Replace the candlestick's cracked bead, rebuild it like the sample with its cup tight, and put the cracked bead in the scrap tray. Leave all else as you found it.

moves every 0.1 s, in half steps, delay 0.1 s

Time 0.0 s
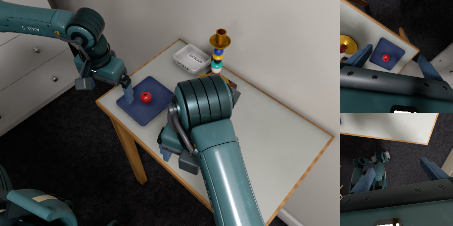C557 R507626300500600499591500460110e521596231 L453645361500600500408500540110e379589371

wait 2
L499502502497498498500
L496502502493492495500
L491504503490488493500
L487504505485482490500
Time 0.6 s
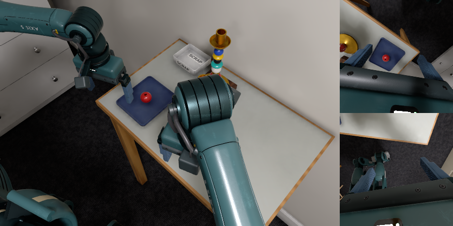C557 R507626300500600499591500460110e521596231 L452645361502600497407503537110e377590372

L483506508483478486500e453528523
L479506510479472485500e444536525
L477504513475468483500e433538524
L470502516472462481500e421542523
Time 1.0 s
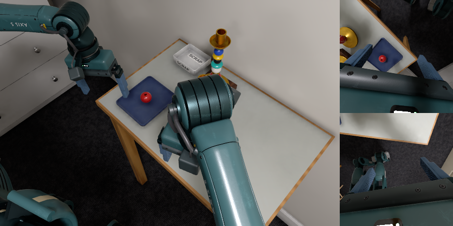C557 R507626300500600499591500460110e521596231 L449646363514598485403517518110e368595376

L463502518469458481500e412546519
L459498521468454480500e404550512
L454498524468452480500e397550505
L446494529466450482500e391546496
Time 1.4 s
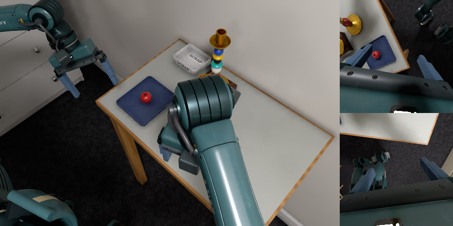C557 R507626300500600499591500460110e521596231 L441646367535589472407531482110e350605380

L439494529465448483500e388542486
L434492530467444485500e383538476
L428490528469444486500e383530466
L426488527470446487500e389522457
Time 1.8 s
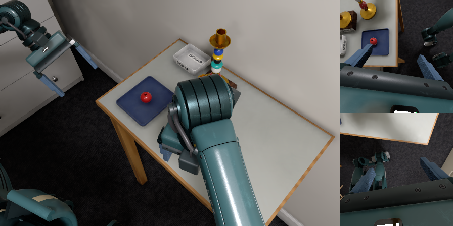C557 R507626300500600499591500460110e521596231 L425644374560575471430532436110e320615376

L423488524472448488500e390514449
L422486519472450491500e396504443
L422486515474454492500e404494439
L428486509477458494500e418490439
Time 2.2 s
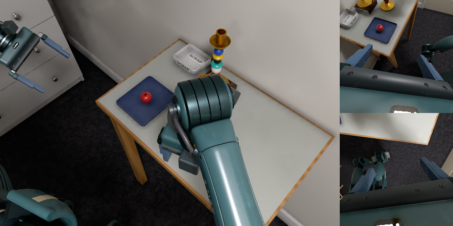C557 R507626300500600499591500460110e521596231 L411642378573566481457522412110e302617367

L433488505479460495500e424478438
L440488500482464498500e436474441
L446488497485468497500e446474444
L453488494487472498500
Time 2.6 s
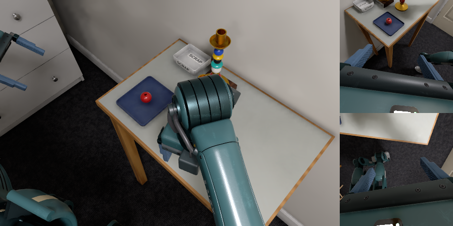C557 R507626300500600499591500460110e521595231 L396639379579561495488508401110e283611351

L461490493488476499500
L468492493490482500500
L476494493493486500500
L482496495496488499500
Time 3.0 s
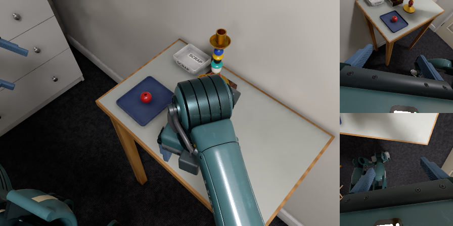C557 R507626300500600499591500460110e521595231 L388637377580560503503501400110e277605343

L489498495497492501500
hold
hold
hold
B501498498
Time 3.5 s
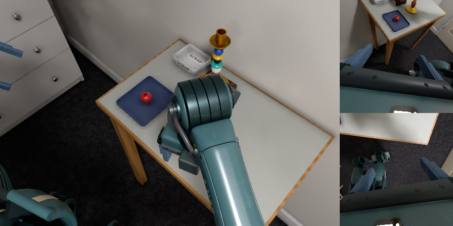C557 R507626300500600499591500460110e521595231 L387636376579560505506500400110e276603341

B504494492
B507487482
L502500501 B511480473
B514474465
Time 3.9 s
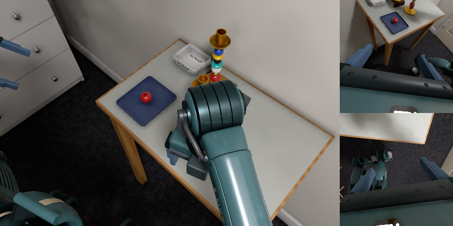C557 R513626295500600499590499455110e525595225 L397636377580560501501500400110e285603347

B517469458
B519466453
B519464452
B519464451
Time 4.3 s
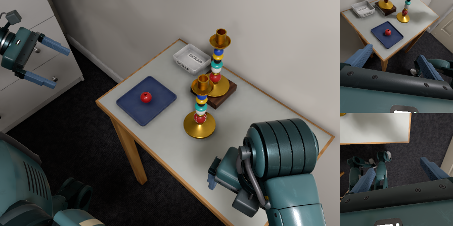C557 R529626282500600499584500446110e531595214 L423636377579560492490500400110e304603357

B519465452
B518468456
B516471461
B513476467
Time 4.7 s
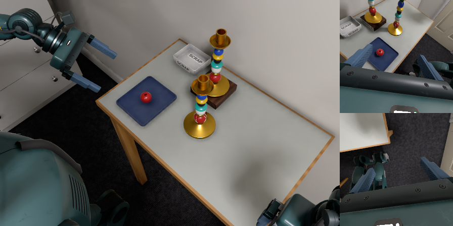C557 R548626262500600499575500434110e541596192 L457637371577561480475500403110e340603371

B509482475
B505490485
hold
hold
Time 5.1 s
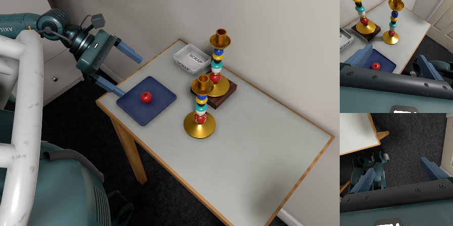C557 R553626254500600500571500430110e542596185 L468636368576561476470500405110e351603374

hold
hold
hold
hold
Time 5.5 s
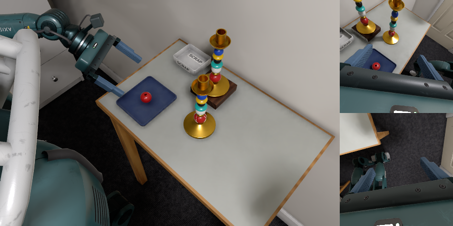C557 R553626255500600499571500430110e542595185 L468636368576561477471500404110e351603374

hold
R500506500 L500506500
R500520500e500520500 L500520500e500518500
R500536500e500536500 L500536500e500536500
R500544500e500544500 L500544500e500546500
R500538500e500540500 L500538500e500544500
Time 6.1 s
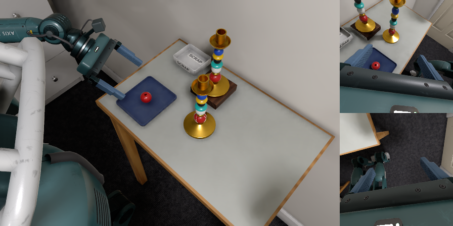C557 R553630255500600499571500430110e542599185 L468641368576561477471500404110e351607374

R500528500e500530500 L500528500e500532500
hold
hold
hold
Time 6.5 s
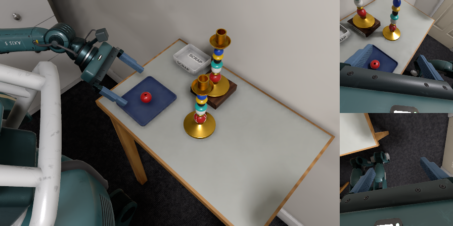C557 R553636255500600499571500430110e542606185 L468647368576561476471500404110e351614374

hold
hold
E504500
E524500
E555499
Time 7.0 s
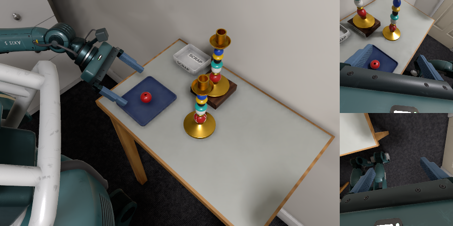C557 R553636255500600499571500430110e542606185 L468647368576561477471500404110e351613374

E586499
E603498
E599498
E574499
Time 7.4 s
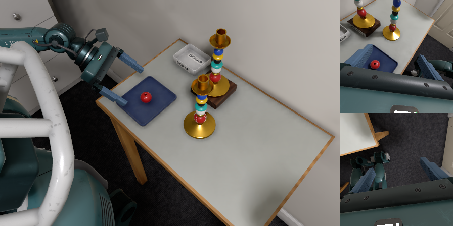C557 R553636255500600499571500430110e542606185 L468647368576561477471500404110e351613374

hold
hold
hold
hold
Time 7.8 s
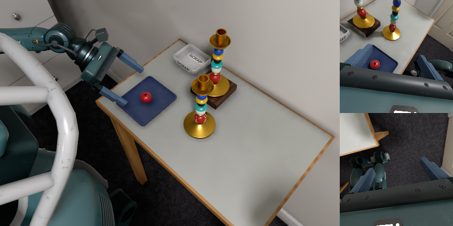C557 R553636255500600499571500430110e542606185 L468647368576561476471500404110e351613374

hold
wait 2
R493496518500506500460 L514510497
R486492542500514500460e513452524 L531522495500500497500
R475488569500524500460e521430547 L551540492499500496500
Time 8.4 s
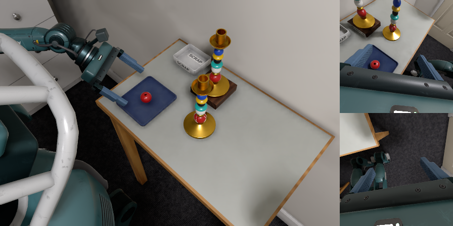C557 R552636256500600500570500429110e542604185 L469647368576561477471500404110e352614375

R470486589500530500500e528422568 L567550491497500494500
R465484599500532500500 L575554488497498494500
R465484602503532500460 L576556486499498496500
R464484603503534500466 L578558485500498494500
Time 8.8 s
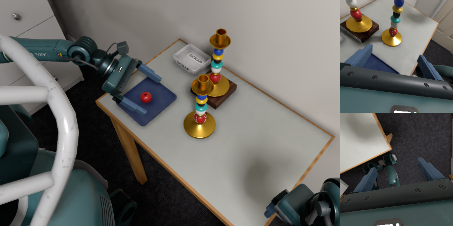C557 R546633273500600498555499417094e547587199 L482657366578557476471500404110e364625381

R464484603503534500500e501428600 L579558486499500493500
R464484603501534499500e494434602 L575556488497500494500
R465482602501534499500e487444603 L568550489499498496500
R465482602503534500500e481452603 L554540492500498497500
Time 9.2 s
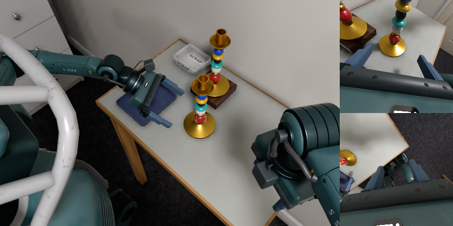C557 R538630295500600499533499406060e548572220 L498669363580554475471499404110e379638385

R464482603503534500500e475460600 L537528495500500497500
R464482603503534500500e471468602 L517512497
R464482603501534501500e465476602
R464482603503534500500e460480599 L500500500
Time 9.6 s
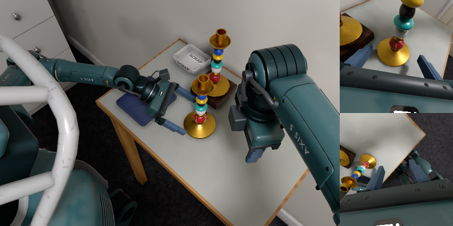C557 R531627316500600499509499400060e543563242 L507675362582552475471500404110e387644384

R463484602501534499500e455488597
R464484600501532499500e453496594
R464484600503532500500e448504593
R465484599503532500500e446510590
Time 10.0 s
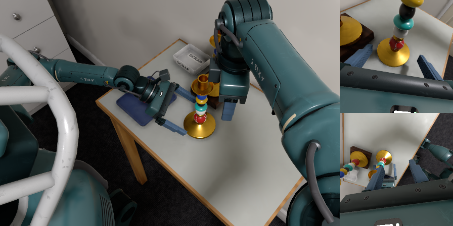C557 R522623340500600499482499402060e531561268 L507675362582552475471500404110e387644384

R467484592503530500500e444516586
R474488573501524499500e451516568
R484492549501516499500e466514545
R493496524501508501500
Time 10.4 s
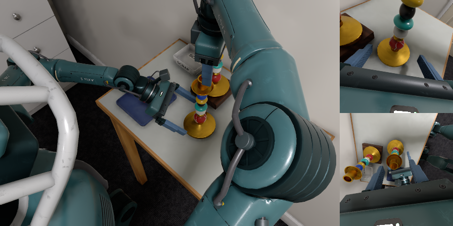C557 R515621358500600500463500407060e521564283 L507675362582552475471500404110e387644384

hold
hold
hold
R501498499501540499500 L514508497
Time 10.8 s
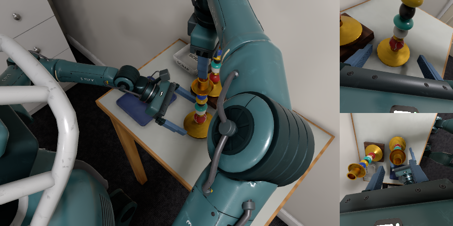C557 R515621360499600500461500408060e520565284 L507675362582552475471500404110e387644384

R500498500501582499500 L530518496
R500500500501600501500 L538526493
R501500501501600501500 L537530492
R500500500501600501500 L524530493
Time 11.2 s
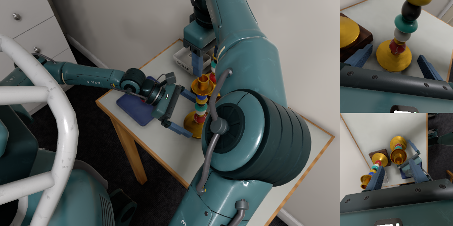C557 R515620360500600500418500443060e518563284 L513679361582552475471500404110e394648383

R499500501501600501500e492494500 L511526497
R500500500501602501500e500500500 L503516500
R500500500501602501500
R500500500501600501500e500500500
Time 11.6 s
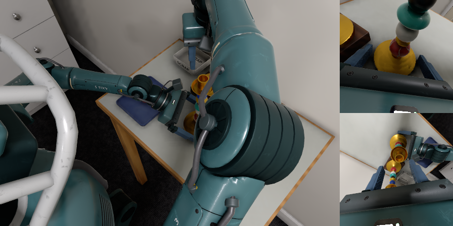C557 R515620360500600500400500504060e517562284 L515683360582552475471500404110e396650382

R500500500501600501500e506504500
R503500500501602501500 Le503496503
R501500501501602501500e500500500
R499500501501600501500
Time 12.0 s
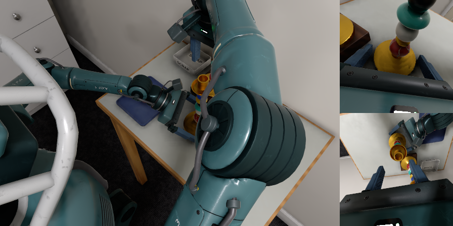C557 R515620359500600500429500570060e517562284 L515683360582552475471500404110e396650382

R500502500501600501500e503502500
R500500500501600501500
R501502499501594501500e501502501
R499514501500560500500
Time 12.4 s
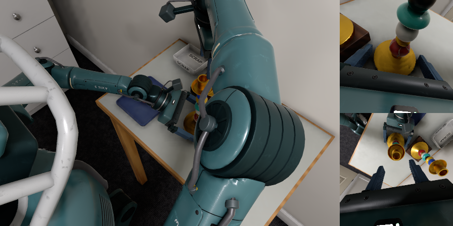C557 R515620360500600500494500600060e516562284 L515683360582552475471500404110e396649383

R494530503e511512506
R491542503
R490548501
R494550503500500500500
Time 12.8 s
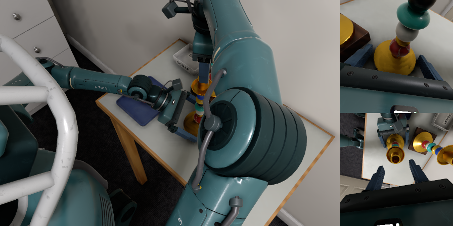C557 R513626360500600500520500598060e518563284 L515683360582552475471500404110e396649383

R497548503
R500542500
R500532500
R501518501
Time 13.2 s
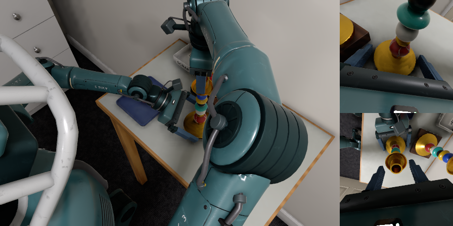C557 R512635360500600500520500598060e520566286 L515683360582552475471500404110e396649383

hold
hold
R500500500
R500500500500500500460 L500504500499500501476
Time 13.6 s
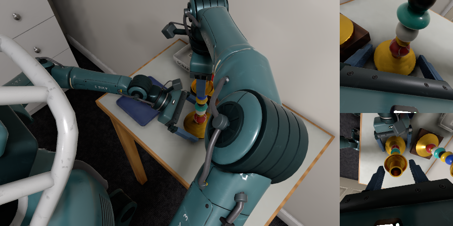C557 R512638360500600500520500598060e520567286 L515683360582552475471500404110e396649383

R500500500500500500460
R500500500500500500463 L500500500
hold
L500500500
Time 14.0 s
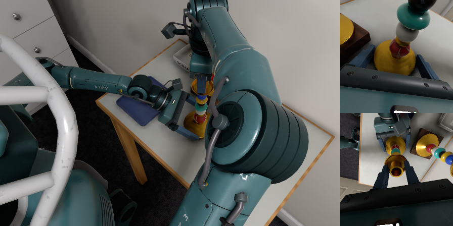C557 R512638360500600500520500598032e520567286 L515683360582552475471500404098e396649383

hold
R500500500500494500500
R500500500500456500500
R500500500499416499500
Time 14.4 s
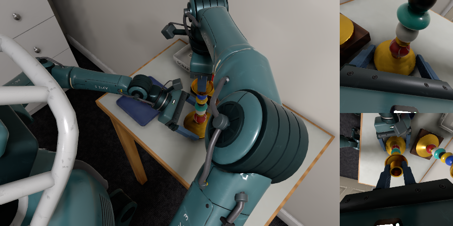C557 R512638360500600500515500599027e520567286 L515683360582552475471500404098e396649383

R500500500499396499500
R500500500499390499500 L500500500500500500500
R500500500499390499500
R500500500499390499500
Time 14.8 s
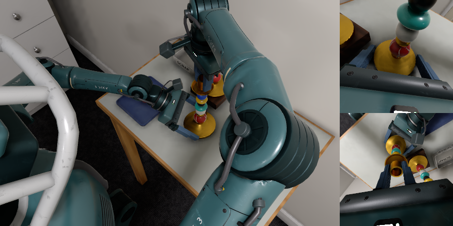C557 R512638360500600501444499583027e524571286 L515683360582552475471500404098e396649383

R500500500497390497500e511516503
R500500500497390497500
R500500500497390497500
R501500499497392497500
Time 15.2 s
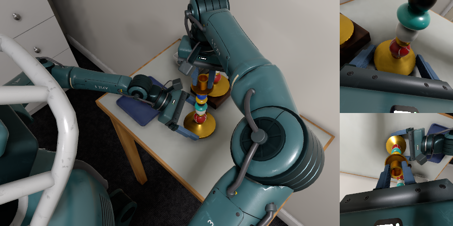C557 R512637360499600501402499517027e528575286 L515683360582552475471500404098e396649383

R501500499497392497500
R500500500497390497500e504514504
R500500500499390496500
R500500500499390496500
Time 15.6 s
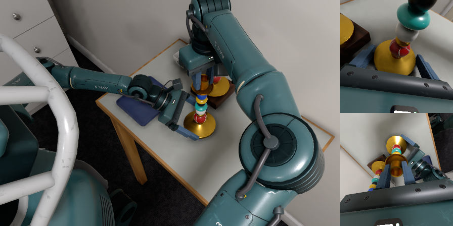C557 R512637360499600500425499434027e531579286 L515683360582552475471500404098e396649383

R500500500499390496500
R500500500499390496500
R500500500499392496500
R500500500500390497500e503506500
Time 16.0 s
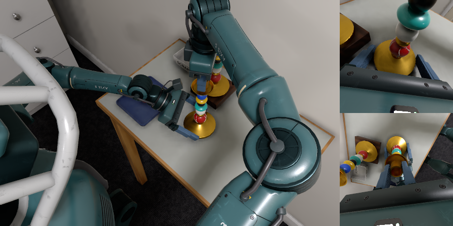C557 R512637360499600500484500401027e532582287 L515683360582552475471500404098e396649383

R500500500499390499500
R499500499499390499500
R499500499499390499500
R499500499499390499500
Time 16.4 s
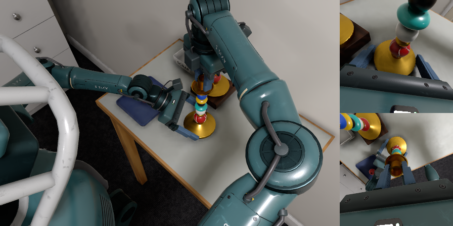C557 R512637360499600500560501420027e533585287 L515683360582552475471500404098e396649383

R500500500497390497500
R499500499497398497500
R500500497499436499500
R501500499499474499500
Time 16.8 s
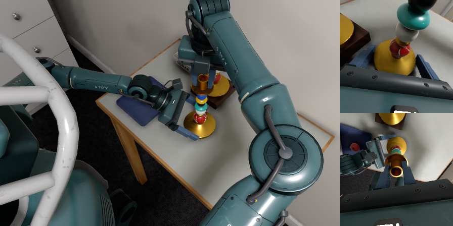C557 R512637360499600501599501484027e535588288 L515683360582552475471500404098e396649383

hold
hold
R499500499500502497510
R499500499500502497509
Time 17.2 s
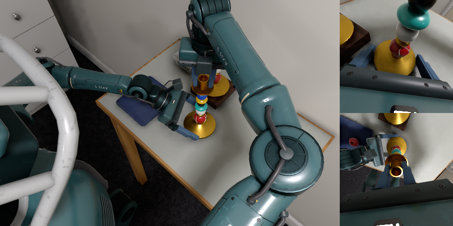C557 R512637360499600501599501486027e534589288 L515683360582552475471500404098e396649383

hold
R500498500499500499500
R501500501499506499500
R500500500500544500500e496488499
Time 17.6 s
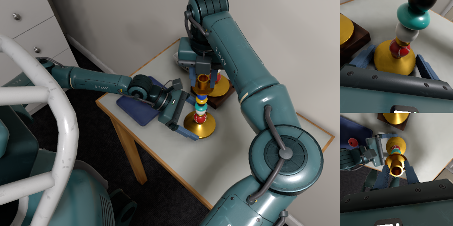C557 R512637360500600500599500486036e534588288 L515683360582552475471500404098e396649383

R500500500501584501500
R500500500501604501500
R503500500501606501500
R500500500501608501500
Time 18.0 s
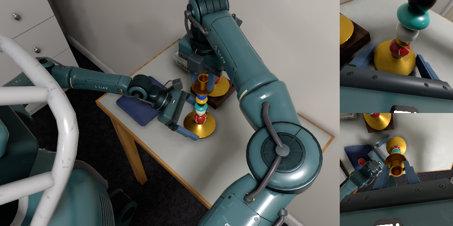C557 R512637360500600500574500433036e533586288 L515683360582552475471500404098e396649383

R500500500501608501500
R500500500501608499500e493484499
R500500500501608499500
R500500500501608501500
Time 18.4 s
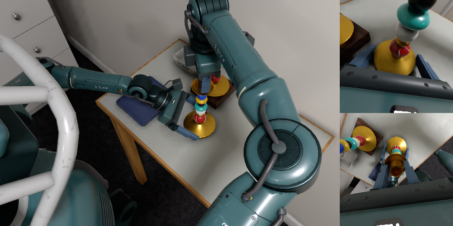C557 R512637360501600500495500400036e532583287 L515683360582552475471500404098e396649383

R500500500503608503500e493482496
R501500501501608501500
R500500500501606501500
R500500500501608501500
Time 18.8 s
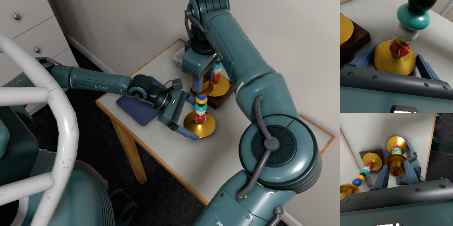C557 R512637360500600500426500433036e531579287 L515683360582552475471500404098e396649383

R500500500503608500500
R500500500501606499500
R500500500501608501500e486478500
R501500501501608501500
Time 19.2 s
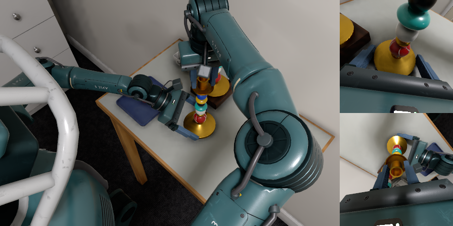C557 R512637360500600500400500495036e529577286 L515683360582552475471500404098e396649383

R500500500501608501500
R500500500501608501500
R500500500501608501500
R500500500501608501500
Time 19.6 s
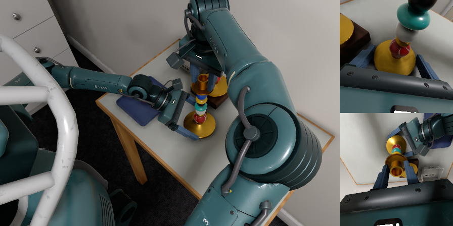C557 R512637360500600500426500567036e526573286 L515683360582552475471500404098e396649383

R500500500501608501500e477476500
R500500500501608501500
R500498500501608501500
R500500500501608501500
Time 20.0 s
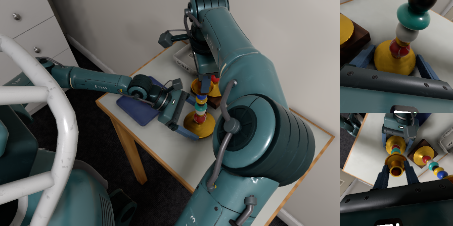C557 R512637360500600500495500600036e522569286 L515683360582552475471500404098e396649383

R500500500500608500500e487492501
R500500500501608501500
R501500501501600501500
R500500500500564500500
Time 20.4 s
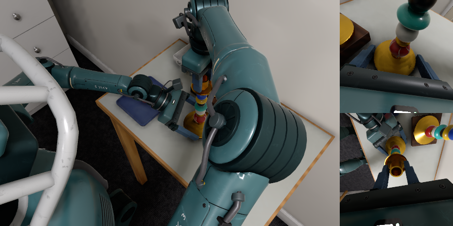C557 R512638360500600500567500574036e519566286 L515683360582552475471500404098e396649383

R500500500500524500500
hold
R501500501500500500482
hold
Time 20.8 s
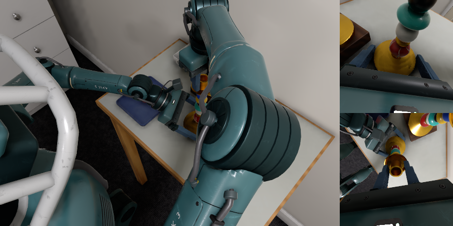C557 R512638360500600500580500560036e517565286 L515683360582552475471500404098e396649383

hold
hold
R503500500501492499500
R503500500501454499500
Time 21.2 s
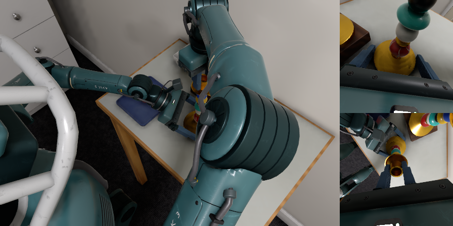C557 R512638360500600499580501560027e517565286 L515683360582552475471500404098e396649383

R503500500500414497500
R503500500500392497500
R503500500499388499500
R503500500499388499500
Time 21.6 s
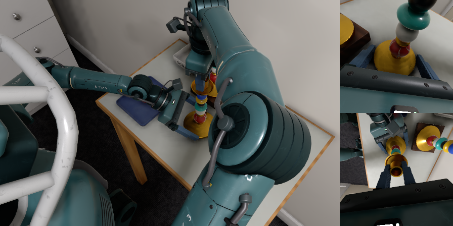C557 R512637360500600500530500595027e521568286 L515683360582552475471500404098e396649383

R503500500499388499500
R501500499500388497500
R501500499500388497500
R503500500499388499500
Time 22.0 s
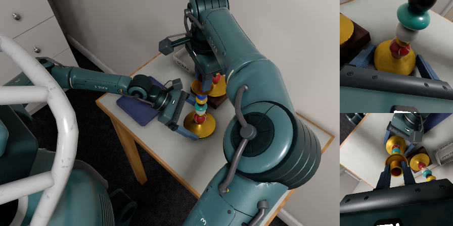C557 R512637360500600500443499582027e527573286 L515683360582552475471500404098e396649383

R503500500499388499500e510516504
R501500499497388497500
R500500500497388497500
R500500500497388497500
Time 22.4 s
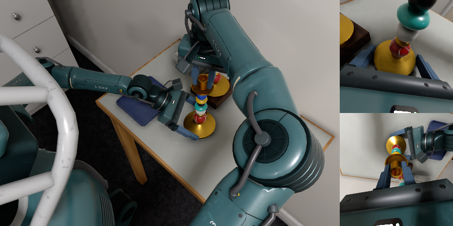C557 R512637360499600501401499515027e530577286 L515683360582552475471500404098e396649383

R500500500497388497500
R500500500499388496500
R500500500499388496500
R500500500499388496500e503510503
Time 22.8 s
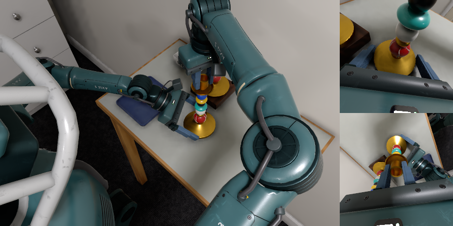C557 R512637360499600500415499447027e531580286 L515683360582552476471500404098e396649383

R500500500499388496500
R500500500500388497500
R500500500499388499500
R500500500499388499500
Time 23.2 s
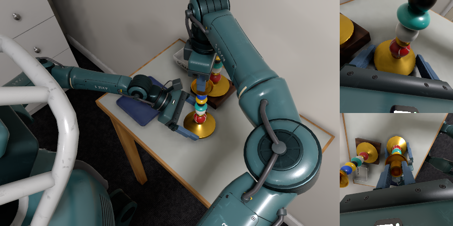C557 R512637360499600500491500400027e533584287 L515683360582552475471500404098e396649383

R500500500500388497500
R500500500499386499500e501506501
R499500499499388499500
R499500499499388499500
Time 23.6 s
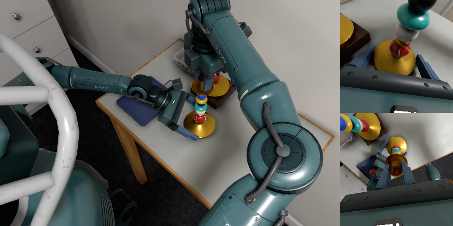C557 R512637360499600500558501419027e534586288 L515683360582552475471500404098e396649383

R500500497497388497500
R501500499497388497500
R501500499497394497500
R501500499497432497500
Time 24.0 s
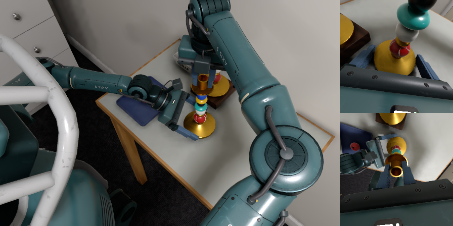C557 R512637360499600500599501486027e534589288 L515683360582552475471500404098e396649383

hold
R500500497500496497500
hold
hold
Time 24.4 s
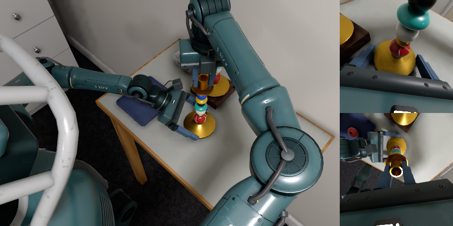C557 R512637360499600501600501507027e535590288 L515683360582552475471500404098e396649383

hold
R500496500
R500490500
R501486499
R500500500500500500500 L500500500
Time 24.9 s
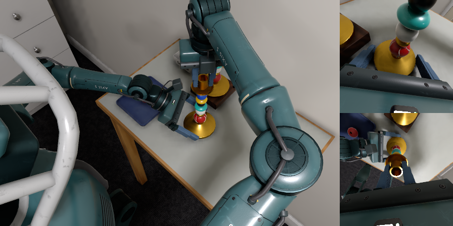C557 R512637360499600500600501506027e535590288 L515683360582552475471500404098e396649383

hold
hold
R499500499
hold
hold
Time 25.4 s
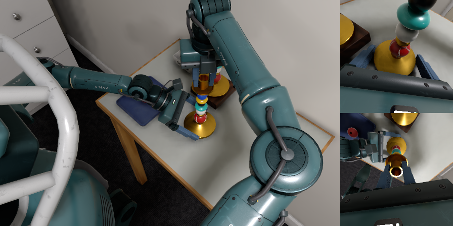C557 R512637360499600500600501507027e535590288 L515683360582552476471500404098e396649383

R499500499500500497510
hold
R499500499
hold
R500500500500512500500
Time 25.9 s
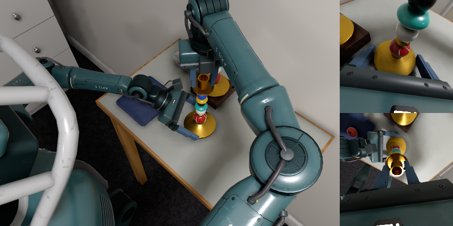C557 R512637360500600500600500507037e535590288 L515683360582552476471500404098e396649383

R500500500500550500500
R500500500500590500500
R500500500501608501500
R500500500503612500500
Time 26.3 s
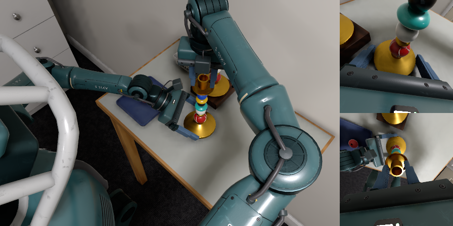C557 R512637360500600500593500464037e534589288 L515683360582552475471500404098e396649383

R500500500503612500500
R500500500501612501500
R500500500501612501500e494484497
R500500500501612501500
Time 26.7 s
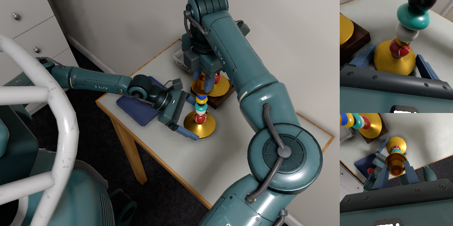C557 R512637360500600500538500407037e533586288 L515683360582552475471500404098e396649383

R500500500501612501500
R500500500501612501500
R500500500503612500500
R500500500503612500500
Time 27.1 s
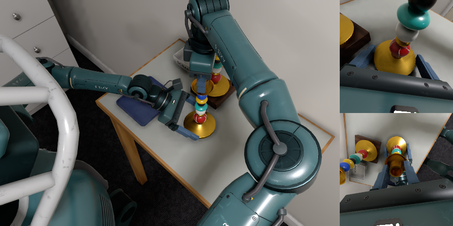C557 R512637360500600500458500409037e533584287 L515683360582552475471500404098e396649383

R501500499501612501500e492478497
R500498500501612501500
R500498500501612501500
R500500500501612501500
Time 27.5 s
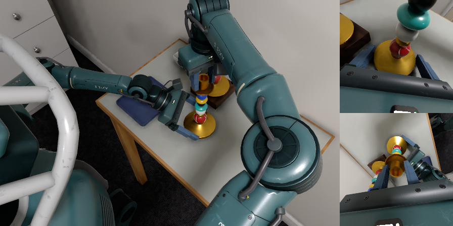C557 R512637360500600500409500459037e531580287 L515683360582552475471500404098e396649383

R500502500500612500500
R499500501500610500500
R500500500503610500500
R501500499503612500500
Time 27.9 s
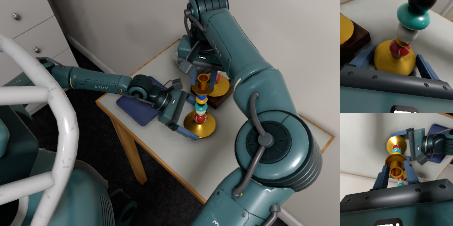C557 R512637360500600500407500537037e529577287 L515683360582552475471500404098e396649383

R500500500501612501500e484478498
R499500501501612501500
R500498500501612501500
R500500500501612501500
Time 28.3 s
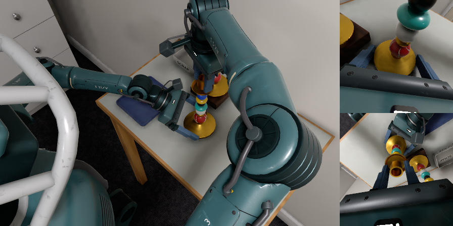C557 R512637360500600500464500593037e526573286 L515683360582552475471500404098e396649383

R501500501501612501500
R500500500501612501500
R500500500501610501500
R500500500501602501500e475478500
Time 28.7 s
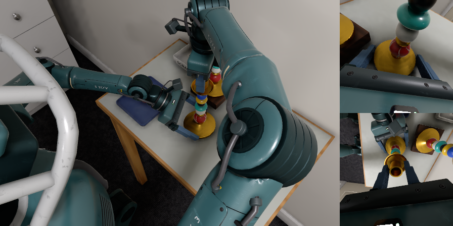C557 R512637360500600500543500590037e523569286 L515683360582552475471500404098e396649383

R500500500500562500500
R500500500500522500500
R500500500
R500500500500500500481
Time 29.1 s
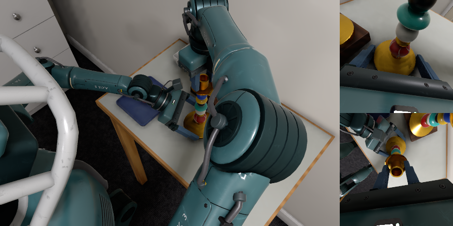C557 R512637360500600500580500560037e520567286 L515683360582552475471500404098e396649383

R500500500
hold
hold
R500500500501490499500
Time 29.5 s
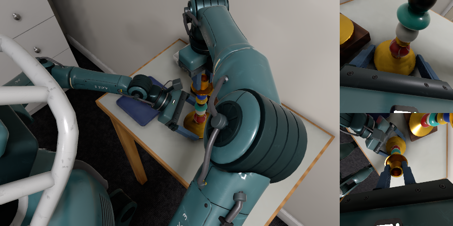C557 R512637360499600500580501560027e520567286 L515683360582552475471500404098e396649383

R500500500501450499500
R500500500500410497500
R500500500500392497500
R500500500499390499500
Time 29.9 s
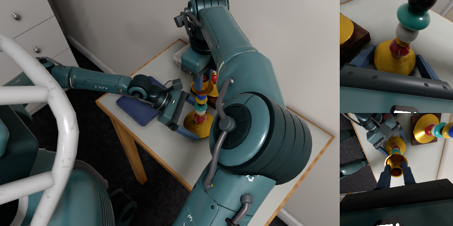C557 R512637360500600500547500588027e523569286 L515683360582552475471500404098e396649383

R500500500499388499500
R500500500499388499500
R500500500499388499500
R500500500499388499500
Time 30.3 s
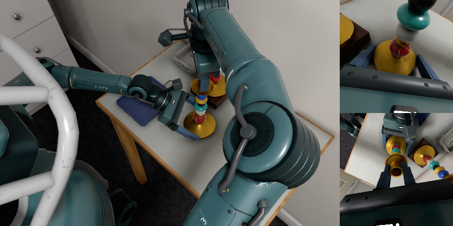C557 R512637360500600500478500598027e526573286 L515683360582552475471500404098e396649383

R500500500499388499500
R500500500499388499500
R500500500499388499500e506512503
R500500500497388497500
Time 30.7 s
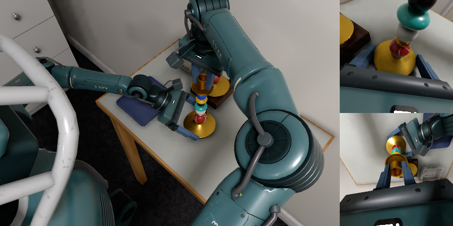C557 R512637360499600501409499542027e530578286 L515683360582552475471500404098e396649383

R500500500497388497500
R500500500497388497500
R500500500497388497500
R500500500499388496500
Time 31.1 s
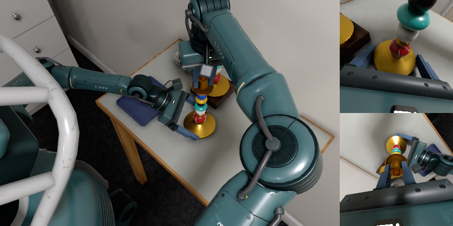C557 R512637360499600500404499472027e531581287 L515683360582552475471500404098e396649383

R500500500500386497500
R500500500500386497500
R500500500499388499500e503508503
R500500500499388499500
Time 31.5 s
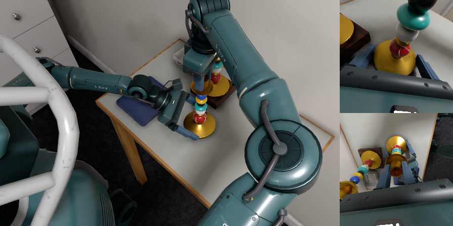C557 R512637360499600500454500411027e533584287 L515683360582552476471500404098e396649383

R500500500500388497500
R500500500500388497500
R499500499499388499500
R499500499499388499500
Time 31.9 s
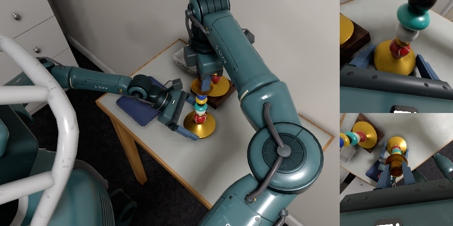C557 R512637360499600500533501406027e534587288 L515683360582552476471500404098e396649383

R499500499497388497500
R499500499497388497500
R499500499497388497500e499504501
R501500499499398499500
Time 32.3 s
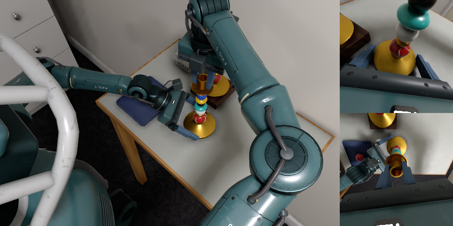C557 R512637360499600500591501459027e535590288 L515683360582552475471500404098e396649383

R501500499499438499500
hold
R499500499500496497500
hold
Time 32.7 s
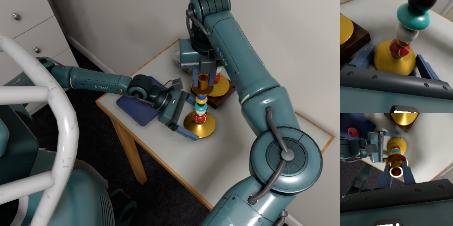C557 R512637360499600500600501506027e535590288 L515683360582552475471500404098e396649383

hold
R501498499
R501494499
R500490500
R499484499
R500500500
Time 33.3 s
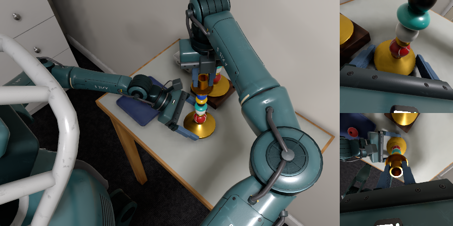C557 R512636360499600500600501507027e535590288 L515683360582552475471500404098e396649383

hold
R501500499
hold
hold
hold
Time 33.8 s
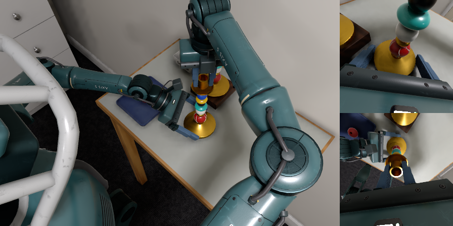C557 R512637360499600501600501507027e535590288 L515683360582552476471500404098e396649383

R499500499499500499510
hold
hold
hold
R501500499500520497500
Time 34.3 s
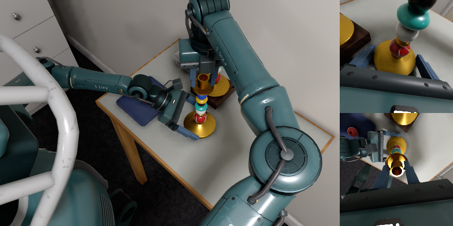C557 R512636360499600500600501507037e535590289 L515683360582552475471500404098e396649383

R501500499501564499500
R500500500501596501500
R500500500501610501500
R500500500501612501500
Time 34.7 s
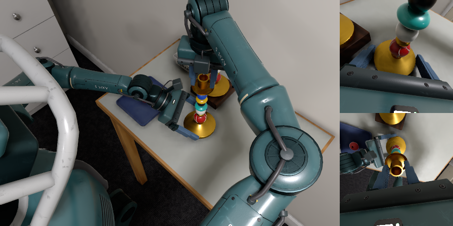C557 R512637360500600500591500459037e534589288 L515683360582552475471500404098e396649383

R500500500503614500500
R500500500503612500500
R500500500501612501500e494482497
R500500500501612501500
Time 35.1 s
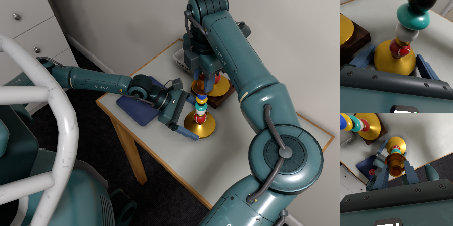C557 R512637360500600500542500409037e534588288 L515683360582552475471500404098e396649383

R500500500501612501500
R500500500501612501500
R500500500501612501500
R500500500501612501500
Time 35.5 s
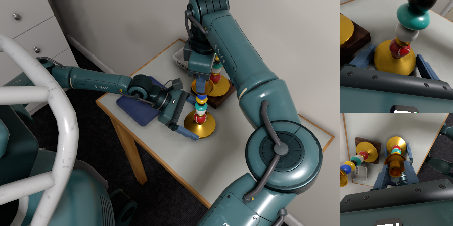C557 R512637360500600500453500412037e533584287 L515683360582552475471500404098e396649383

R500500500501612499500
R500500500501612499500
R500498500501612501500e490478496
R500500500501612501500
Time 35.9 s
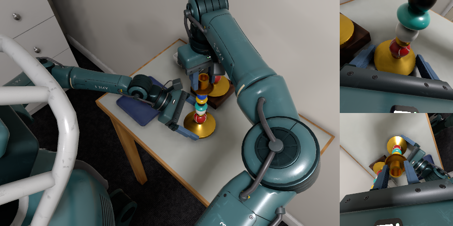C557 R512637360500600500407500464037e532582287 L515683360582552475471500404098e396649383

R500500500503610500500
R500500500503612500500
R500498500501612501500
R500500500501612501500
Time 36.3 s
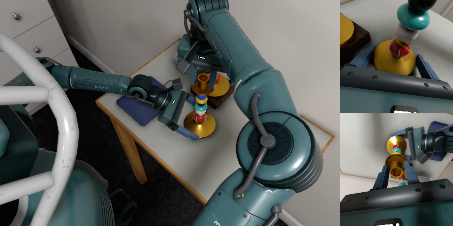C557 R512637360500600500409500542037e530578286 L515683360582552476471500404098e396649383

R500500500501612501500
R500500500501610501500
R500500500501612501500e482476498
R500500500501612501500
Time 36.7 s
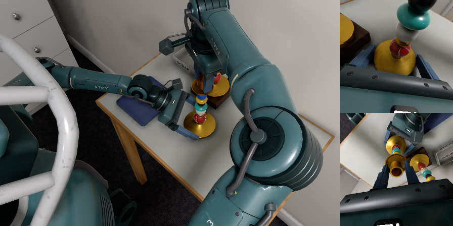C557 R512637360500600500469500595037e528574286 L515683360582552476471500404098e396649383

R500500500501612501500
R500500500501612501500
R500498500501610501500
R500500500500592500500
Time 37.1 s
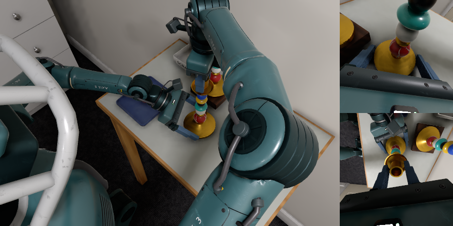C557 R512637360500600500547500588037e524570286 L515683360582552475471500404098e396649383

R500500500500548500500
R500500500500514500500
hold
R500500500500500500482
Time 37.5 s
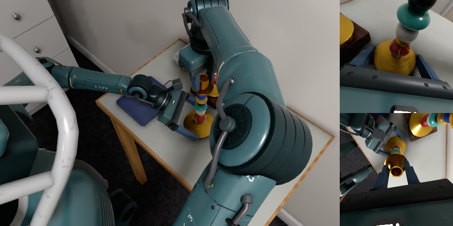C557 R512637360500600500579500561037e521568286 L515683360582552475471500404098e396649383

hold
hold
hold
R500500500501478499500
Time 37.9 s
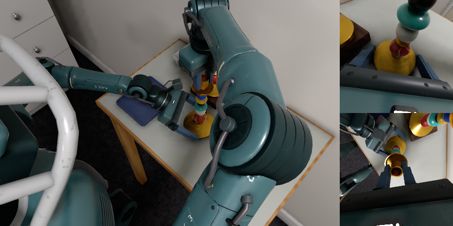C557 R512637360500600500579501561027e521568286 L515683360582552475471500404098e396649383

R500500500500436497500
R500500500499402499500
R500500500499390499500
R500500500499388499500
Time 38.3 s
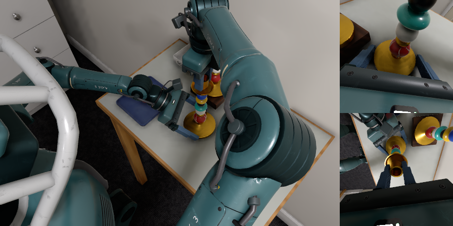C557 R512637360500600500549500587027e524570286 L515683360582552475471500404098e396649383

R500500500499388499500
R500500500499390499500
R500500500499388499500e511514500
R500500500499388499500
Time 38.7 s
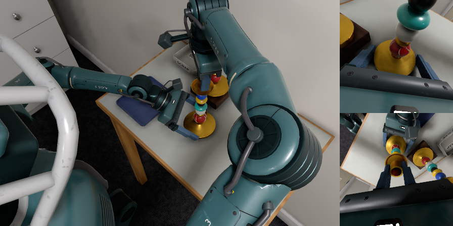C557 R512637360500600500470500596027e528574286 L515683360582552475471500404098e396649383

R500500500499388499500
R500500500499388499500
R500500500497388497500
R500500500497388497500
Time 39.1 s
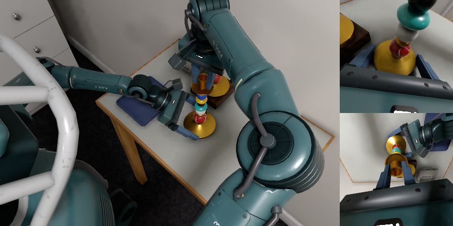C557 R512637360499600501406499535027e531579286 L515683360582552475471500404098e396649383

R500500500497390497500
R501500499497390497500e503510503
R500500500497388497500
R500500500499386499500
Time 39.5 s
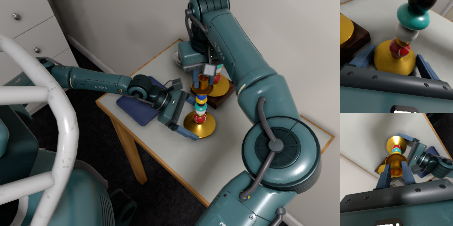C557 R512637360499600500410499456027e532582287 L515683360582552475471500404098e396649383

R500500500499388499500
R500500500499388499500
R500500500499388499500
R500500500499388499500
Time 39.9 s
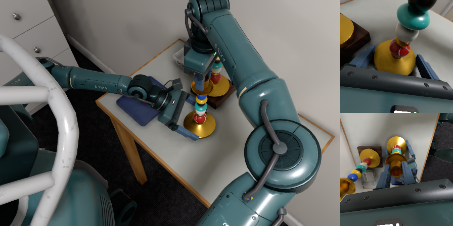C557 R512637360500600500470500404027e533586288 L515683360582552475471500404098e396649383

R500500500499388499500
R499500499499388499500e503504497
R499500499499388499500
R500500500499388499500
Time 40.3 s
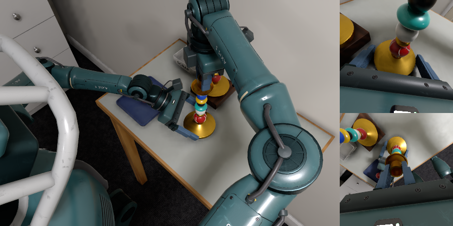C557 R512637360500600500540501408027e534587288 L515683360582552475471500404098e396649383

R500500500499388499500
R499500499497388497500
R499498499497388497500
R500500500497408497500
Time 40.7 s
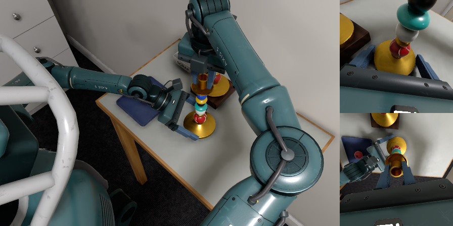C557 R512636360499600501594501466027e535590288 L515683360582552475471500404098e396649383

R501500499499450499500
hold
hold
hold
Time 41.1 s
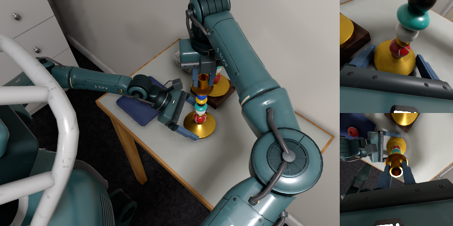C557 R512636360499600501600501507027e535591288 L515683360582552475471500404098e396649383

R499494499
R499490499
R499486499
R500500500
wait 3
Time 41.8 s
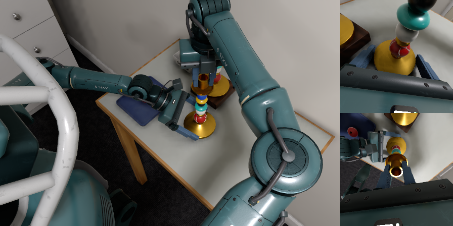C557 R512636360499600500600501507027e535591289 L515683360582552475471500404098e396649383

hold
hold
R499500499499498499510
hold
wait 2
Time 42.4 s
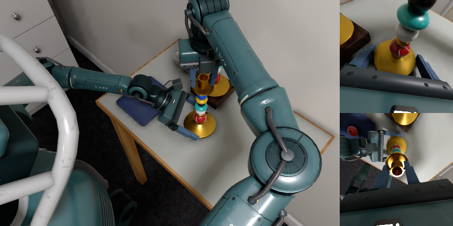C557 R512636360499600500600501508037e535591289 L515683360582552475471500404098e396649383

R503500500500518500500
R500500500501560499500
R500500500501594499500
R500500500501608501500
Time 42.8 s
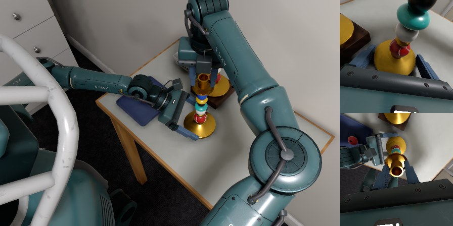C557 R512636360500600500596500471037e534590289 L515683360582552475471500404098e396649383

R500500500501612501500
R500500500501612501500
R500500500503612500500
R500500500503612500500
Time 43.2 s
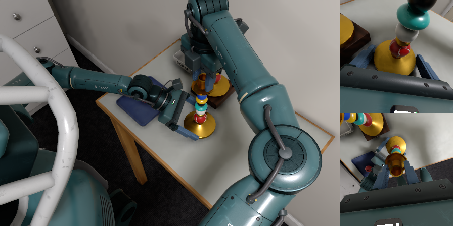C557 R512636360500600500545500410037e534589288 L515683360582552475471500404098e396649383

R500500500501612501500e494482497
R500500500501612501500
R500500500501612501500
R500500500501612501500
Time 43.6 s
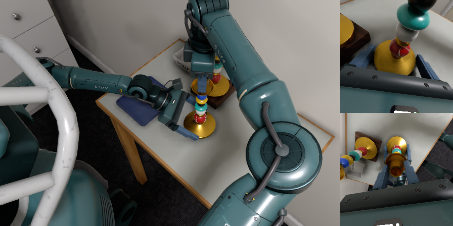C557 R512637360500600500475500403037e533586288 L515683360582552475471500404098e396649383

R500500500501610501500
R500500500501612499500
R500500500500612500500
R500500500501612501500
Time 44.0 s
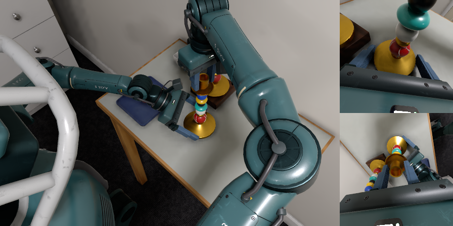C557 R512637360500600500412500452037e532584287 L515683360582552475471500404098e396649383

R500500500503610500500
R500500500503610500500e490476496
R500500500501612501500
R500498500501612501500
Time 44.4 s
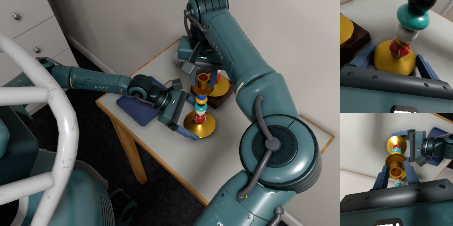C557 R512637360500600500405500530037e531580287 L515683360582552475471500404098e396649383

R500500500501612501500
R500500500501612501500
R500500500501610501500
R501500501501612501500
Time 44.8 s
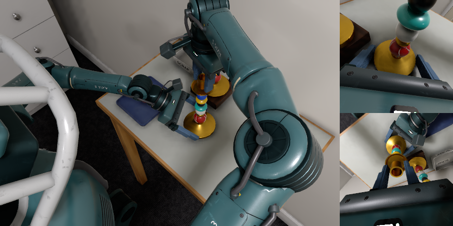C557 R512637360499600500456500590037e529577286 L515683360582552475471500404098e396649383

R500500500500612500500
R500500500500612500500
R500500500503612500500
R500500500503612500500e479476498
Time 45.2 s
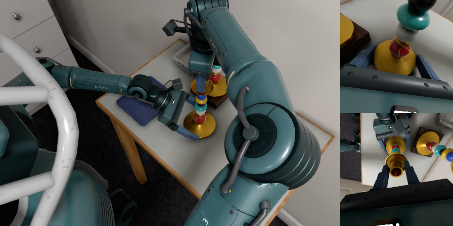C557 R512637360500600500536500593037e526573286 L515683360582552475471500404098e396649383

R500500500501594501500
R501498501501552501500
R500500500500518500500
R500500500500502500500
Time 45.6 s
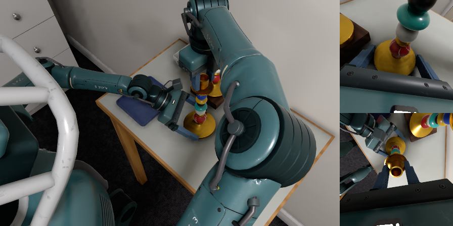C557 R512637360500600500578500562037e523570286 L515683360582552475471500404098e396649383

R500500500500498500481
hold
hold
hold
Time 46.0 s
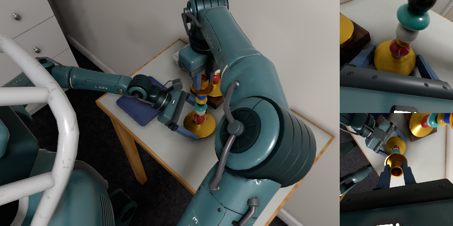C557 R512637360500600500578500562027e523569286 L515683360582552475471500404098e396649383

R500500500500484500500
R500500500499444499500
R500500500499410499500
R500500500499394499500
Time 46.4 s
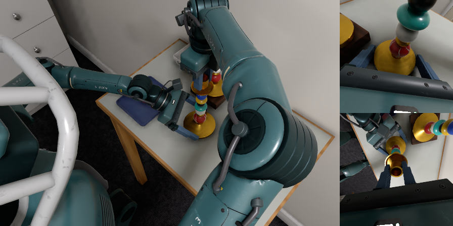C557 R512637360500600500560500580027e524571286 L515683360582552475471500404098e396649383

R500500500499392499500
R500500500499392499500
R500500500499392499500
R500500500499392499500
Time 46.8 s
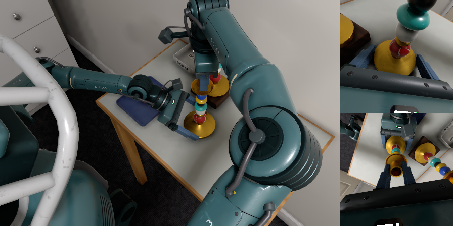C557 R512637360500600500475500597027e528576286 L515683360582552475471500404098e396649383

R500500500499392499500e507510501
R500500500499392499500
R500500500499392499500
R500500500497392497500
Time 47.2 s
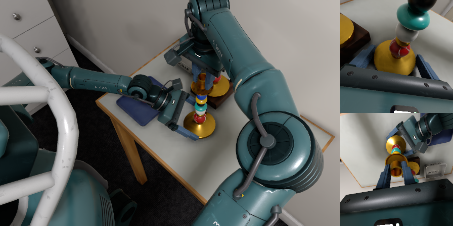C557 R512637360499600501420499559027e530578286 L515683360582552475471500404098e396649383

R500500500497392497500
R500500500497392497500
R501500499499392499500
R500500500499390499500
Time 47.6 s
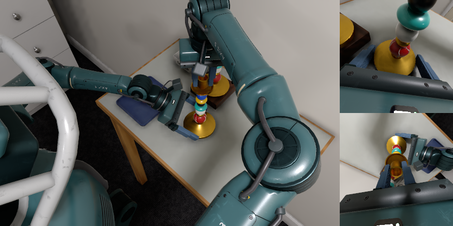C557 R512636360499600500401499485027e532582287 L515683360582552476471500404098e396649383

R500500500500392497500
R500500500500392497500
R500500500499392499500
R500500500499392499500e500504503
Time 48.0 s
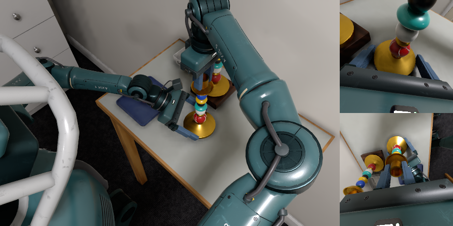C557 R512636360500600500441500419027e533585287 L515683360582552475471500404098e396649383

R500500500499392499500
R500500500499390499500
R500500500499392499500
R500498500497392500500
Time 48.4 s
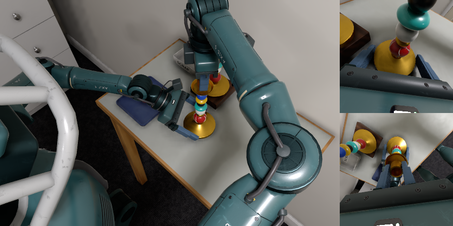C557 R512636360500600500516500401027e534587288 L515683360582552475471500404098e396649383

R501498499497408500500
R500500500500448500500
R500500500
R500498500500498500500
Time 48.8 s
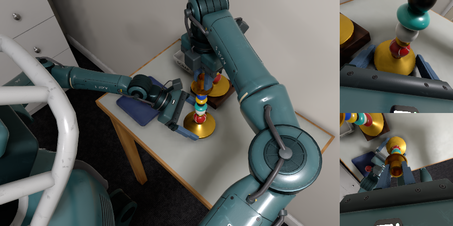C557 R512636360500600500563500422027e534589288 L515683360582552475471500404098e396649383

R500498500
hold
R500498500
R500494500
R500490500
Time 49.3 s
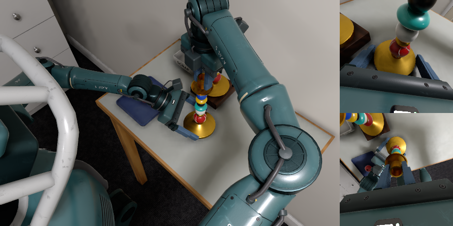C557 R512636360500600500563500422027e534589288 L515683360582552475471500404098e396649383

R499488499
R499488499
R500490500
hold
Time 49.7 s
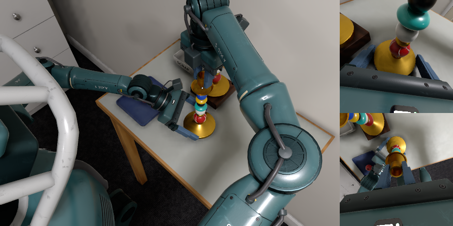C557 R512634360500600500563500422027e534588288 L515683360582552475471500404098e396649383

hold
hold
R500480497 L500500500500500500512
R504460493
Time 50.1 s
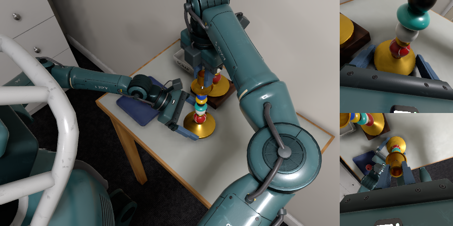C557 R512633360500600500563500422027e533588288 L515683360582552475471500404099e396649383

R514454475
R529464455 L497498500
R544480431 L486488503
R554490416 L472472508500500500467
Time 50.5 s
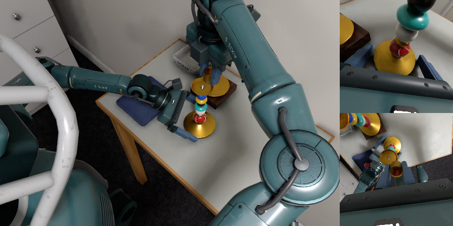C557 R517625353500600500563500422027e536584284 L515683360582552475471500404110e396649383

R557496407e559498411 L466446511
R557498407499500501500e552500407 L467424510501500501500
R557498407 L480406506501500504500
R560498407 L493400501
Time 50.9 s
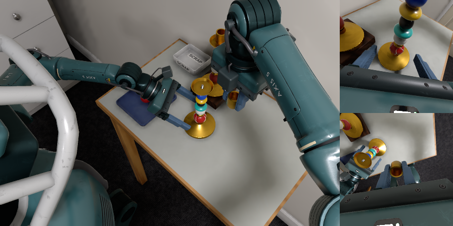C557 R529624334500600501563500422027e548584266 L508670362581553476471500404086e389643385

R557498410 L500396500501500504500
R553498414 L500396500501500504500
R540498435 L501396499500502506500
R529498455 L501396499500502506500
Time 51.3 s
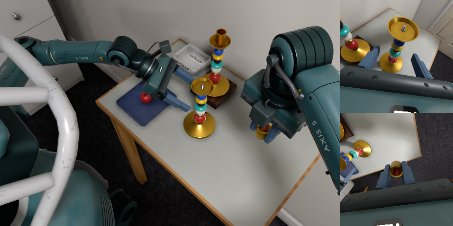C557 R540624316500600501563500422027e556587246 L508648362580556476471500404077e391635388

R514500477 L503400500503500506500e534448514
L504408499503500506500
L509430497501500504500
L513460496
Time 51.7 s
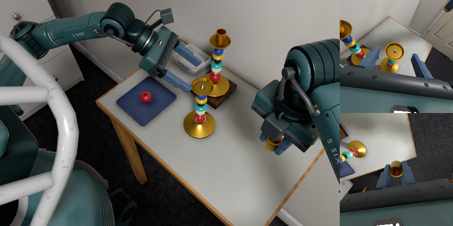C557 R543623311500600500563500422027e557588240 L508628362577559477471500404077e398625391

L521498493
L528530492501500501500
L528542492
L521536493
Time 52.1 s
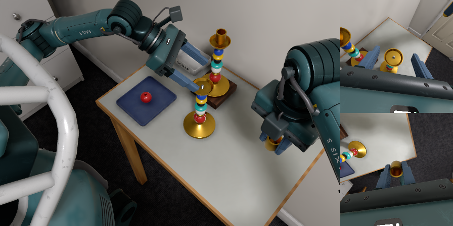C557 R543624312500600500563500422027e557588240 L513629360576560477471500404077e404624392

L511522497
hold
hold
hold
L499508499
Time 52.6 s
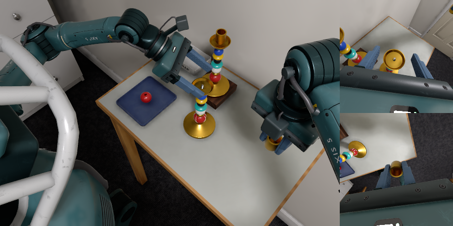C557 R543623312500600500563500422027e557588240 L515633360576560477471500404077e406626391

L500518500
L499522501
L499520501
hold
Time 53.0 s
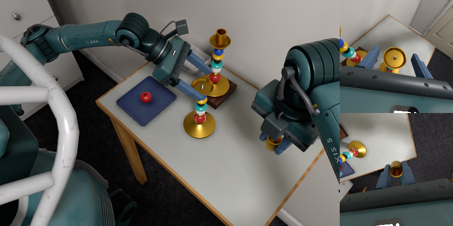C557 R543623312500600500563500422027e557588240 L515636360576560477471500404077e405628391

L500506500
hold
L500500500500500500475
hold
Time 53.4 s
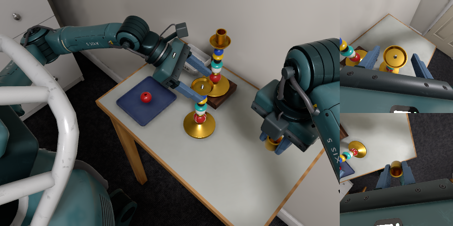C557 R543623312500600500563500422027e557588240 L515637360576560477471500404074e405628391

hold
hold
hold
hold
L500490500500500500492
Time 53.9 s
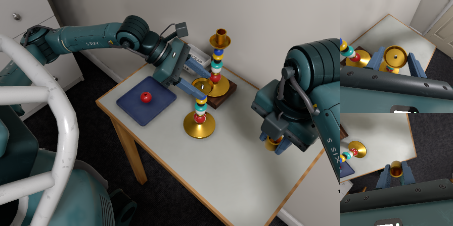C557 R543623312500600500563500422027e557588240 L515637360576560477471500404057e405628391

L500470500
L499448496
L497436486
L495444472
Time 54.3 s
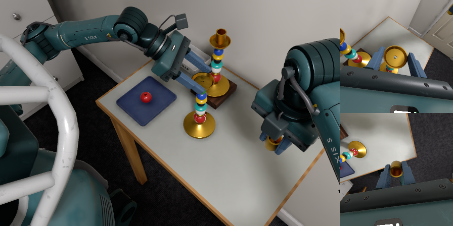C557 R543624312500600500563500422027e557588240 L515630359576560477471500404056e406626391

L493474456
L490512445
L491550439
L491576442
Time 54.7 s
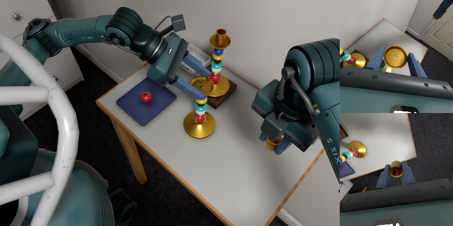C557 R543623312500600500563500422027e557588240 L513627350577560477471501404056e409623391

L492590446e496540493
L492594452
R500498500 L492596455
L492596455
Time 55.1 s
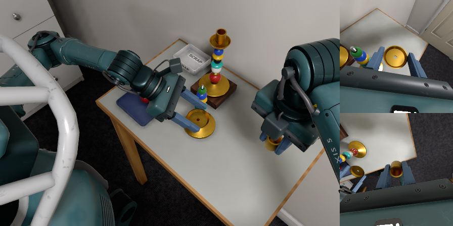C557 R543624312500600500563500422027e557588240 L512646339577560477471501404056e408631390

L492596455
L493596459
L495596466
L496590476e489546477
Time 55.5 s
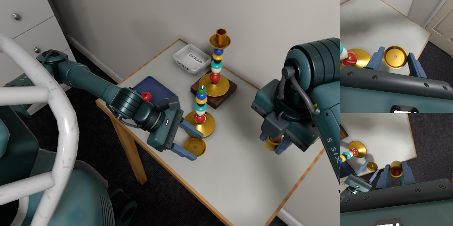C557 R543623312500600500563500422027e557588240 L510669329576560477471501404056e407648383

L497576486
L497558494
L499540499
L500524500
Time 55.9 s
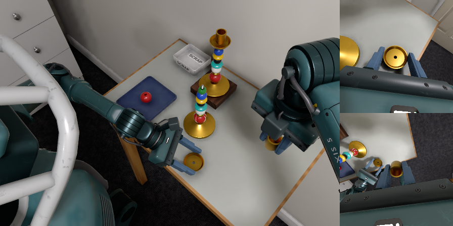C557 R543623312500600500563500422027e557588240 L510681327576560477471501404056e405653381

hold
hold
hold
L499502501500500500514
hold
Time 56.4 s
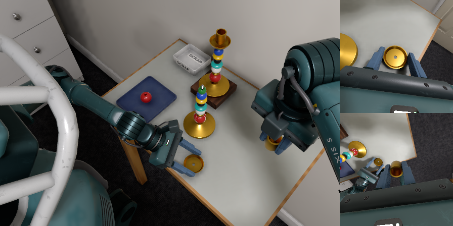C557 R543623312500600500563500422027e557588240 L510683327577560477471500404056e405654380

hold
hold
L499488501
L494468503
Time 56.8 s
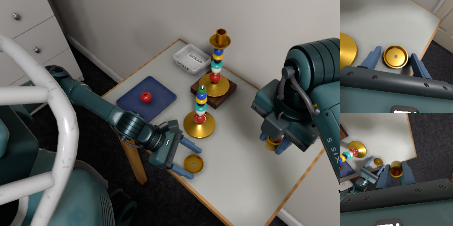C557 R543623312500600500563500422027e557588240 L510683327576560477471500404070e404654380

L491442508500500500471
L489418517e501452527
L491404528e497438534
L494400540e494432531
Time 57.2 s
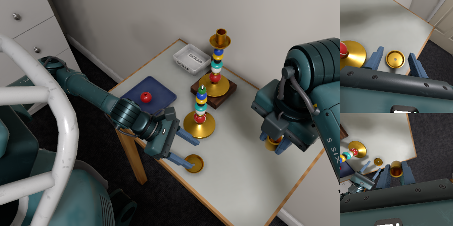C557 R543623312500600500563500422027e557588240 L508670330577560477471500404056e404649383

L495402547e490432527
L495402549e489434523
L498406552e487438518
L501404555
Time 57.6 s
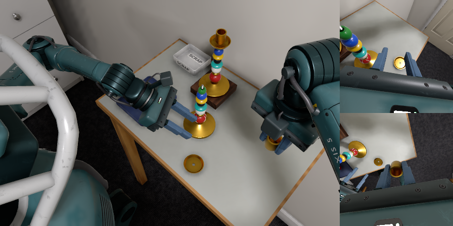C557 R543623312500600500563500422027e557588240 L507649339577560477471500404041e402635389

L504410558
L508420559
L518442561
L529476558
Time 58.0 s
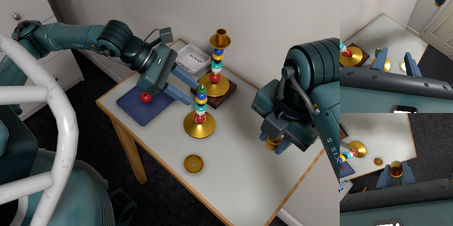C557 R543623312500600500563500422027e557588240 L508630352577560477471500404041e401624392

L535504544
L532524524
L521524510
L508514503
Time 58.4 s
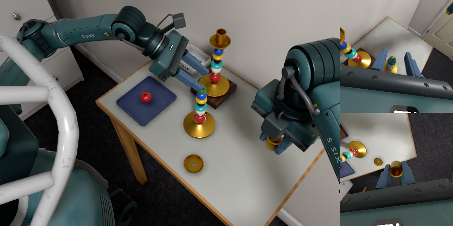C557 R543623312500600500563500422027e557588240 L515632360576560476471500404041e405624391

hold
L500500500
hold
L500506500
L501516499
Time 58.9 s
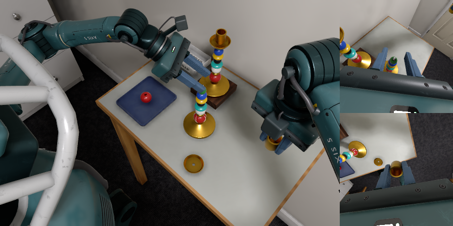C557 R543623312500600500563500422027e557588240 L515633360576560477471500404041e405625391

L501526499
L501530499
L500530500
L500528500
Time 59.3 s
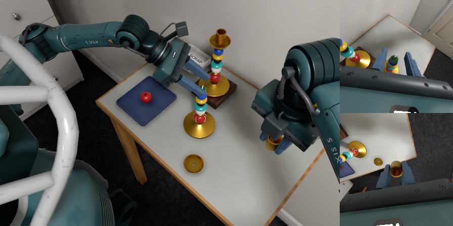C557 R543623312500600500563500422027e557588240 L515637360577560477471500404041e404627391

L500520500
hold
hold
L500500500500500500474
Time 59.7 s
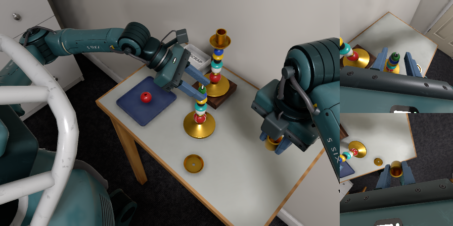C557 R543623312500600500563500422027e557588240 L515641360577560477471500404041e403629391

hold
hold
hold
hold
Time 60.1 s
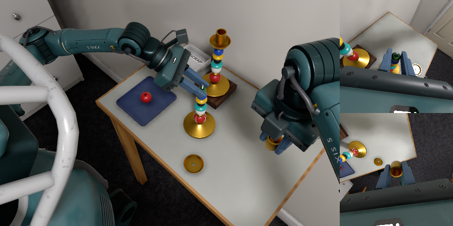C557 R543623312500600500563500422027e557588240 L515641360577560477471500404021e403629391

hold
L500496500
L500480500500500500493
L500460500500500500504
L500440500
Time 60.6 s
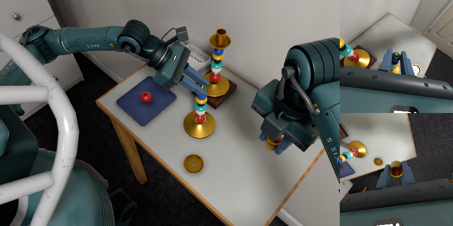C557 R543623312500600500563500422027e557588240 L515639360577560477471500404020e404628391

L499434501
L491452503
L483482506
L474522511
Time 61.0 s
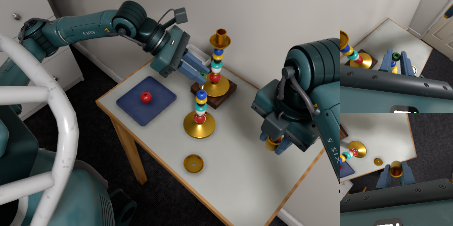C557 R543623312500600500563500422027e557588240 L514628360576560477471500404020e406623392

L469554517
L466578522e441524494
L466588528
L473596532
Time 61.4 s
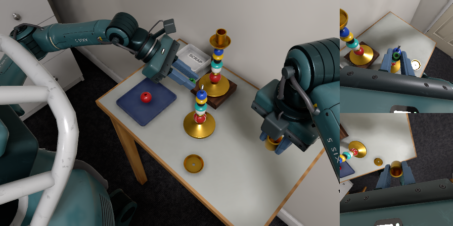C557 R543623312500600500563500422027e557588240 L508640364577560477471500404020e396626391

L484598538
L495596544
L505592545
L511590543
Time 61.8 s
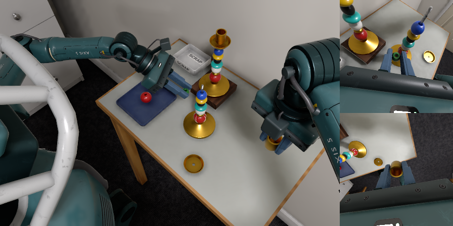C557 R543623312500600500563500422027e557588240 L505660372576560477471500404020e388633388

L512588535
L508580523
L503566511
L501548504
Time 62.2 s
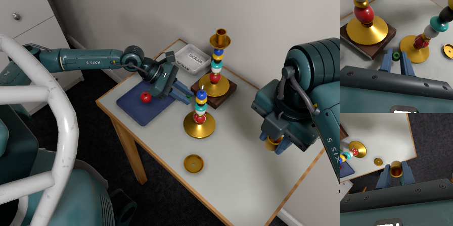C557 R543623312500600500563500422027e557588240 L507678379576560477471500404020e390640386

L500530500
L500514500
L500504500
hold
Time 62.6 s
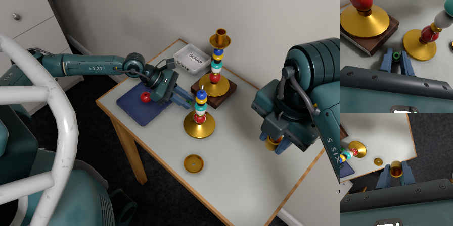C557 R543623312500600500563500422027e557588240 L507683379577560477471500404020e391643385

hold
L500502500500500500514
hold
hold
hold
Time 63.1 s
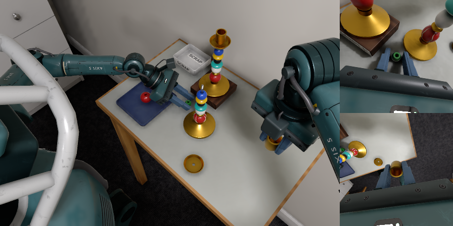C557 R543623312500600500563500422027e557588240 L507683379577560477471500404034e391643385

L499492499
L496476501
L492452500500500500513
L486430494
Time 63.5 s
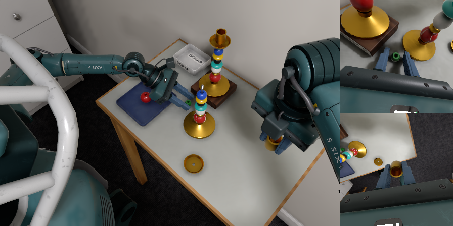C557 R543623312500600500563500422027e557588240 L507681379576560477471500404034e390643385

L483416483
L483416466
L490418456e494462511
L500418452
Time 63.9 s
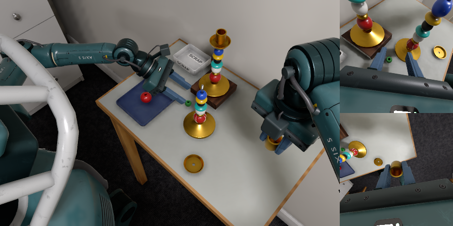C557 R543623312500600500563500422027e557588240 L504665375577560477471500404047e387636387

L510420453
L516424456
L519436465
L516454473
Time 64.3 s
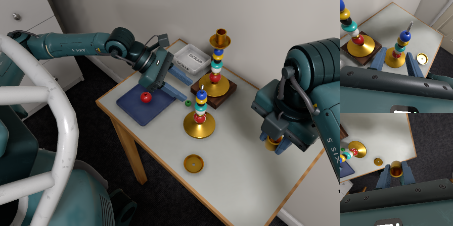C557 R543623312500600500563500422027e557588240 L505649366577560477471500404047e390630389

L510474485
L506488494500500500500
hold
hold
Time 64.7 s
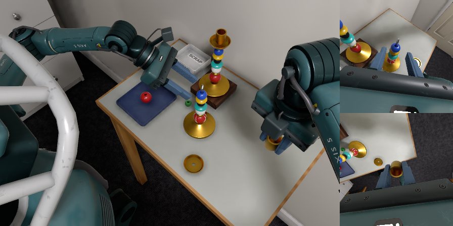C557 R543623312500600500563500422027e557588240 L507642362576560477471500404047e395628390

hold
L509508497
L520514494
L527518493
L528520492
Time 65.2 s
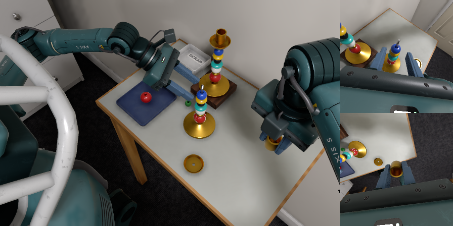C557 R543623312500600500563500422027e557588240 L510644361576560477471500404047e398629390

L526518492
L523514495
L514508497
hold
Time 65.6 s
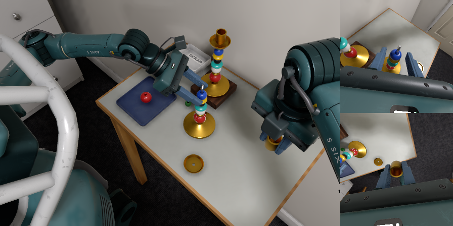C557 R543623312500600500563500422027e557588240 L515647360576560477471500404047e402631390

hold
L500500500500500500474
hold
hold
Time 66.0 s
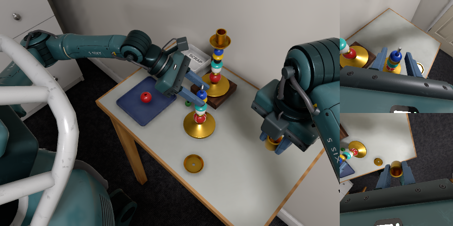C557 R543623312500600500563500422027e557588240 L516647360576560477471500404035e403631390

hold
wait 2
L500496500500500500493
L499480501500500500504
L499460501
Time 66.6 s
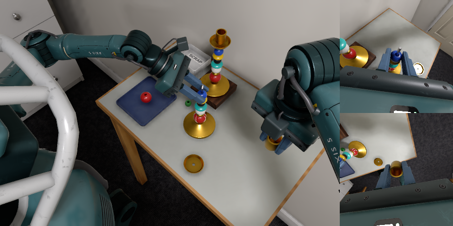C557 R543623312500600500563500422027e557588240 L516647360576560477471500404026e403631390

L499438499
L499420499
L496416499
L490424499
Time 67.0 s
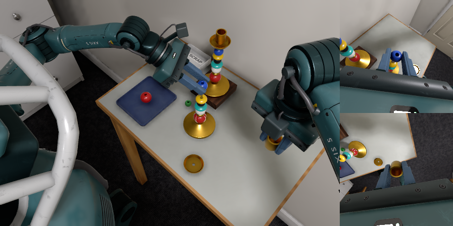C557 R543623312500600500563500422027e557588240 L515635360576560477471500404026e405626391

L480452497
L472486494
L468528496
L469560494e452522497
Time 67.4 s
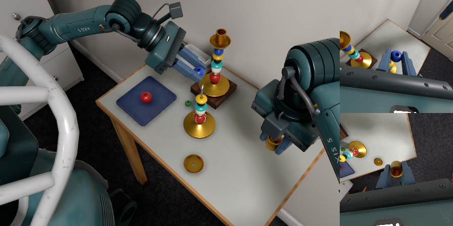C557 R543623312500600500563500422027e557588240 L512625359576560477471500404026e404622392

L469584494e451530493
L469594494e451532490
L472600494e452534488
L472602494
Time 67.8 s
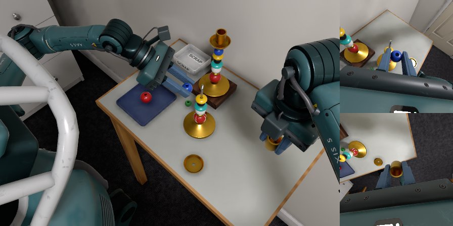C557 R543623312500600500563500422027e557588240 L505640358576560477471500404026e393627391

L473602496
L476602496
L479598496
L483594497
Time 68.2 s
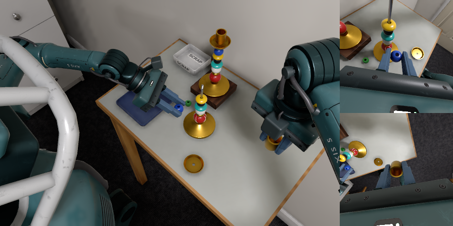C557 R543623312500600500563500422027e557588240 L500662357576560477471500404026e385635387

L490580499
L496566499
L499548499
L500532500
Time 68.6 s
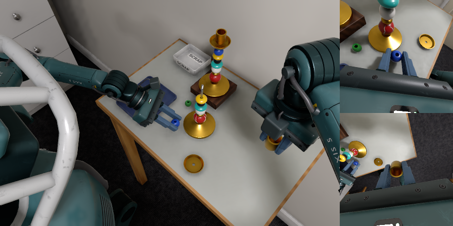C557 R543623312500600500563500422027e557588240 L497681356576560477471500404026e382642384

L499514501
hold
hold
hold
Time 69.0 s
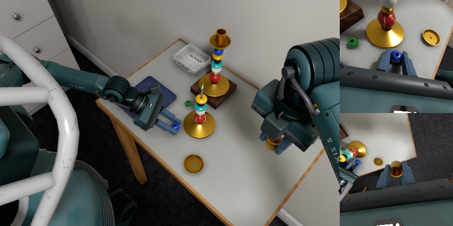C557 R543623312500600500563500422027e557588240 L497683356576560477471500404026e382642384

L500502500500500500514
hold
hold
hold
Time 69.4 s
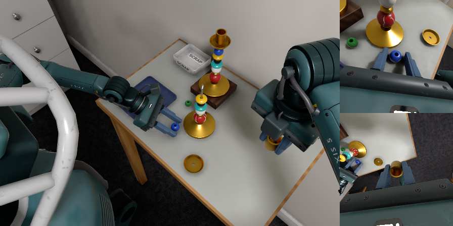C557 R543623312500600500563500422027e557588240 L497683356577560477471500404040e382642384

L500490503e501488504
L496472504
L496446504500500500511
L500422506
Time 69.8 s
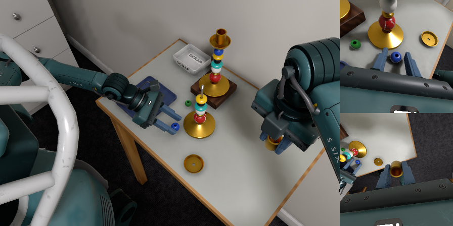C557 R543623312500600500563500422027e557588240 L496680357576560477471500404040e381640384

L514406511
L528404514
L538408516
L541410519
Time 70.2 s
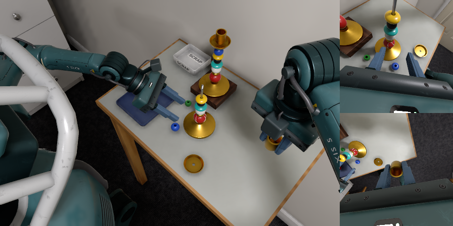C557 R543623312500600500563500422027e557588240 L501658360576560477471500404051e386633388

L535424516
L525444511e532476510
L514466506
L506486503
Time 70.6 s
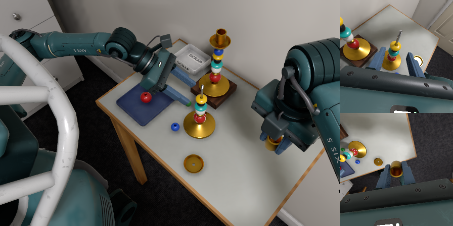C557 R543623312500600500563500422027e557588240 L507646362576560477471500404051e392630390

hold
hold
L511508497
L521516493
L528520492
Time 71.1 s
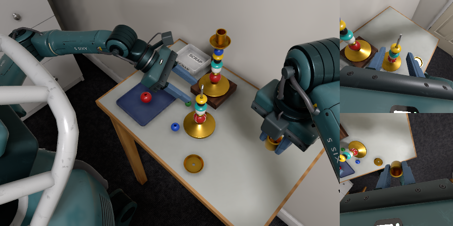C557 R543623312500600500563500422027e557588240 L508646362576560477471500404051e394629390

L528520492
L527518490
L523516492
L514508497
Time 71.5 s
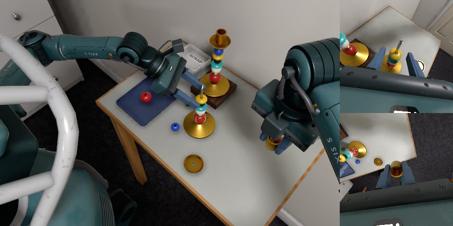C557 R543623312500600500563500422027e557588240 L514650360576560477471500404051e401632390

L504502499
L500500500
L500500500500500500474
hold
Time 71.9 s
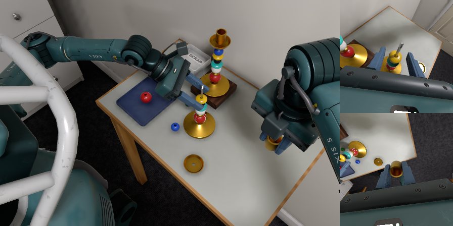C557 R543623312500600500563500422027e557588240 L515651360576560477471500404051e402633390

hold
hold
hold
hold
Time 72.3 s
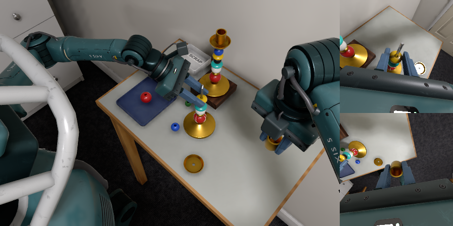C557 R543623312500600500563500422027e557588240 L515651360576560477471500404030e402633390

L500496500500500500493
L500478500500500500504
L500456500
L500432500
L499416499
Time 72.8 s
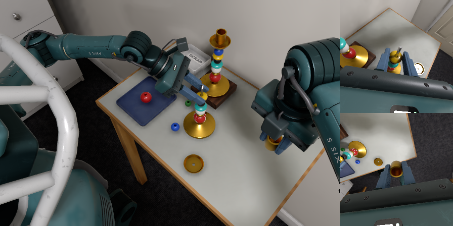C557 R543623312500600500563500422027e557588240 L515645360576560477471500404030e403629391

L497408500
L493414499
L482438496
L470472493
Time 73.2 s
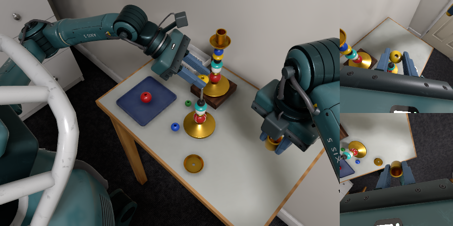C557 R543623312500600500563500422027e557588240 L515628360576560477471500404030e406623392

L468514484
L468550473
L473578464e465526496
L476594459
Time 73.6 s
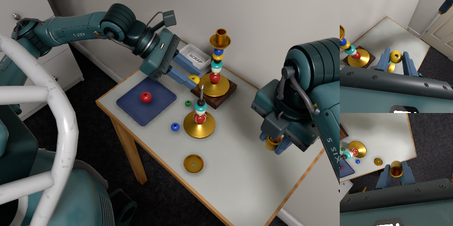C557 R543623312500600500563500422027e557588240 L508631355577560477471500404030e398625391

L478598457
L479600456
L480600457
L482602459
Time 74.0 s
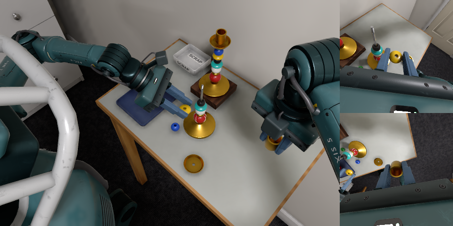C557 R543623312500600500563500422027e557588240 L503652346576560477471500404030e393635389

L483600463
L488596467
L493586479e490538482
L496572490e492528486
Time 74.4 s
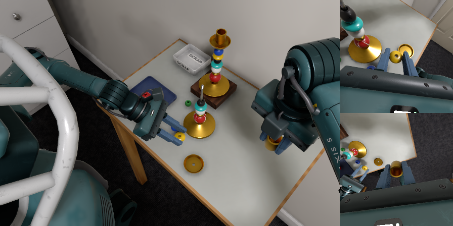C557 R543623312500600500563500422027e557588240 L500671340576560477471500404030e391643385

L497554497e494520489
L499536499
L500516500
hold
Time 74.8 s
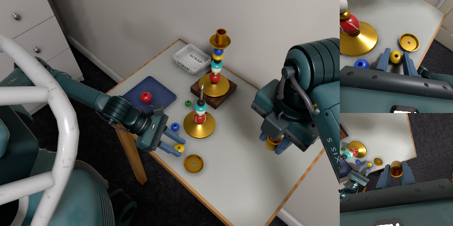C557 R543623312500600500563500422027e557588240 L500683338576560477471500404030e390648383

hold
L499500501500500500514
hold
hold
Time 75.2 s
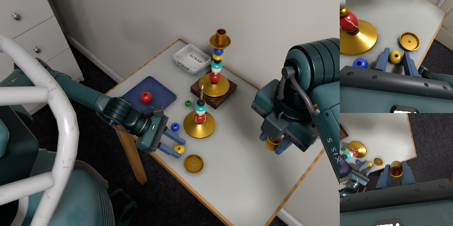C557 R543623312500600500563500422027e557588240 L500683338576560477471500404038e390648382

hold
L500498500
L497480503
L493454507
L490430521
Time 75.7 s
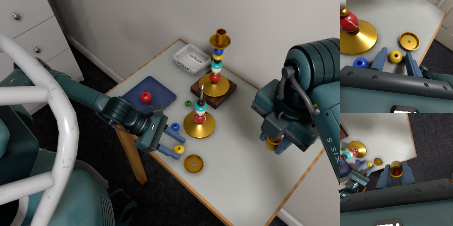C557 R543623312500600500563500422027e557588240 L499682338576560477471500404044e389648383

L493416538
L504418561
L515424575
L529428575
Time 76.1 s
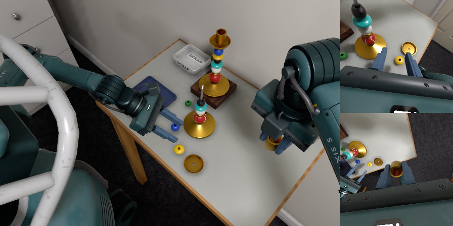C557 R543623312500600500563500422027e557588240 L499664348577560477471500404044e386635388

L539434565e528462514
L539448548
L528464534
L514482517
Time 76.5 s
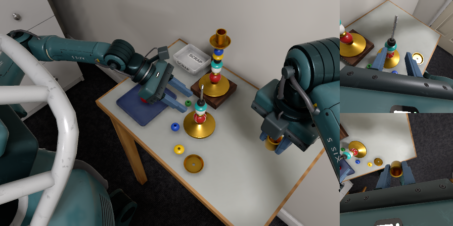C557 R543623312500600500563500422027e557588240 L505652360576560477471500404044e391629390

hold
hold
L510508496
L521514493
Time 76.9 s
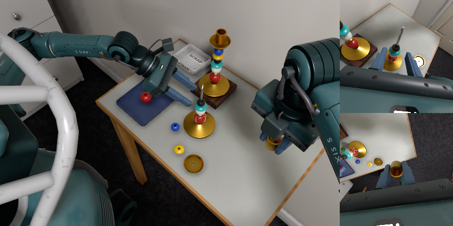C557 R543623312500600500563500422027e557588240 L507650362577560477471500404044e392629390

L528518492
L530520493
L527520490
L523516492
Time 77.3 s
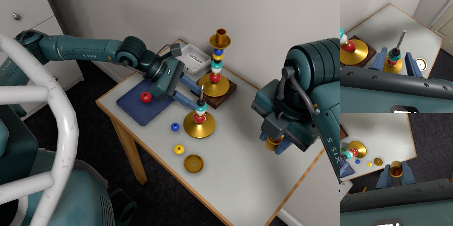C557 R543623312500600500563500422027e557588240 L512653361576560477471500404044e398631390

L513508496
hold
hold
L500500500501500501473
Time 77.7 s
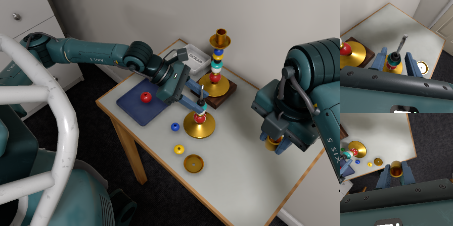C557 R543623312500600500563500422027e557588240 L516655360577560477471500404044e401633390

hold
L500500500500500500500
hold
hold
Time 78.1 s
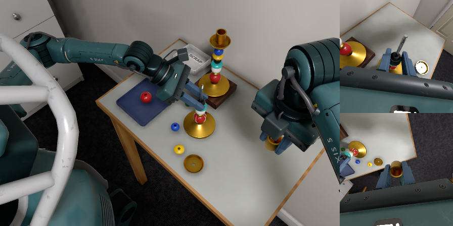C557 R543623312500600500563500422027e557588240 L516655360576560477471500404023e401632390

hold
L500496500500500500493
L500480500500500500504
L500460500
L500436500
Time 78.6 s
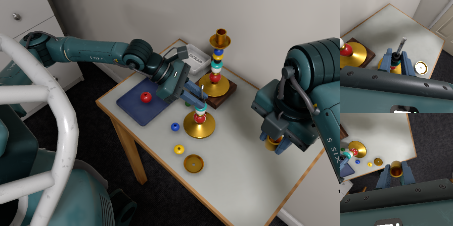C557 R543623312500600500563500422027e557588240 L516651360576560477471500404022e402631390

L500422500
L500414500
L500414500
L496426501
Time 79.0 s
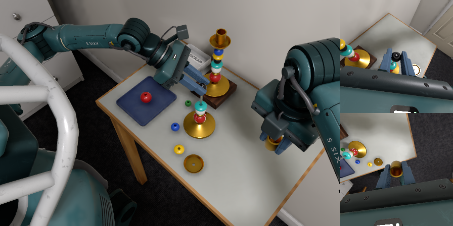C557 R543623312500600500563500422027e557588240 L516636360576560477471500404022e404626391

L493446504
L484480513
L476516521
L464550529e442516498
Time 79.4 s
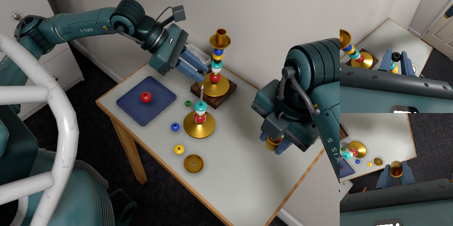C557 R543623312500600500563500422027e557588240 L513628362576560477471500404022e404621392

L456570535
L450580538
L449582539
L450584541
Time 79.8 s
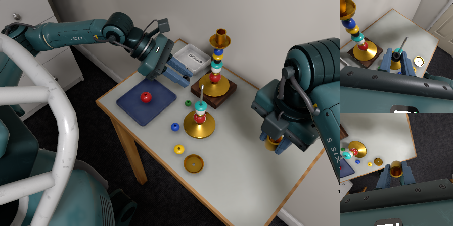C557 R543623312500600500563500422027e557588240 L504643369576560477471500404022e391625391

L452584539
L452582539
L452582539
L456584535
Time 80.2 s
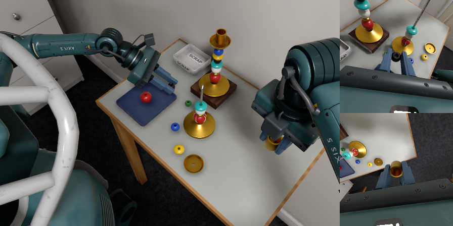C557 R543623312500600500563500422027e557588240 L493660377576560477471500404022e378629387

L466584528
L479576518
L490564507
L496546501
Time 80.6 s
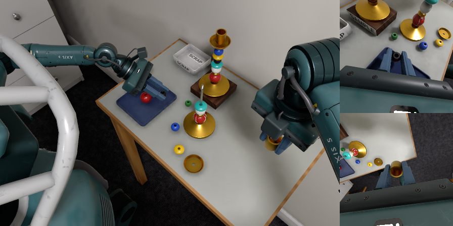C557 R543623312500600500563500422027e557588240 L487677382576560477471500404022e372633384

L499532501
L500514500
hold
hold
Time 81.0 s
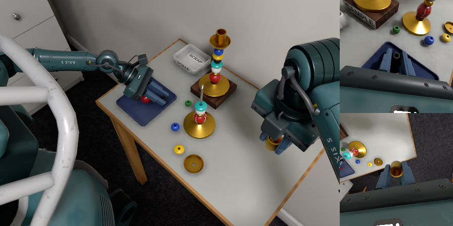C557 R543623312500600500563500422027e557588240 L487682383577560477471501404022e372635383

L500502500499500501514
hold
L500502500500500500500
hold
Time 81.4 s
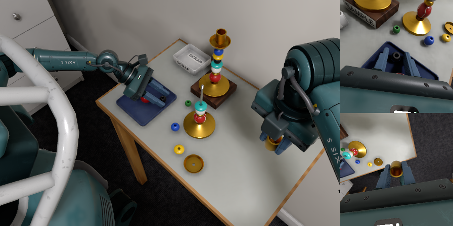C557 R543623312500600500563500422027e557588240 L487682383577560477471500404036e372635383

L499492499
L496476501
L497454500500500500519
L500438494
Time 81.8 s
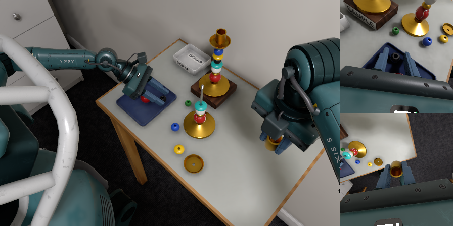C557 R543623312500600500563500422027e557588240 L486679383576560477471500404037e371634383

L516432479e507474510
L537440463
L554448449
L560452444
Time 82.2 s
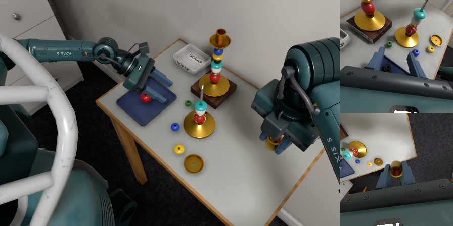C557 R543623312500600500563500422027e557588240 L491666377576560477471500404055e373630385

L560452444
L557456447
L547464454
L534474466
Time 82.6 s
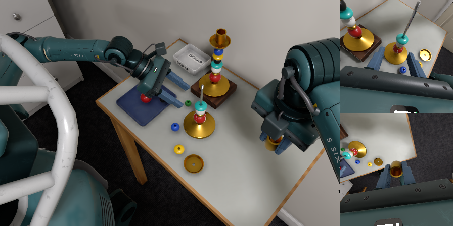C557 R543623312500600500563500422027e557588240 L505656365576560477471500404055e389631389

L520484480
hold
L501498499
hold
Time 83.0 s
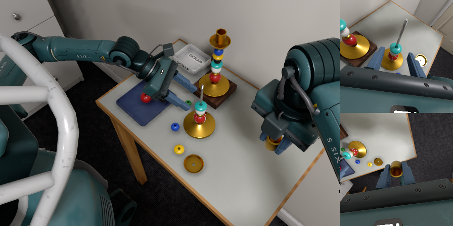C557 R543623312500600500563500422027e557588240 L507654362576560477471500404055e392631389

hold
L511508497
L521514493
L528518492
L528518495
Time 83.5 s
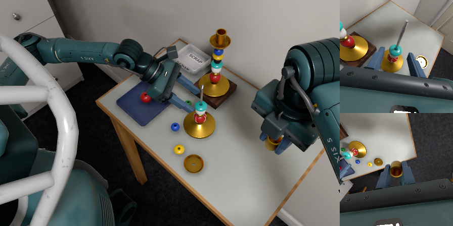C557 R543623312500600500563500422027e557588240 L510656361576560477471500404055e395633389

L527518493
L521516493
L513510496
hold
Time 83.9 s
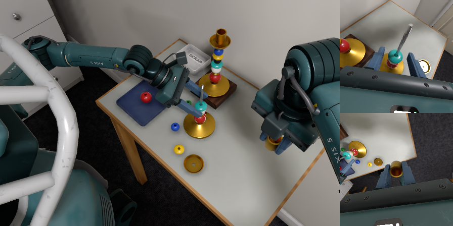C557 R543623312500600500563500422027e557588240 L515659360576560477471500404055e400635389

hold
L500498500500500500474
hold
hold
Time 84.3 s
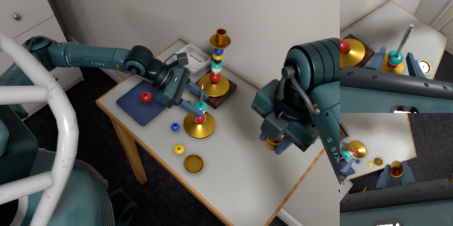C557 R543623312500600500563500422027e557588240 L516659360576560477471500404042e401635389

hold
hold
hold
L499496499500500500493
L499480499500500500504
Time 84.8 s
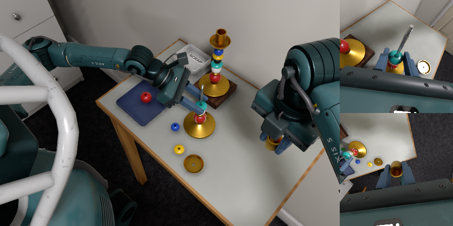C557 R543623312500600500563500422027e557588240 L516659360576560477471500404034e401635389

L499456501
L500432500
L500416500e511458511
L500408500
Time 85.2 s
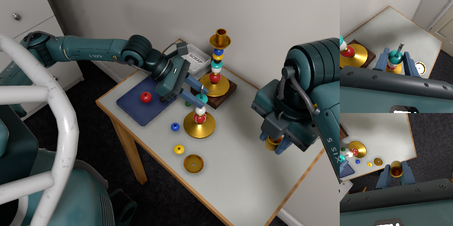C557 R543623312500600500563500422027e557588240 L515648360576560477471500404034e402632390

L499408501
L496410499
L493418496
L483446491
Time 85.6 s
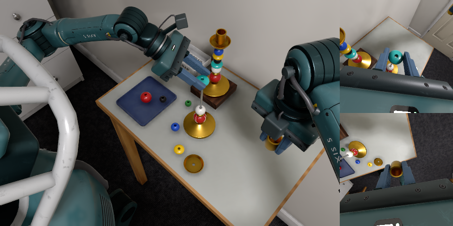C557 R543623312500600500563500422027e557588240 L515627360577560477471500404034e405621392

L470484487
L461526483
L455558480
L452580477
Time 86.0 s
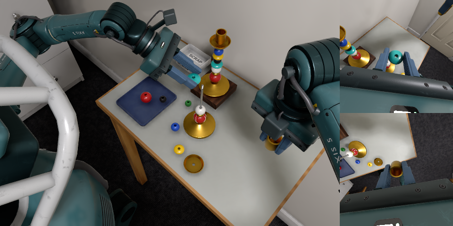C557 R543623312500600500563500422027e557588240 L508628357577560477471500404034e401621392

L449592477
L449596477
L452598477e441526483
L453598478e445520481
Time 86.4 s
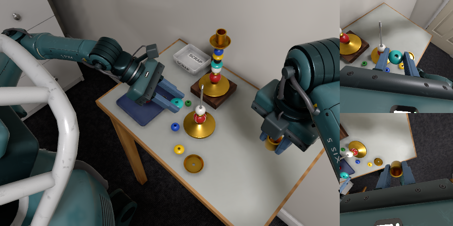C557 R543623312500600500563500422027e557588240 L498648352577560477471500404034e388628390

L453598478
L458596480
L466594483
L477586489
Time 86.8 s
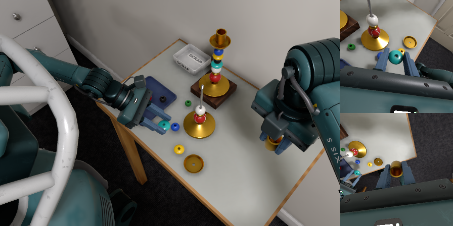C557 R543623312500600500563500422027e557588240 L489668348577560477471500404034e377633385

L487574496
L496554499
L499534499
L500516500
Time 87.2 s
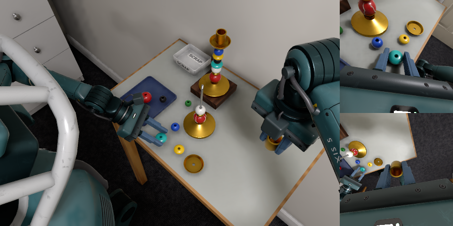C557 R543623312500600500563500422027e557588240 L486683346576560477471500404034e374639382

hold
hold
L499502501501500501514
hold
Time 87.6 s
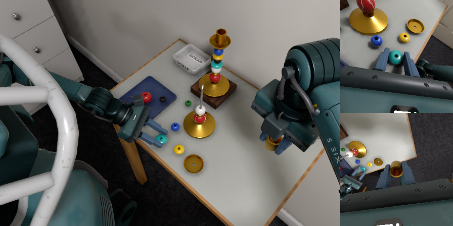C557 R543623312500600500563500422027e557588240 L486683346576560477471500404034e374639382

L500502500500500500500
hold
L500490503
L496472504
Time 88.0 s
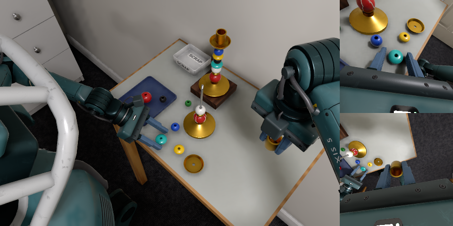C557 R543623312500600500563500422027e557588240 L486683347576560477471500404048e373639382

L499450507e499470510
L508434514
L531434526
L558444539
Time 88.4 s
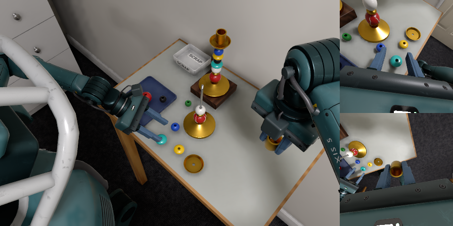C557 R543623312500600500563500422027e557588240 L487672349576560477471500404048e373634384

L576454549
L579458551
L566466544
L548474531
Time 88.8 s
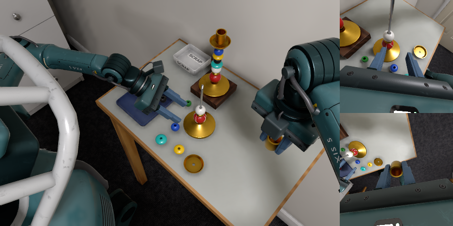C557 R543623312500600500563500422027e557588240 L502663359576560476471500404048e386633388

L530486519
hold
hold
hold
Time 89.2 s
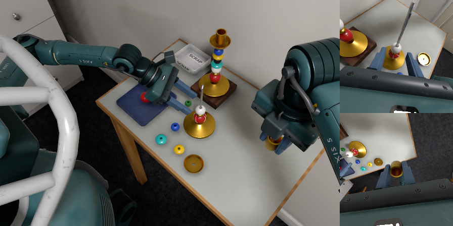C557 R543623312500600500563500422027e557588240 L508660362576560477471500404048e392633389

L500500500
hold
L510506499
L520514494
L527520490
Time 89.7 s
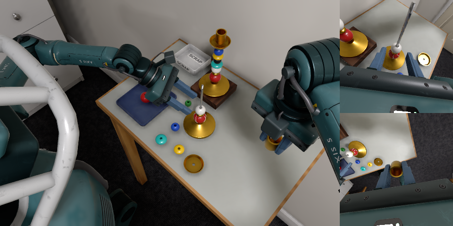C557 R543623312500600500563500422027e557588240 L509661362576560477471500404048e394634389

L528520492e528506500
L526516492
L521512493
L511510497
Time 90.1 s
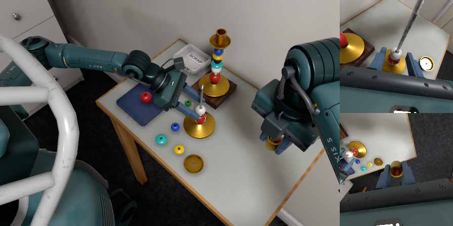C557 R543623312500600500563500422027e557588240 L514664360576560477471500404048e399635389

L504504499
hold
L500500500500500500475
hold
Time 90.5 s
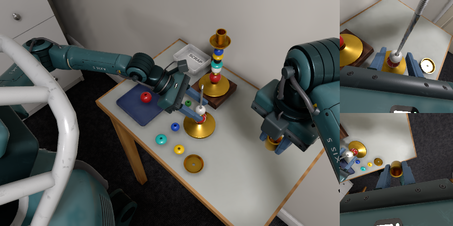C557 R543623312500600500563500422027e557588240 L516665360576560477471500404048e400636389

hold
hold
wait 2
L500496500500500500493
L500478500500500500504
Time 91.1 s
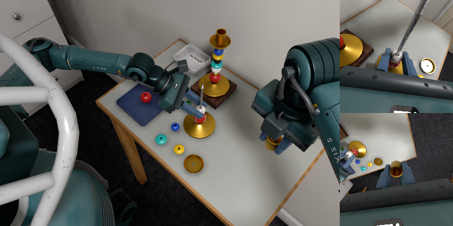C557 R543623312500600500563500422027e557588240 L516666360576560477471500404028e400636389

L500454500
L499430501
L499416501
L500408500
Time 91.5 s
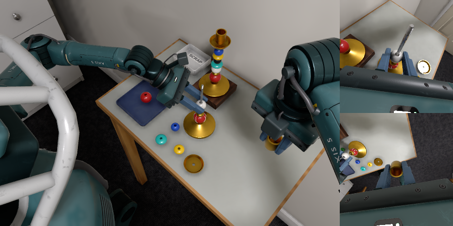C557 R543623312500600500563500422027e557588240 L515657360576560477471500404028e401633390

L500408500
L500406500
L499410501
L497428506
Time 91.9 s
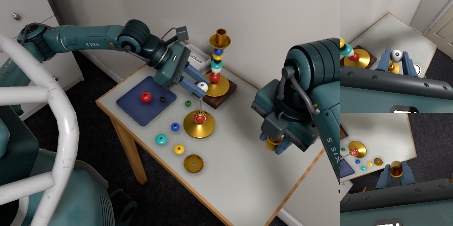C557 R543623312500600500563500422027e557588240 L515637360576560477471500404028e404625391

L494456514
L486496531
L478532549
L474560562e449520497
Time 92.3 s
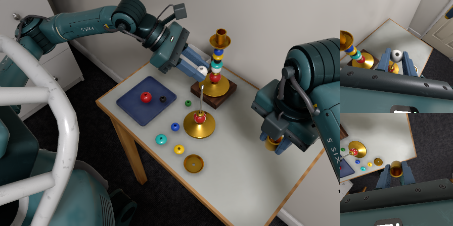C557 R543623312500600500563500422027e557588240 L514628363576560477471500404028e403621392

L470572569
L467580572
L467580572
L468578573
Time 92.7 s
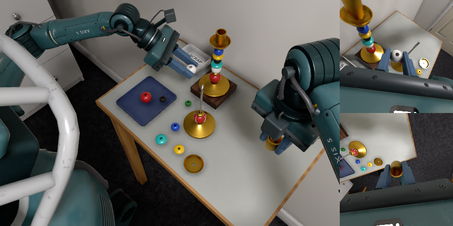C557 R543623312500600500563500422027e557588240 L508642377576560476471500404028e393626391

L468576573
L467576572
L468578570
L473582566
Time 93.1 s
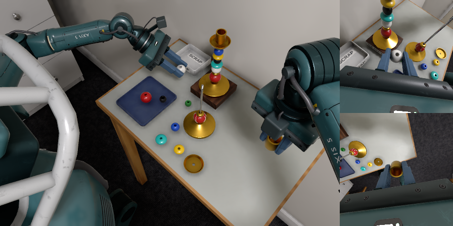C557 R543623312500600500563500422027e557588240 L501658393576560476471500404028e386632388

L477582556
L483576537
L491570520
L497554506
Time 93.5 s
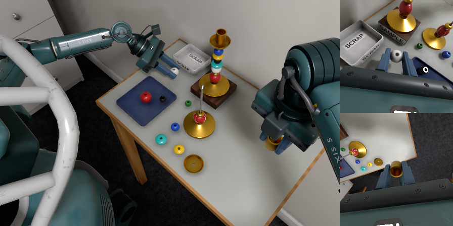C557 R543623312500600500563500422027e557588240 L496675404576560476471500404028e385638386

L499534501
L500514500
hold
hold
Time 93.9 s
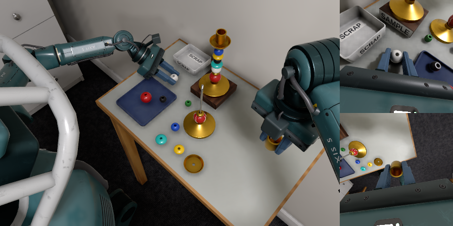C557 R543623312500600500563500422027e557588240 L495683405576560477471500404028e386641385

L500502500500500500514
hold
hold
hold
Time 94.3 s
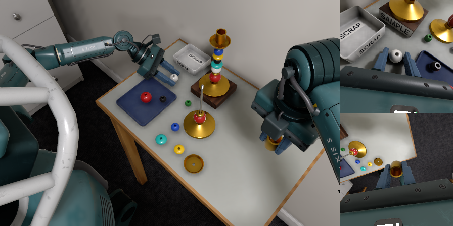C557 R543623312500600500563500422027e557588240 L495683405576560477471500404042e386641385

L500498500
L499484501
L496466501
L493448493
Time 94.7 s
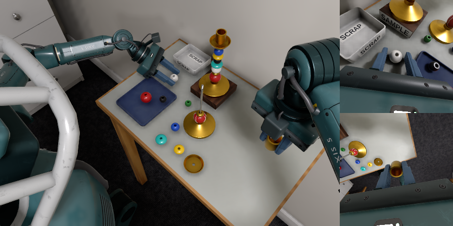C557 R543623312500600500563500422027e557588240 L495680405576560477471500404042e385640386

L496440479
L507450453
L520466429
L527478414
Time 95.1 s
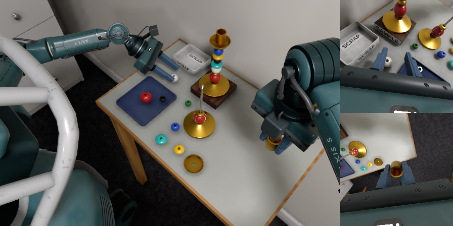C557 R543623312500600500563500422027e557588240 L496670396576560477471500404042e383636386

L529480410
L529478407e513486507
L529478407e521490507
L527480411
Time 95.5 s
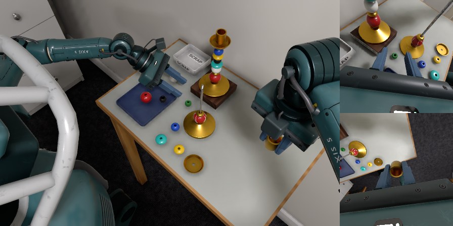C557 R543623312500600500563500422027e557588241 L502666379576560477471500404042e384634387

L525484420
L520486438
L513490456
L506496477
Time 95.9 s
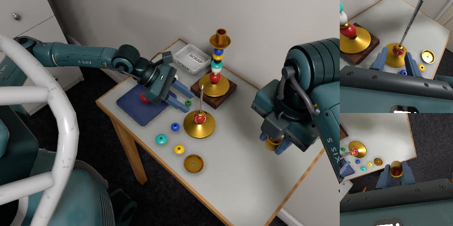C557 R543623312500600500563500422027e557588240 L506663364576560477471500404042e390635388

hold
L500500500
hold
L503500500
L511506497
L520514494
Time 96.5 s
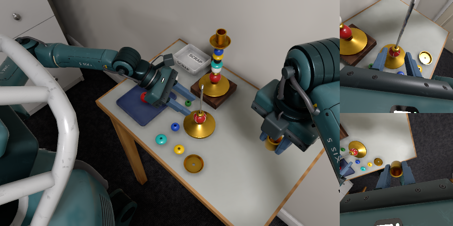C557 R543623312500600500563500422027e557588240 L507663362576560477471500404042e391635388

L527518493
L530518493
L527518493
L521516493
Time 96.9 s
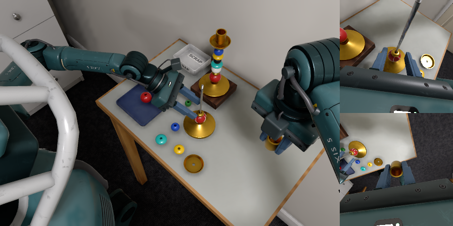C557 R543623312500600500563500422027e557588240 L512666361576560477471500404042e397638388

L513508496
hold
L500500500
L499500499500500500475
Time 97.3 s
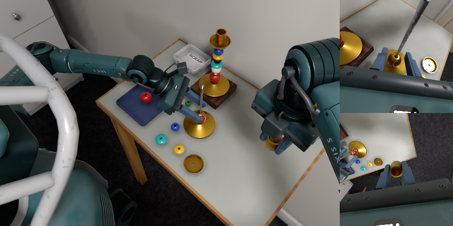C557 R543623312500600500563500422027e557588240 L515668360576560477471500404042e400639388

hold
hold
hold
hold
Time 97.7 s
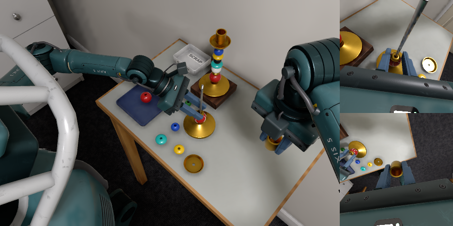C557 R543623312500600500563500422027e557588240 L515668360576560477471500404023e400639388

hold
L500498500500500500493
L500480500
L500456500
L501434501500500500504
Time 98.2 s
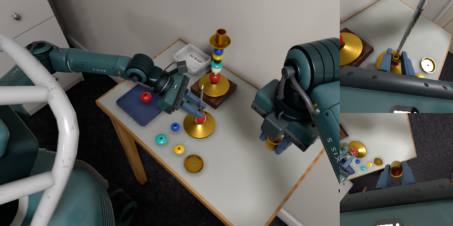C557 R543623312500600500563500422027e557588240 L515665360576560477471500404022e400639388

L501418501
L500410500
L499408499e514454511
L500412500
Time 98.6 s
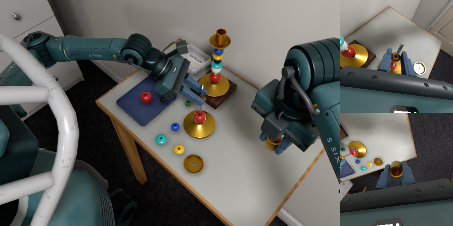C557 R543623312500600500563500422027e557588240 L515648360576560477471500404022e402632390

L499412501
L497418500
L491430503
L477464508
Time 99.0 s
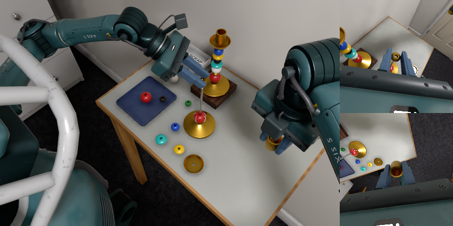C557 R543623312500600500563500422027e557588240 L515630360576560477471500404022e405624392

L462502515
L445538521
L432556525
L425566529
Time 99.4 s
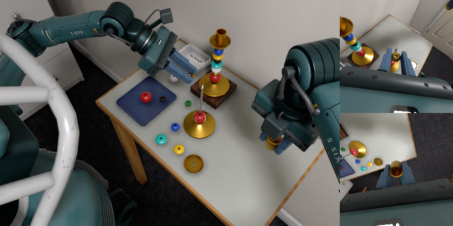C557 R543623312500600500563500422027e557588240 L505632364577560477471500404022e396623392

L422570529
L422570529
L423568528
L423568528
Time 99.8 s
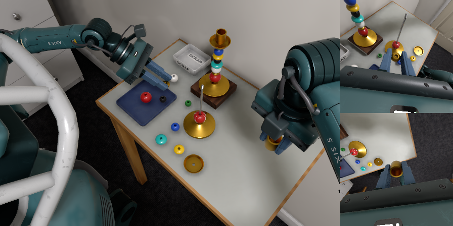C557 R543623312500600500563500422027e557588240 L489647370577560477471500404022e375626387

L422570529
L422570529
L425570529
L431574526
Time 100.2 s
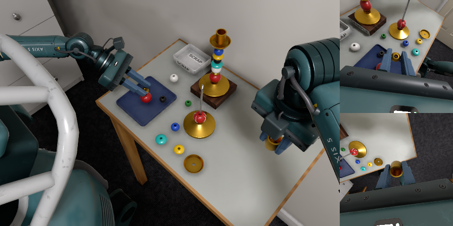C557 R543623312500600500563500422027e557588240 L472661376577560477471500404022e358621379

L440574522
L460574514
L480566508501500501500
L494550503
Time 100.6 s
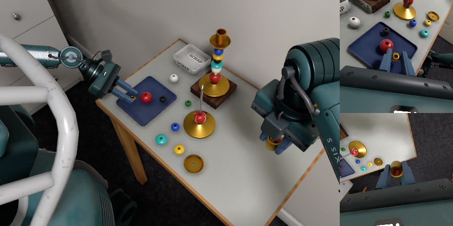C557 R543623312500600500563500422027e557588240 L462678380576560477471500404022e352618374

L497532500
L500516500
hold
hold
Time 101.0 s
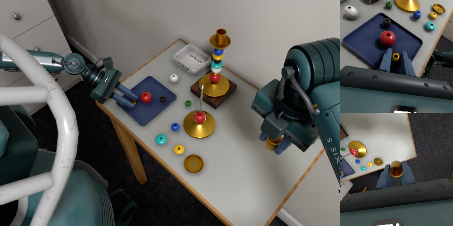C557 R543623312500600500563500422027e557588240 L461682380576560477471500404022e353620375

hold
L500500500
hold
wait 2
L500500500500500500514
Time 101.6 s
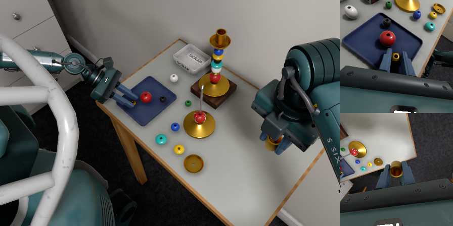C557 R543623312500600500563500422027e557588240 L461682380576561477471500404022e353620375

hold
hold
hold
L499494501
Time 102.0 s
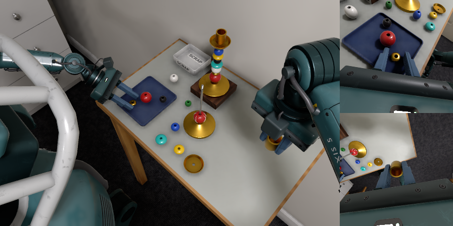C557 R543623312500600500563500422027e557588240 L461682380576561477471500404036e353620375

L496476501
L497460500500500500521
L507448496
L528452489
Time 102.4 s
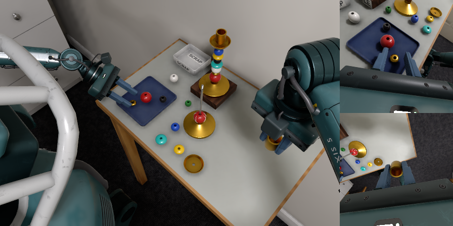C557 R543623312500600500563500422027e557588240 L461677380576561477471500404044e351618374

L557470478
L581486468
L595494462
L599496461
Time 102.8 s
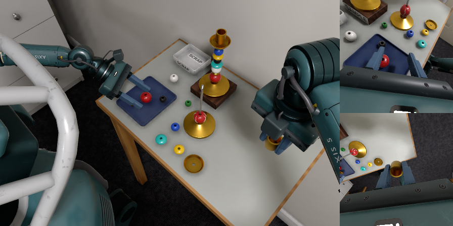C557 R543623312500600500563500422027e557588240 L474671375576561477471500404057e357623378

L601496463
L598496463
L596496464
L584498468e588528515
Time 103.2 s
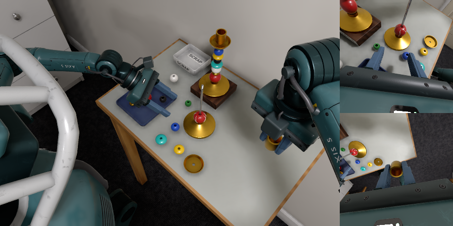C557 R543623312500600500563500422027e557588240 L495670367576561477471500404057e376636384

L562498475
L541498485
L518500493
L504500499
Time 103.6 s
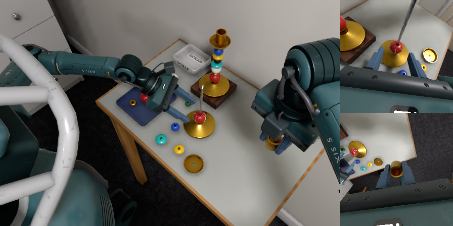C557 R543623312500600500563500422027e557588240 L508670362576561477471500404057e392641386

hold
hold
L509506497
L520514494
L528520492
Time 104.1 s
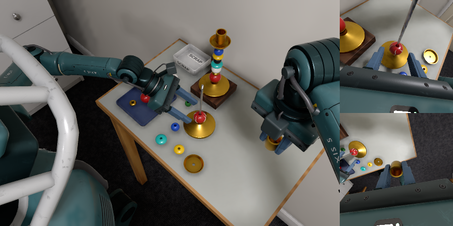C557 R543623312500600500563500422027e557588240 L509670362576560477471500404057e392641386

L528520492
L526518492
L521514493
L513508496
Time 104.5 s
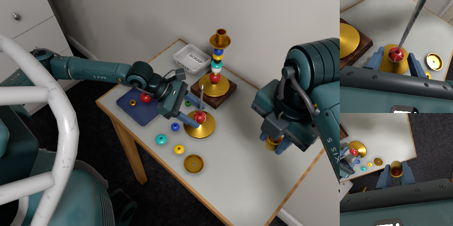C557 R543623312500600500563500422027e557588240 L514674360576561477471500404057e398644385

hold
L500500500
L500500500500500500474
hold
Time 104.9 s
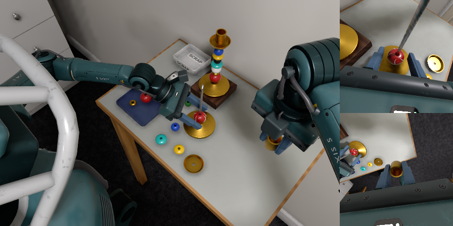C557 R543623312500600500563500422027e557588240 L516675360576561477471500404057e400645385

hold
hold
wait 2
L500496500500500500493
L500478500
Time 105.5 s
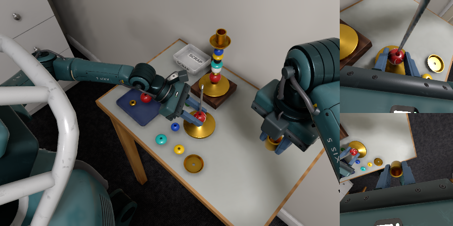C557 R543623312500600500563500422027e557588240 L516675360576561477471500404036e400645385

L500454500501500499504
L500430500
L500416500
L500408500
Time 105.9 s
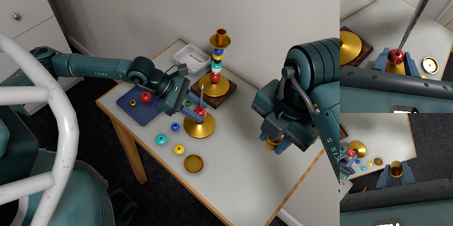C557 R543623312500600500563500422027e557588240 L516666360577560477471501404036e400642386

L499408499
L500408500
L500408500
L500408500e517454511
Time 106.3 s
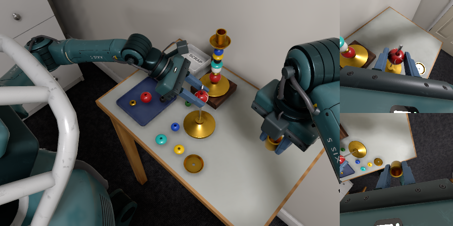C557 R543623312500600500563500422027e557588240 L516645360577560477471501404036e404632390

L499408501
L497416508
L496432518
L491468534
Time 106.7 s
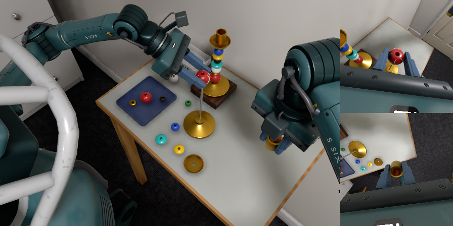C557 R543623312500600500563500422027e557588240 L515626361577560477471500404036e407624391

L488504548
L484544558
L484570564
L485586565
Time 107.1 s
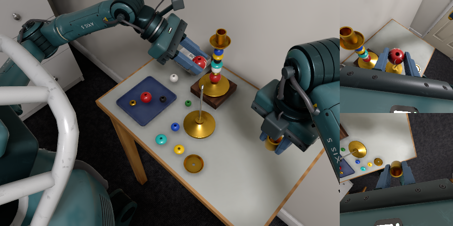C557 R543623312500600500563500422027e557588240 L512630371576560477471500404036e401627391

L484590564
L483590562
L484590561
L484590561
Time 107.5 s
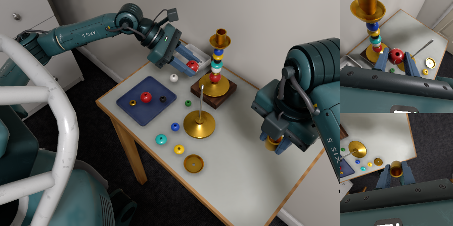C557 R543623312500600500563500422027e557588240 L509646383577560477471500404036e395633389

L485592559
L485592554
L490590544
L493582530
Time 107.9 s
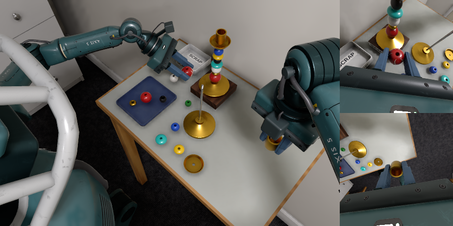C557 R543623312500600500563500422027e557588240 L506666395577560477471500404036e392640387

L496572516
L499552504
L500534500
L500516500
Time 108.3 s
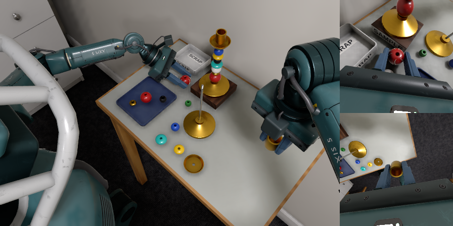C557 R543623312500600500563500422027e557588240 L505681399576560477471500404036e393646384

hold
hold
L500502500499500501514
hold
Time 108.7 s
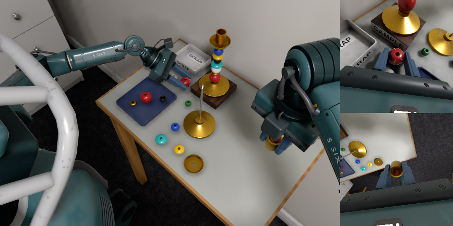C557 R543623312500600500563500422027e557588240 L505682400577560477471501404036e393646384

L500500500
hold
L497490500
L496472501
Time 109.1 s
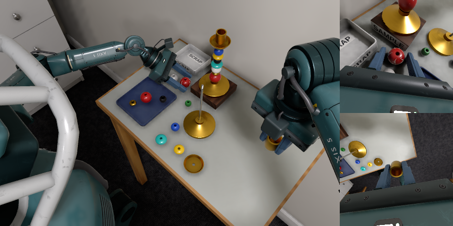C557 R543623312500600500563500422027e557588240 L505683400576560477471500404050e394646384

L487456498500500500507
L476446493
L458454480
L438474463
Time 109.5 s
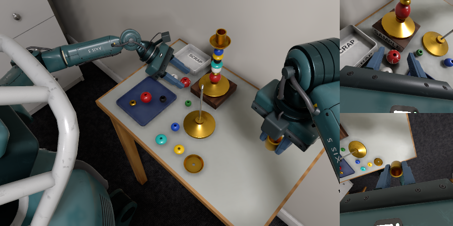C557 R543623312500600500563500422027e557588240 L502675399576560477471500404057e390643385

L423492450
L414500450
L413504457
L411506467
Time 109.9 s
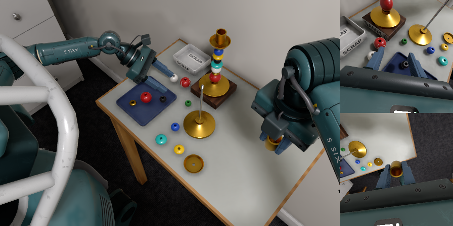C557 R543623312500600500563500422027e557588240 L487671390576560477471500404057e373637383

L422504478
L442504487
L468504496
L486502500
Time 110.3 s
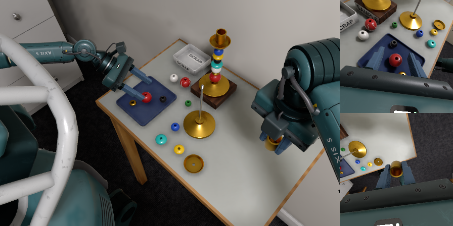C557 R543623312500600500563500422027e557588240 L471672385576560477471500404057e358627377

hold
hold
hold
L507512499
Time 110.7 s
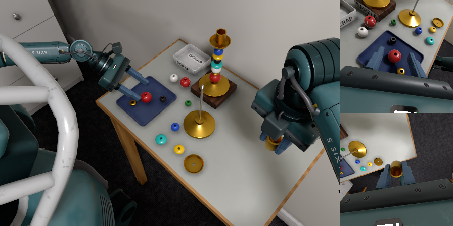C557 R543623312500600500563500422027e557588240 L469673385576560477471500404057e357626377

L513522496
L514530494
L511534494
L509530497
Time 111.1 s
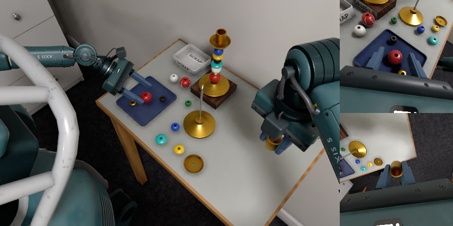C557 R543623312500600500563500422027e557588240 L472677384576560477471500404057e358629377

L507524499e506506503
L501514499
hold
L500500500
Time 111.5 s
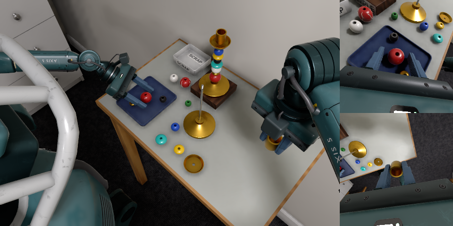C557 R543623312500600500563500422027e557588240 L473682384576560477471500404057e360631378

L500500500500500500474
hold
L500500500
hold
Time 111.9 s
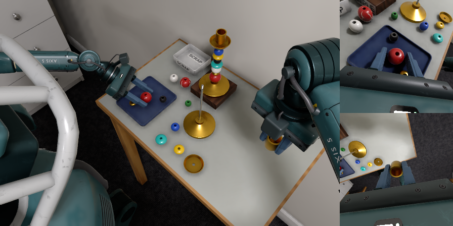C557 R543623312500600500563500422027e557588240 L473682383576560477471500404041e360631378

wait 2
L500496500500500500493
L500478500
L503456500500500500504
L513432490
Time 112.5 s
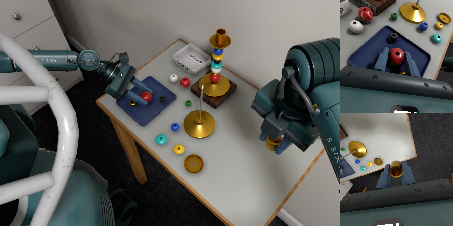C557 R543623312500600500563500422027e557588240 L473680383576560477471500404036e360630378

L527418479
L544414465
L555420457
L561424454
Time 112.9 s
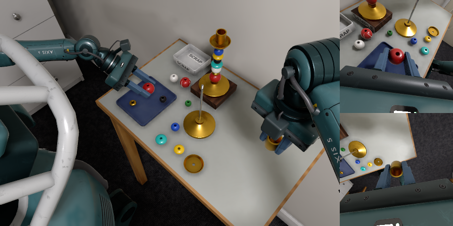C557 R543623312500600500563500422027e557588240 L480662378576561477471500404036e365629381

L564426454
L565426455
L567424457
L567426462
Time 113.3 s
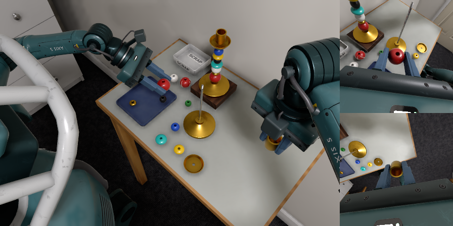C557 R543623312500600500563500422027e557588240 L492648370576561477471500404036e377632386

L570426465501500499500
L570428471
L565436478
L554460483
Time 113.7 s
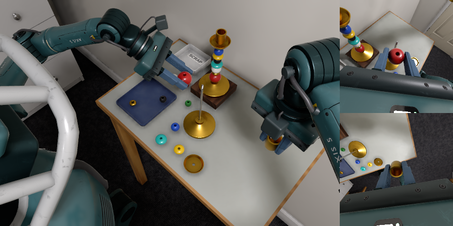C557 R543623312500600500563500422027e557588240 L506633362576560477471500404036e397630390

L540490489
L521516496
L508528500
L500522500
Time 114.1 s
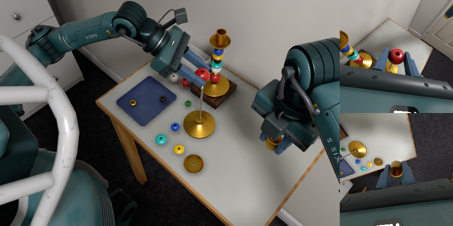C557 R543623312500600500563500422027e557588240 L515629360576560477471500404036e408629390

L499510499
hold
L500500500
hold
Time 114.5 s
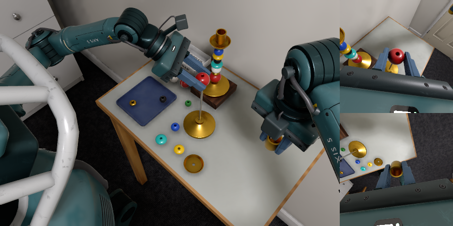C557 R543623312500600500563500422027e557588240 L515632360576560477471500404036e407630390

L503500500
L504502501
L504506501
L501510501
L500512500
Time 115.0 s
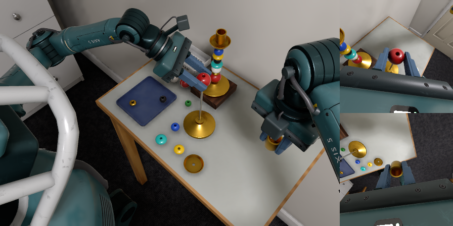C557 R543623312500600500563500422027e557588240 L516633360577560477471500404036e408631390

L499512499
L499510499
L500506500
hold
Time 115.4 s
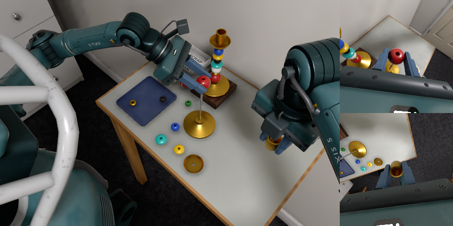C557 R543623312500600500563500422027e557588240 L516635360577560477471500404036e407632390

hold
L500522500
L500546500
L500576500e482528493
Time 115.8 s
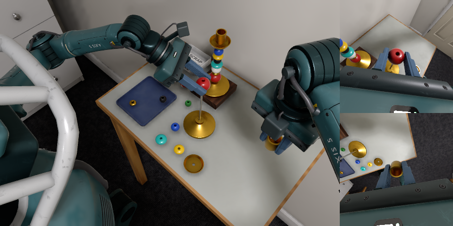C557 R543623312500600500563500422027e557588240 L516638360576560477471500404036e407633389

L500594500e476534490
L500608500
L500608500
L500598500
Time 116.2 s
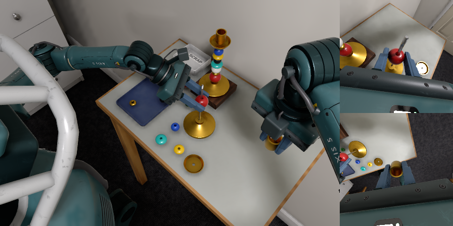C557 R543623312500600500563500422027e557588240 L516659360576560477471500404036e402640387

L500580500
L500558500
L500536500
L500516500
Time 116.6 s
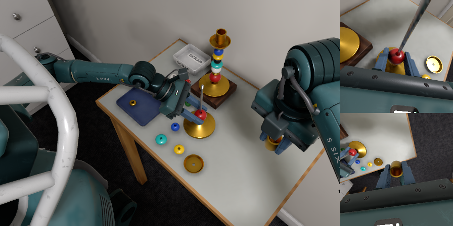C557 R543623312500600500563500422027e557588240 L516674360576560477471501404036e400647384

L500504500
hold
hold
L500500500500500500514
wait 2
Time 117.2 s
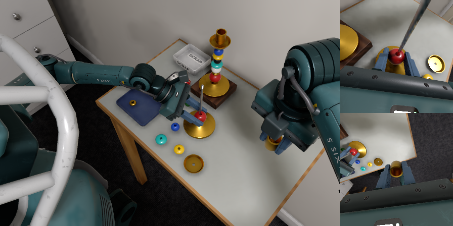C557 R543623312500600500563500422027e557588240 L516675360576560477471501404044e400648384

hold
L489498503
L472494508
L449492517499500501493
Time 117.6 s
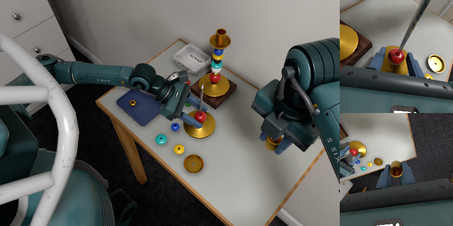C557 R543623312500600500563500422027e557588240 L514675360576560477471501404050e397647384

L428492524
L414492529500500500500
L406496533
L405500535
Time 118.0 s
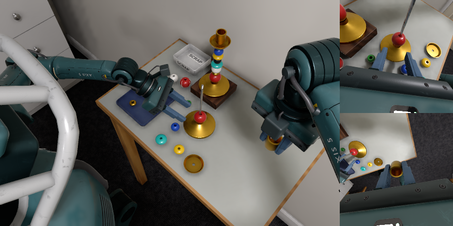C557 R543623312500600500563500422027e557588240 L501673365576561477471500404043e384643384

L405500538
L405500538
L405500538
L406502536
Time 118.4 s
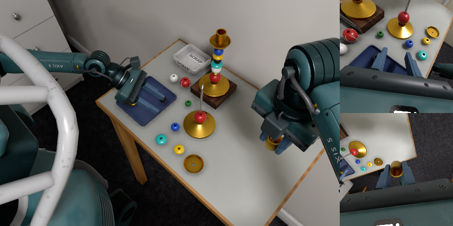C557 R543623312500600500563500422027e557588240 L481673372576560477471500404043e364632380

L409502533
L425500529
L445500521
L467500512
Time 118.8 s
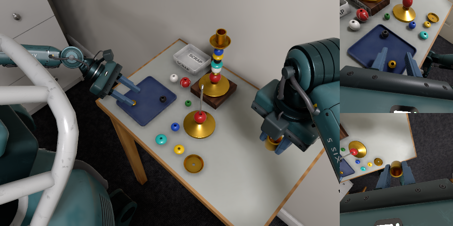C557 R543623312500600500563500422027e557588240 L462673380576561477471500404043e351617374

hold
L499500501
hold
hold
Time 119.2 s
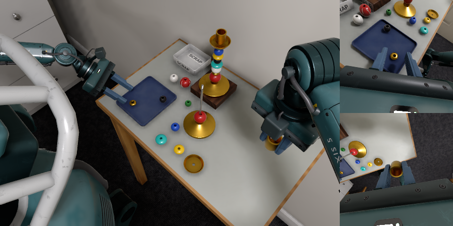C557 R543623312500600500563500422027e557588240 L458673381576561477471500404043e349613372

L506510497
L513522496
L514530494
L513532496
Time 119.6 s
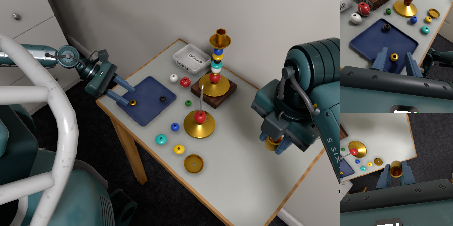C557 R543623312500600500563500422027e557588240 L460677381576560477471500404043e351617373

L510530496
L506526497
L501514499
hold
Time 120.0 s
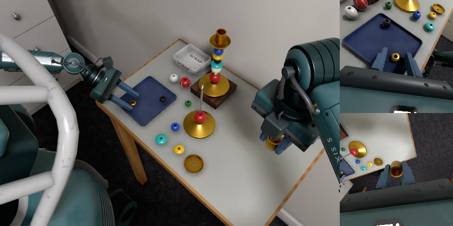C557 R543623312500600500563500422027e557588240 L461682380576561477471500404043e352620374

hold
L500500500500500500474
hold
hold
hold
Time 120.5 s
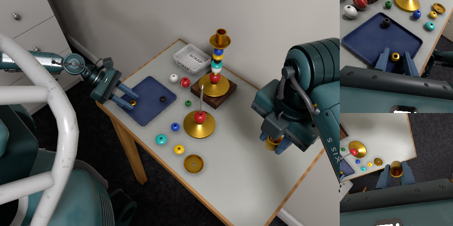C557 R543623312500600500563500422027e557588240 L461682380576561477471500404030e352621374

hold
hold
L500496500500500500493
L500480500500500500504
L503460500
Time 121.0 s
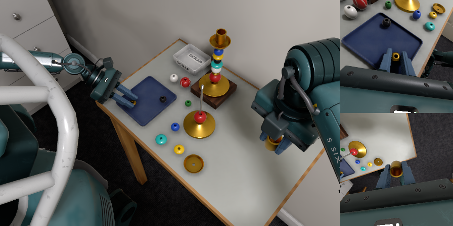C557 R543623312500600500563500422027e557588240 L461682380576561477471500404022e352621374

L514438494
L528424489
L550422482
L565430475
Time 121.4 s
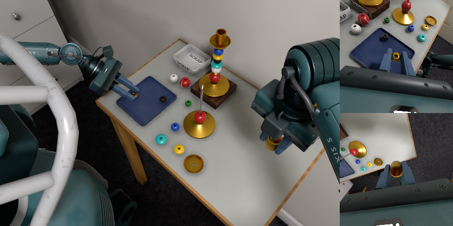C557 R543623312500600500563500422027e557588240 L465668378576561477471500404022e352618374

L575434474e555540533
L575436474e566536536
L575434471e576530537
L575434471e583528536
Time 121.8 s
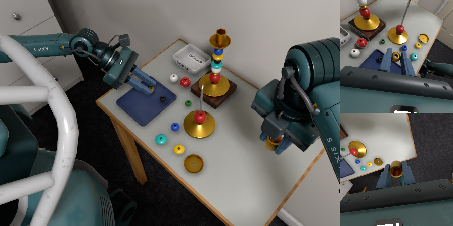C557 R543623312500600500563500422027e557588240 L483652372576561477471500404022e367627383

L575436474
L575436474
L575436471
L574436472
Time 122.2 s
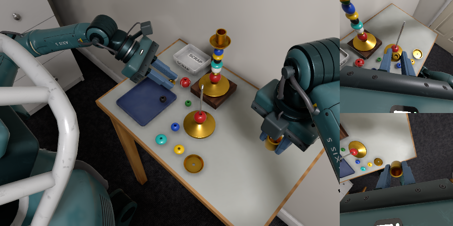C557 R543623312500600500563500422027e557588241 L497640367576561477471500404022e381630388

L571438475
L564446476
L551470481
L537496486
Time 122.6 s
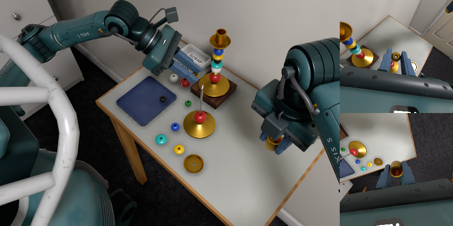C557 R543623312500600500563500422027e557588241 L511628362576560477471500404022e402628391

L520520492
L507530496
L501522499
L499508501
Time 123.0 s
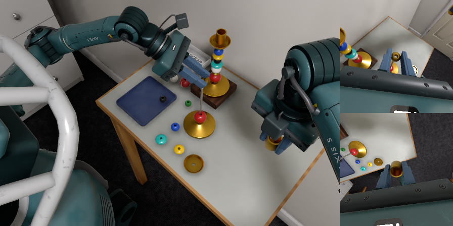C557 R543623312500600500563500422027e557588240 L515632360576560477471500404022e407629390

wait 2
L500500500
L500502500
L500504500
L500506500
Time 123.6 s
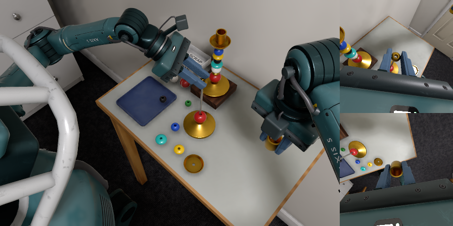C557 R543623312500600500563500422027e557588240 L515633360576560477471500404022e407630390

L500510500
L500512500
L500512500
L499508499
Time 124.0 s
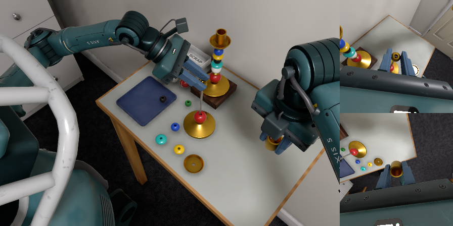C557 R543623312500600500563500422027e557588240 L515635360576560477471500404022e406631390

hold
L500502500
hold
hold
L500516500
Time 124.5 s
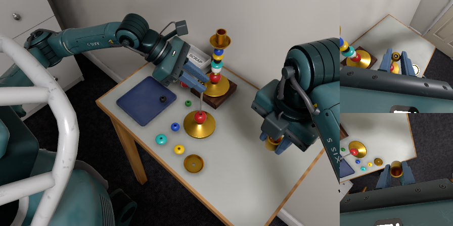C557 R543623312500600500563500422027e557588240 L515636360576560477471500404022e406631390

L500536500
L500562500
L500578500
L500590500
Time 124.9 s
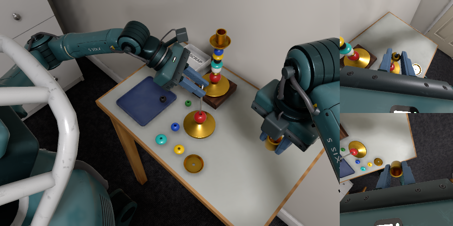C557 R543623312500600500563500422027e557588240 L515643360576560477471500404022e404634389

L500590500
L500580500
L500562500e489518491
L500542500
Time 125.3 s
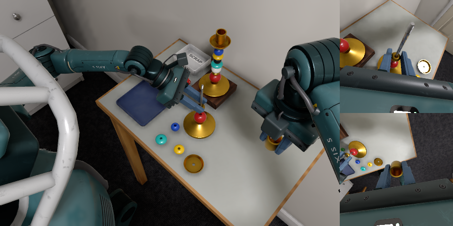C557 R543623312500600500563500422027e557588240 L515661360576560477471500404022e401642386

L500528500
L500514500
hold
hold
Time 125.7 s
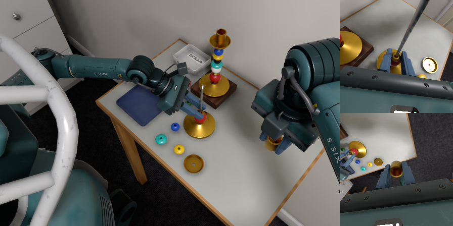C557 R543623312500600500563500422027e557588240 L515668360576560477471500404022e400644385

L500500500500500500514
hold
hold
hold
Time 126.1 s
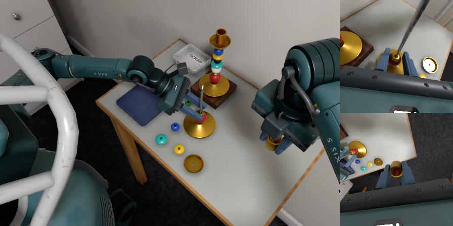C557 R543623312500600500563500422027e557588240 L515668360576560477471500404035e400644385

L489498503
L469494508
L449494525500500500513
L440496545
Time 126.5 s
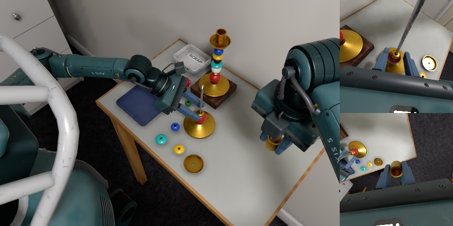C557 R543623312500600500563500422027e557588240 L512668361576560477471500404036e397643386

L444504569
L457512590
L467518603
L470520609
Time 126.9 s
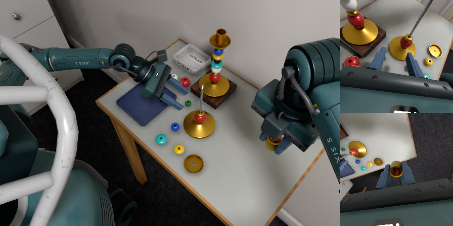C557 R543623312500600500563500422027e557588240 L501668374576560477471500404049e384639386

L470522606
L468520602
L473516589
L483512565
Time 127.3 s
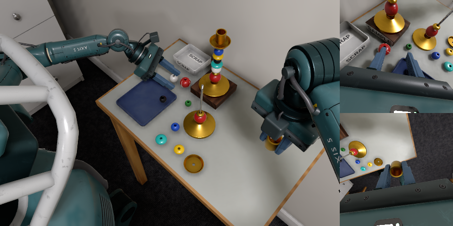C557 R543623312500600500563500422027e557588240 L494672397576560477471500404049e382639385

L490508538
hold
L499502504
hold
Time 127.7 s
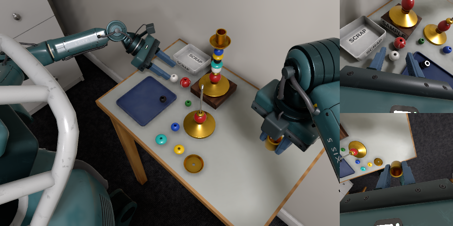C557 R543623312500600500563500422027e557588240 L492674406576560477471500404049e383640385

hold
L506510497
L513522496
L517532494
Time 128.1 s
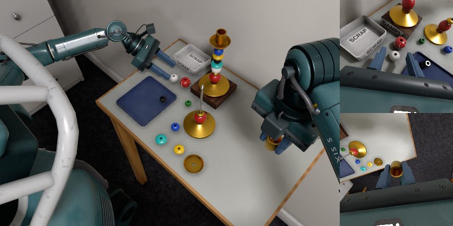C557 R543623312500600500563500422027e557588240 L492675406576560477471500404049e383640385

L514532494
L509530497
L506524500
L503514500
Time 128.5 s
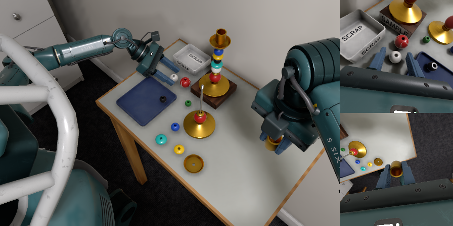C557 R543623312500600500563500422027e557588240 L495681405576560477471500404049e386643384

hold
hold
L500500500500500500475
hold
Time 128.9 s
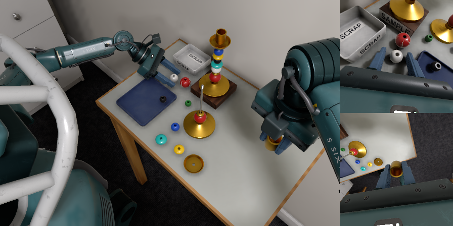C557 R543623312500600500563500422027e557588240 L495683405576560477471500404048e387644384

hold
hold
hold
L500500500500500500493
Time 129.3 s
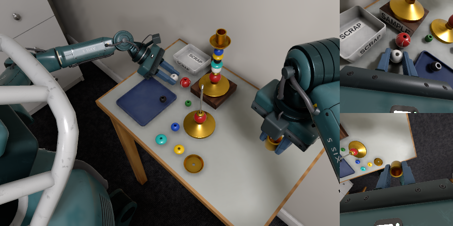C557 R543623312500600500563500422027e557588240 L495683405576560477471500404028e387644384

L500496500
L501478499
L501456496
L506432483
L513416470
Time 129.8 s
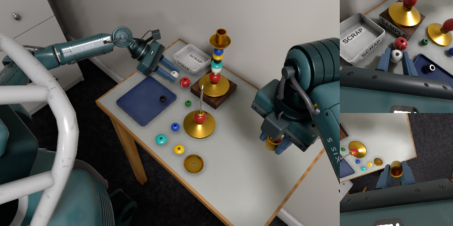C557 R543623312500600500563500422027e557588240 L496677405576560477471500404029e386642385

L522414451
L529420435
L530424428
L532424427
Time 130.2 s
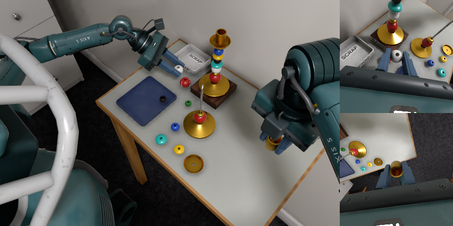C557 R543623312500600500563500422027e557588240 L501658392576561477471500404028e387635388

L532424427
L533424428
L533424428e541470513
L533426428
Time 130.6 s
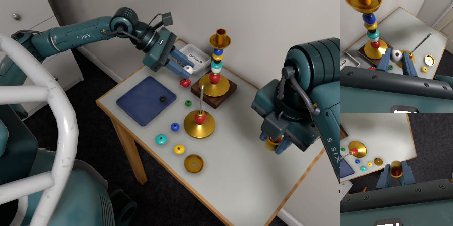C557 R543623312500600500563500422027e557588240 L507643378576560477471500404028e392632389

L530428431
L526434435
L522458448
L517486463
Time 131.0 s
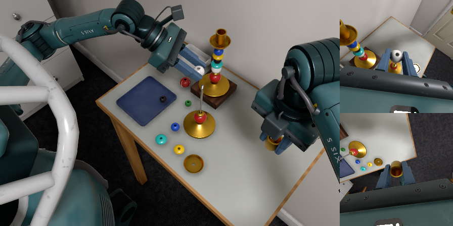C557 R543623312500600500563500422027e557588240 L514629364576560477471500404028e403625391

L510514479
L504528490
L500524497
hold
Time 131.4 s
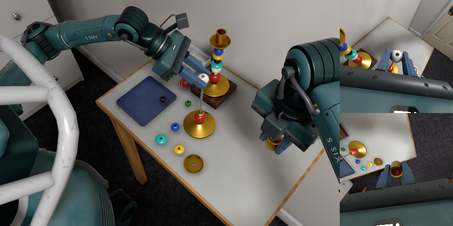C557 R543623312500600500563500422027e557588240 L515632360576560477471500404028e406626391

hold
L500500500
hold
L501502501
L503504500
L503506500
L500510500
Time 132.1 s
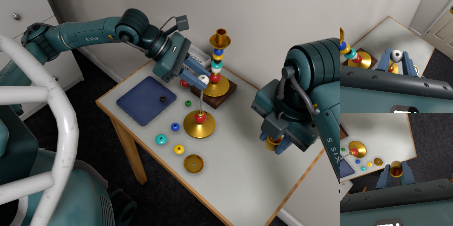C557 R543623312500600500563500422027e557588240 L516633360576560477471500404028e406627391

L500512500
L499512499
L500510500
hold
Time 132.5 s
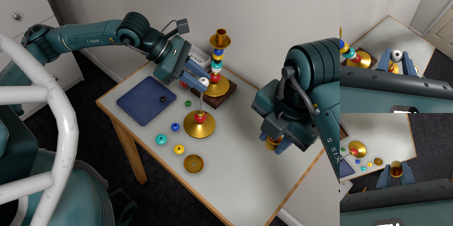C557 R543623312500600500563500422027e557588240 L516635360576560477471500404028e405628391

hold
hold
L500516500
L500534500
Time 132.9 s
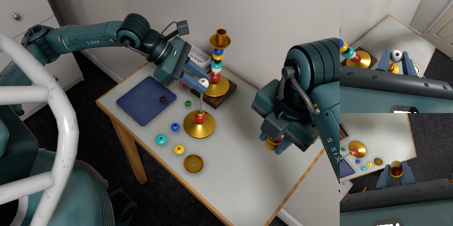C557 R543623312500600500563500422027e557588240 L516636360576560477471500404028e405628391

L500558500
L500574500
L500584500
L500584500
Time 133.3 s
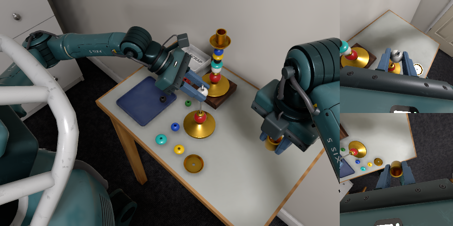C557 R543623312500600500563500422027e557588240 L516649360576560477471500404028e403635389

L500572500
L500556500
L500538500
L500526500
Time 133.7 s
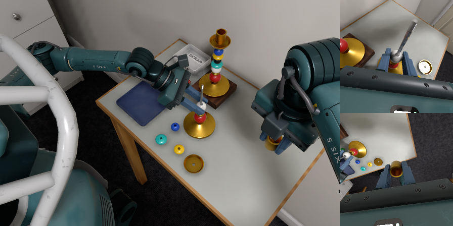C557 R543623312500600500563500422027e557588240 L516662360576560477471500404028e401640387

L500512500
hold
hold
L499502501500500500514
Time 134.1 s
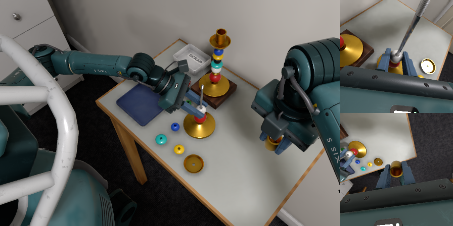C557 R543623312500600500563500422027e557588240 L516665360577560477471500404028e401641387

hold
hold
hold
L490496501
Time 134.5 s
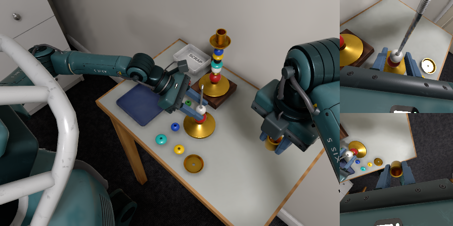C557 R543623312500600500563500422027e557588240 L516666360577560477471500404042e400641387

L473494507
L450494510500500500513e448482504
L431498507e431476501
L421508488
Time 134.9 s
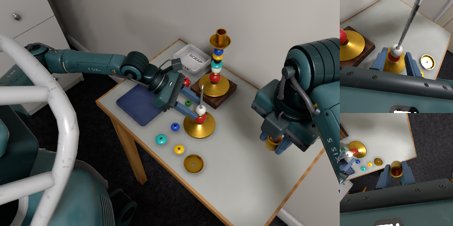C557 R543623312500600500563500422027e557588240 L510665361576560477471500404047e395639387

L420524464
L423534450
L425536444
L435530451
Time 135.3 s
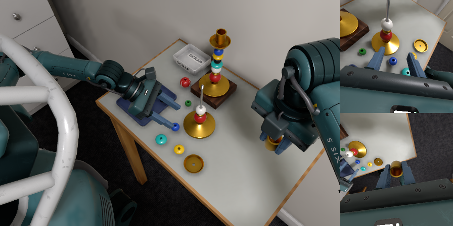C557 R543623312500600500563500422027e557588240 L493669355577560477471501404055e378637385

L454524464
L473514479
L489506491
hold
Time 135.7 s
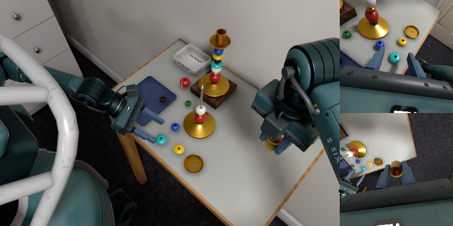C557 R543623312500600500563500422027e557588240 L483674347577560477471500404055e369636381

hold
hold
L507512499
L511522497
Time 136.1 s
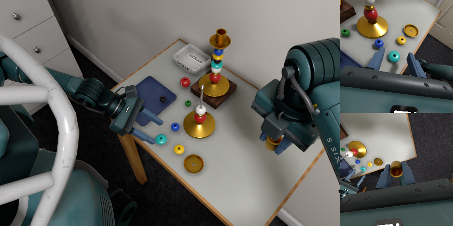C557 R543623312500600500563500422027e557588240 L483674347577560477471500404055e369636381

L514530494
L513534496
L510530499
L506524500
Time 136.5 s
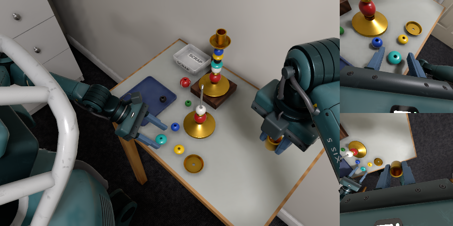C557 R543623312500600500563500422027e557588240 L486682347576560477471500404055e372641381

L501514499
hold
L500500500
L500500500500500500475
hold
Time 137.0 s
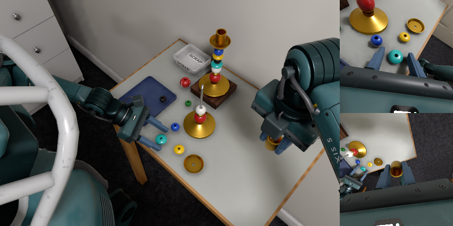C557 R543623312500600500563500422027e557588240 L486683346576560477471500404055e373642380

hold
hold
hold
hold
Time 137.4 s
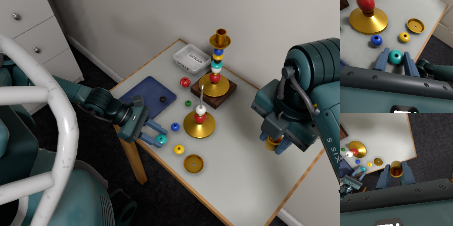C557 R543623312500600500563500422027e557588240 L486683346576560477471500404034e373642380

L500496500
L500480500500500500493e501486507
L501458501500500500504
L510432504
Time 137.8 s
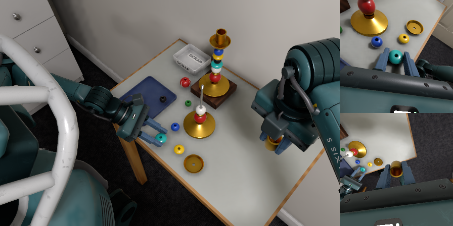C557 R543623312500600500563500422027e557588240 L486679347576560477471500404034e373640381

L518414507
L530406513
L538406519
L544408522
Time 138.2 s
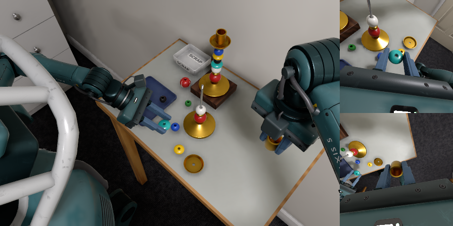C557 R543623312500600500563500422027e557588240 L491663349576560477471500404034e377636384

L547408522e561474522
L548408523e561470522
L548408523e565468517
L548410523
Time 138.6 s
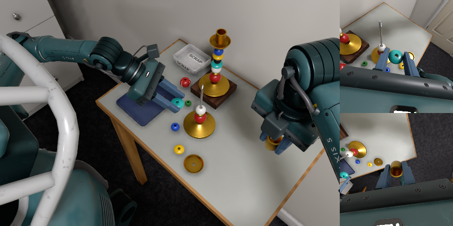C557 R543623312500600500563500422027e557588240 L501643353576560477471500404034e389631389

L548416523
L545430520
L539452517
L535488516
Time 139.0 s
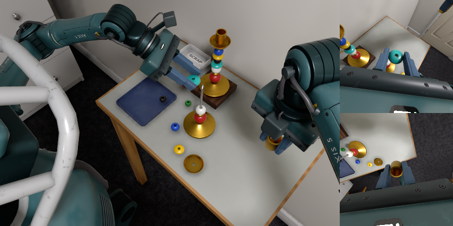C557 R543623312500600500563500422027e557588240 L510627358576560477471500404034e402625391

L528520514
L517538509
L506536503
L500524500
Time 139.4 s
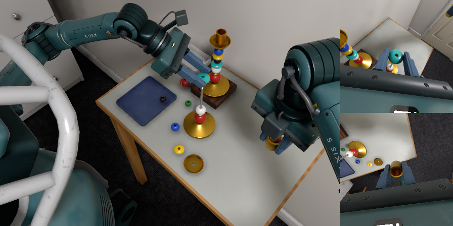C557 R543623312500600500563500422027e557588240 L515631360576560477471500404034e406626391

hold
L500502500
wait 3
L501502499
L501506499
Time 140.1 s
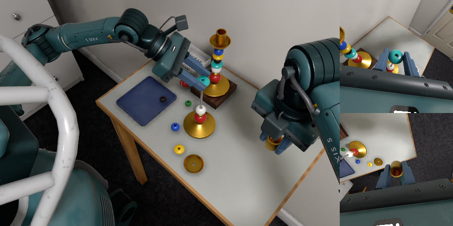C557 R543623312500600500563500422027e557588240 L515633360577560477471500404034e406627391

L500510500
L500512500
L500512500
L500510500
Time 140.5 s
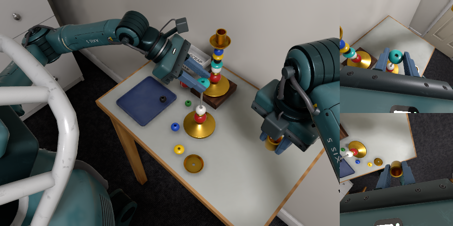C557 R543623312500600500563500422027e557588240 L515635360577560477471500404034e405629391

L500506500
hold
hold
L500518500
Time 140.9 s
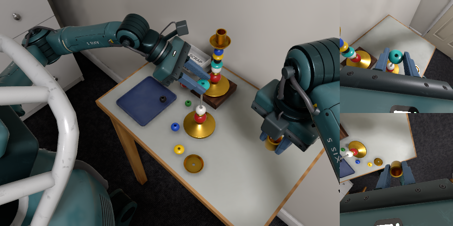C557 R543623312500600500563500422027e557588240 L515636360577560477471500404034e405629391

L500540500
L500564500
L501578501
L500578500
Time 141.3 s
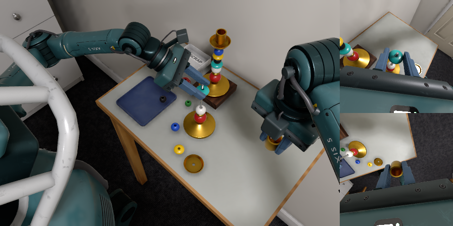C557 R543623312500600500563500422027e557588240 L516646360576560477471500404034e403635389

L500566500
L500546500
L500530500
L500514500
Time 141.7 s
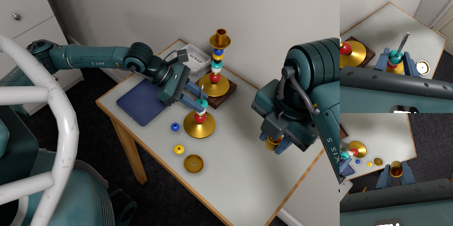C557 R543623312500600500563500422027e557588240 L516658360577560477471500404034e401639388

hold
hold
L500500500500500500514
hold
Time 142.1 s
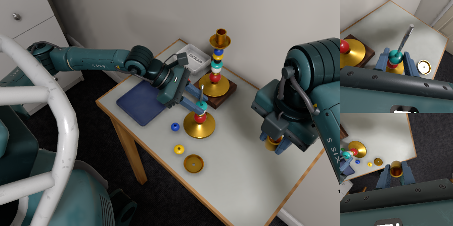C557 R543623312500600500563500422027e557588240 L516659360577560477471500404035e401639387

hold
hold
L489498503
L467494510e467484504
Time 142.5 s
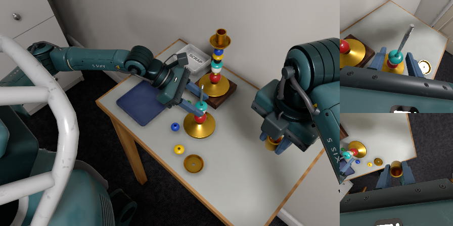C557 R543623312500600500563500422027e557588240 L515659360577560477471500404048e400639388

L445496521500500500495
L425504535
L418522550
L423538562
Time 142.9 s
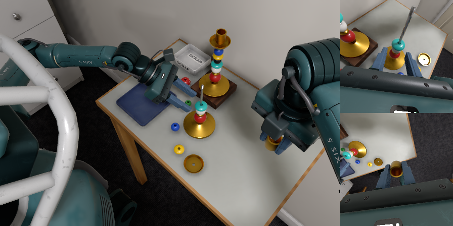C557 R543623312500600500563500422027e557588240 L505659364577560477471500404043e389636388

L430550566
L434554565
L442546558
L457532542
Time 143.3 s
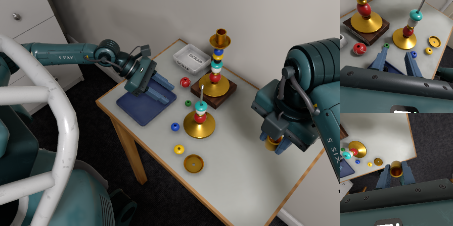C557 R543623312500600500563500422027e557588240 L489669378577560477471500404043e373633384

L474522525
L490510510
hold
hold
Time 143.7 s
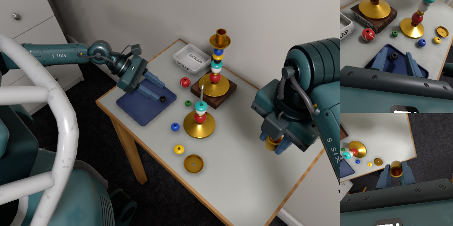C557 R543623312500600500563500422027e557588240 L483674384577560477471500404043e368632382

L506510497
L513520496
L516530493
L514532494
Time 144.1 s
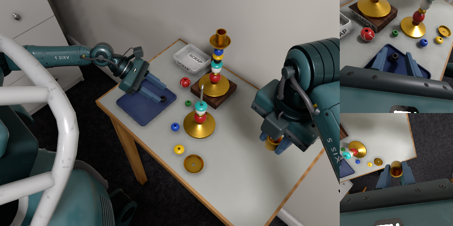C557 R543623312500600500563500422027e557588240 L485677383577560477471500404043e370635382

L510530496
L506524497
L501514499
hold
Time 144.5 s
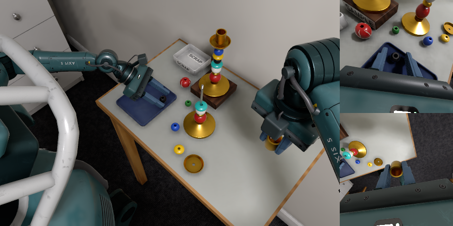C557 R543623312500600500563500422027e557588240 L487682382576560477471500404043e372637382

hold
L500500500500500500474
hold
hold
hold
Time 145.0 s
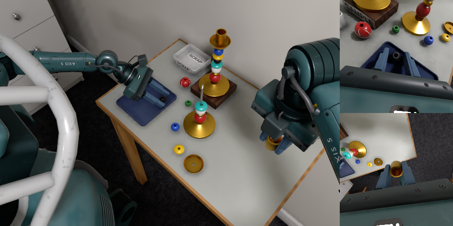C557 R543623312500600500563500422027e557588240 L487682382577560477471500404031e372637382

hold
hold
L500496500500500500493
L500478500500500500504
L501454499
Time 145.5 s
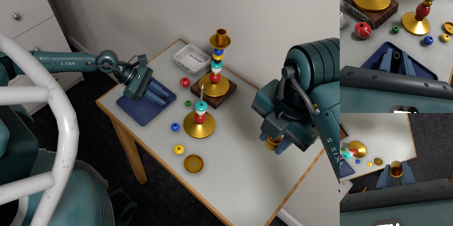C557 R543623312500600500563500422027e557588240 L487682382576560477471500404022e372637382

L510428487
L520408475
L533404459
L543408449e541480521
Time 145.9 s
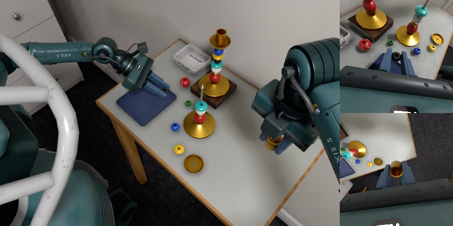C557 R543623312500600500563500422027e557588240 L490663377576560477471500404022e374632384

L548412449
L551412452
L555410457
L557412461
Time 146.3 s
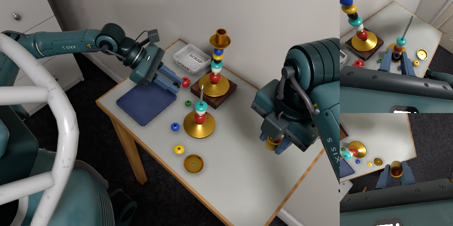C557 R543623312500600500563500422027e557588240 L500647368576560477471500404022e383630388

L557416466
L557424472
L547448479
L535478485
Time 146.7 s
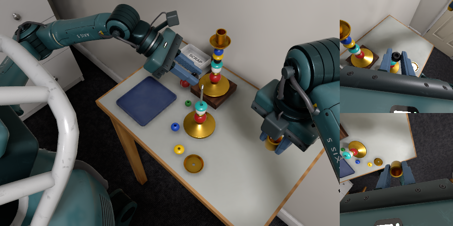C557 R543623312500600500563500422027e557588240 L512630362576560477471500404022e400625391

L518512493
L507528499
L501524499
L500510500
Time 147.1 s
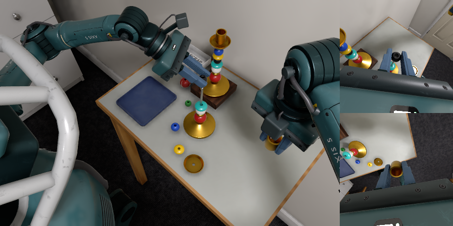C557 R543623312500600500563500422027e557588240 L515632360577560477471500404022e406626391

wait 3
L500500500
L501502499
L501506499
L501510499
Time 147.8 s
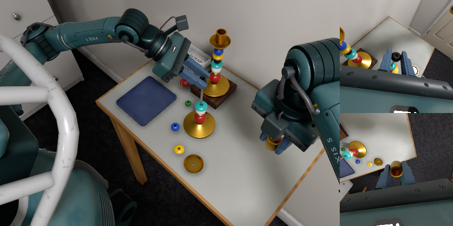C557 R543623312500600500563500422027e557588240 L516633360577560477471500404022e406626391

L499512499
L499512499
L500512500
hold
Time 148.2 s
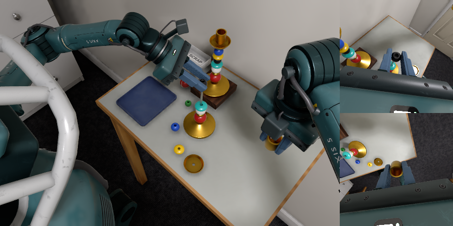C557 R543623312500600500563500422027e557588240 L516635360577560477471500404022e405628391

hold
hold
L500514500
L500534500
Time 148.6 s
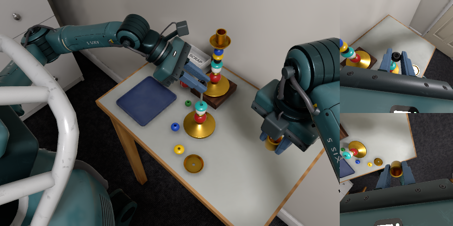C557 R543623312500600500563500422027e557588240 L516636360577560477471500404022e405628391

L500556500
L499568501
L500564500
L500552500
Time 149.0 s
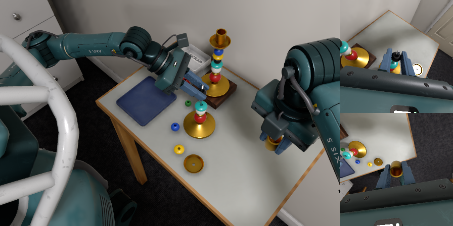C557 R543623312500600500563500422027e557588240 L516648360577560477471500404022e402634389

L500538500
L500526500
L500512500
hold
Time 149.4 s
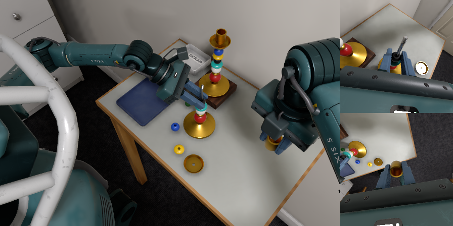C557 R543623312500600500563500422027e557588240 L516656360577560477471500404022e402637388

hold
L500502500500500500514
hold
hold
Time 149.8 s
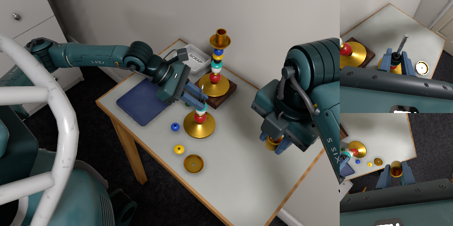C557 R543623312500600500563500422027e557588240 L516656360577560477471500404027e402637388

L500498500
L491496503
L476494507e476486504
L456496510500500500515
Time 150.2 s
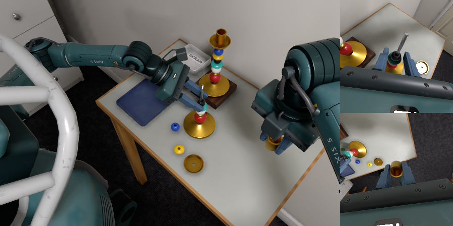C557 R543623312500600500563500422027e557588240 L515655360577560477471500404036e401637388

L443498508
L441512494
L446530471
L457548450
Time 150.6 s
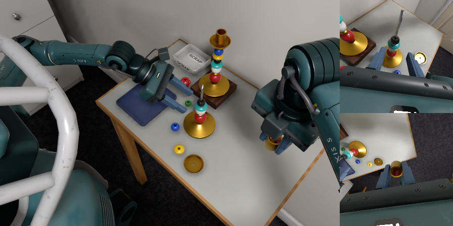C557 R543623312500600500563500422027e557588240 L503657360577560477471501404051e390634388

L466558438
L478558432
L486554432
L493544442
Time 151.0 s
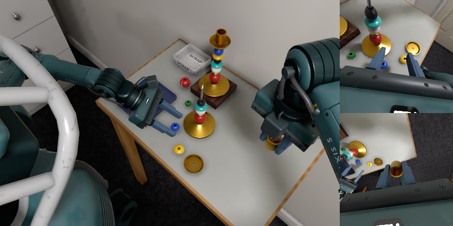C557 R543623312500600500563500422027e557588240 L497668347577560477471501404051e384639386

L496534456
L499520473
hold
L500502497
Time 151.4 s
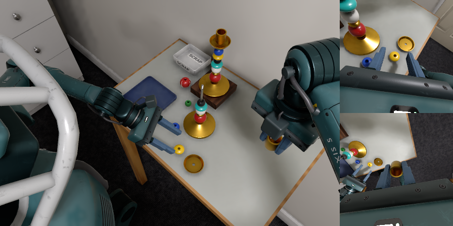C557 R543623312500600500563500422027e557588240 L496674339577560477471500404051e386646383

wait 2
L507510499
L514522497
L516530496
L513532496
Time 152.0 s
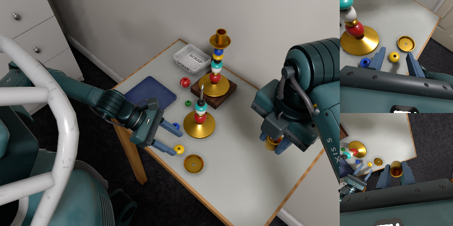C557 R543623312500600500563500422027e557588240 L498678338577560477471500404051e388649382

L510530496e510510496
L507526499
L503512500
hold
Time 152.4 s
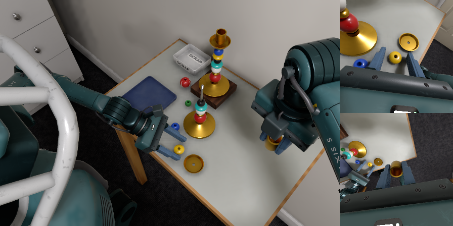C557 R543623312500600500563500422027e557588240 L500683338577560477471500404051e389651381

hold
L500500500500500500475
hold
hold
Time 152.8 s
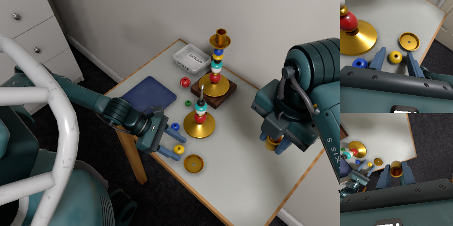C557 R543623312500600500563500422027e557588240 L500683338577560477471500404045e389651381

hold
hold
L500500500500500500493
L500498500
L500482500
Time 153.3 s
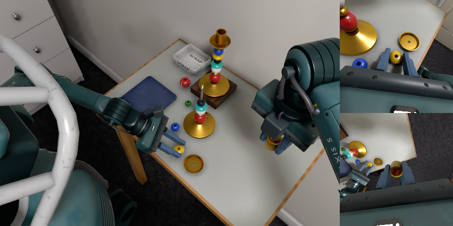C557 R543623312500600500563500422027e557588240 L500683338577560477471500404030e389651381

L501460501
L503434506
L507414510
L513406518
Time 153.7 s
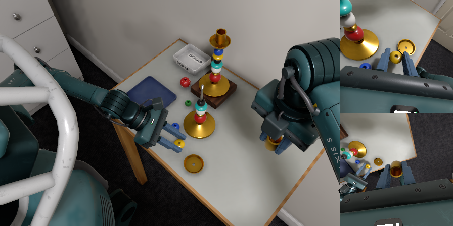C557 R543623312500600500563500422027e557588240 L500673339577560477471500404030e390648383

L517404526
L520404528e528448523
L520404528
L521404530500500500500
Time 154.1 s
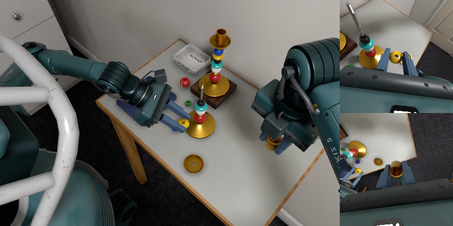C557 R543623312500600500563500422027e557588240 L504653344577560477471500404030e395639388

L522404531
L525406534
L527414536
L525432537
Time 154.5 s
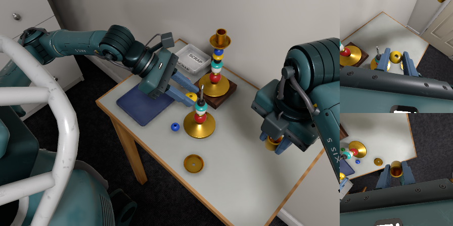C557 R543623312500600500563500422027e557588240 L509633351576560477471500404030e402629391

L525458537
L525492537
L522524531
L514538520
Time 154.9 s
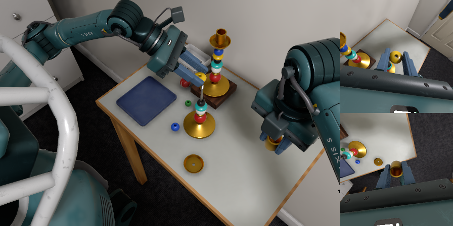C557 R543623312500600500563500422027e557588240 L514628359576560477471500404030e407626391

L506536509
L500522503
L499510499
hold
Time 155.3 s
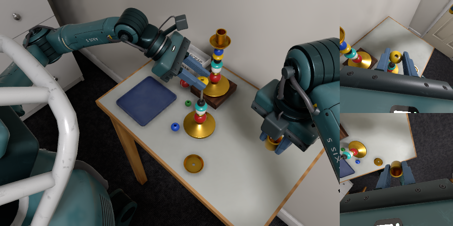C557 R543623312500600500563500422027e557588240 L515633360577560477471500404030e406629391

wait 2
L503500500
L504502501
L503506500
L501510499
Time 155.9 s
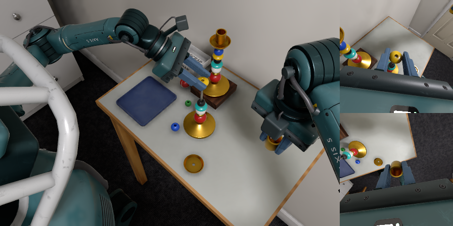C557 R543623312500600500563500422027e557588240 L516633360577560477471500404030e406629390

L500512500
L500514500
L500512500
L499506499
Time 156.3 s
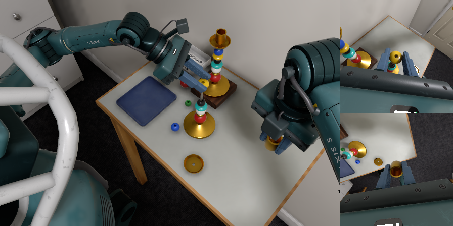C557 R543623312500600500563500422027e557588240 L516635360577560477471500404030e406630390

hold
hold
L501518501
L501540501
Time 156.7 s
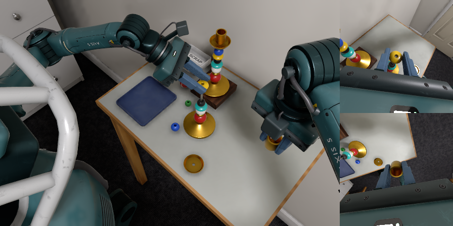C557 R543623312500600500563500422027e557588240 L516636360577560477471500404030e406630390

L500558500
L500560500e486520494
L500548500
L500532500
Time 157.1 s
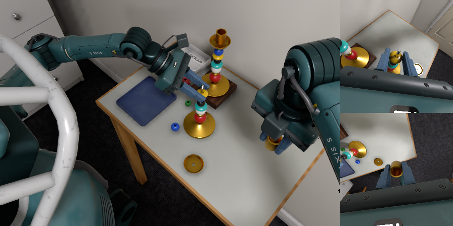C557 R543623312500600500563500422027e557588240 L516648360577560477471500404030e403635389

L500516500
L500506500
hold
hold
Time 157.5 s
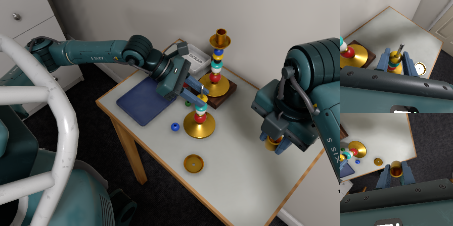C557 R543623312500600500563500422027e557588240 L516651360577560477471500404030e403636389

L500500500500500500514
hold
hold
hold
L489498503
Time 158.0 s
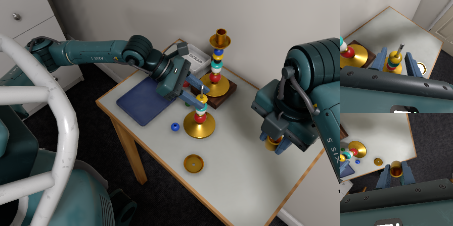C557 R543623312500600500563500422027e557588240 L516651360577560477471500404044e403636389

L470496510
L452498514500500500503
L439504512
L439528504
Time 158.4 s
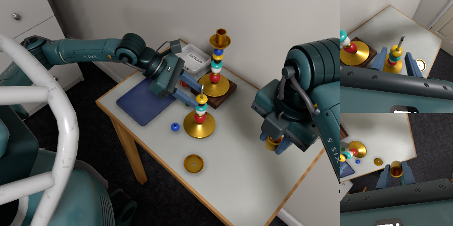C557 R543623312500600500563500422027e557588240 L510651362577560477471500404047e397635389

L449560491
L458582483
L461590480
L465578481
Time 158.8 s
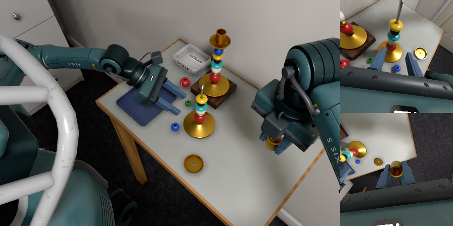C557 R543623312500600500563500422027e557588240 L499661361577560477471500404047e383637386

L476558484
L486536491
hold
hold
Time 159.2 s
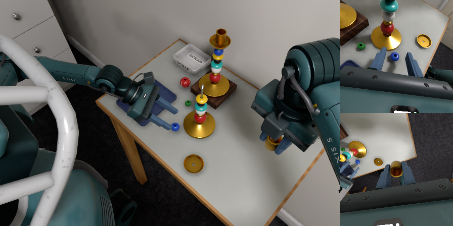C557 R543623312500600500563500422027e557588240 L494674358577560477471500404047e377640383

hold
L500500500
L500502500
L506510497
L513520496
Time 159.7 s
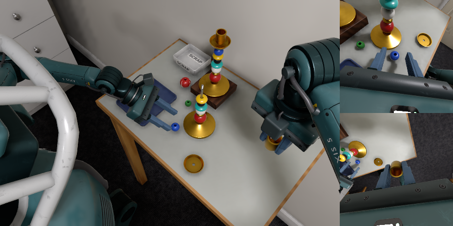C557 R543623312500600500563500422027e557588240 L493675357577560477471500404047e377640383

L516528496
L514532497e516512499
L511530497
L506524500
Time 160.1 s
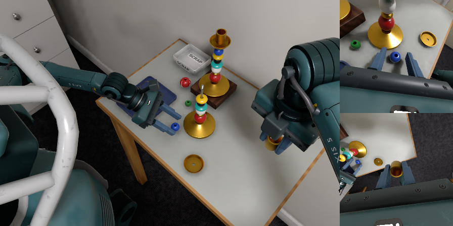C557 R543623312500600500563500422027e557588240 L496681357576560477471500404047e380643383

L501514499
hold
hold
L500500500500500500474
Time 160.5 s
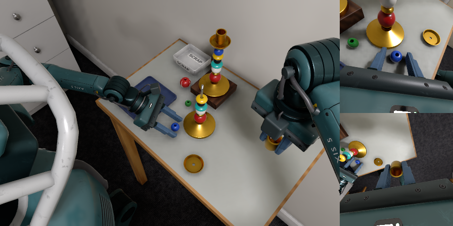C557 R543623312500600500563500422027e557588240 L497683356577560477471500404047e381645382

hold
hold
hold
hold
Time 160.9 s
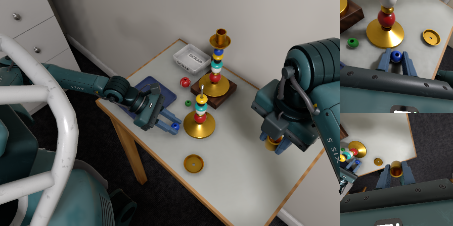C557 R543623312500600500563500422027e557588240 L497683356577560477471500404027e381645382

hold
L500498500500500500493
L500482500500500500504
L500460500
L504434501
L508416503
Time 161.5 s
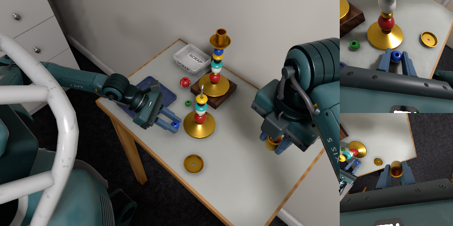C557 R543623312500600500563500422027e557588240 L497679356577560477471500404026e381643383

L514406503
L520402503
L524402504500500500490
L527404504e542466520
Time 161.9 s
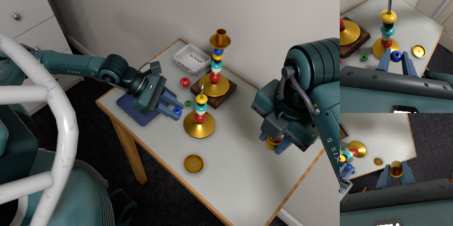C557 R543623312500600500563500422027e557588240 L500661357577560477471501404027e385638386

L527404504500500500493
L528402506
L528406506
L530414507500500500504
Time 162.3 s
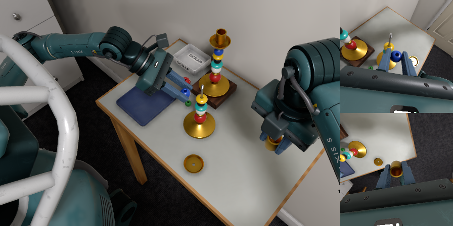C557 R543623312500600500563500422027e557588240 L505640358576560477471500404026e395631390

L531434506
L531458506
L530494507
L527524507
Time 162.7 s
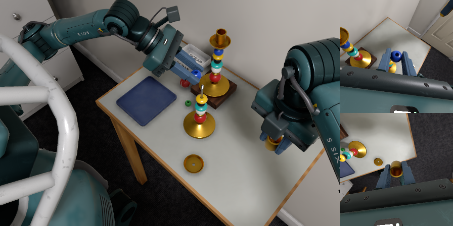C557 R543623312500600500563500422027e557588240 L512626359576560477471500404026e405625391

L517538503
L506536500
L500522500
hold
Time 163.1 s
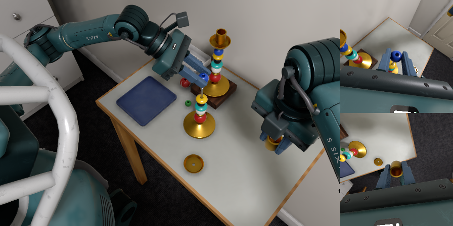C557 R543623312500600500563500422027e557588240 L515632360576560477471500404026e407629390

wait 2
L500500500
L500502500
L501504499
L501508499
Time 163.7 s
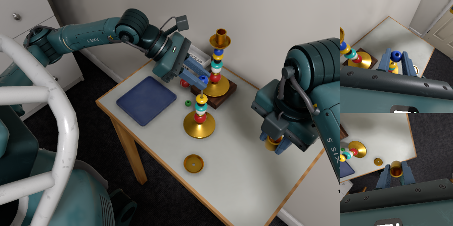C557 R543623312500600500563500422027e557588240 L516633360576560477471500404026e407629390

L500512500
L499514499
L499512499
L500508500
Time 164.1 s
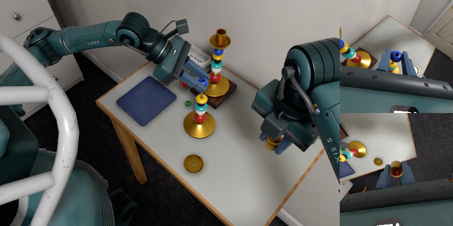C557 R543623312500600500563500422027e557588240 L516635360576560477471500404026e406630390

hold
hold
hold
L500514500
L500532500
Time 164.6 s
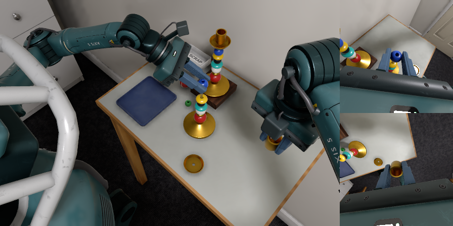C557 R543623312500600500563500422027e557588240 L516636360576560477471500404026e406630390

L500544500
L500544500
L500536500
L500526500
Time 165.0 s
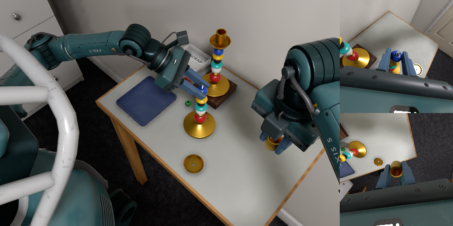C557 R543623312500600500563500422027e557588240 L516645360576560477471500404026e404635389

L500514500
hold
hold
L500502500500500500514
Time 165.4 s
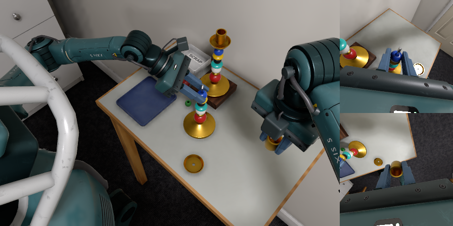C557 R543623312500600500563500422027e557588240 L516647360577560477471500404026e403635389

hold
hold
hold
L497498500
L483496506
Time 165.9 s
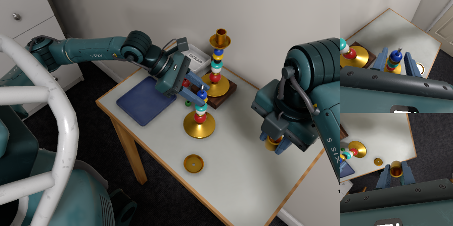C557 R543623312500600500563500422027e557588240 L516648360577560477471500404040e403636389

L466494511
L453498518
L450506524
L463530531
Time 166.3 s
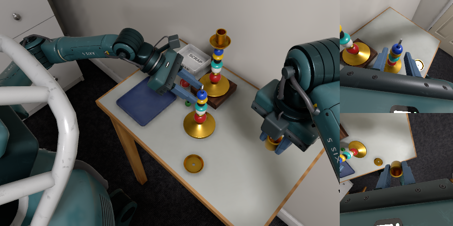C557 R543623312500600500563500422027e557588240 L508647363577560477471500404040e393634389

L481554538e465506493
L493574544
L495580547
L495582547
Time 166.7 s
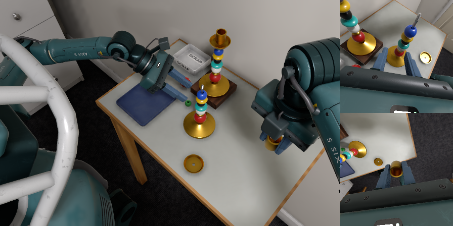C557 R543623312500600500563500422027e557588240 L504659371577560477471500404040e387637387

L497574542
L498558533
L500538523
L500518511
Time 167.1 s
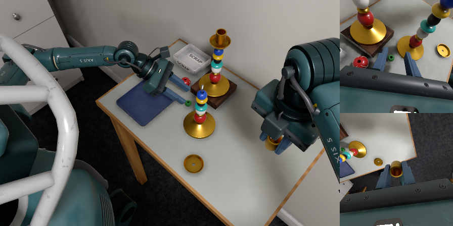C557 R543623312500600500563500422027e557588240 L504672378577560477471500404040e387641385

hold
L500500500
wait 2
L506510497
L513520496
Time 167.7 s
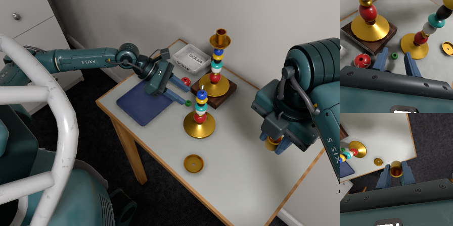C557 R543623312500600500563500422027e557588240 L504674380577560477471500404040e387642385

L516530496
L514532497
L509530497
L506524497
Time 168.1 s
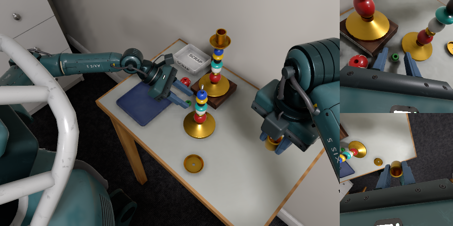C557 R543623312500600500563500422027e557588240 L506680379577560477471500404040e390645384

L503514497
hold
hold
L499500501500500500475
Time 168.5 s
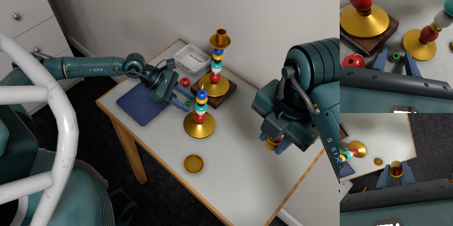C557 R543623312500600500563500422027e557588240 L507683379577560477471500404040e391646384

hold
hold
hold
hold
hold
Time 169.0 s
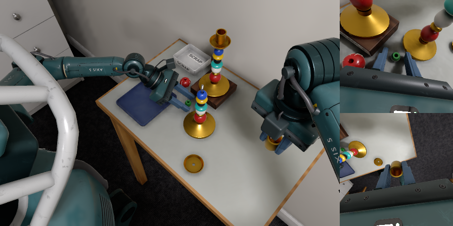C557 R543623312500600500563500422027e557588240 L507683379577560477471500404040e390646384

hold
hold
L500496500
L500480500
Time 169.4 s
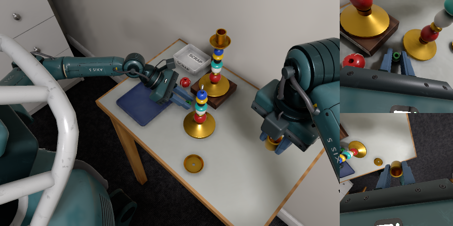C557 R543623312500600500563500422027e557588240 L507683379577560477471500404020e390646384

L501460499500500500493
L501436496500500500504
L503418492
L507406484
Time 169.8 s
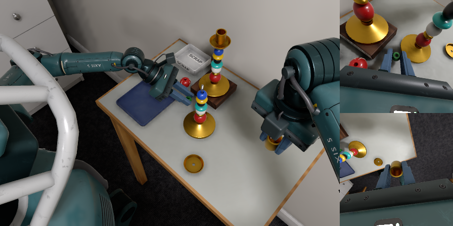C557 R543623312500600500563500422027e557588240 L507676379576560477471500404020e390643385

L510402479
L511402475
L511402475
L510404473e528460514
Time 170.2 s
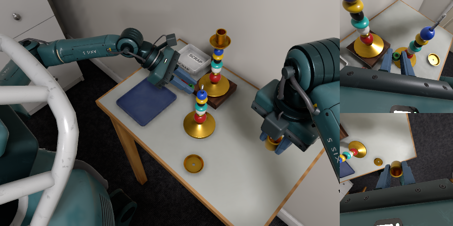C557 R543623312500600500563500422027e557588240 L509653374577560477471500404020e395635389

L512404472
L513408470
L514414469
L514432469
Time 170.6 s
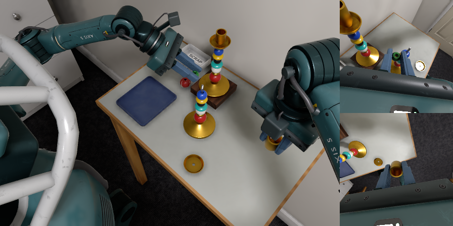C557 R543623312500600500563500422027e557588240 L511635369577560477471500404020e400629391

L514458469
L513496470
L511524475
L506538483
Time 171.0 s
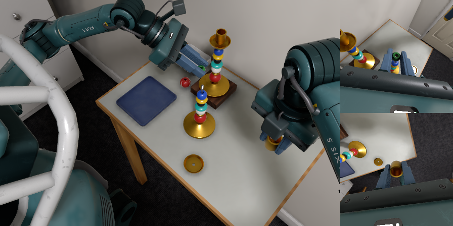C557 R543623312500600500563500422027e557588240 L514626362576560477471500404020e406624391

L501536493
L500524500
L500508500
hold
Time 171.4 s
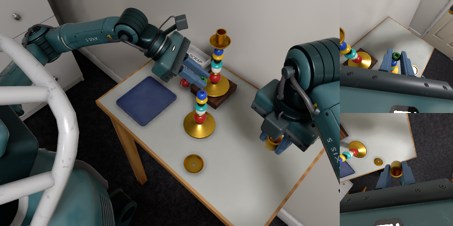C557 R543623312500600500563500422027e557588240 L515633360577560477471500404020e406628391

hold
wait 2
L501502501
L503504500
L501508499
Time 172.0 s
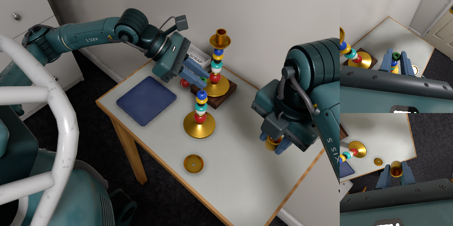C557 R543623312500600500563500422027e557588240 L515633360577560477471500404020e406628391

L500510500
L500512500
L500512500
L500512500
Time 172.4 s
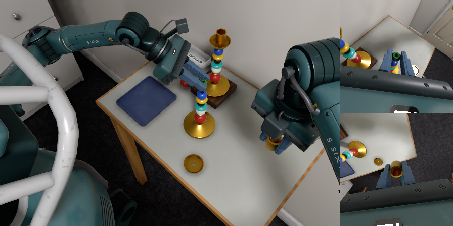C557 R543623312500600500563500422027e557588240 L516635360577560477471500404020e406629391

L500512500
L500512500
L500512500
L500512500
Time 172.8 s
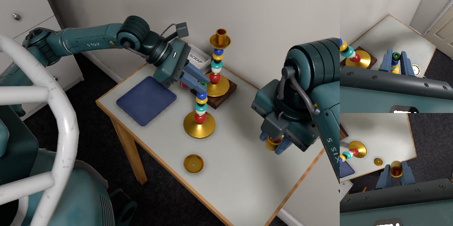C557 R543623312500600500563500422027e557588240 L516638360577560477471500404020e405630390

L500512500
L500510500
L500510500
L500512500
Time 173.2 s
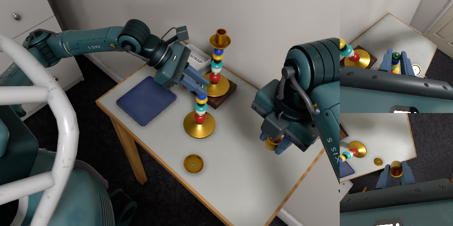C557 R543623312500600500563500422027e557588240 L516640360577560477471500404020e405631390

L500512500
hold
hold
hold
L500502500499500501514
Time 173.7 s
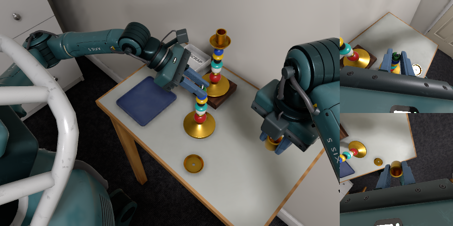C557 R543623312500600500563500422027e557588240 L516641360577560477471500404020e404632390

hold
hold
hold
L493498501
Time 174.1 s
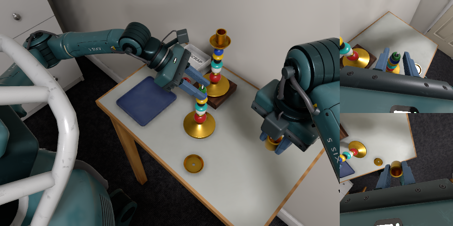C557 R543623312500600500563500422027e557588240 L516642360576560477471500404034e404632390

L476494507
L459494510501500499540
L446500505501500499540
L443514491500500500540
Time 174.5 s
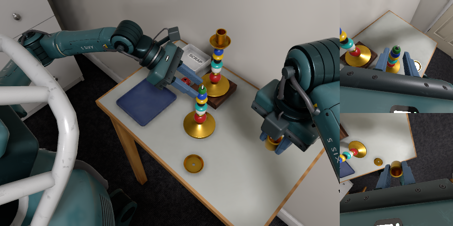C557 R543623312500600500563500422027e557588240 L510641361577560477471500404039e399631390

L452536466499500501534
L468556442
L481568429e490526490
L492572424e507534490
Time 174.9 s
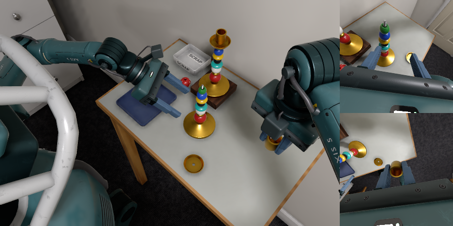C557 R543623312500600500563500422027e557588240 L501650353576560477471500404075e390633389

L503574421
L512572424
L522570428
L524562437
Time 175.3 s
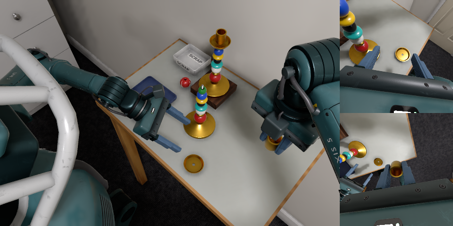C557 R543623312500600500563500422027e557588240 L503667335576560477471500404077e396647384

L523548452
L516530470
L509514486
hold
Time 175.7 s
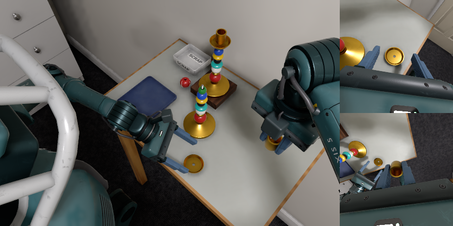C557 R543623312500600500563500422027e557588240 L506674328576560477471500404077e401654380

hold
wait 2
L507510499
L513522499
L514530497
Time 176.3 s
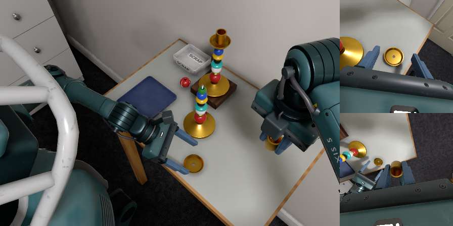C557 R543623312500600500563500422027e557588240 L507675327576560477471500404077e402655380

L513530496
L510530496
L507524499
L501514499
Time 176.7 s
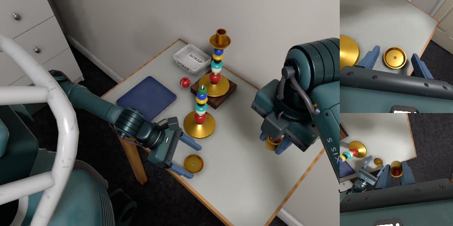C557 R543623312500600500563500422027e557588240 L510681327576560477471500404077e404658377

L500504500
hold
L500500500500500500475
L500500500
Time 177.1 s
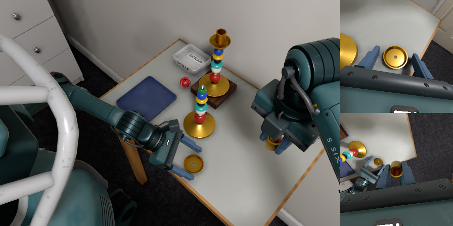C557 R543623312500600500563500422027e557588240 L510683327576560477471500404077e403659377

hold
hold
L500500500501500499492
hold
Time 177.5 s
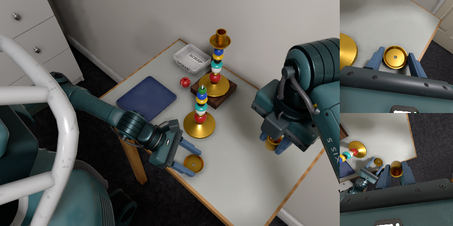C557 R543623312500600500563500422027e557588240 L510683327576560477471500404057e403659377

L500496500500500500500
L500480500
L501458501e513478516
L501432507
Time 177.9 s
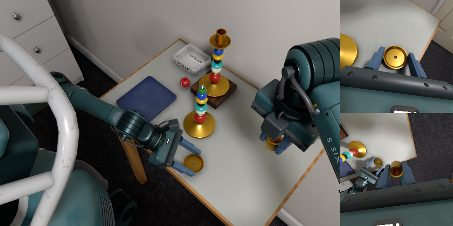C557 R543623312500600500563500422027e557588240 L510680327576560477471500404056e405657378

L503414517
L504406527
L505406537
L507406544
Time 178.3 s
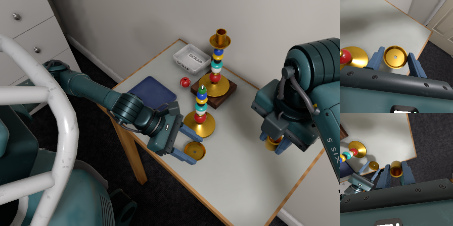C557 R543623312500600500563500422027e557588240 L511665330576560477471500404056e407650382

L508406545
L508406545e508438523
L507406547
L508410551
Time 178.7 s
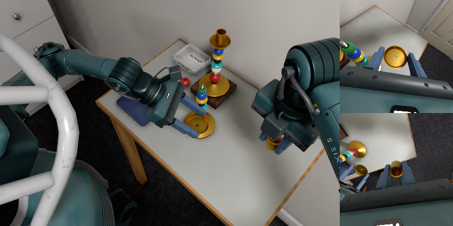C557 R543623312500600500563500422027e557588240 L512645339576560477471500404056e409638388

L510416555
L510434555
L510458555
L510492552
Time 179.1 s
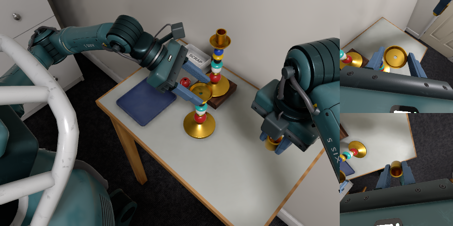C557 R543623312500600500563500422027e557588240 L514627351576560477471500404056e410628390

L508520548
L504538530
L501538513
L501524501
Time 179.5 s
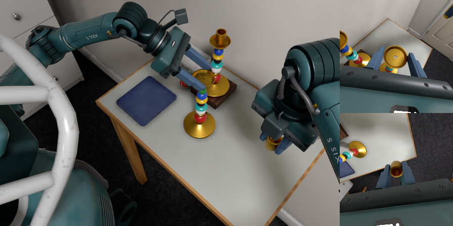C557 R543623312500600500563500422027e557588240 L515631360577560477471500404056e407630390

hold
hold
hold
L499500499
L499502499
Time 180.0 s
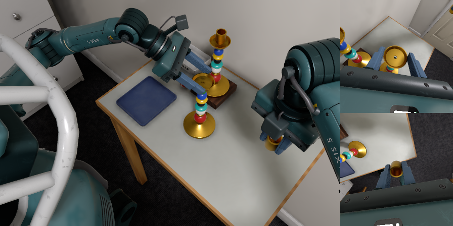C557 R543623312500600500563500422027e557588240 L515633360577560477471500404056e407631390

L499504499
L499508499
L500512500
L500512500
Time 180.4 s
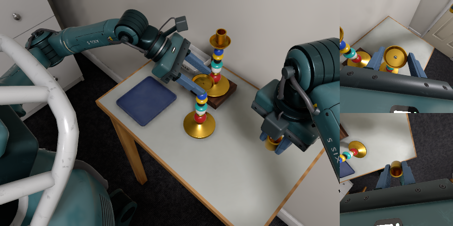C557 R543623312500600500563500422027e557588240 L515634360577560477471500404056e406631390

L500512500
L500512500
L500512500
L500508500
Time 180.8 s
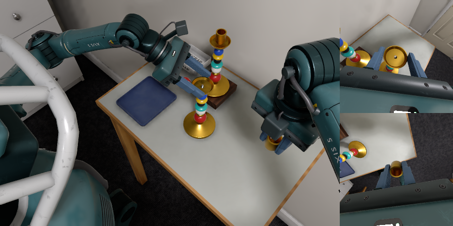C557 R543623312500600500563500422027e557588240 L515636360577560477471500404056e406632390

hold
hold
L500504500501500501514
hold
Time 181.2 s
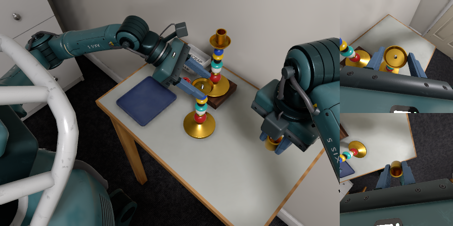C557 R543623312500600500563500422027e557588240 L515637360577560477471500404056e406633389

L500500500500500500500
hold
R494500508 L491498503
R484500524 L474496508
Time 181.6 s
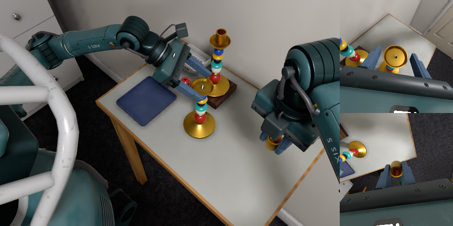C557 R543623312500600500563500422027e557588241 L515637360576560477471500404070e405633390

R470502546 L455494514
R456502569 L439494518
R449502582 L442506518500500500540
R444502589 L462526512499500499500
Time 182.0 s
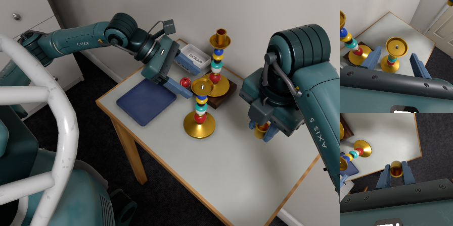C557 R537624321500600500563500422027e555587250 L507636362576560477471500404070e397632390

R444504592 L484552504499500496500
R444504592e454486587 L501576499497500494500
R443502590 L509594497497500494500
R443500590 L511600497499500493500
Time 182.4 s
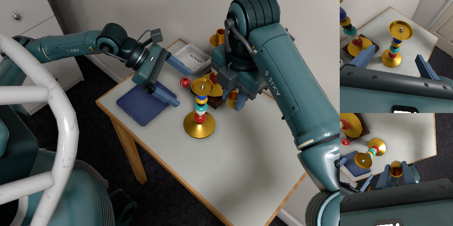C557 R525625340500600499563500422027e547585269 L502646364578558477471500404103e388636388

R446510584 L511598497499500493500
R457522570501500499500 L511592497499500493500
R471534548 L510580496497500494500
R487540524 L507562496e499520490
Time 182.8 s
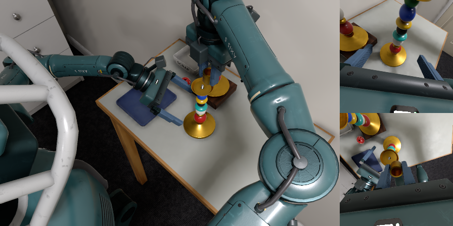C557 R513628358500600500563500422027e533586288 L505669363581553476471500404110e385646382

R496534507 L504538499500500497500
R500516500
hold
hold
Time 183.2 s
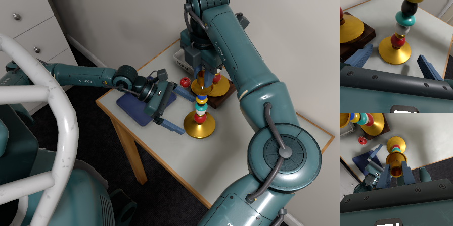C557 R512634360500600500563500422027e534588289 L505676363582552475471500404110e385648382

L500500500
L503500500
L513506496
L528512492
L540518489
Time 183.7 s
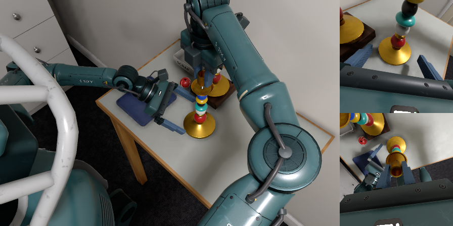C557 R512633360500600500563500422027e534588289 L507677362582552475471500404110e388649382

L544520488
L533524490
L517528494
L507520499
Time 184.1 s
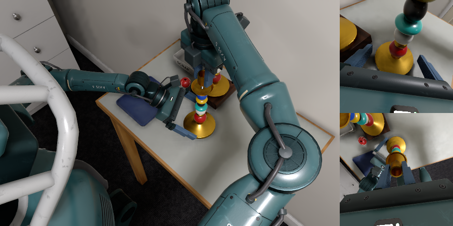C557 R512633360500600500563500422027e534588289 L515681360582552475471500404110e395653380

hold
L500500500
L499500501500500500476
hold
hold
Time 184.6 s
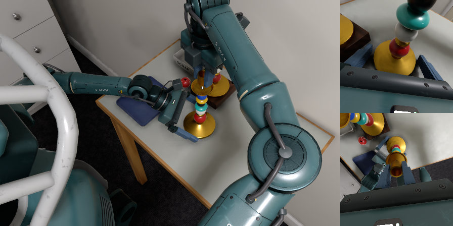C557 R512633360500600500563500422027e534588289 L515683360582552475471500404110e396654380

L500500500
hold
hold
hold
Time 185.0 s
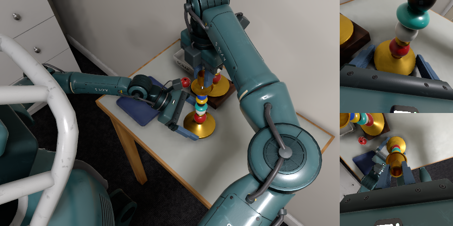C557 R512633360500600500563500422027e534588289 L515683360582552475471500404098e395654380

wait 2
R500502500
R500504500
R500508500
R500512500
R500512500
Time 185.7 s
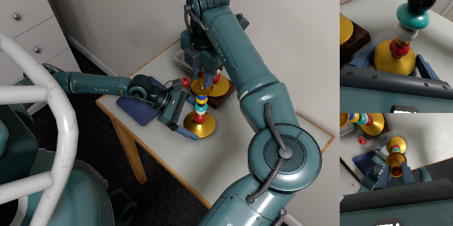C557 R512634360500600500563500422027e534589289 L515683360582552475471500404098e395654380

R500512500
R500512500
R500512500
R500500500 L500500500
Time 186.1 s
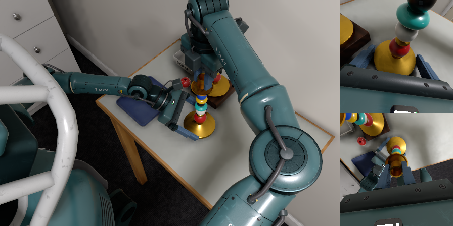C557 R512636360500600500563501422027e534590288 L515683360582552475471500404098e395654380

hold
hold
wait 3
R500500500500544500500
R500500500500588500500
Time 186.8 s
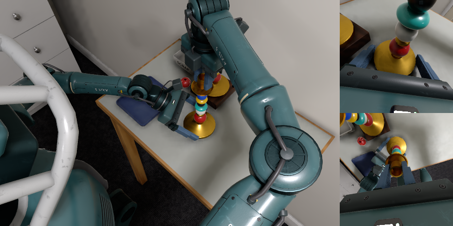C557 R512636360500600500563500422027e534590288 L515683360582552475471500404098e395654380

R500500500500606500500
R500500500501606499500
R500500500503608500500
R500500500503608500500
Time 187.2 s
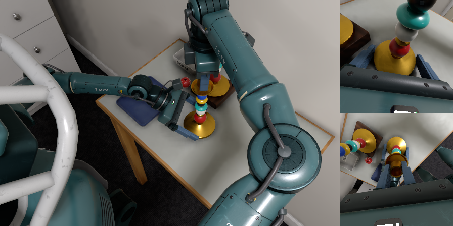C557 R512636360500600499489500401027e534588288 L515683360582552475471500404098e395654380

R500500500503610500500
R500500500503608500500e497482494
R500500500504608499500
R500500500504608499500
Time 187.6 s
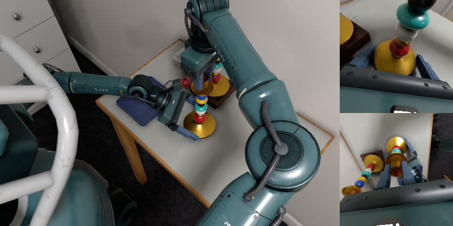C557 R512636360500600499428499431027e533586288 L515683360582552475471500404098e395654380

R501500501504608499500
R501500501504608499500
R501500501504608499500
R501500501503610497500
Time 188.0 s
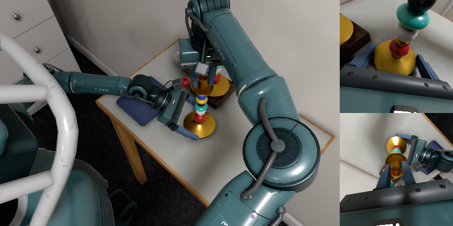C557 R512637360499600499400499502027e532583288 L515683360582552475471500404098e395654380

R501500501503610497500
R501500501503608497500
R501498501503608497500e487476496
R501498501503608497500
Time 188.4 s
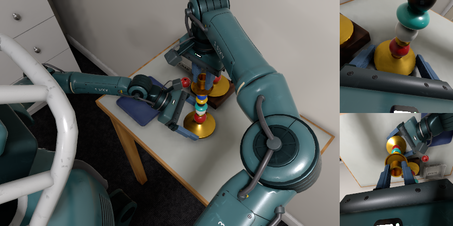C557 R512637360499600500431500573027e531580287 L515683360582552475471500404098e395654380

R501498501503608497500
R501498501504608499500
R501498501503610500500
R501498501503610500500
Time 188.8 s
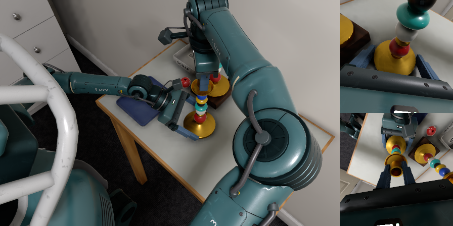C557 R512637360500600500503500600027e529576287 L515683360582552475471500404098e395654380

R501498501506608500500
R501498501506600500500
R501494501504564499500
R501490501504526499500
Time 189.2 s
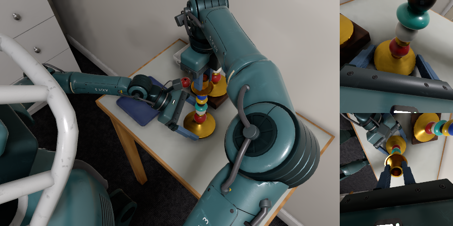C557 R512637360500600499576501565027e526573287 L515683360582552475471500404098e395654380

R501490501
hold
hold
R499498499501500499500
hold
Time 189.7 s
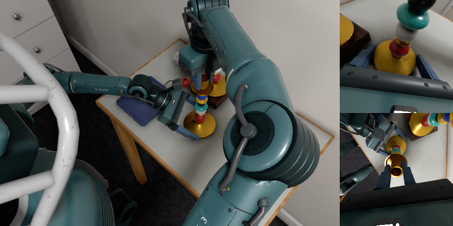C557 R512637360500600499579501561027e526572286 L515683360582552475471501404098e395654380

hold
hold
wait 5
R500500500500500500510
hold
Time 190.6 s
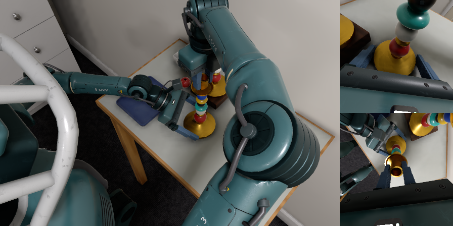C557 R512637360500600499579501561027e526572286 L515683360582552476471501404098e395654380

hold
hold
R500498500503476500500
R501494501501434499500
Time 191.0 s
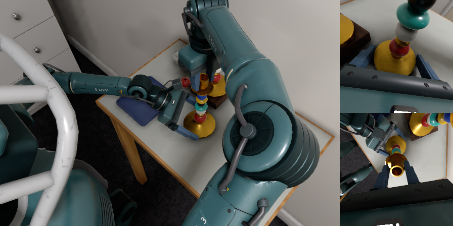C557 R512637360500600499578501562037e526572286 L515683360582552475471500404098e395654380

R501494501499404499500
R501498501497392500500
R500502500497390500500
R500502500500390500500
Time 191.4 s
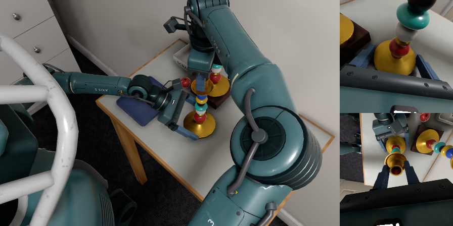C557 R512636360500600500521500598037e528575286 L515683360582552475471500404098e395654380

R500500500500390500500
R500500500499390499500
R500502500499390499500
R499502499499390499500
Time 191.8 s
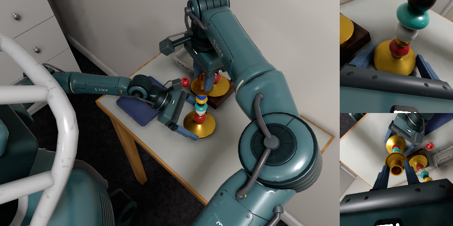C557 R512636360500600500445500583037e531579287 L515683360582552475471500404098e395654380

R499500499499390499500
R500500500499390499500
R501502501497392500500e503510500
R500502500497392500500
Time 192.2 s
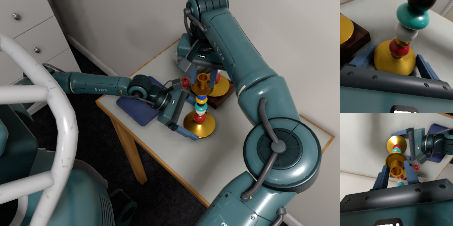C557 R512636360500600500402500518037e532583287 L515683360582552475471500404098e395654380

R500500500499390499500
R500500500500390500500
R500500500500392500500
R499502499497392500500
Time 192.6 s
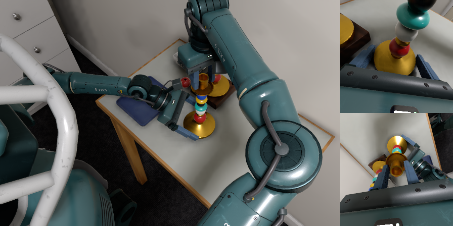C557 R512636360500600501424500435037e534586288 L515683360582552475471500404098e395654380

R500502500499390499500
R500500500499390499500
R501500499499390499500
R500502500497390500500
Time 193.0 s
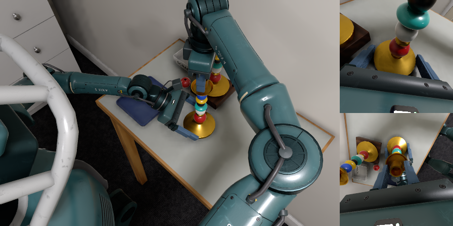C557 R512636360500600500484500401037e534588288 L515683360582552475471500404098e395654380

R500502500497392500500
R500500500497392500500
R500500500499392499500e500502500
R500500500500390500500
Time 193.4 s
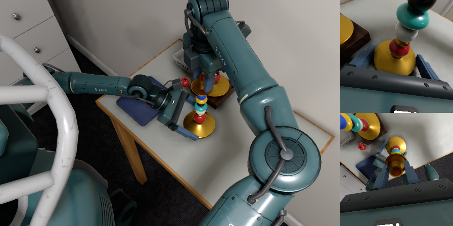C557 R512636360500600500566500425037e534591289 L515683360582552475471500404098e395654380

R500500500500390500500
R500502500497392500500
R500502500499414499500
R500500500500456500500
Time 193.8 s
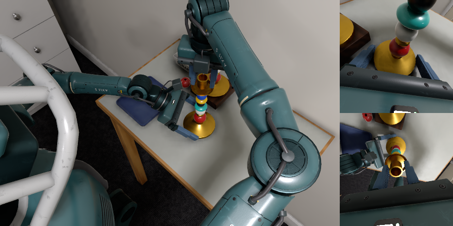C557 R512637360500600500599500484037e535592289 L515683360582552475471500404098e395654380

R500500500500488500500
R500500500
R500500500500500500481
hold
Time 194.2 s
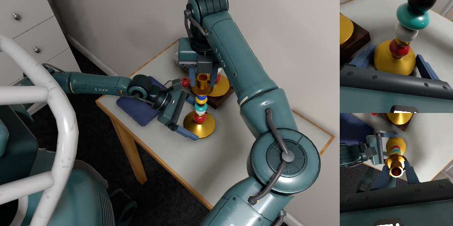C557 R512636360500600500600500495037e535592289 L515683360582552475471500404098e395654380

hold
hold
hold
hold
R500500500500526500500
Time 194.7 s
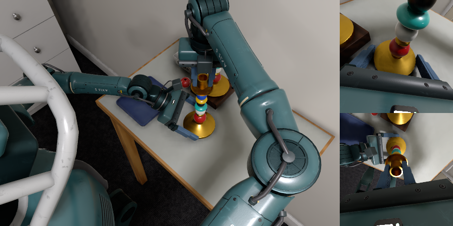C557 R512636360500600500600500495027e535593289 L515683360582552475471500404098e395654380

R500500500500568500500
R500500500500600500500
R500500500500610500500
R500500500503612500500
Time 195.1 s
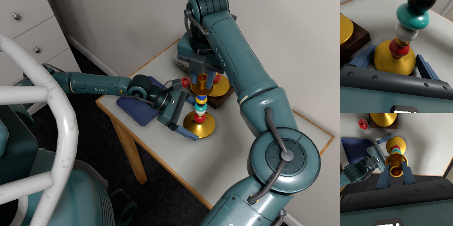C557 R512636360500600500584500446027e535592289 L515683360582552475471500404098e395654380

R500500500503612500500
R501500501503612500500e499484496
R501500501503612500500
R501500501503612500500
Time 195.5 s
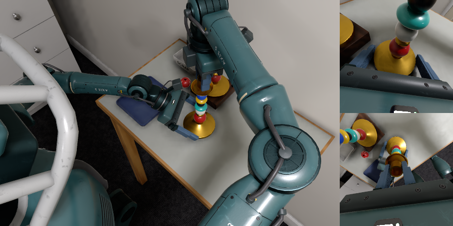C557 R512637360500600499519499402027e534590289 L515683360582552475471500404098e395654380

R501500501503614500500
R501500501503612500500
R501500501504612499500
R501500501504612499500
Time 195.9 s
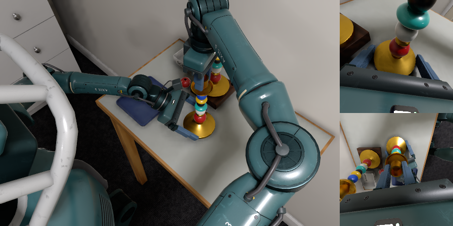C557 R512637360499600499441499419027e533588289 L515683360582552475471500404098e395654380

R503500500504612499500
R503500500504612499500e496480496
R503500500504612499500
R501500501503612497500
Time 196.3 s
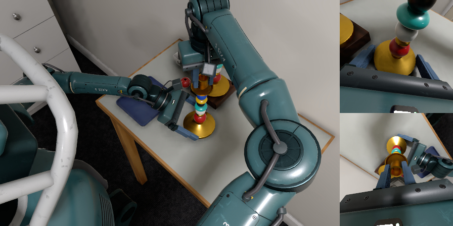C557 R512637360499600499401499487027e533585288 L515683360582552475471500404098e395654380

R501500501501612499500
R503500500501614499500
R503498500501614499500
R501498501501612499500
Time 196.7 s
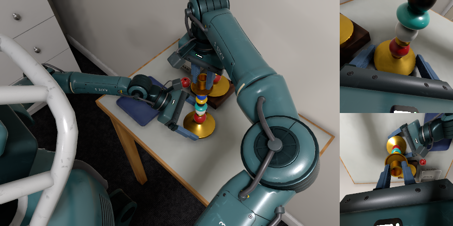C557 R512637360499600499423500563027e532582287 L515683360582552475471500404098e395654380

R501498501503612497500
R501498501504612499500
R501498501504612499500e489474494
R501498501503612500500
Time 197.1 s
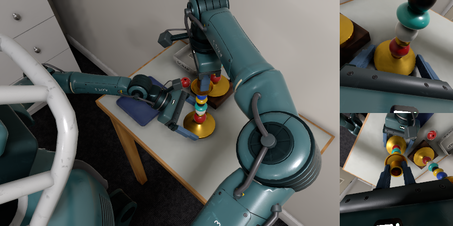C557 R512637360500600499503501600027e529577287 L515683360582552475471500404098e395654380

R501498501503612500500
R501498501504610499500
R501498501504612499500
R501498501504588499500
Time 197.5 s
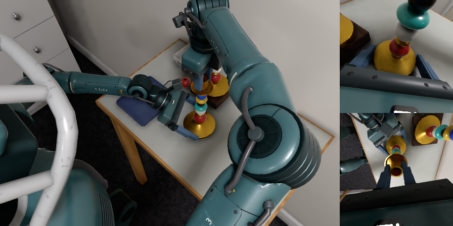C557 R512637360499600499567501574027e527575287 L515683360582552475471500404098e395654380

R501498501504544499500
hold
R501498501501502499500
hold
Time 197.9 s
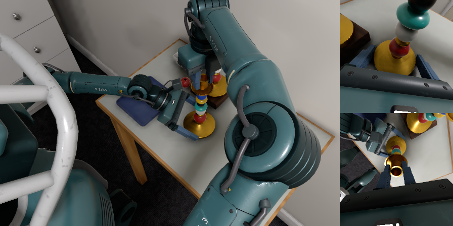C557 R512637360499600499586501551027e526573286 L515683360582552475471500404098e395654380

hold
R501498501501500499510
R501498501501500499509
hold
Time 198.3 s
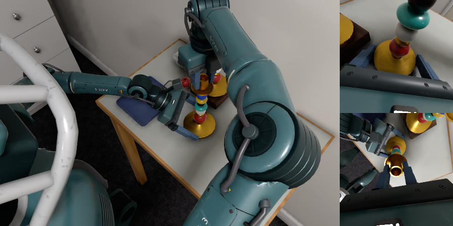C557 R512637360499600500587501550035e526573286 L515683360582552475471500404098e395654380

hold
R500500500500474500500
R500500500499432499500
R501502499499400499500
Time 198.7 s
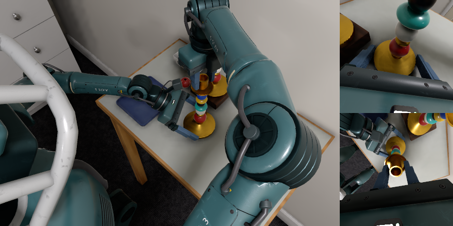C557 R512637360500600500579500561036e526573286 L515683360582552475471500404098e395654380

R499502499499388499500
R499500499499388499500
R500500500499390499500
R500500500497388500500
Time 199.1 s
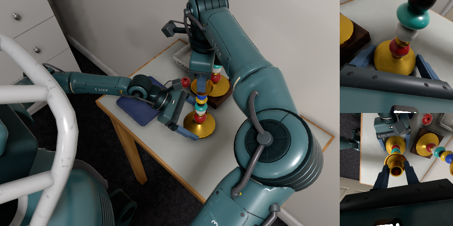C557 R512637360500600500502500600036e530578286 L515683360582552475471500404098e395654380

R500502500497388500500
R500500500499388499500e506512500
R500500500499388499500
R500500500499386499500
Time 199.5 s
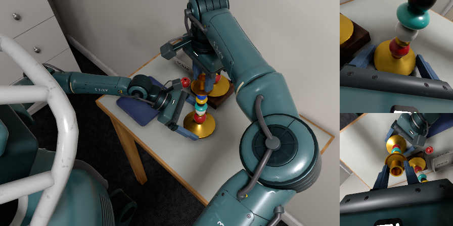C557 R512637360500600500428500570036e531581287 L515683360582552475471500404098e395654380

R500502500499388499500
R499502499497388500500
R500500500499390501500
R500500500499390501500
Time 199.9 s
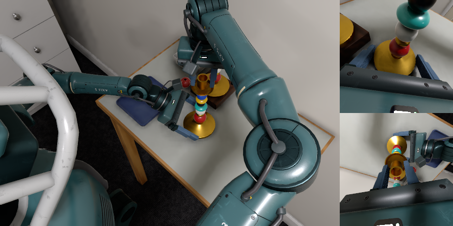C557 R512637360500600500400500496036e533585288 L515683360582552475471500404098e395654380

R500500500499388499500
R500500500499388499500
R500500500499388499500e503506500
R500500500500388500500
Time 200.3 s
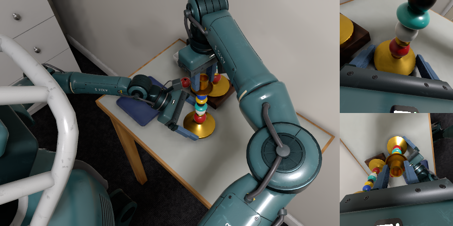C557 R512637360500600500427500432036e534587288 L515683360582552475471500404098e395654380

R500500500499388499500
R500502500497390500500
R500500500497388500500
R500500500499388499500
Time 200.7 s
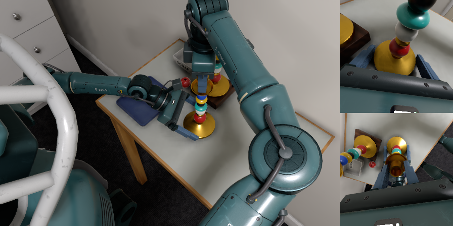C557 R512637360500600500500500400036e534589288 L515683360582552475471500404098e395654380

R500500500499388499500
R500502500497388500500
R500500500497388500500
R500500500499388499500
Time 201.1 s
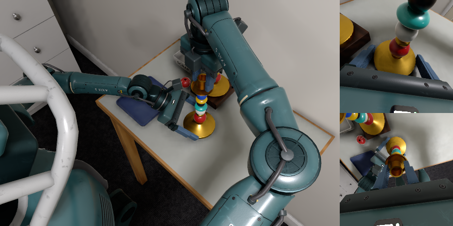C557 R512637360500600500573500431036e535591289 L515683360582552475471500404098e395654380

R500500500499388499500
R500500500499412501500
R500500500499456501500
hold
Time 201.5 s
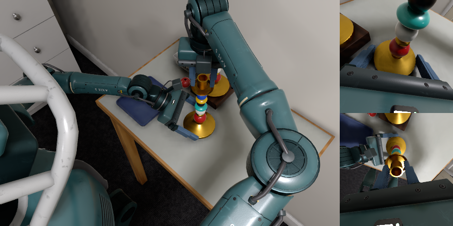C557 R512637360500600500600500494036e535593289 L515683360582552475471500404098e395654380

hold
R500500500501500499482
hold
hold
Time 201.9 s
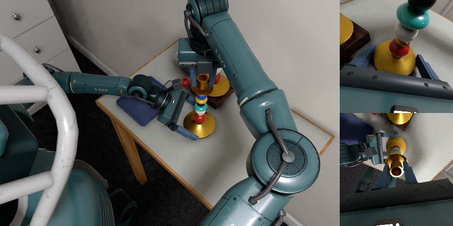C557 R512637360500600500600500495028e535593289 L515683360582552475471500404098e395654380

hold
R500500500500526500500e499492499
R500500500500568500500
R500500500500600500500
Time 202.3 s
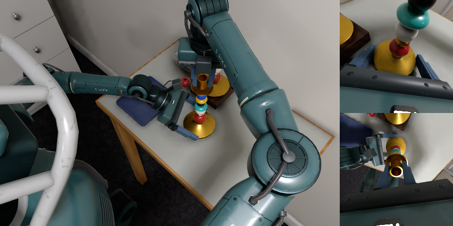C557 R512637360500600500598500482027e535593289 L515683360582552475471500404098e395654380

R500500500501610501500
R500500500503612500500
R500500500503612500500
R501500501503610500500
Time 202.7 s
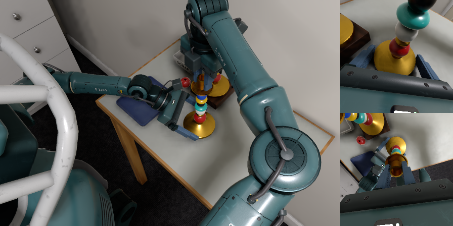C557 R512637360500600500547500412027e534591289 L515683360582552475471500404098e395654380

R501500501503610500500
R501500501503612500500e499484493
R501500501503612500500
R501500501503614500500
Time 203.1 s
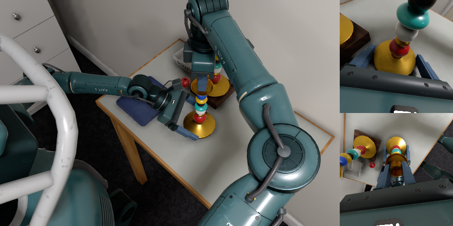C557 R512637360500600499479499402027e534589289 L515683360582552475471500404098e395654380

R501500501504612499500
R501500501504612499500
R503500500504612499500
R503500500504612499500
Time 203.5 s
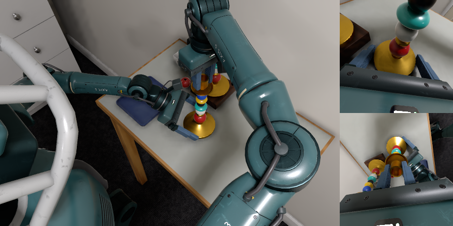C557 R512637360499600499414499449027e533587288 L515683360582552475471500404098e395654380

R503500500504610499500
R501500501503610497500
R501498501501614499500
R501498501501614499500e490476493
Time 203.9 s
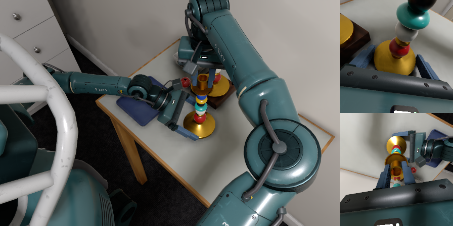C557 R512637360499600500404499527027e533584288 L515683360582552475471500404098e395654380

R501498501501612499500
R501498501503612497500
R501498501503612497500
R501498501503612500500
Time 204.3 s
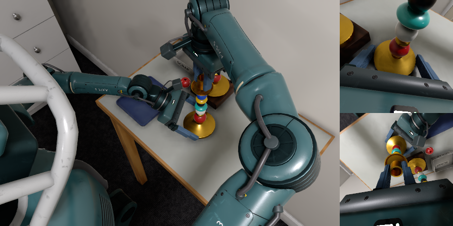C557 R512637360499600499454500589027e531580287 L515683360582552475471500404098e395654380

R501498501503612500500
R501498501503614500500
R501498501504612499500
R501498501504612499500
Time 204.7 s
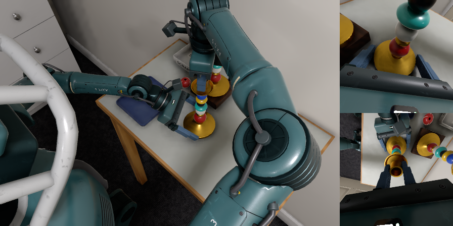C557 R512637360499600499542501591027e528576287 L515683360582552475471500404098e395654380

R501498501504612499500
R501498501504588499500
R501498501504546499500
hold
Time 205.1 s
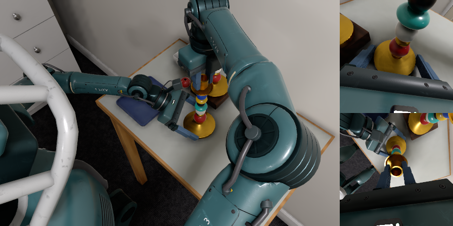C557 R512637360499600499585501552027e527574286 L515683360582552475471500404098e395654380

hold
R501498501501500499510
R501498501501500499509
R500498500
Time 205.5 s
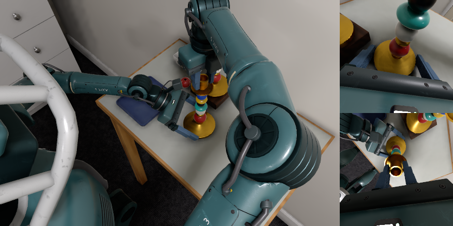C557 R512637360499600500586501550036e527573286 L515683360582552475471500404098e395654380

hold
R500500500500492500500
R500502500500454500500
R500502500499414499500
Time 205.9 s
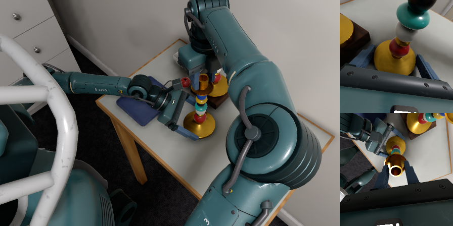C557 R512637360500600500583500555036e527573286 L515683360582552475471500404098e395654380

R500502500499392499500
R500500500499388499500
R501500499499388499500
R500500500499388499500e507512501
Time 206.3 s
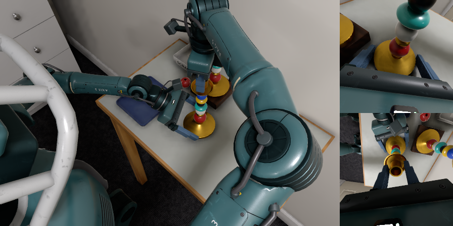C557 R512637360500600500521500598036e529577286 L515683360582552475471500404098e395654380

R500502500499388499500
R500500500499388499500
R500500500497388500500
R500500500497390500500
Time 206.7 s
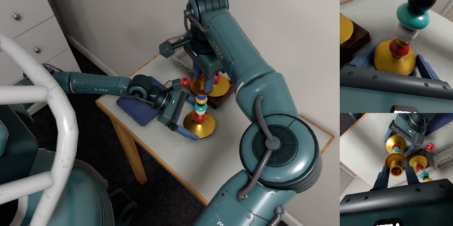C557 R512637360500600500444500583036e531580287 L515683360582552475471500404098e395654380

R500500500499388499500
R500502500499388499500
R500502500499388501500
R500500500497388500500
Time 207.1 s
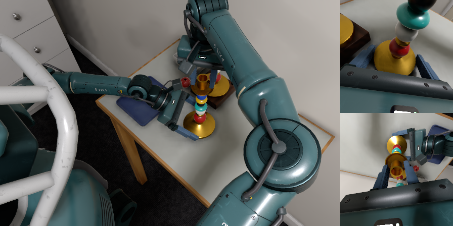C557 R512637360500600500400500505036e533585288 L515683360582552475471500404098e395654380

R500500500499388499500
R500500500499388499500e503506500
R501500499499388499500
R500500500499388501500
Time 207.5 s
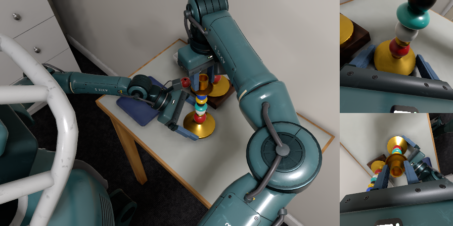C557 R512637360500600500421500439036e534587288 L515683360582552475471500404098e395654380

R499502501499388501500
R500502500499388499500
R500500500499388499500
R500500500497388500500
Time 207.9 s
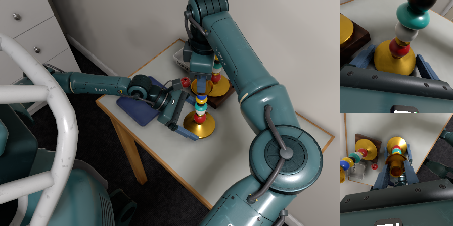C557 R512637360500600500490500400036e534589288 L515683360582552475471500404098e395654380

R500500500497388500500
R500500500499388499500
R500500500499388499500
R500500500497388500500
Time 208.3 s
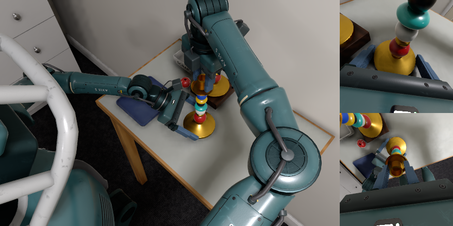C557 R512637360500600500573500432036e535592289 L515683360582552475471500404098e395654380

R500500500497388500500
R500500500500394500500
R500502500500432500500
hold
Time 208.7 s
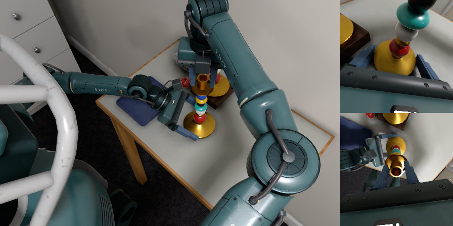C557 R512637360500600500600500491036e535593289 L515683360582552475471500404098e395654380

R500500500
R500500500500500500482
hold
hold
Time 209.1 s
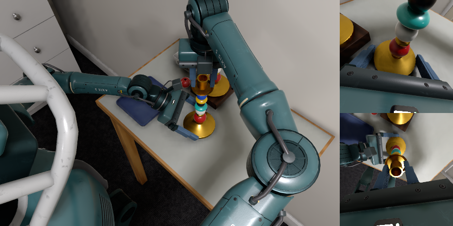C557 R512637360500600500600500496028e535594289 L515683360582552475471500404098e395654380

hold
R500500500500508500500
R500500500500546500500e497490500
R500500500500586500500
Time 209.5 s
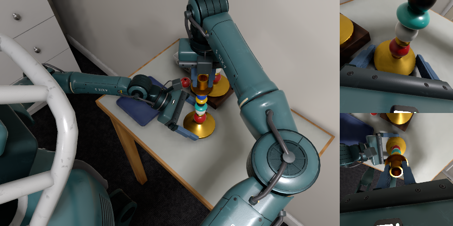C557 R512637360500600500599500483027e535593289 L515683360582552475471500404098e395654380

R500500500503608500500
R500500500503612500500
R500500500503612500500
R500500500503612500500
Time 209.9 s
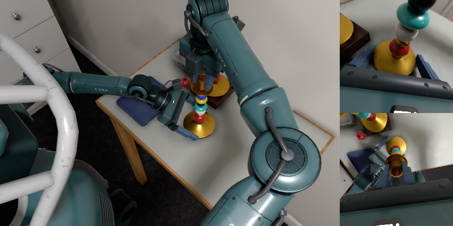C557 R512637360500600500565500424027e535592289 L515683360582552475471500404098e395654380

R501500501503614500500
R501498501503612500500
R501498501503612500500e499484493
R501498501503614500500
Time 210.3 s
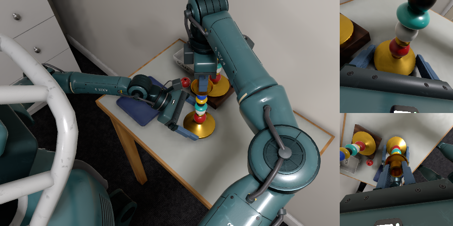C557 R512637360500600499490499401027e534590289 L515683360582552475471500404098e395654380

R501498501504612499500
R501498501504610499500
R501498501504612499500
R501498501504612499500
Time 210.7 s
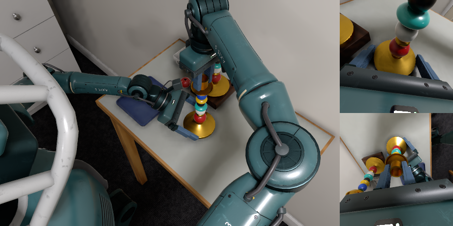C557 R512637360499600499421499439027e533587288 L515683360582552475471500404098e395654380

R501498501504614499500
R503498500504612499500
R503498500503612497500
R501498501503612497500e493480496
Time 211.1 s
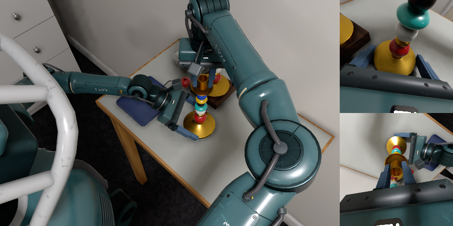C557 R512637360499600499401499516027e533585288 L515683360582552475471500404098e395654380

R501498501503612497500
R501498501503610497500
R501498501501612499500
R501498501503612500500
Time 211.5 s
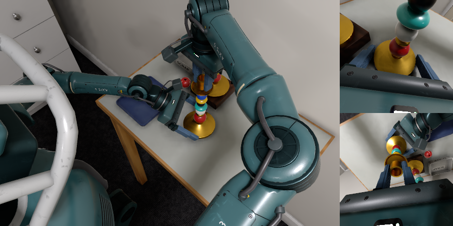C557 R512637360499600499444500583027e532582287 L515683360582552475471500404098e395654380

R501498501503614500500e489476494
R501498501503612500500
R501498501504612499500
R501496501504612499500
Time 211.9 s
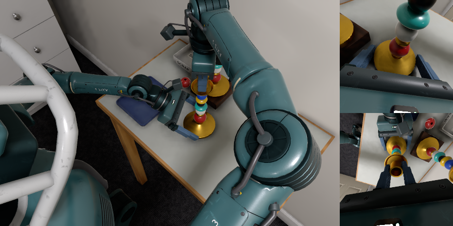C557 R512637360499600499522501598027e529578287 L515683360582552475471500404098e395654380

R501496501504614499500
R501496501504604499500
R501496501504566499500
hold
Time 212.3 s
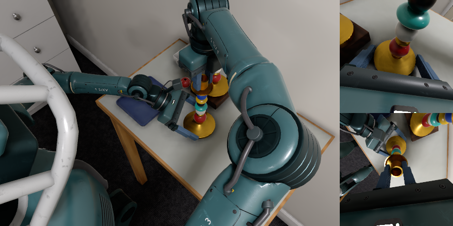C557 R512638360499600499583501556027e527574286 L515683360582552475471500404098e395654380

R501496501501506499500
hold
hold
R501496501501498499510
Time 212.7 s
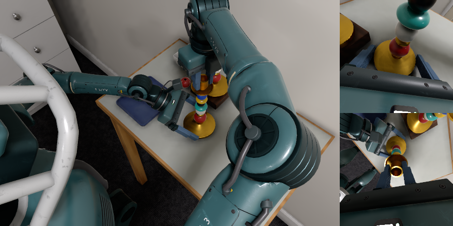C557 R512638360499600499586501551027e527574286 L515683360582552475471500404098e395654380

R501496501501498499509
hold
hold
R500502500500494500500
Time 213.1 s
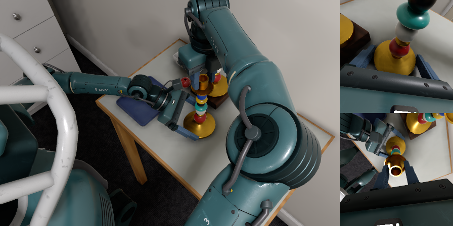C557 R512637360500600500586500552036e527574286 L515683360582552475471500404098e395654380

R500502500500458500500
R499502499499418499500
R500502497499398499500
R500500500499392499500
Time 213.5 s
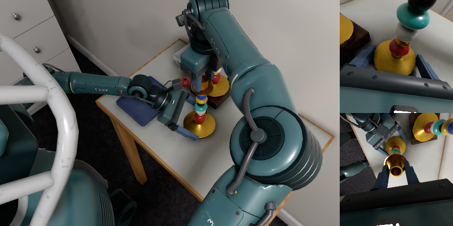C557 R512637360500600500560500580036e528575286 L515683360582552475471500404098e395654380

R500500500499392499500
R500500500499394499500
R500502500497394500500
R500500500497394500500
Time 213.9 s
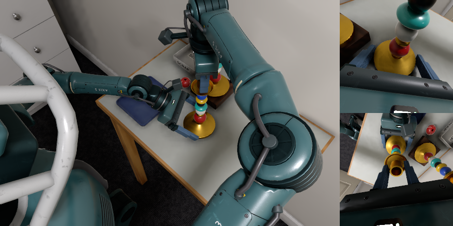C557 R512637360500600500486500599036e530579287 L515683360582552475471500404098e395654380

R500500500499394499500
R500500500500392500500
R500502500500392500500e506508500
R500500500499394499500
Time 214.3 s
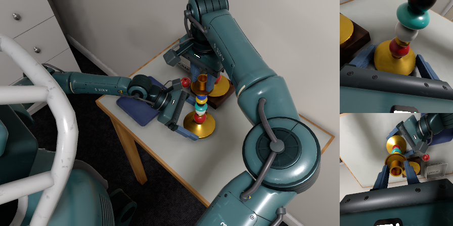C557 R512637360500600500420500560036e532583287 L515683360582552475471500404098e395654380

R500500500499394499500
R500500500497394500500
R501502499497394500500
R500500500499394499500
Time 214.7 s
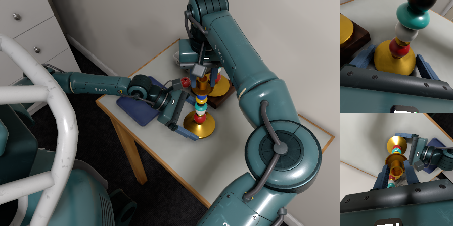C557 R512637360500600500401500488036e533585288 L515683360582552475471500404098e395654380

R500500500500392500500
R500500500499394499500
R500500500497394500500
R500502500497392500500
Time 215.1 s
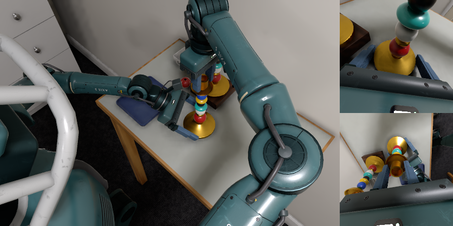C557 R512637360500600500438500422036e534588288 L515683360582552475471500404098e395654380

R500500500499392501500
R500500500500400500500
R500500500500438500500
R500500500499476499500
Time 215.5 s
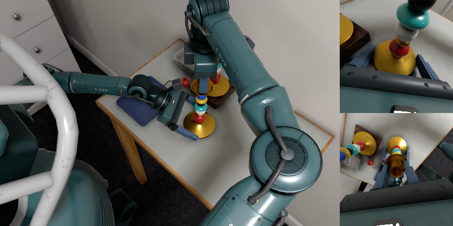C557 R512637360500600500506500400036e535590288 L515683360582552475471500404098e395654380

hold
R500500500500500500482
hold
hold
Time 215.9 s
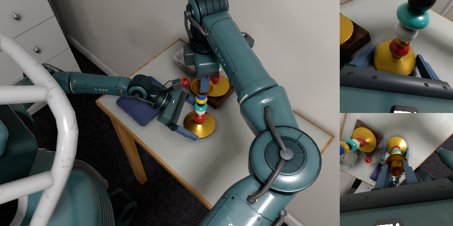C557 R512637360500600500510500401028e535590289 L515683360582552475471500404098e395654380

hold
R500500500500508500500
R500500500500542500500
R500500500500580500500e497486494
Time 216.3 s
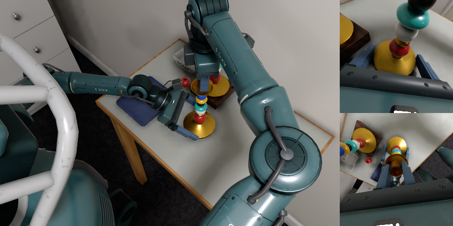C557 R512637360500600500505500400027e535590289 L515683360582552475471500404098e395654380

R500500500503600500500
R500500500503604500500
R500500500503602500500
R500500500503602500500
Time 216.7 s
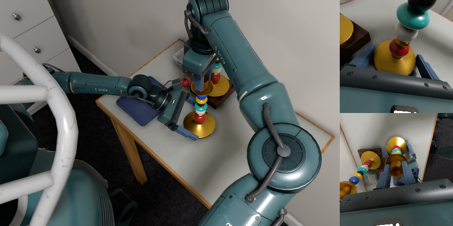C557 R512637360500600499439499421027e534588288 L515683360582552475471500404098e395654380

R501500501503604500500
R501500501504604499500
R501500501504604499500
R501500501503604500500
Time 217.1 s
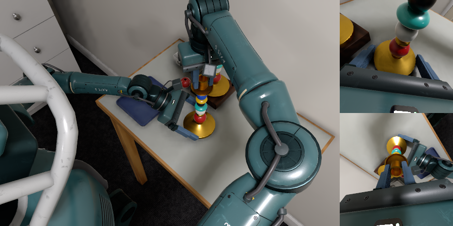C557 R512637360499600500401499484027e533586288 L515683360582552475471500404098e395654380

R501500501501604499500
R501500501501604499500e492480497
R501500501501604499500
R501500501503604500500
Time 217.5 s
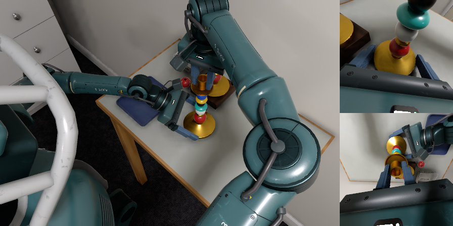C557 R512637360499600500417500556027e532583287 L515683360582552475471500404098e395654380

R501500501503604500500
R501500501503604500500
R501500501503604500500
R501498501503604500500
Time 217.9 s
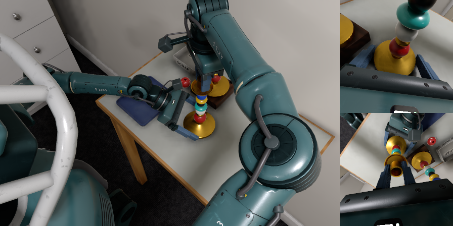C557 R512637360500600499487501599027e531580287 L515683360582552475471500404098e395654380

R503498500503604500500
R503498500503602500500
R501498501503598500500
R501498501504588499500
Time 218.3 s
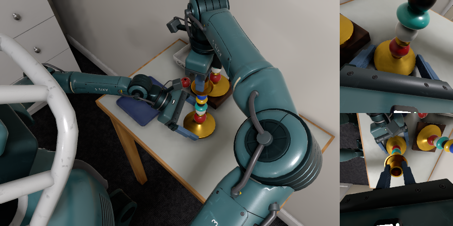C557 R512637360499600499549501587027e529577287 L515683360582552475470500405098e396654380

R501498501504574499500e489480497
R503498500501558499500
R501498501501536499500
hold
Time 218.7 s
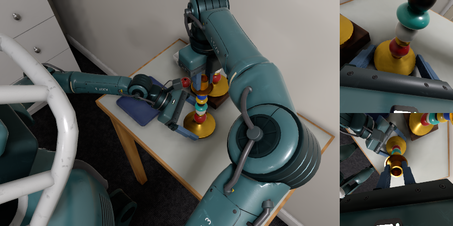C557 R512638360499600499584501554027e527574287 L515683360582552474470500405098e396654380

hold
hold
R503498500501504499527 L500500500500498500512
hold
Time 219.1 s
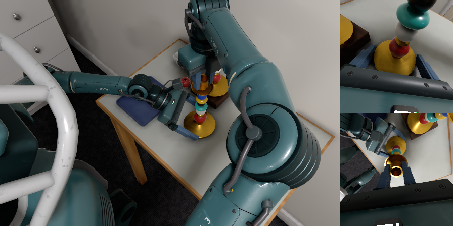C557 R512638360499600499585501553027e527574287 L515683360582552474470500405098e396654380

R500500500501502499500
hold
hold
hold
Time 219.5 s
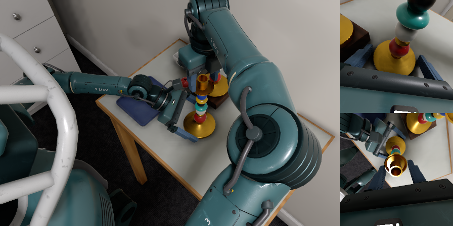C557 R512637360500600500586500552054e527574286 L515683360582552475471500404110e395654380

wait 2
R499488499 L493492501
R499468499 L480480506
R500444497 L466464520500500500460
R501428493 L456452535501500501460
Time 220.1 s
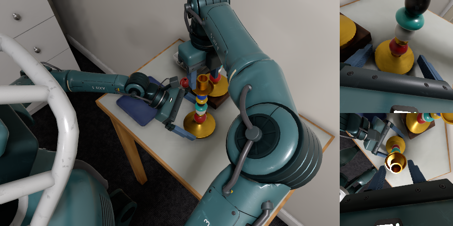C557 R512633360500600500586500552054e526573286 L513680361582552475471500404110e394653380

R509432483500496500500 L453448555501500504460
R519458468500490500500 L461458575501500507460
R533484448500482500500 L471472590501500507468
R547498428500476500500 L480486599501500507500
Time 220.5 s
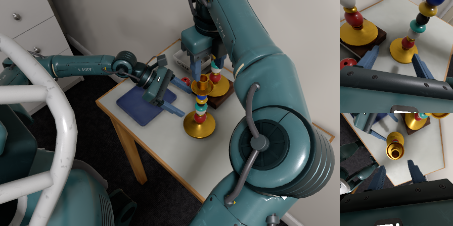C557 R516622353500600500582500558054e529567279 L503671376580556476471500404071e384643384

R556504414500472500500 L488500599503500506500
R559506408499470501500 L497514593503500506500
R559506406497470500500 L502518579503500506500
R559506406497472500500 L502518559501500504500
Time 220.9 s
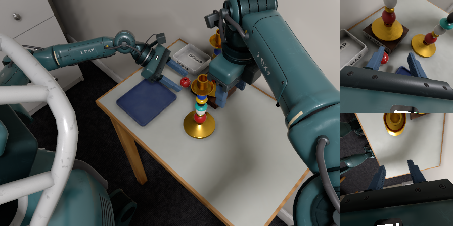C557 R527622337500600501570500572054e539567265 L501672394577559476471500404057e386642385

R557506407500472500500 L503512534
R556506411500472500500 L501506516
R549504424497476500500e520514424
R536502442497482500500
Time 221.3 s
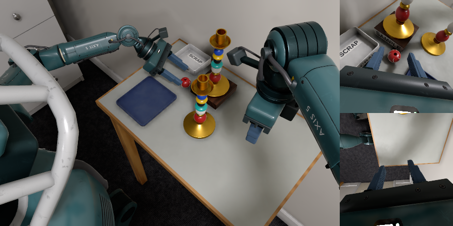C557 R540623316500600501552500585054e549571241 L502673401577560477471500404057e390643385

R520502466499488499500
R509502486
hold
hold
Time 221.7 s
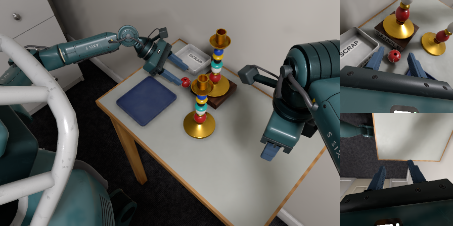C557 R543624312500600500547500588054e550572236 L502674401577560477471500404057e390643385

L506510497
L513522496
L516532496
L513532499
L509530497
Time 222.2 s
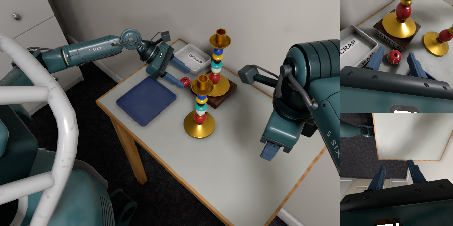C557 R543624312500600500547500588054e550572236 L504678400577560477471500404057e393645384

L507524499
L504514499
hold
hold
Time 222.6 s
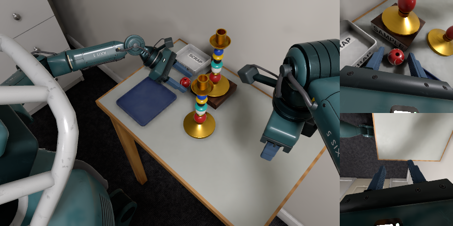C557 R543624312500600500547500588054e550572237 L505682400577560477471500404057e394647384

L500500500500500500474
hold
hold
hold
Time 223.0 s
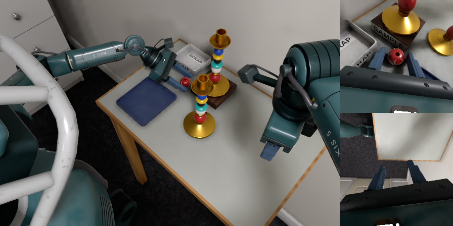C557 R543624312500600500547500588054e550572237 L505683400577560477471500404042e394647384

hold
hold
L500496500
L500480500500500500493
L500460503
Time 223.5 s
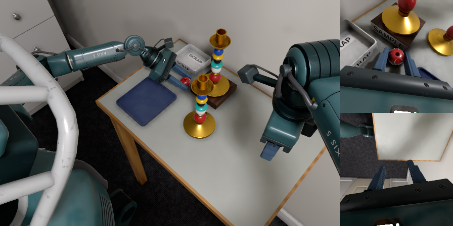C557 R543624312500600500547500588054e550572237 L505682400577560477471500404036e394647384

L503450511500498500504
L506454520500496500500
L507468524500486500500
L505484523500474500500
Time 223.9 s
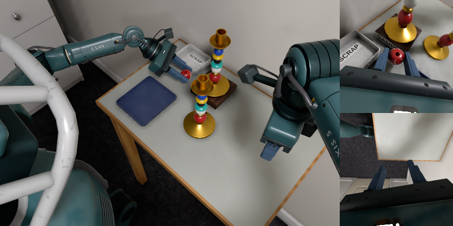C557 R543624312500600500547500588054e550572237 L506673402577560478472500404036e394643386

L505492525500466500500
L508494528500464500500
L510494535500462500500
L510496538500462500500
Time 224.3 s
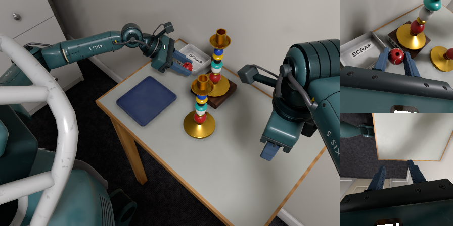C557 R543624312500600500547500588054e550572237 L508671408580560498497500400036e392640386

L510496541500464500500
L511498540500464500500
L510496541500462500500
L507496538500462500500
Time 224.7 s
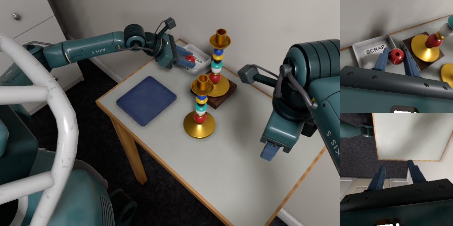C557 R543624312500600500547500588054e550572237 L509670416578560517520500402036e394640387

L505496537500462500500
L504500530500464500500
L503500523500468500500e523508497
L501502518499474499500e520506497
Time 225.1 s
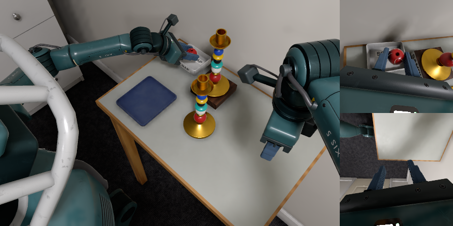C557 R543624312500600500547500588054e550572237 L511670424570560539549500413036e400643386

L503510520500484500500
L504520518500494500500
L504516513
L501506504
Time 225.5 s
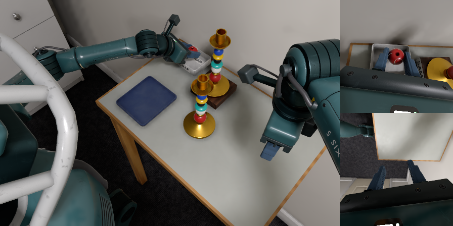C557 R543624312500600500547500588054e550572237 L511672427566560545557500418036e402644385

hold
hold
L501514501
L501526504
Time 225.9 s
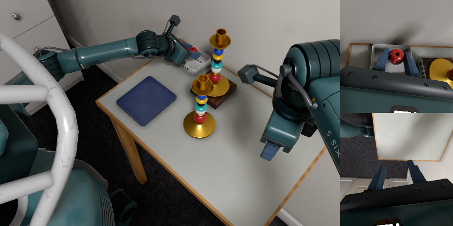C557 R543624312500600500547500588054e550572237 L512673428566560545557500418036e403645385

L501534504
L500534503
L500528500
L499522499
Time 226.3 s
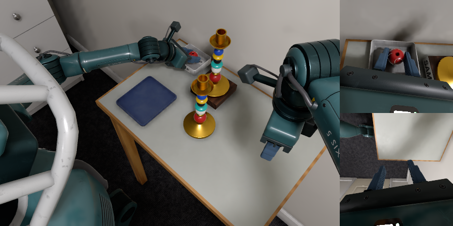C557 R543624312500600500547500588054e550572237 L512680429566560545557500418036e403647384

hold
L500504500
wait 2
L500502500500500500512
hold
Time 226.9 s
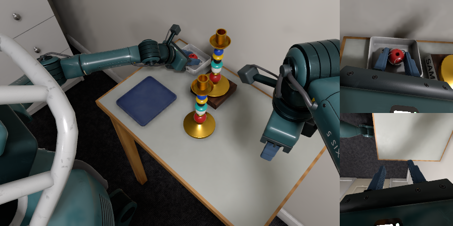C557 R543624312500600500547500588054e550572237 L512681428566560545557500418036e403648383

hold
hold
L500488500
L500468500
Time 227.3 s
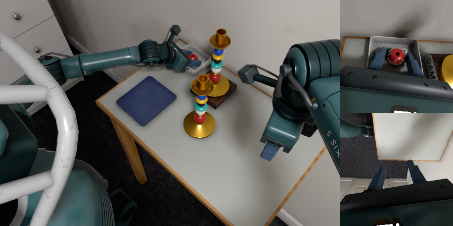C557 R543624312500600500547500588054e550572237 L512682428566560545557500418048e403648384

L496442499
L489420489
L478410477
L465414464e463464514
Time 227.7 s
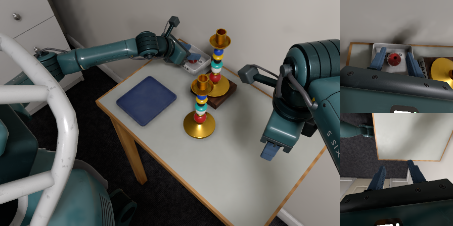C557 R543624312500600500547500588054e550572237 L511671427566560545557500418048e402644385

L463432463e463468511
L471450470
L483472480
L493488493
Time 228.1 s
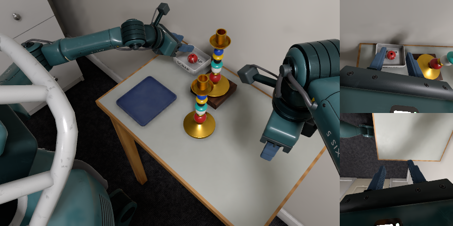C557 R543624312500600500547500588054e550572237 L503655420566560546557500418048e394638388

hold
hold
hold
hold
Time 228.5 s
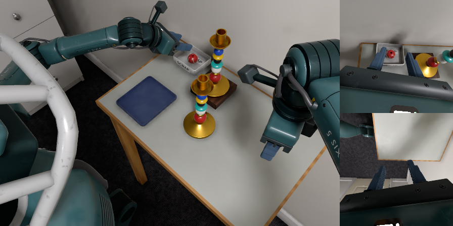C557 R543624312500600500547500588054e550572237 L503654419566560545557500418048e394638388

hold
hold
hold
hold
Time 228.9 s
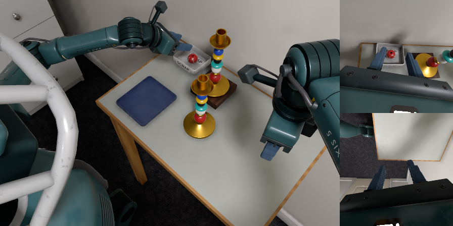C557 R543624312500600500547500588054e550572237 L503654419566560545557500418048e394638388

hold
hold
hold
hold
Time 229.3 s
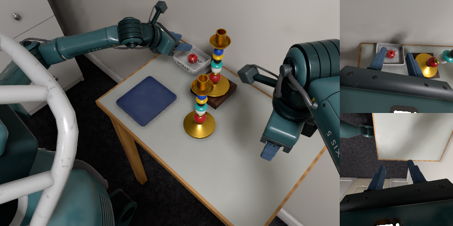C557 R543624312500600500547500588054e550572237 L503654419566560545557500418048e394638388

done
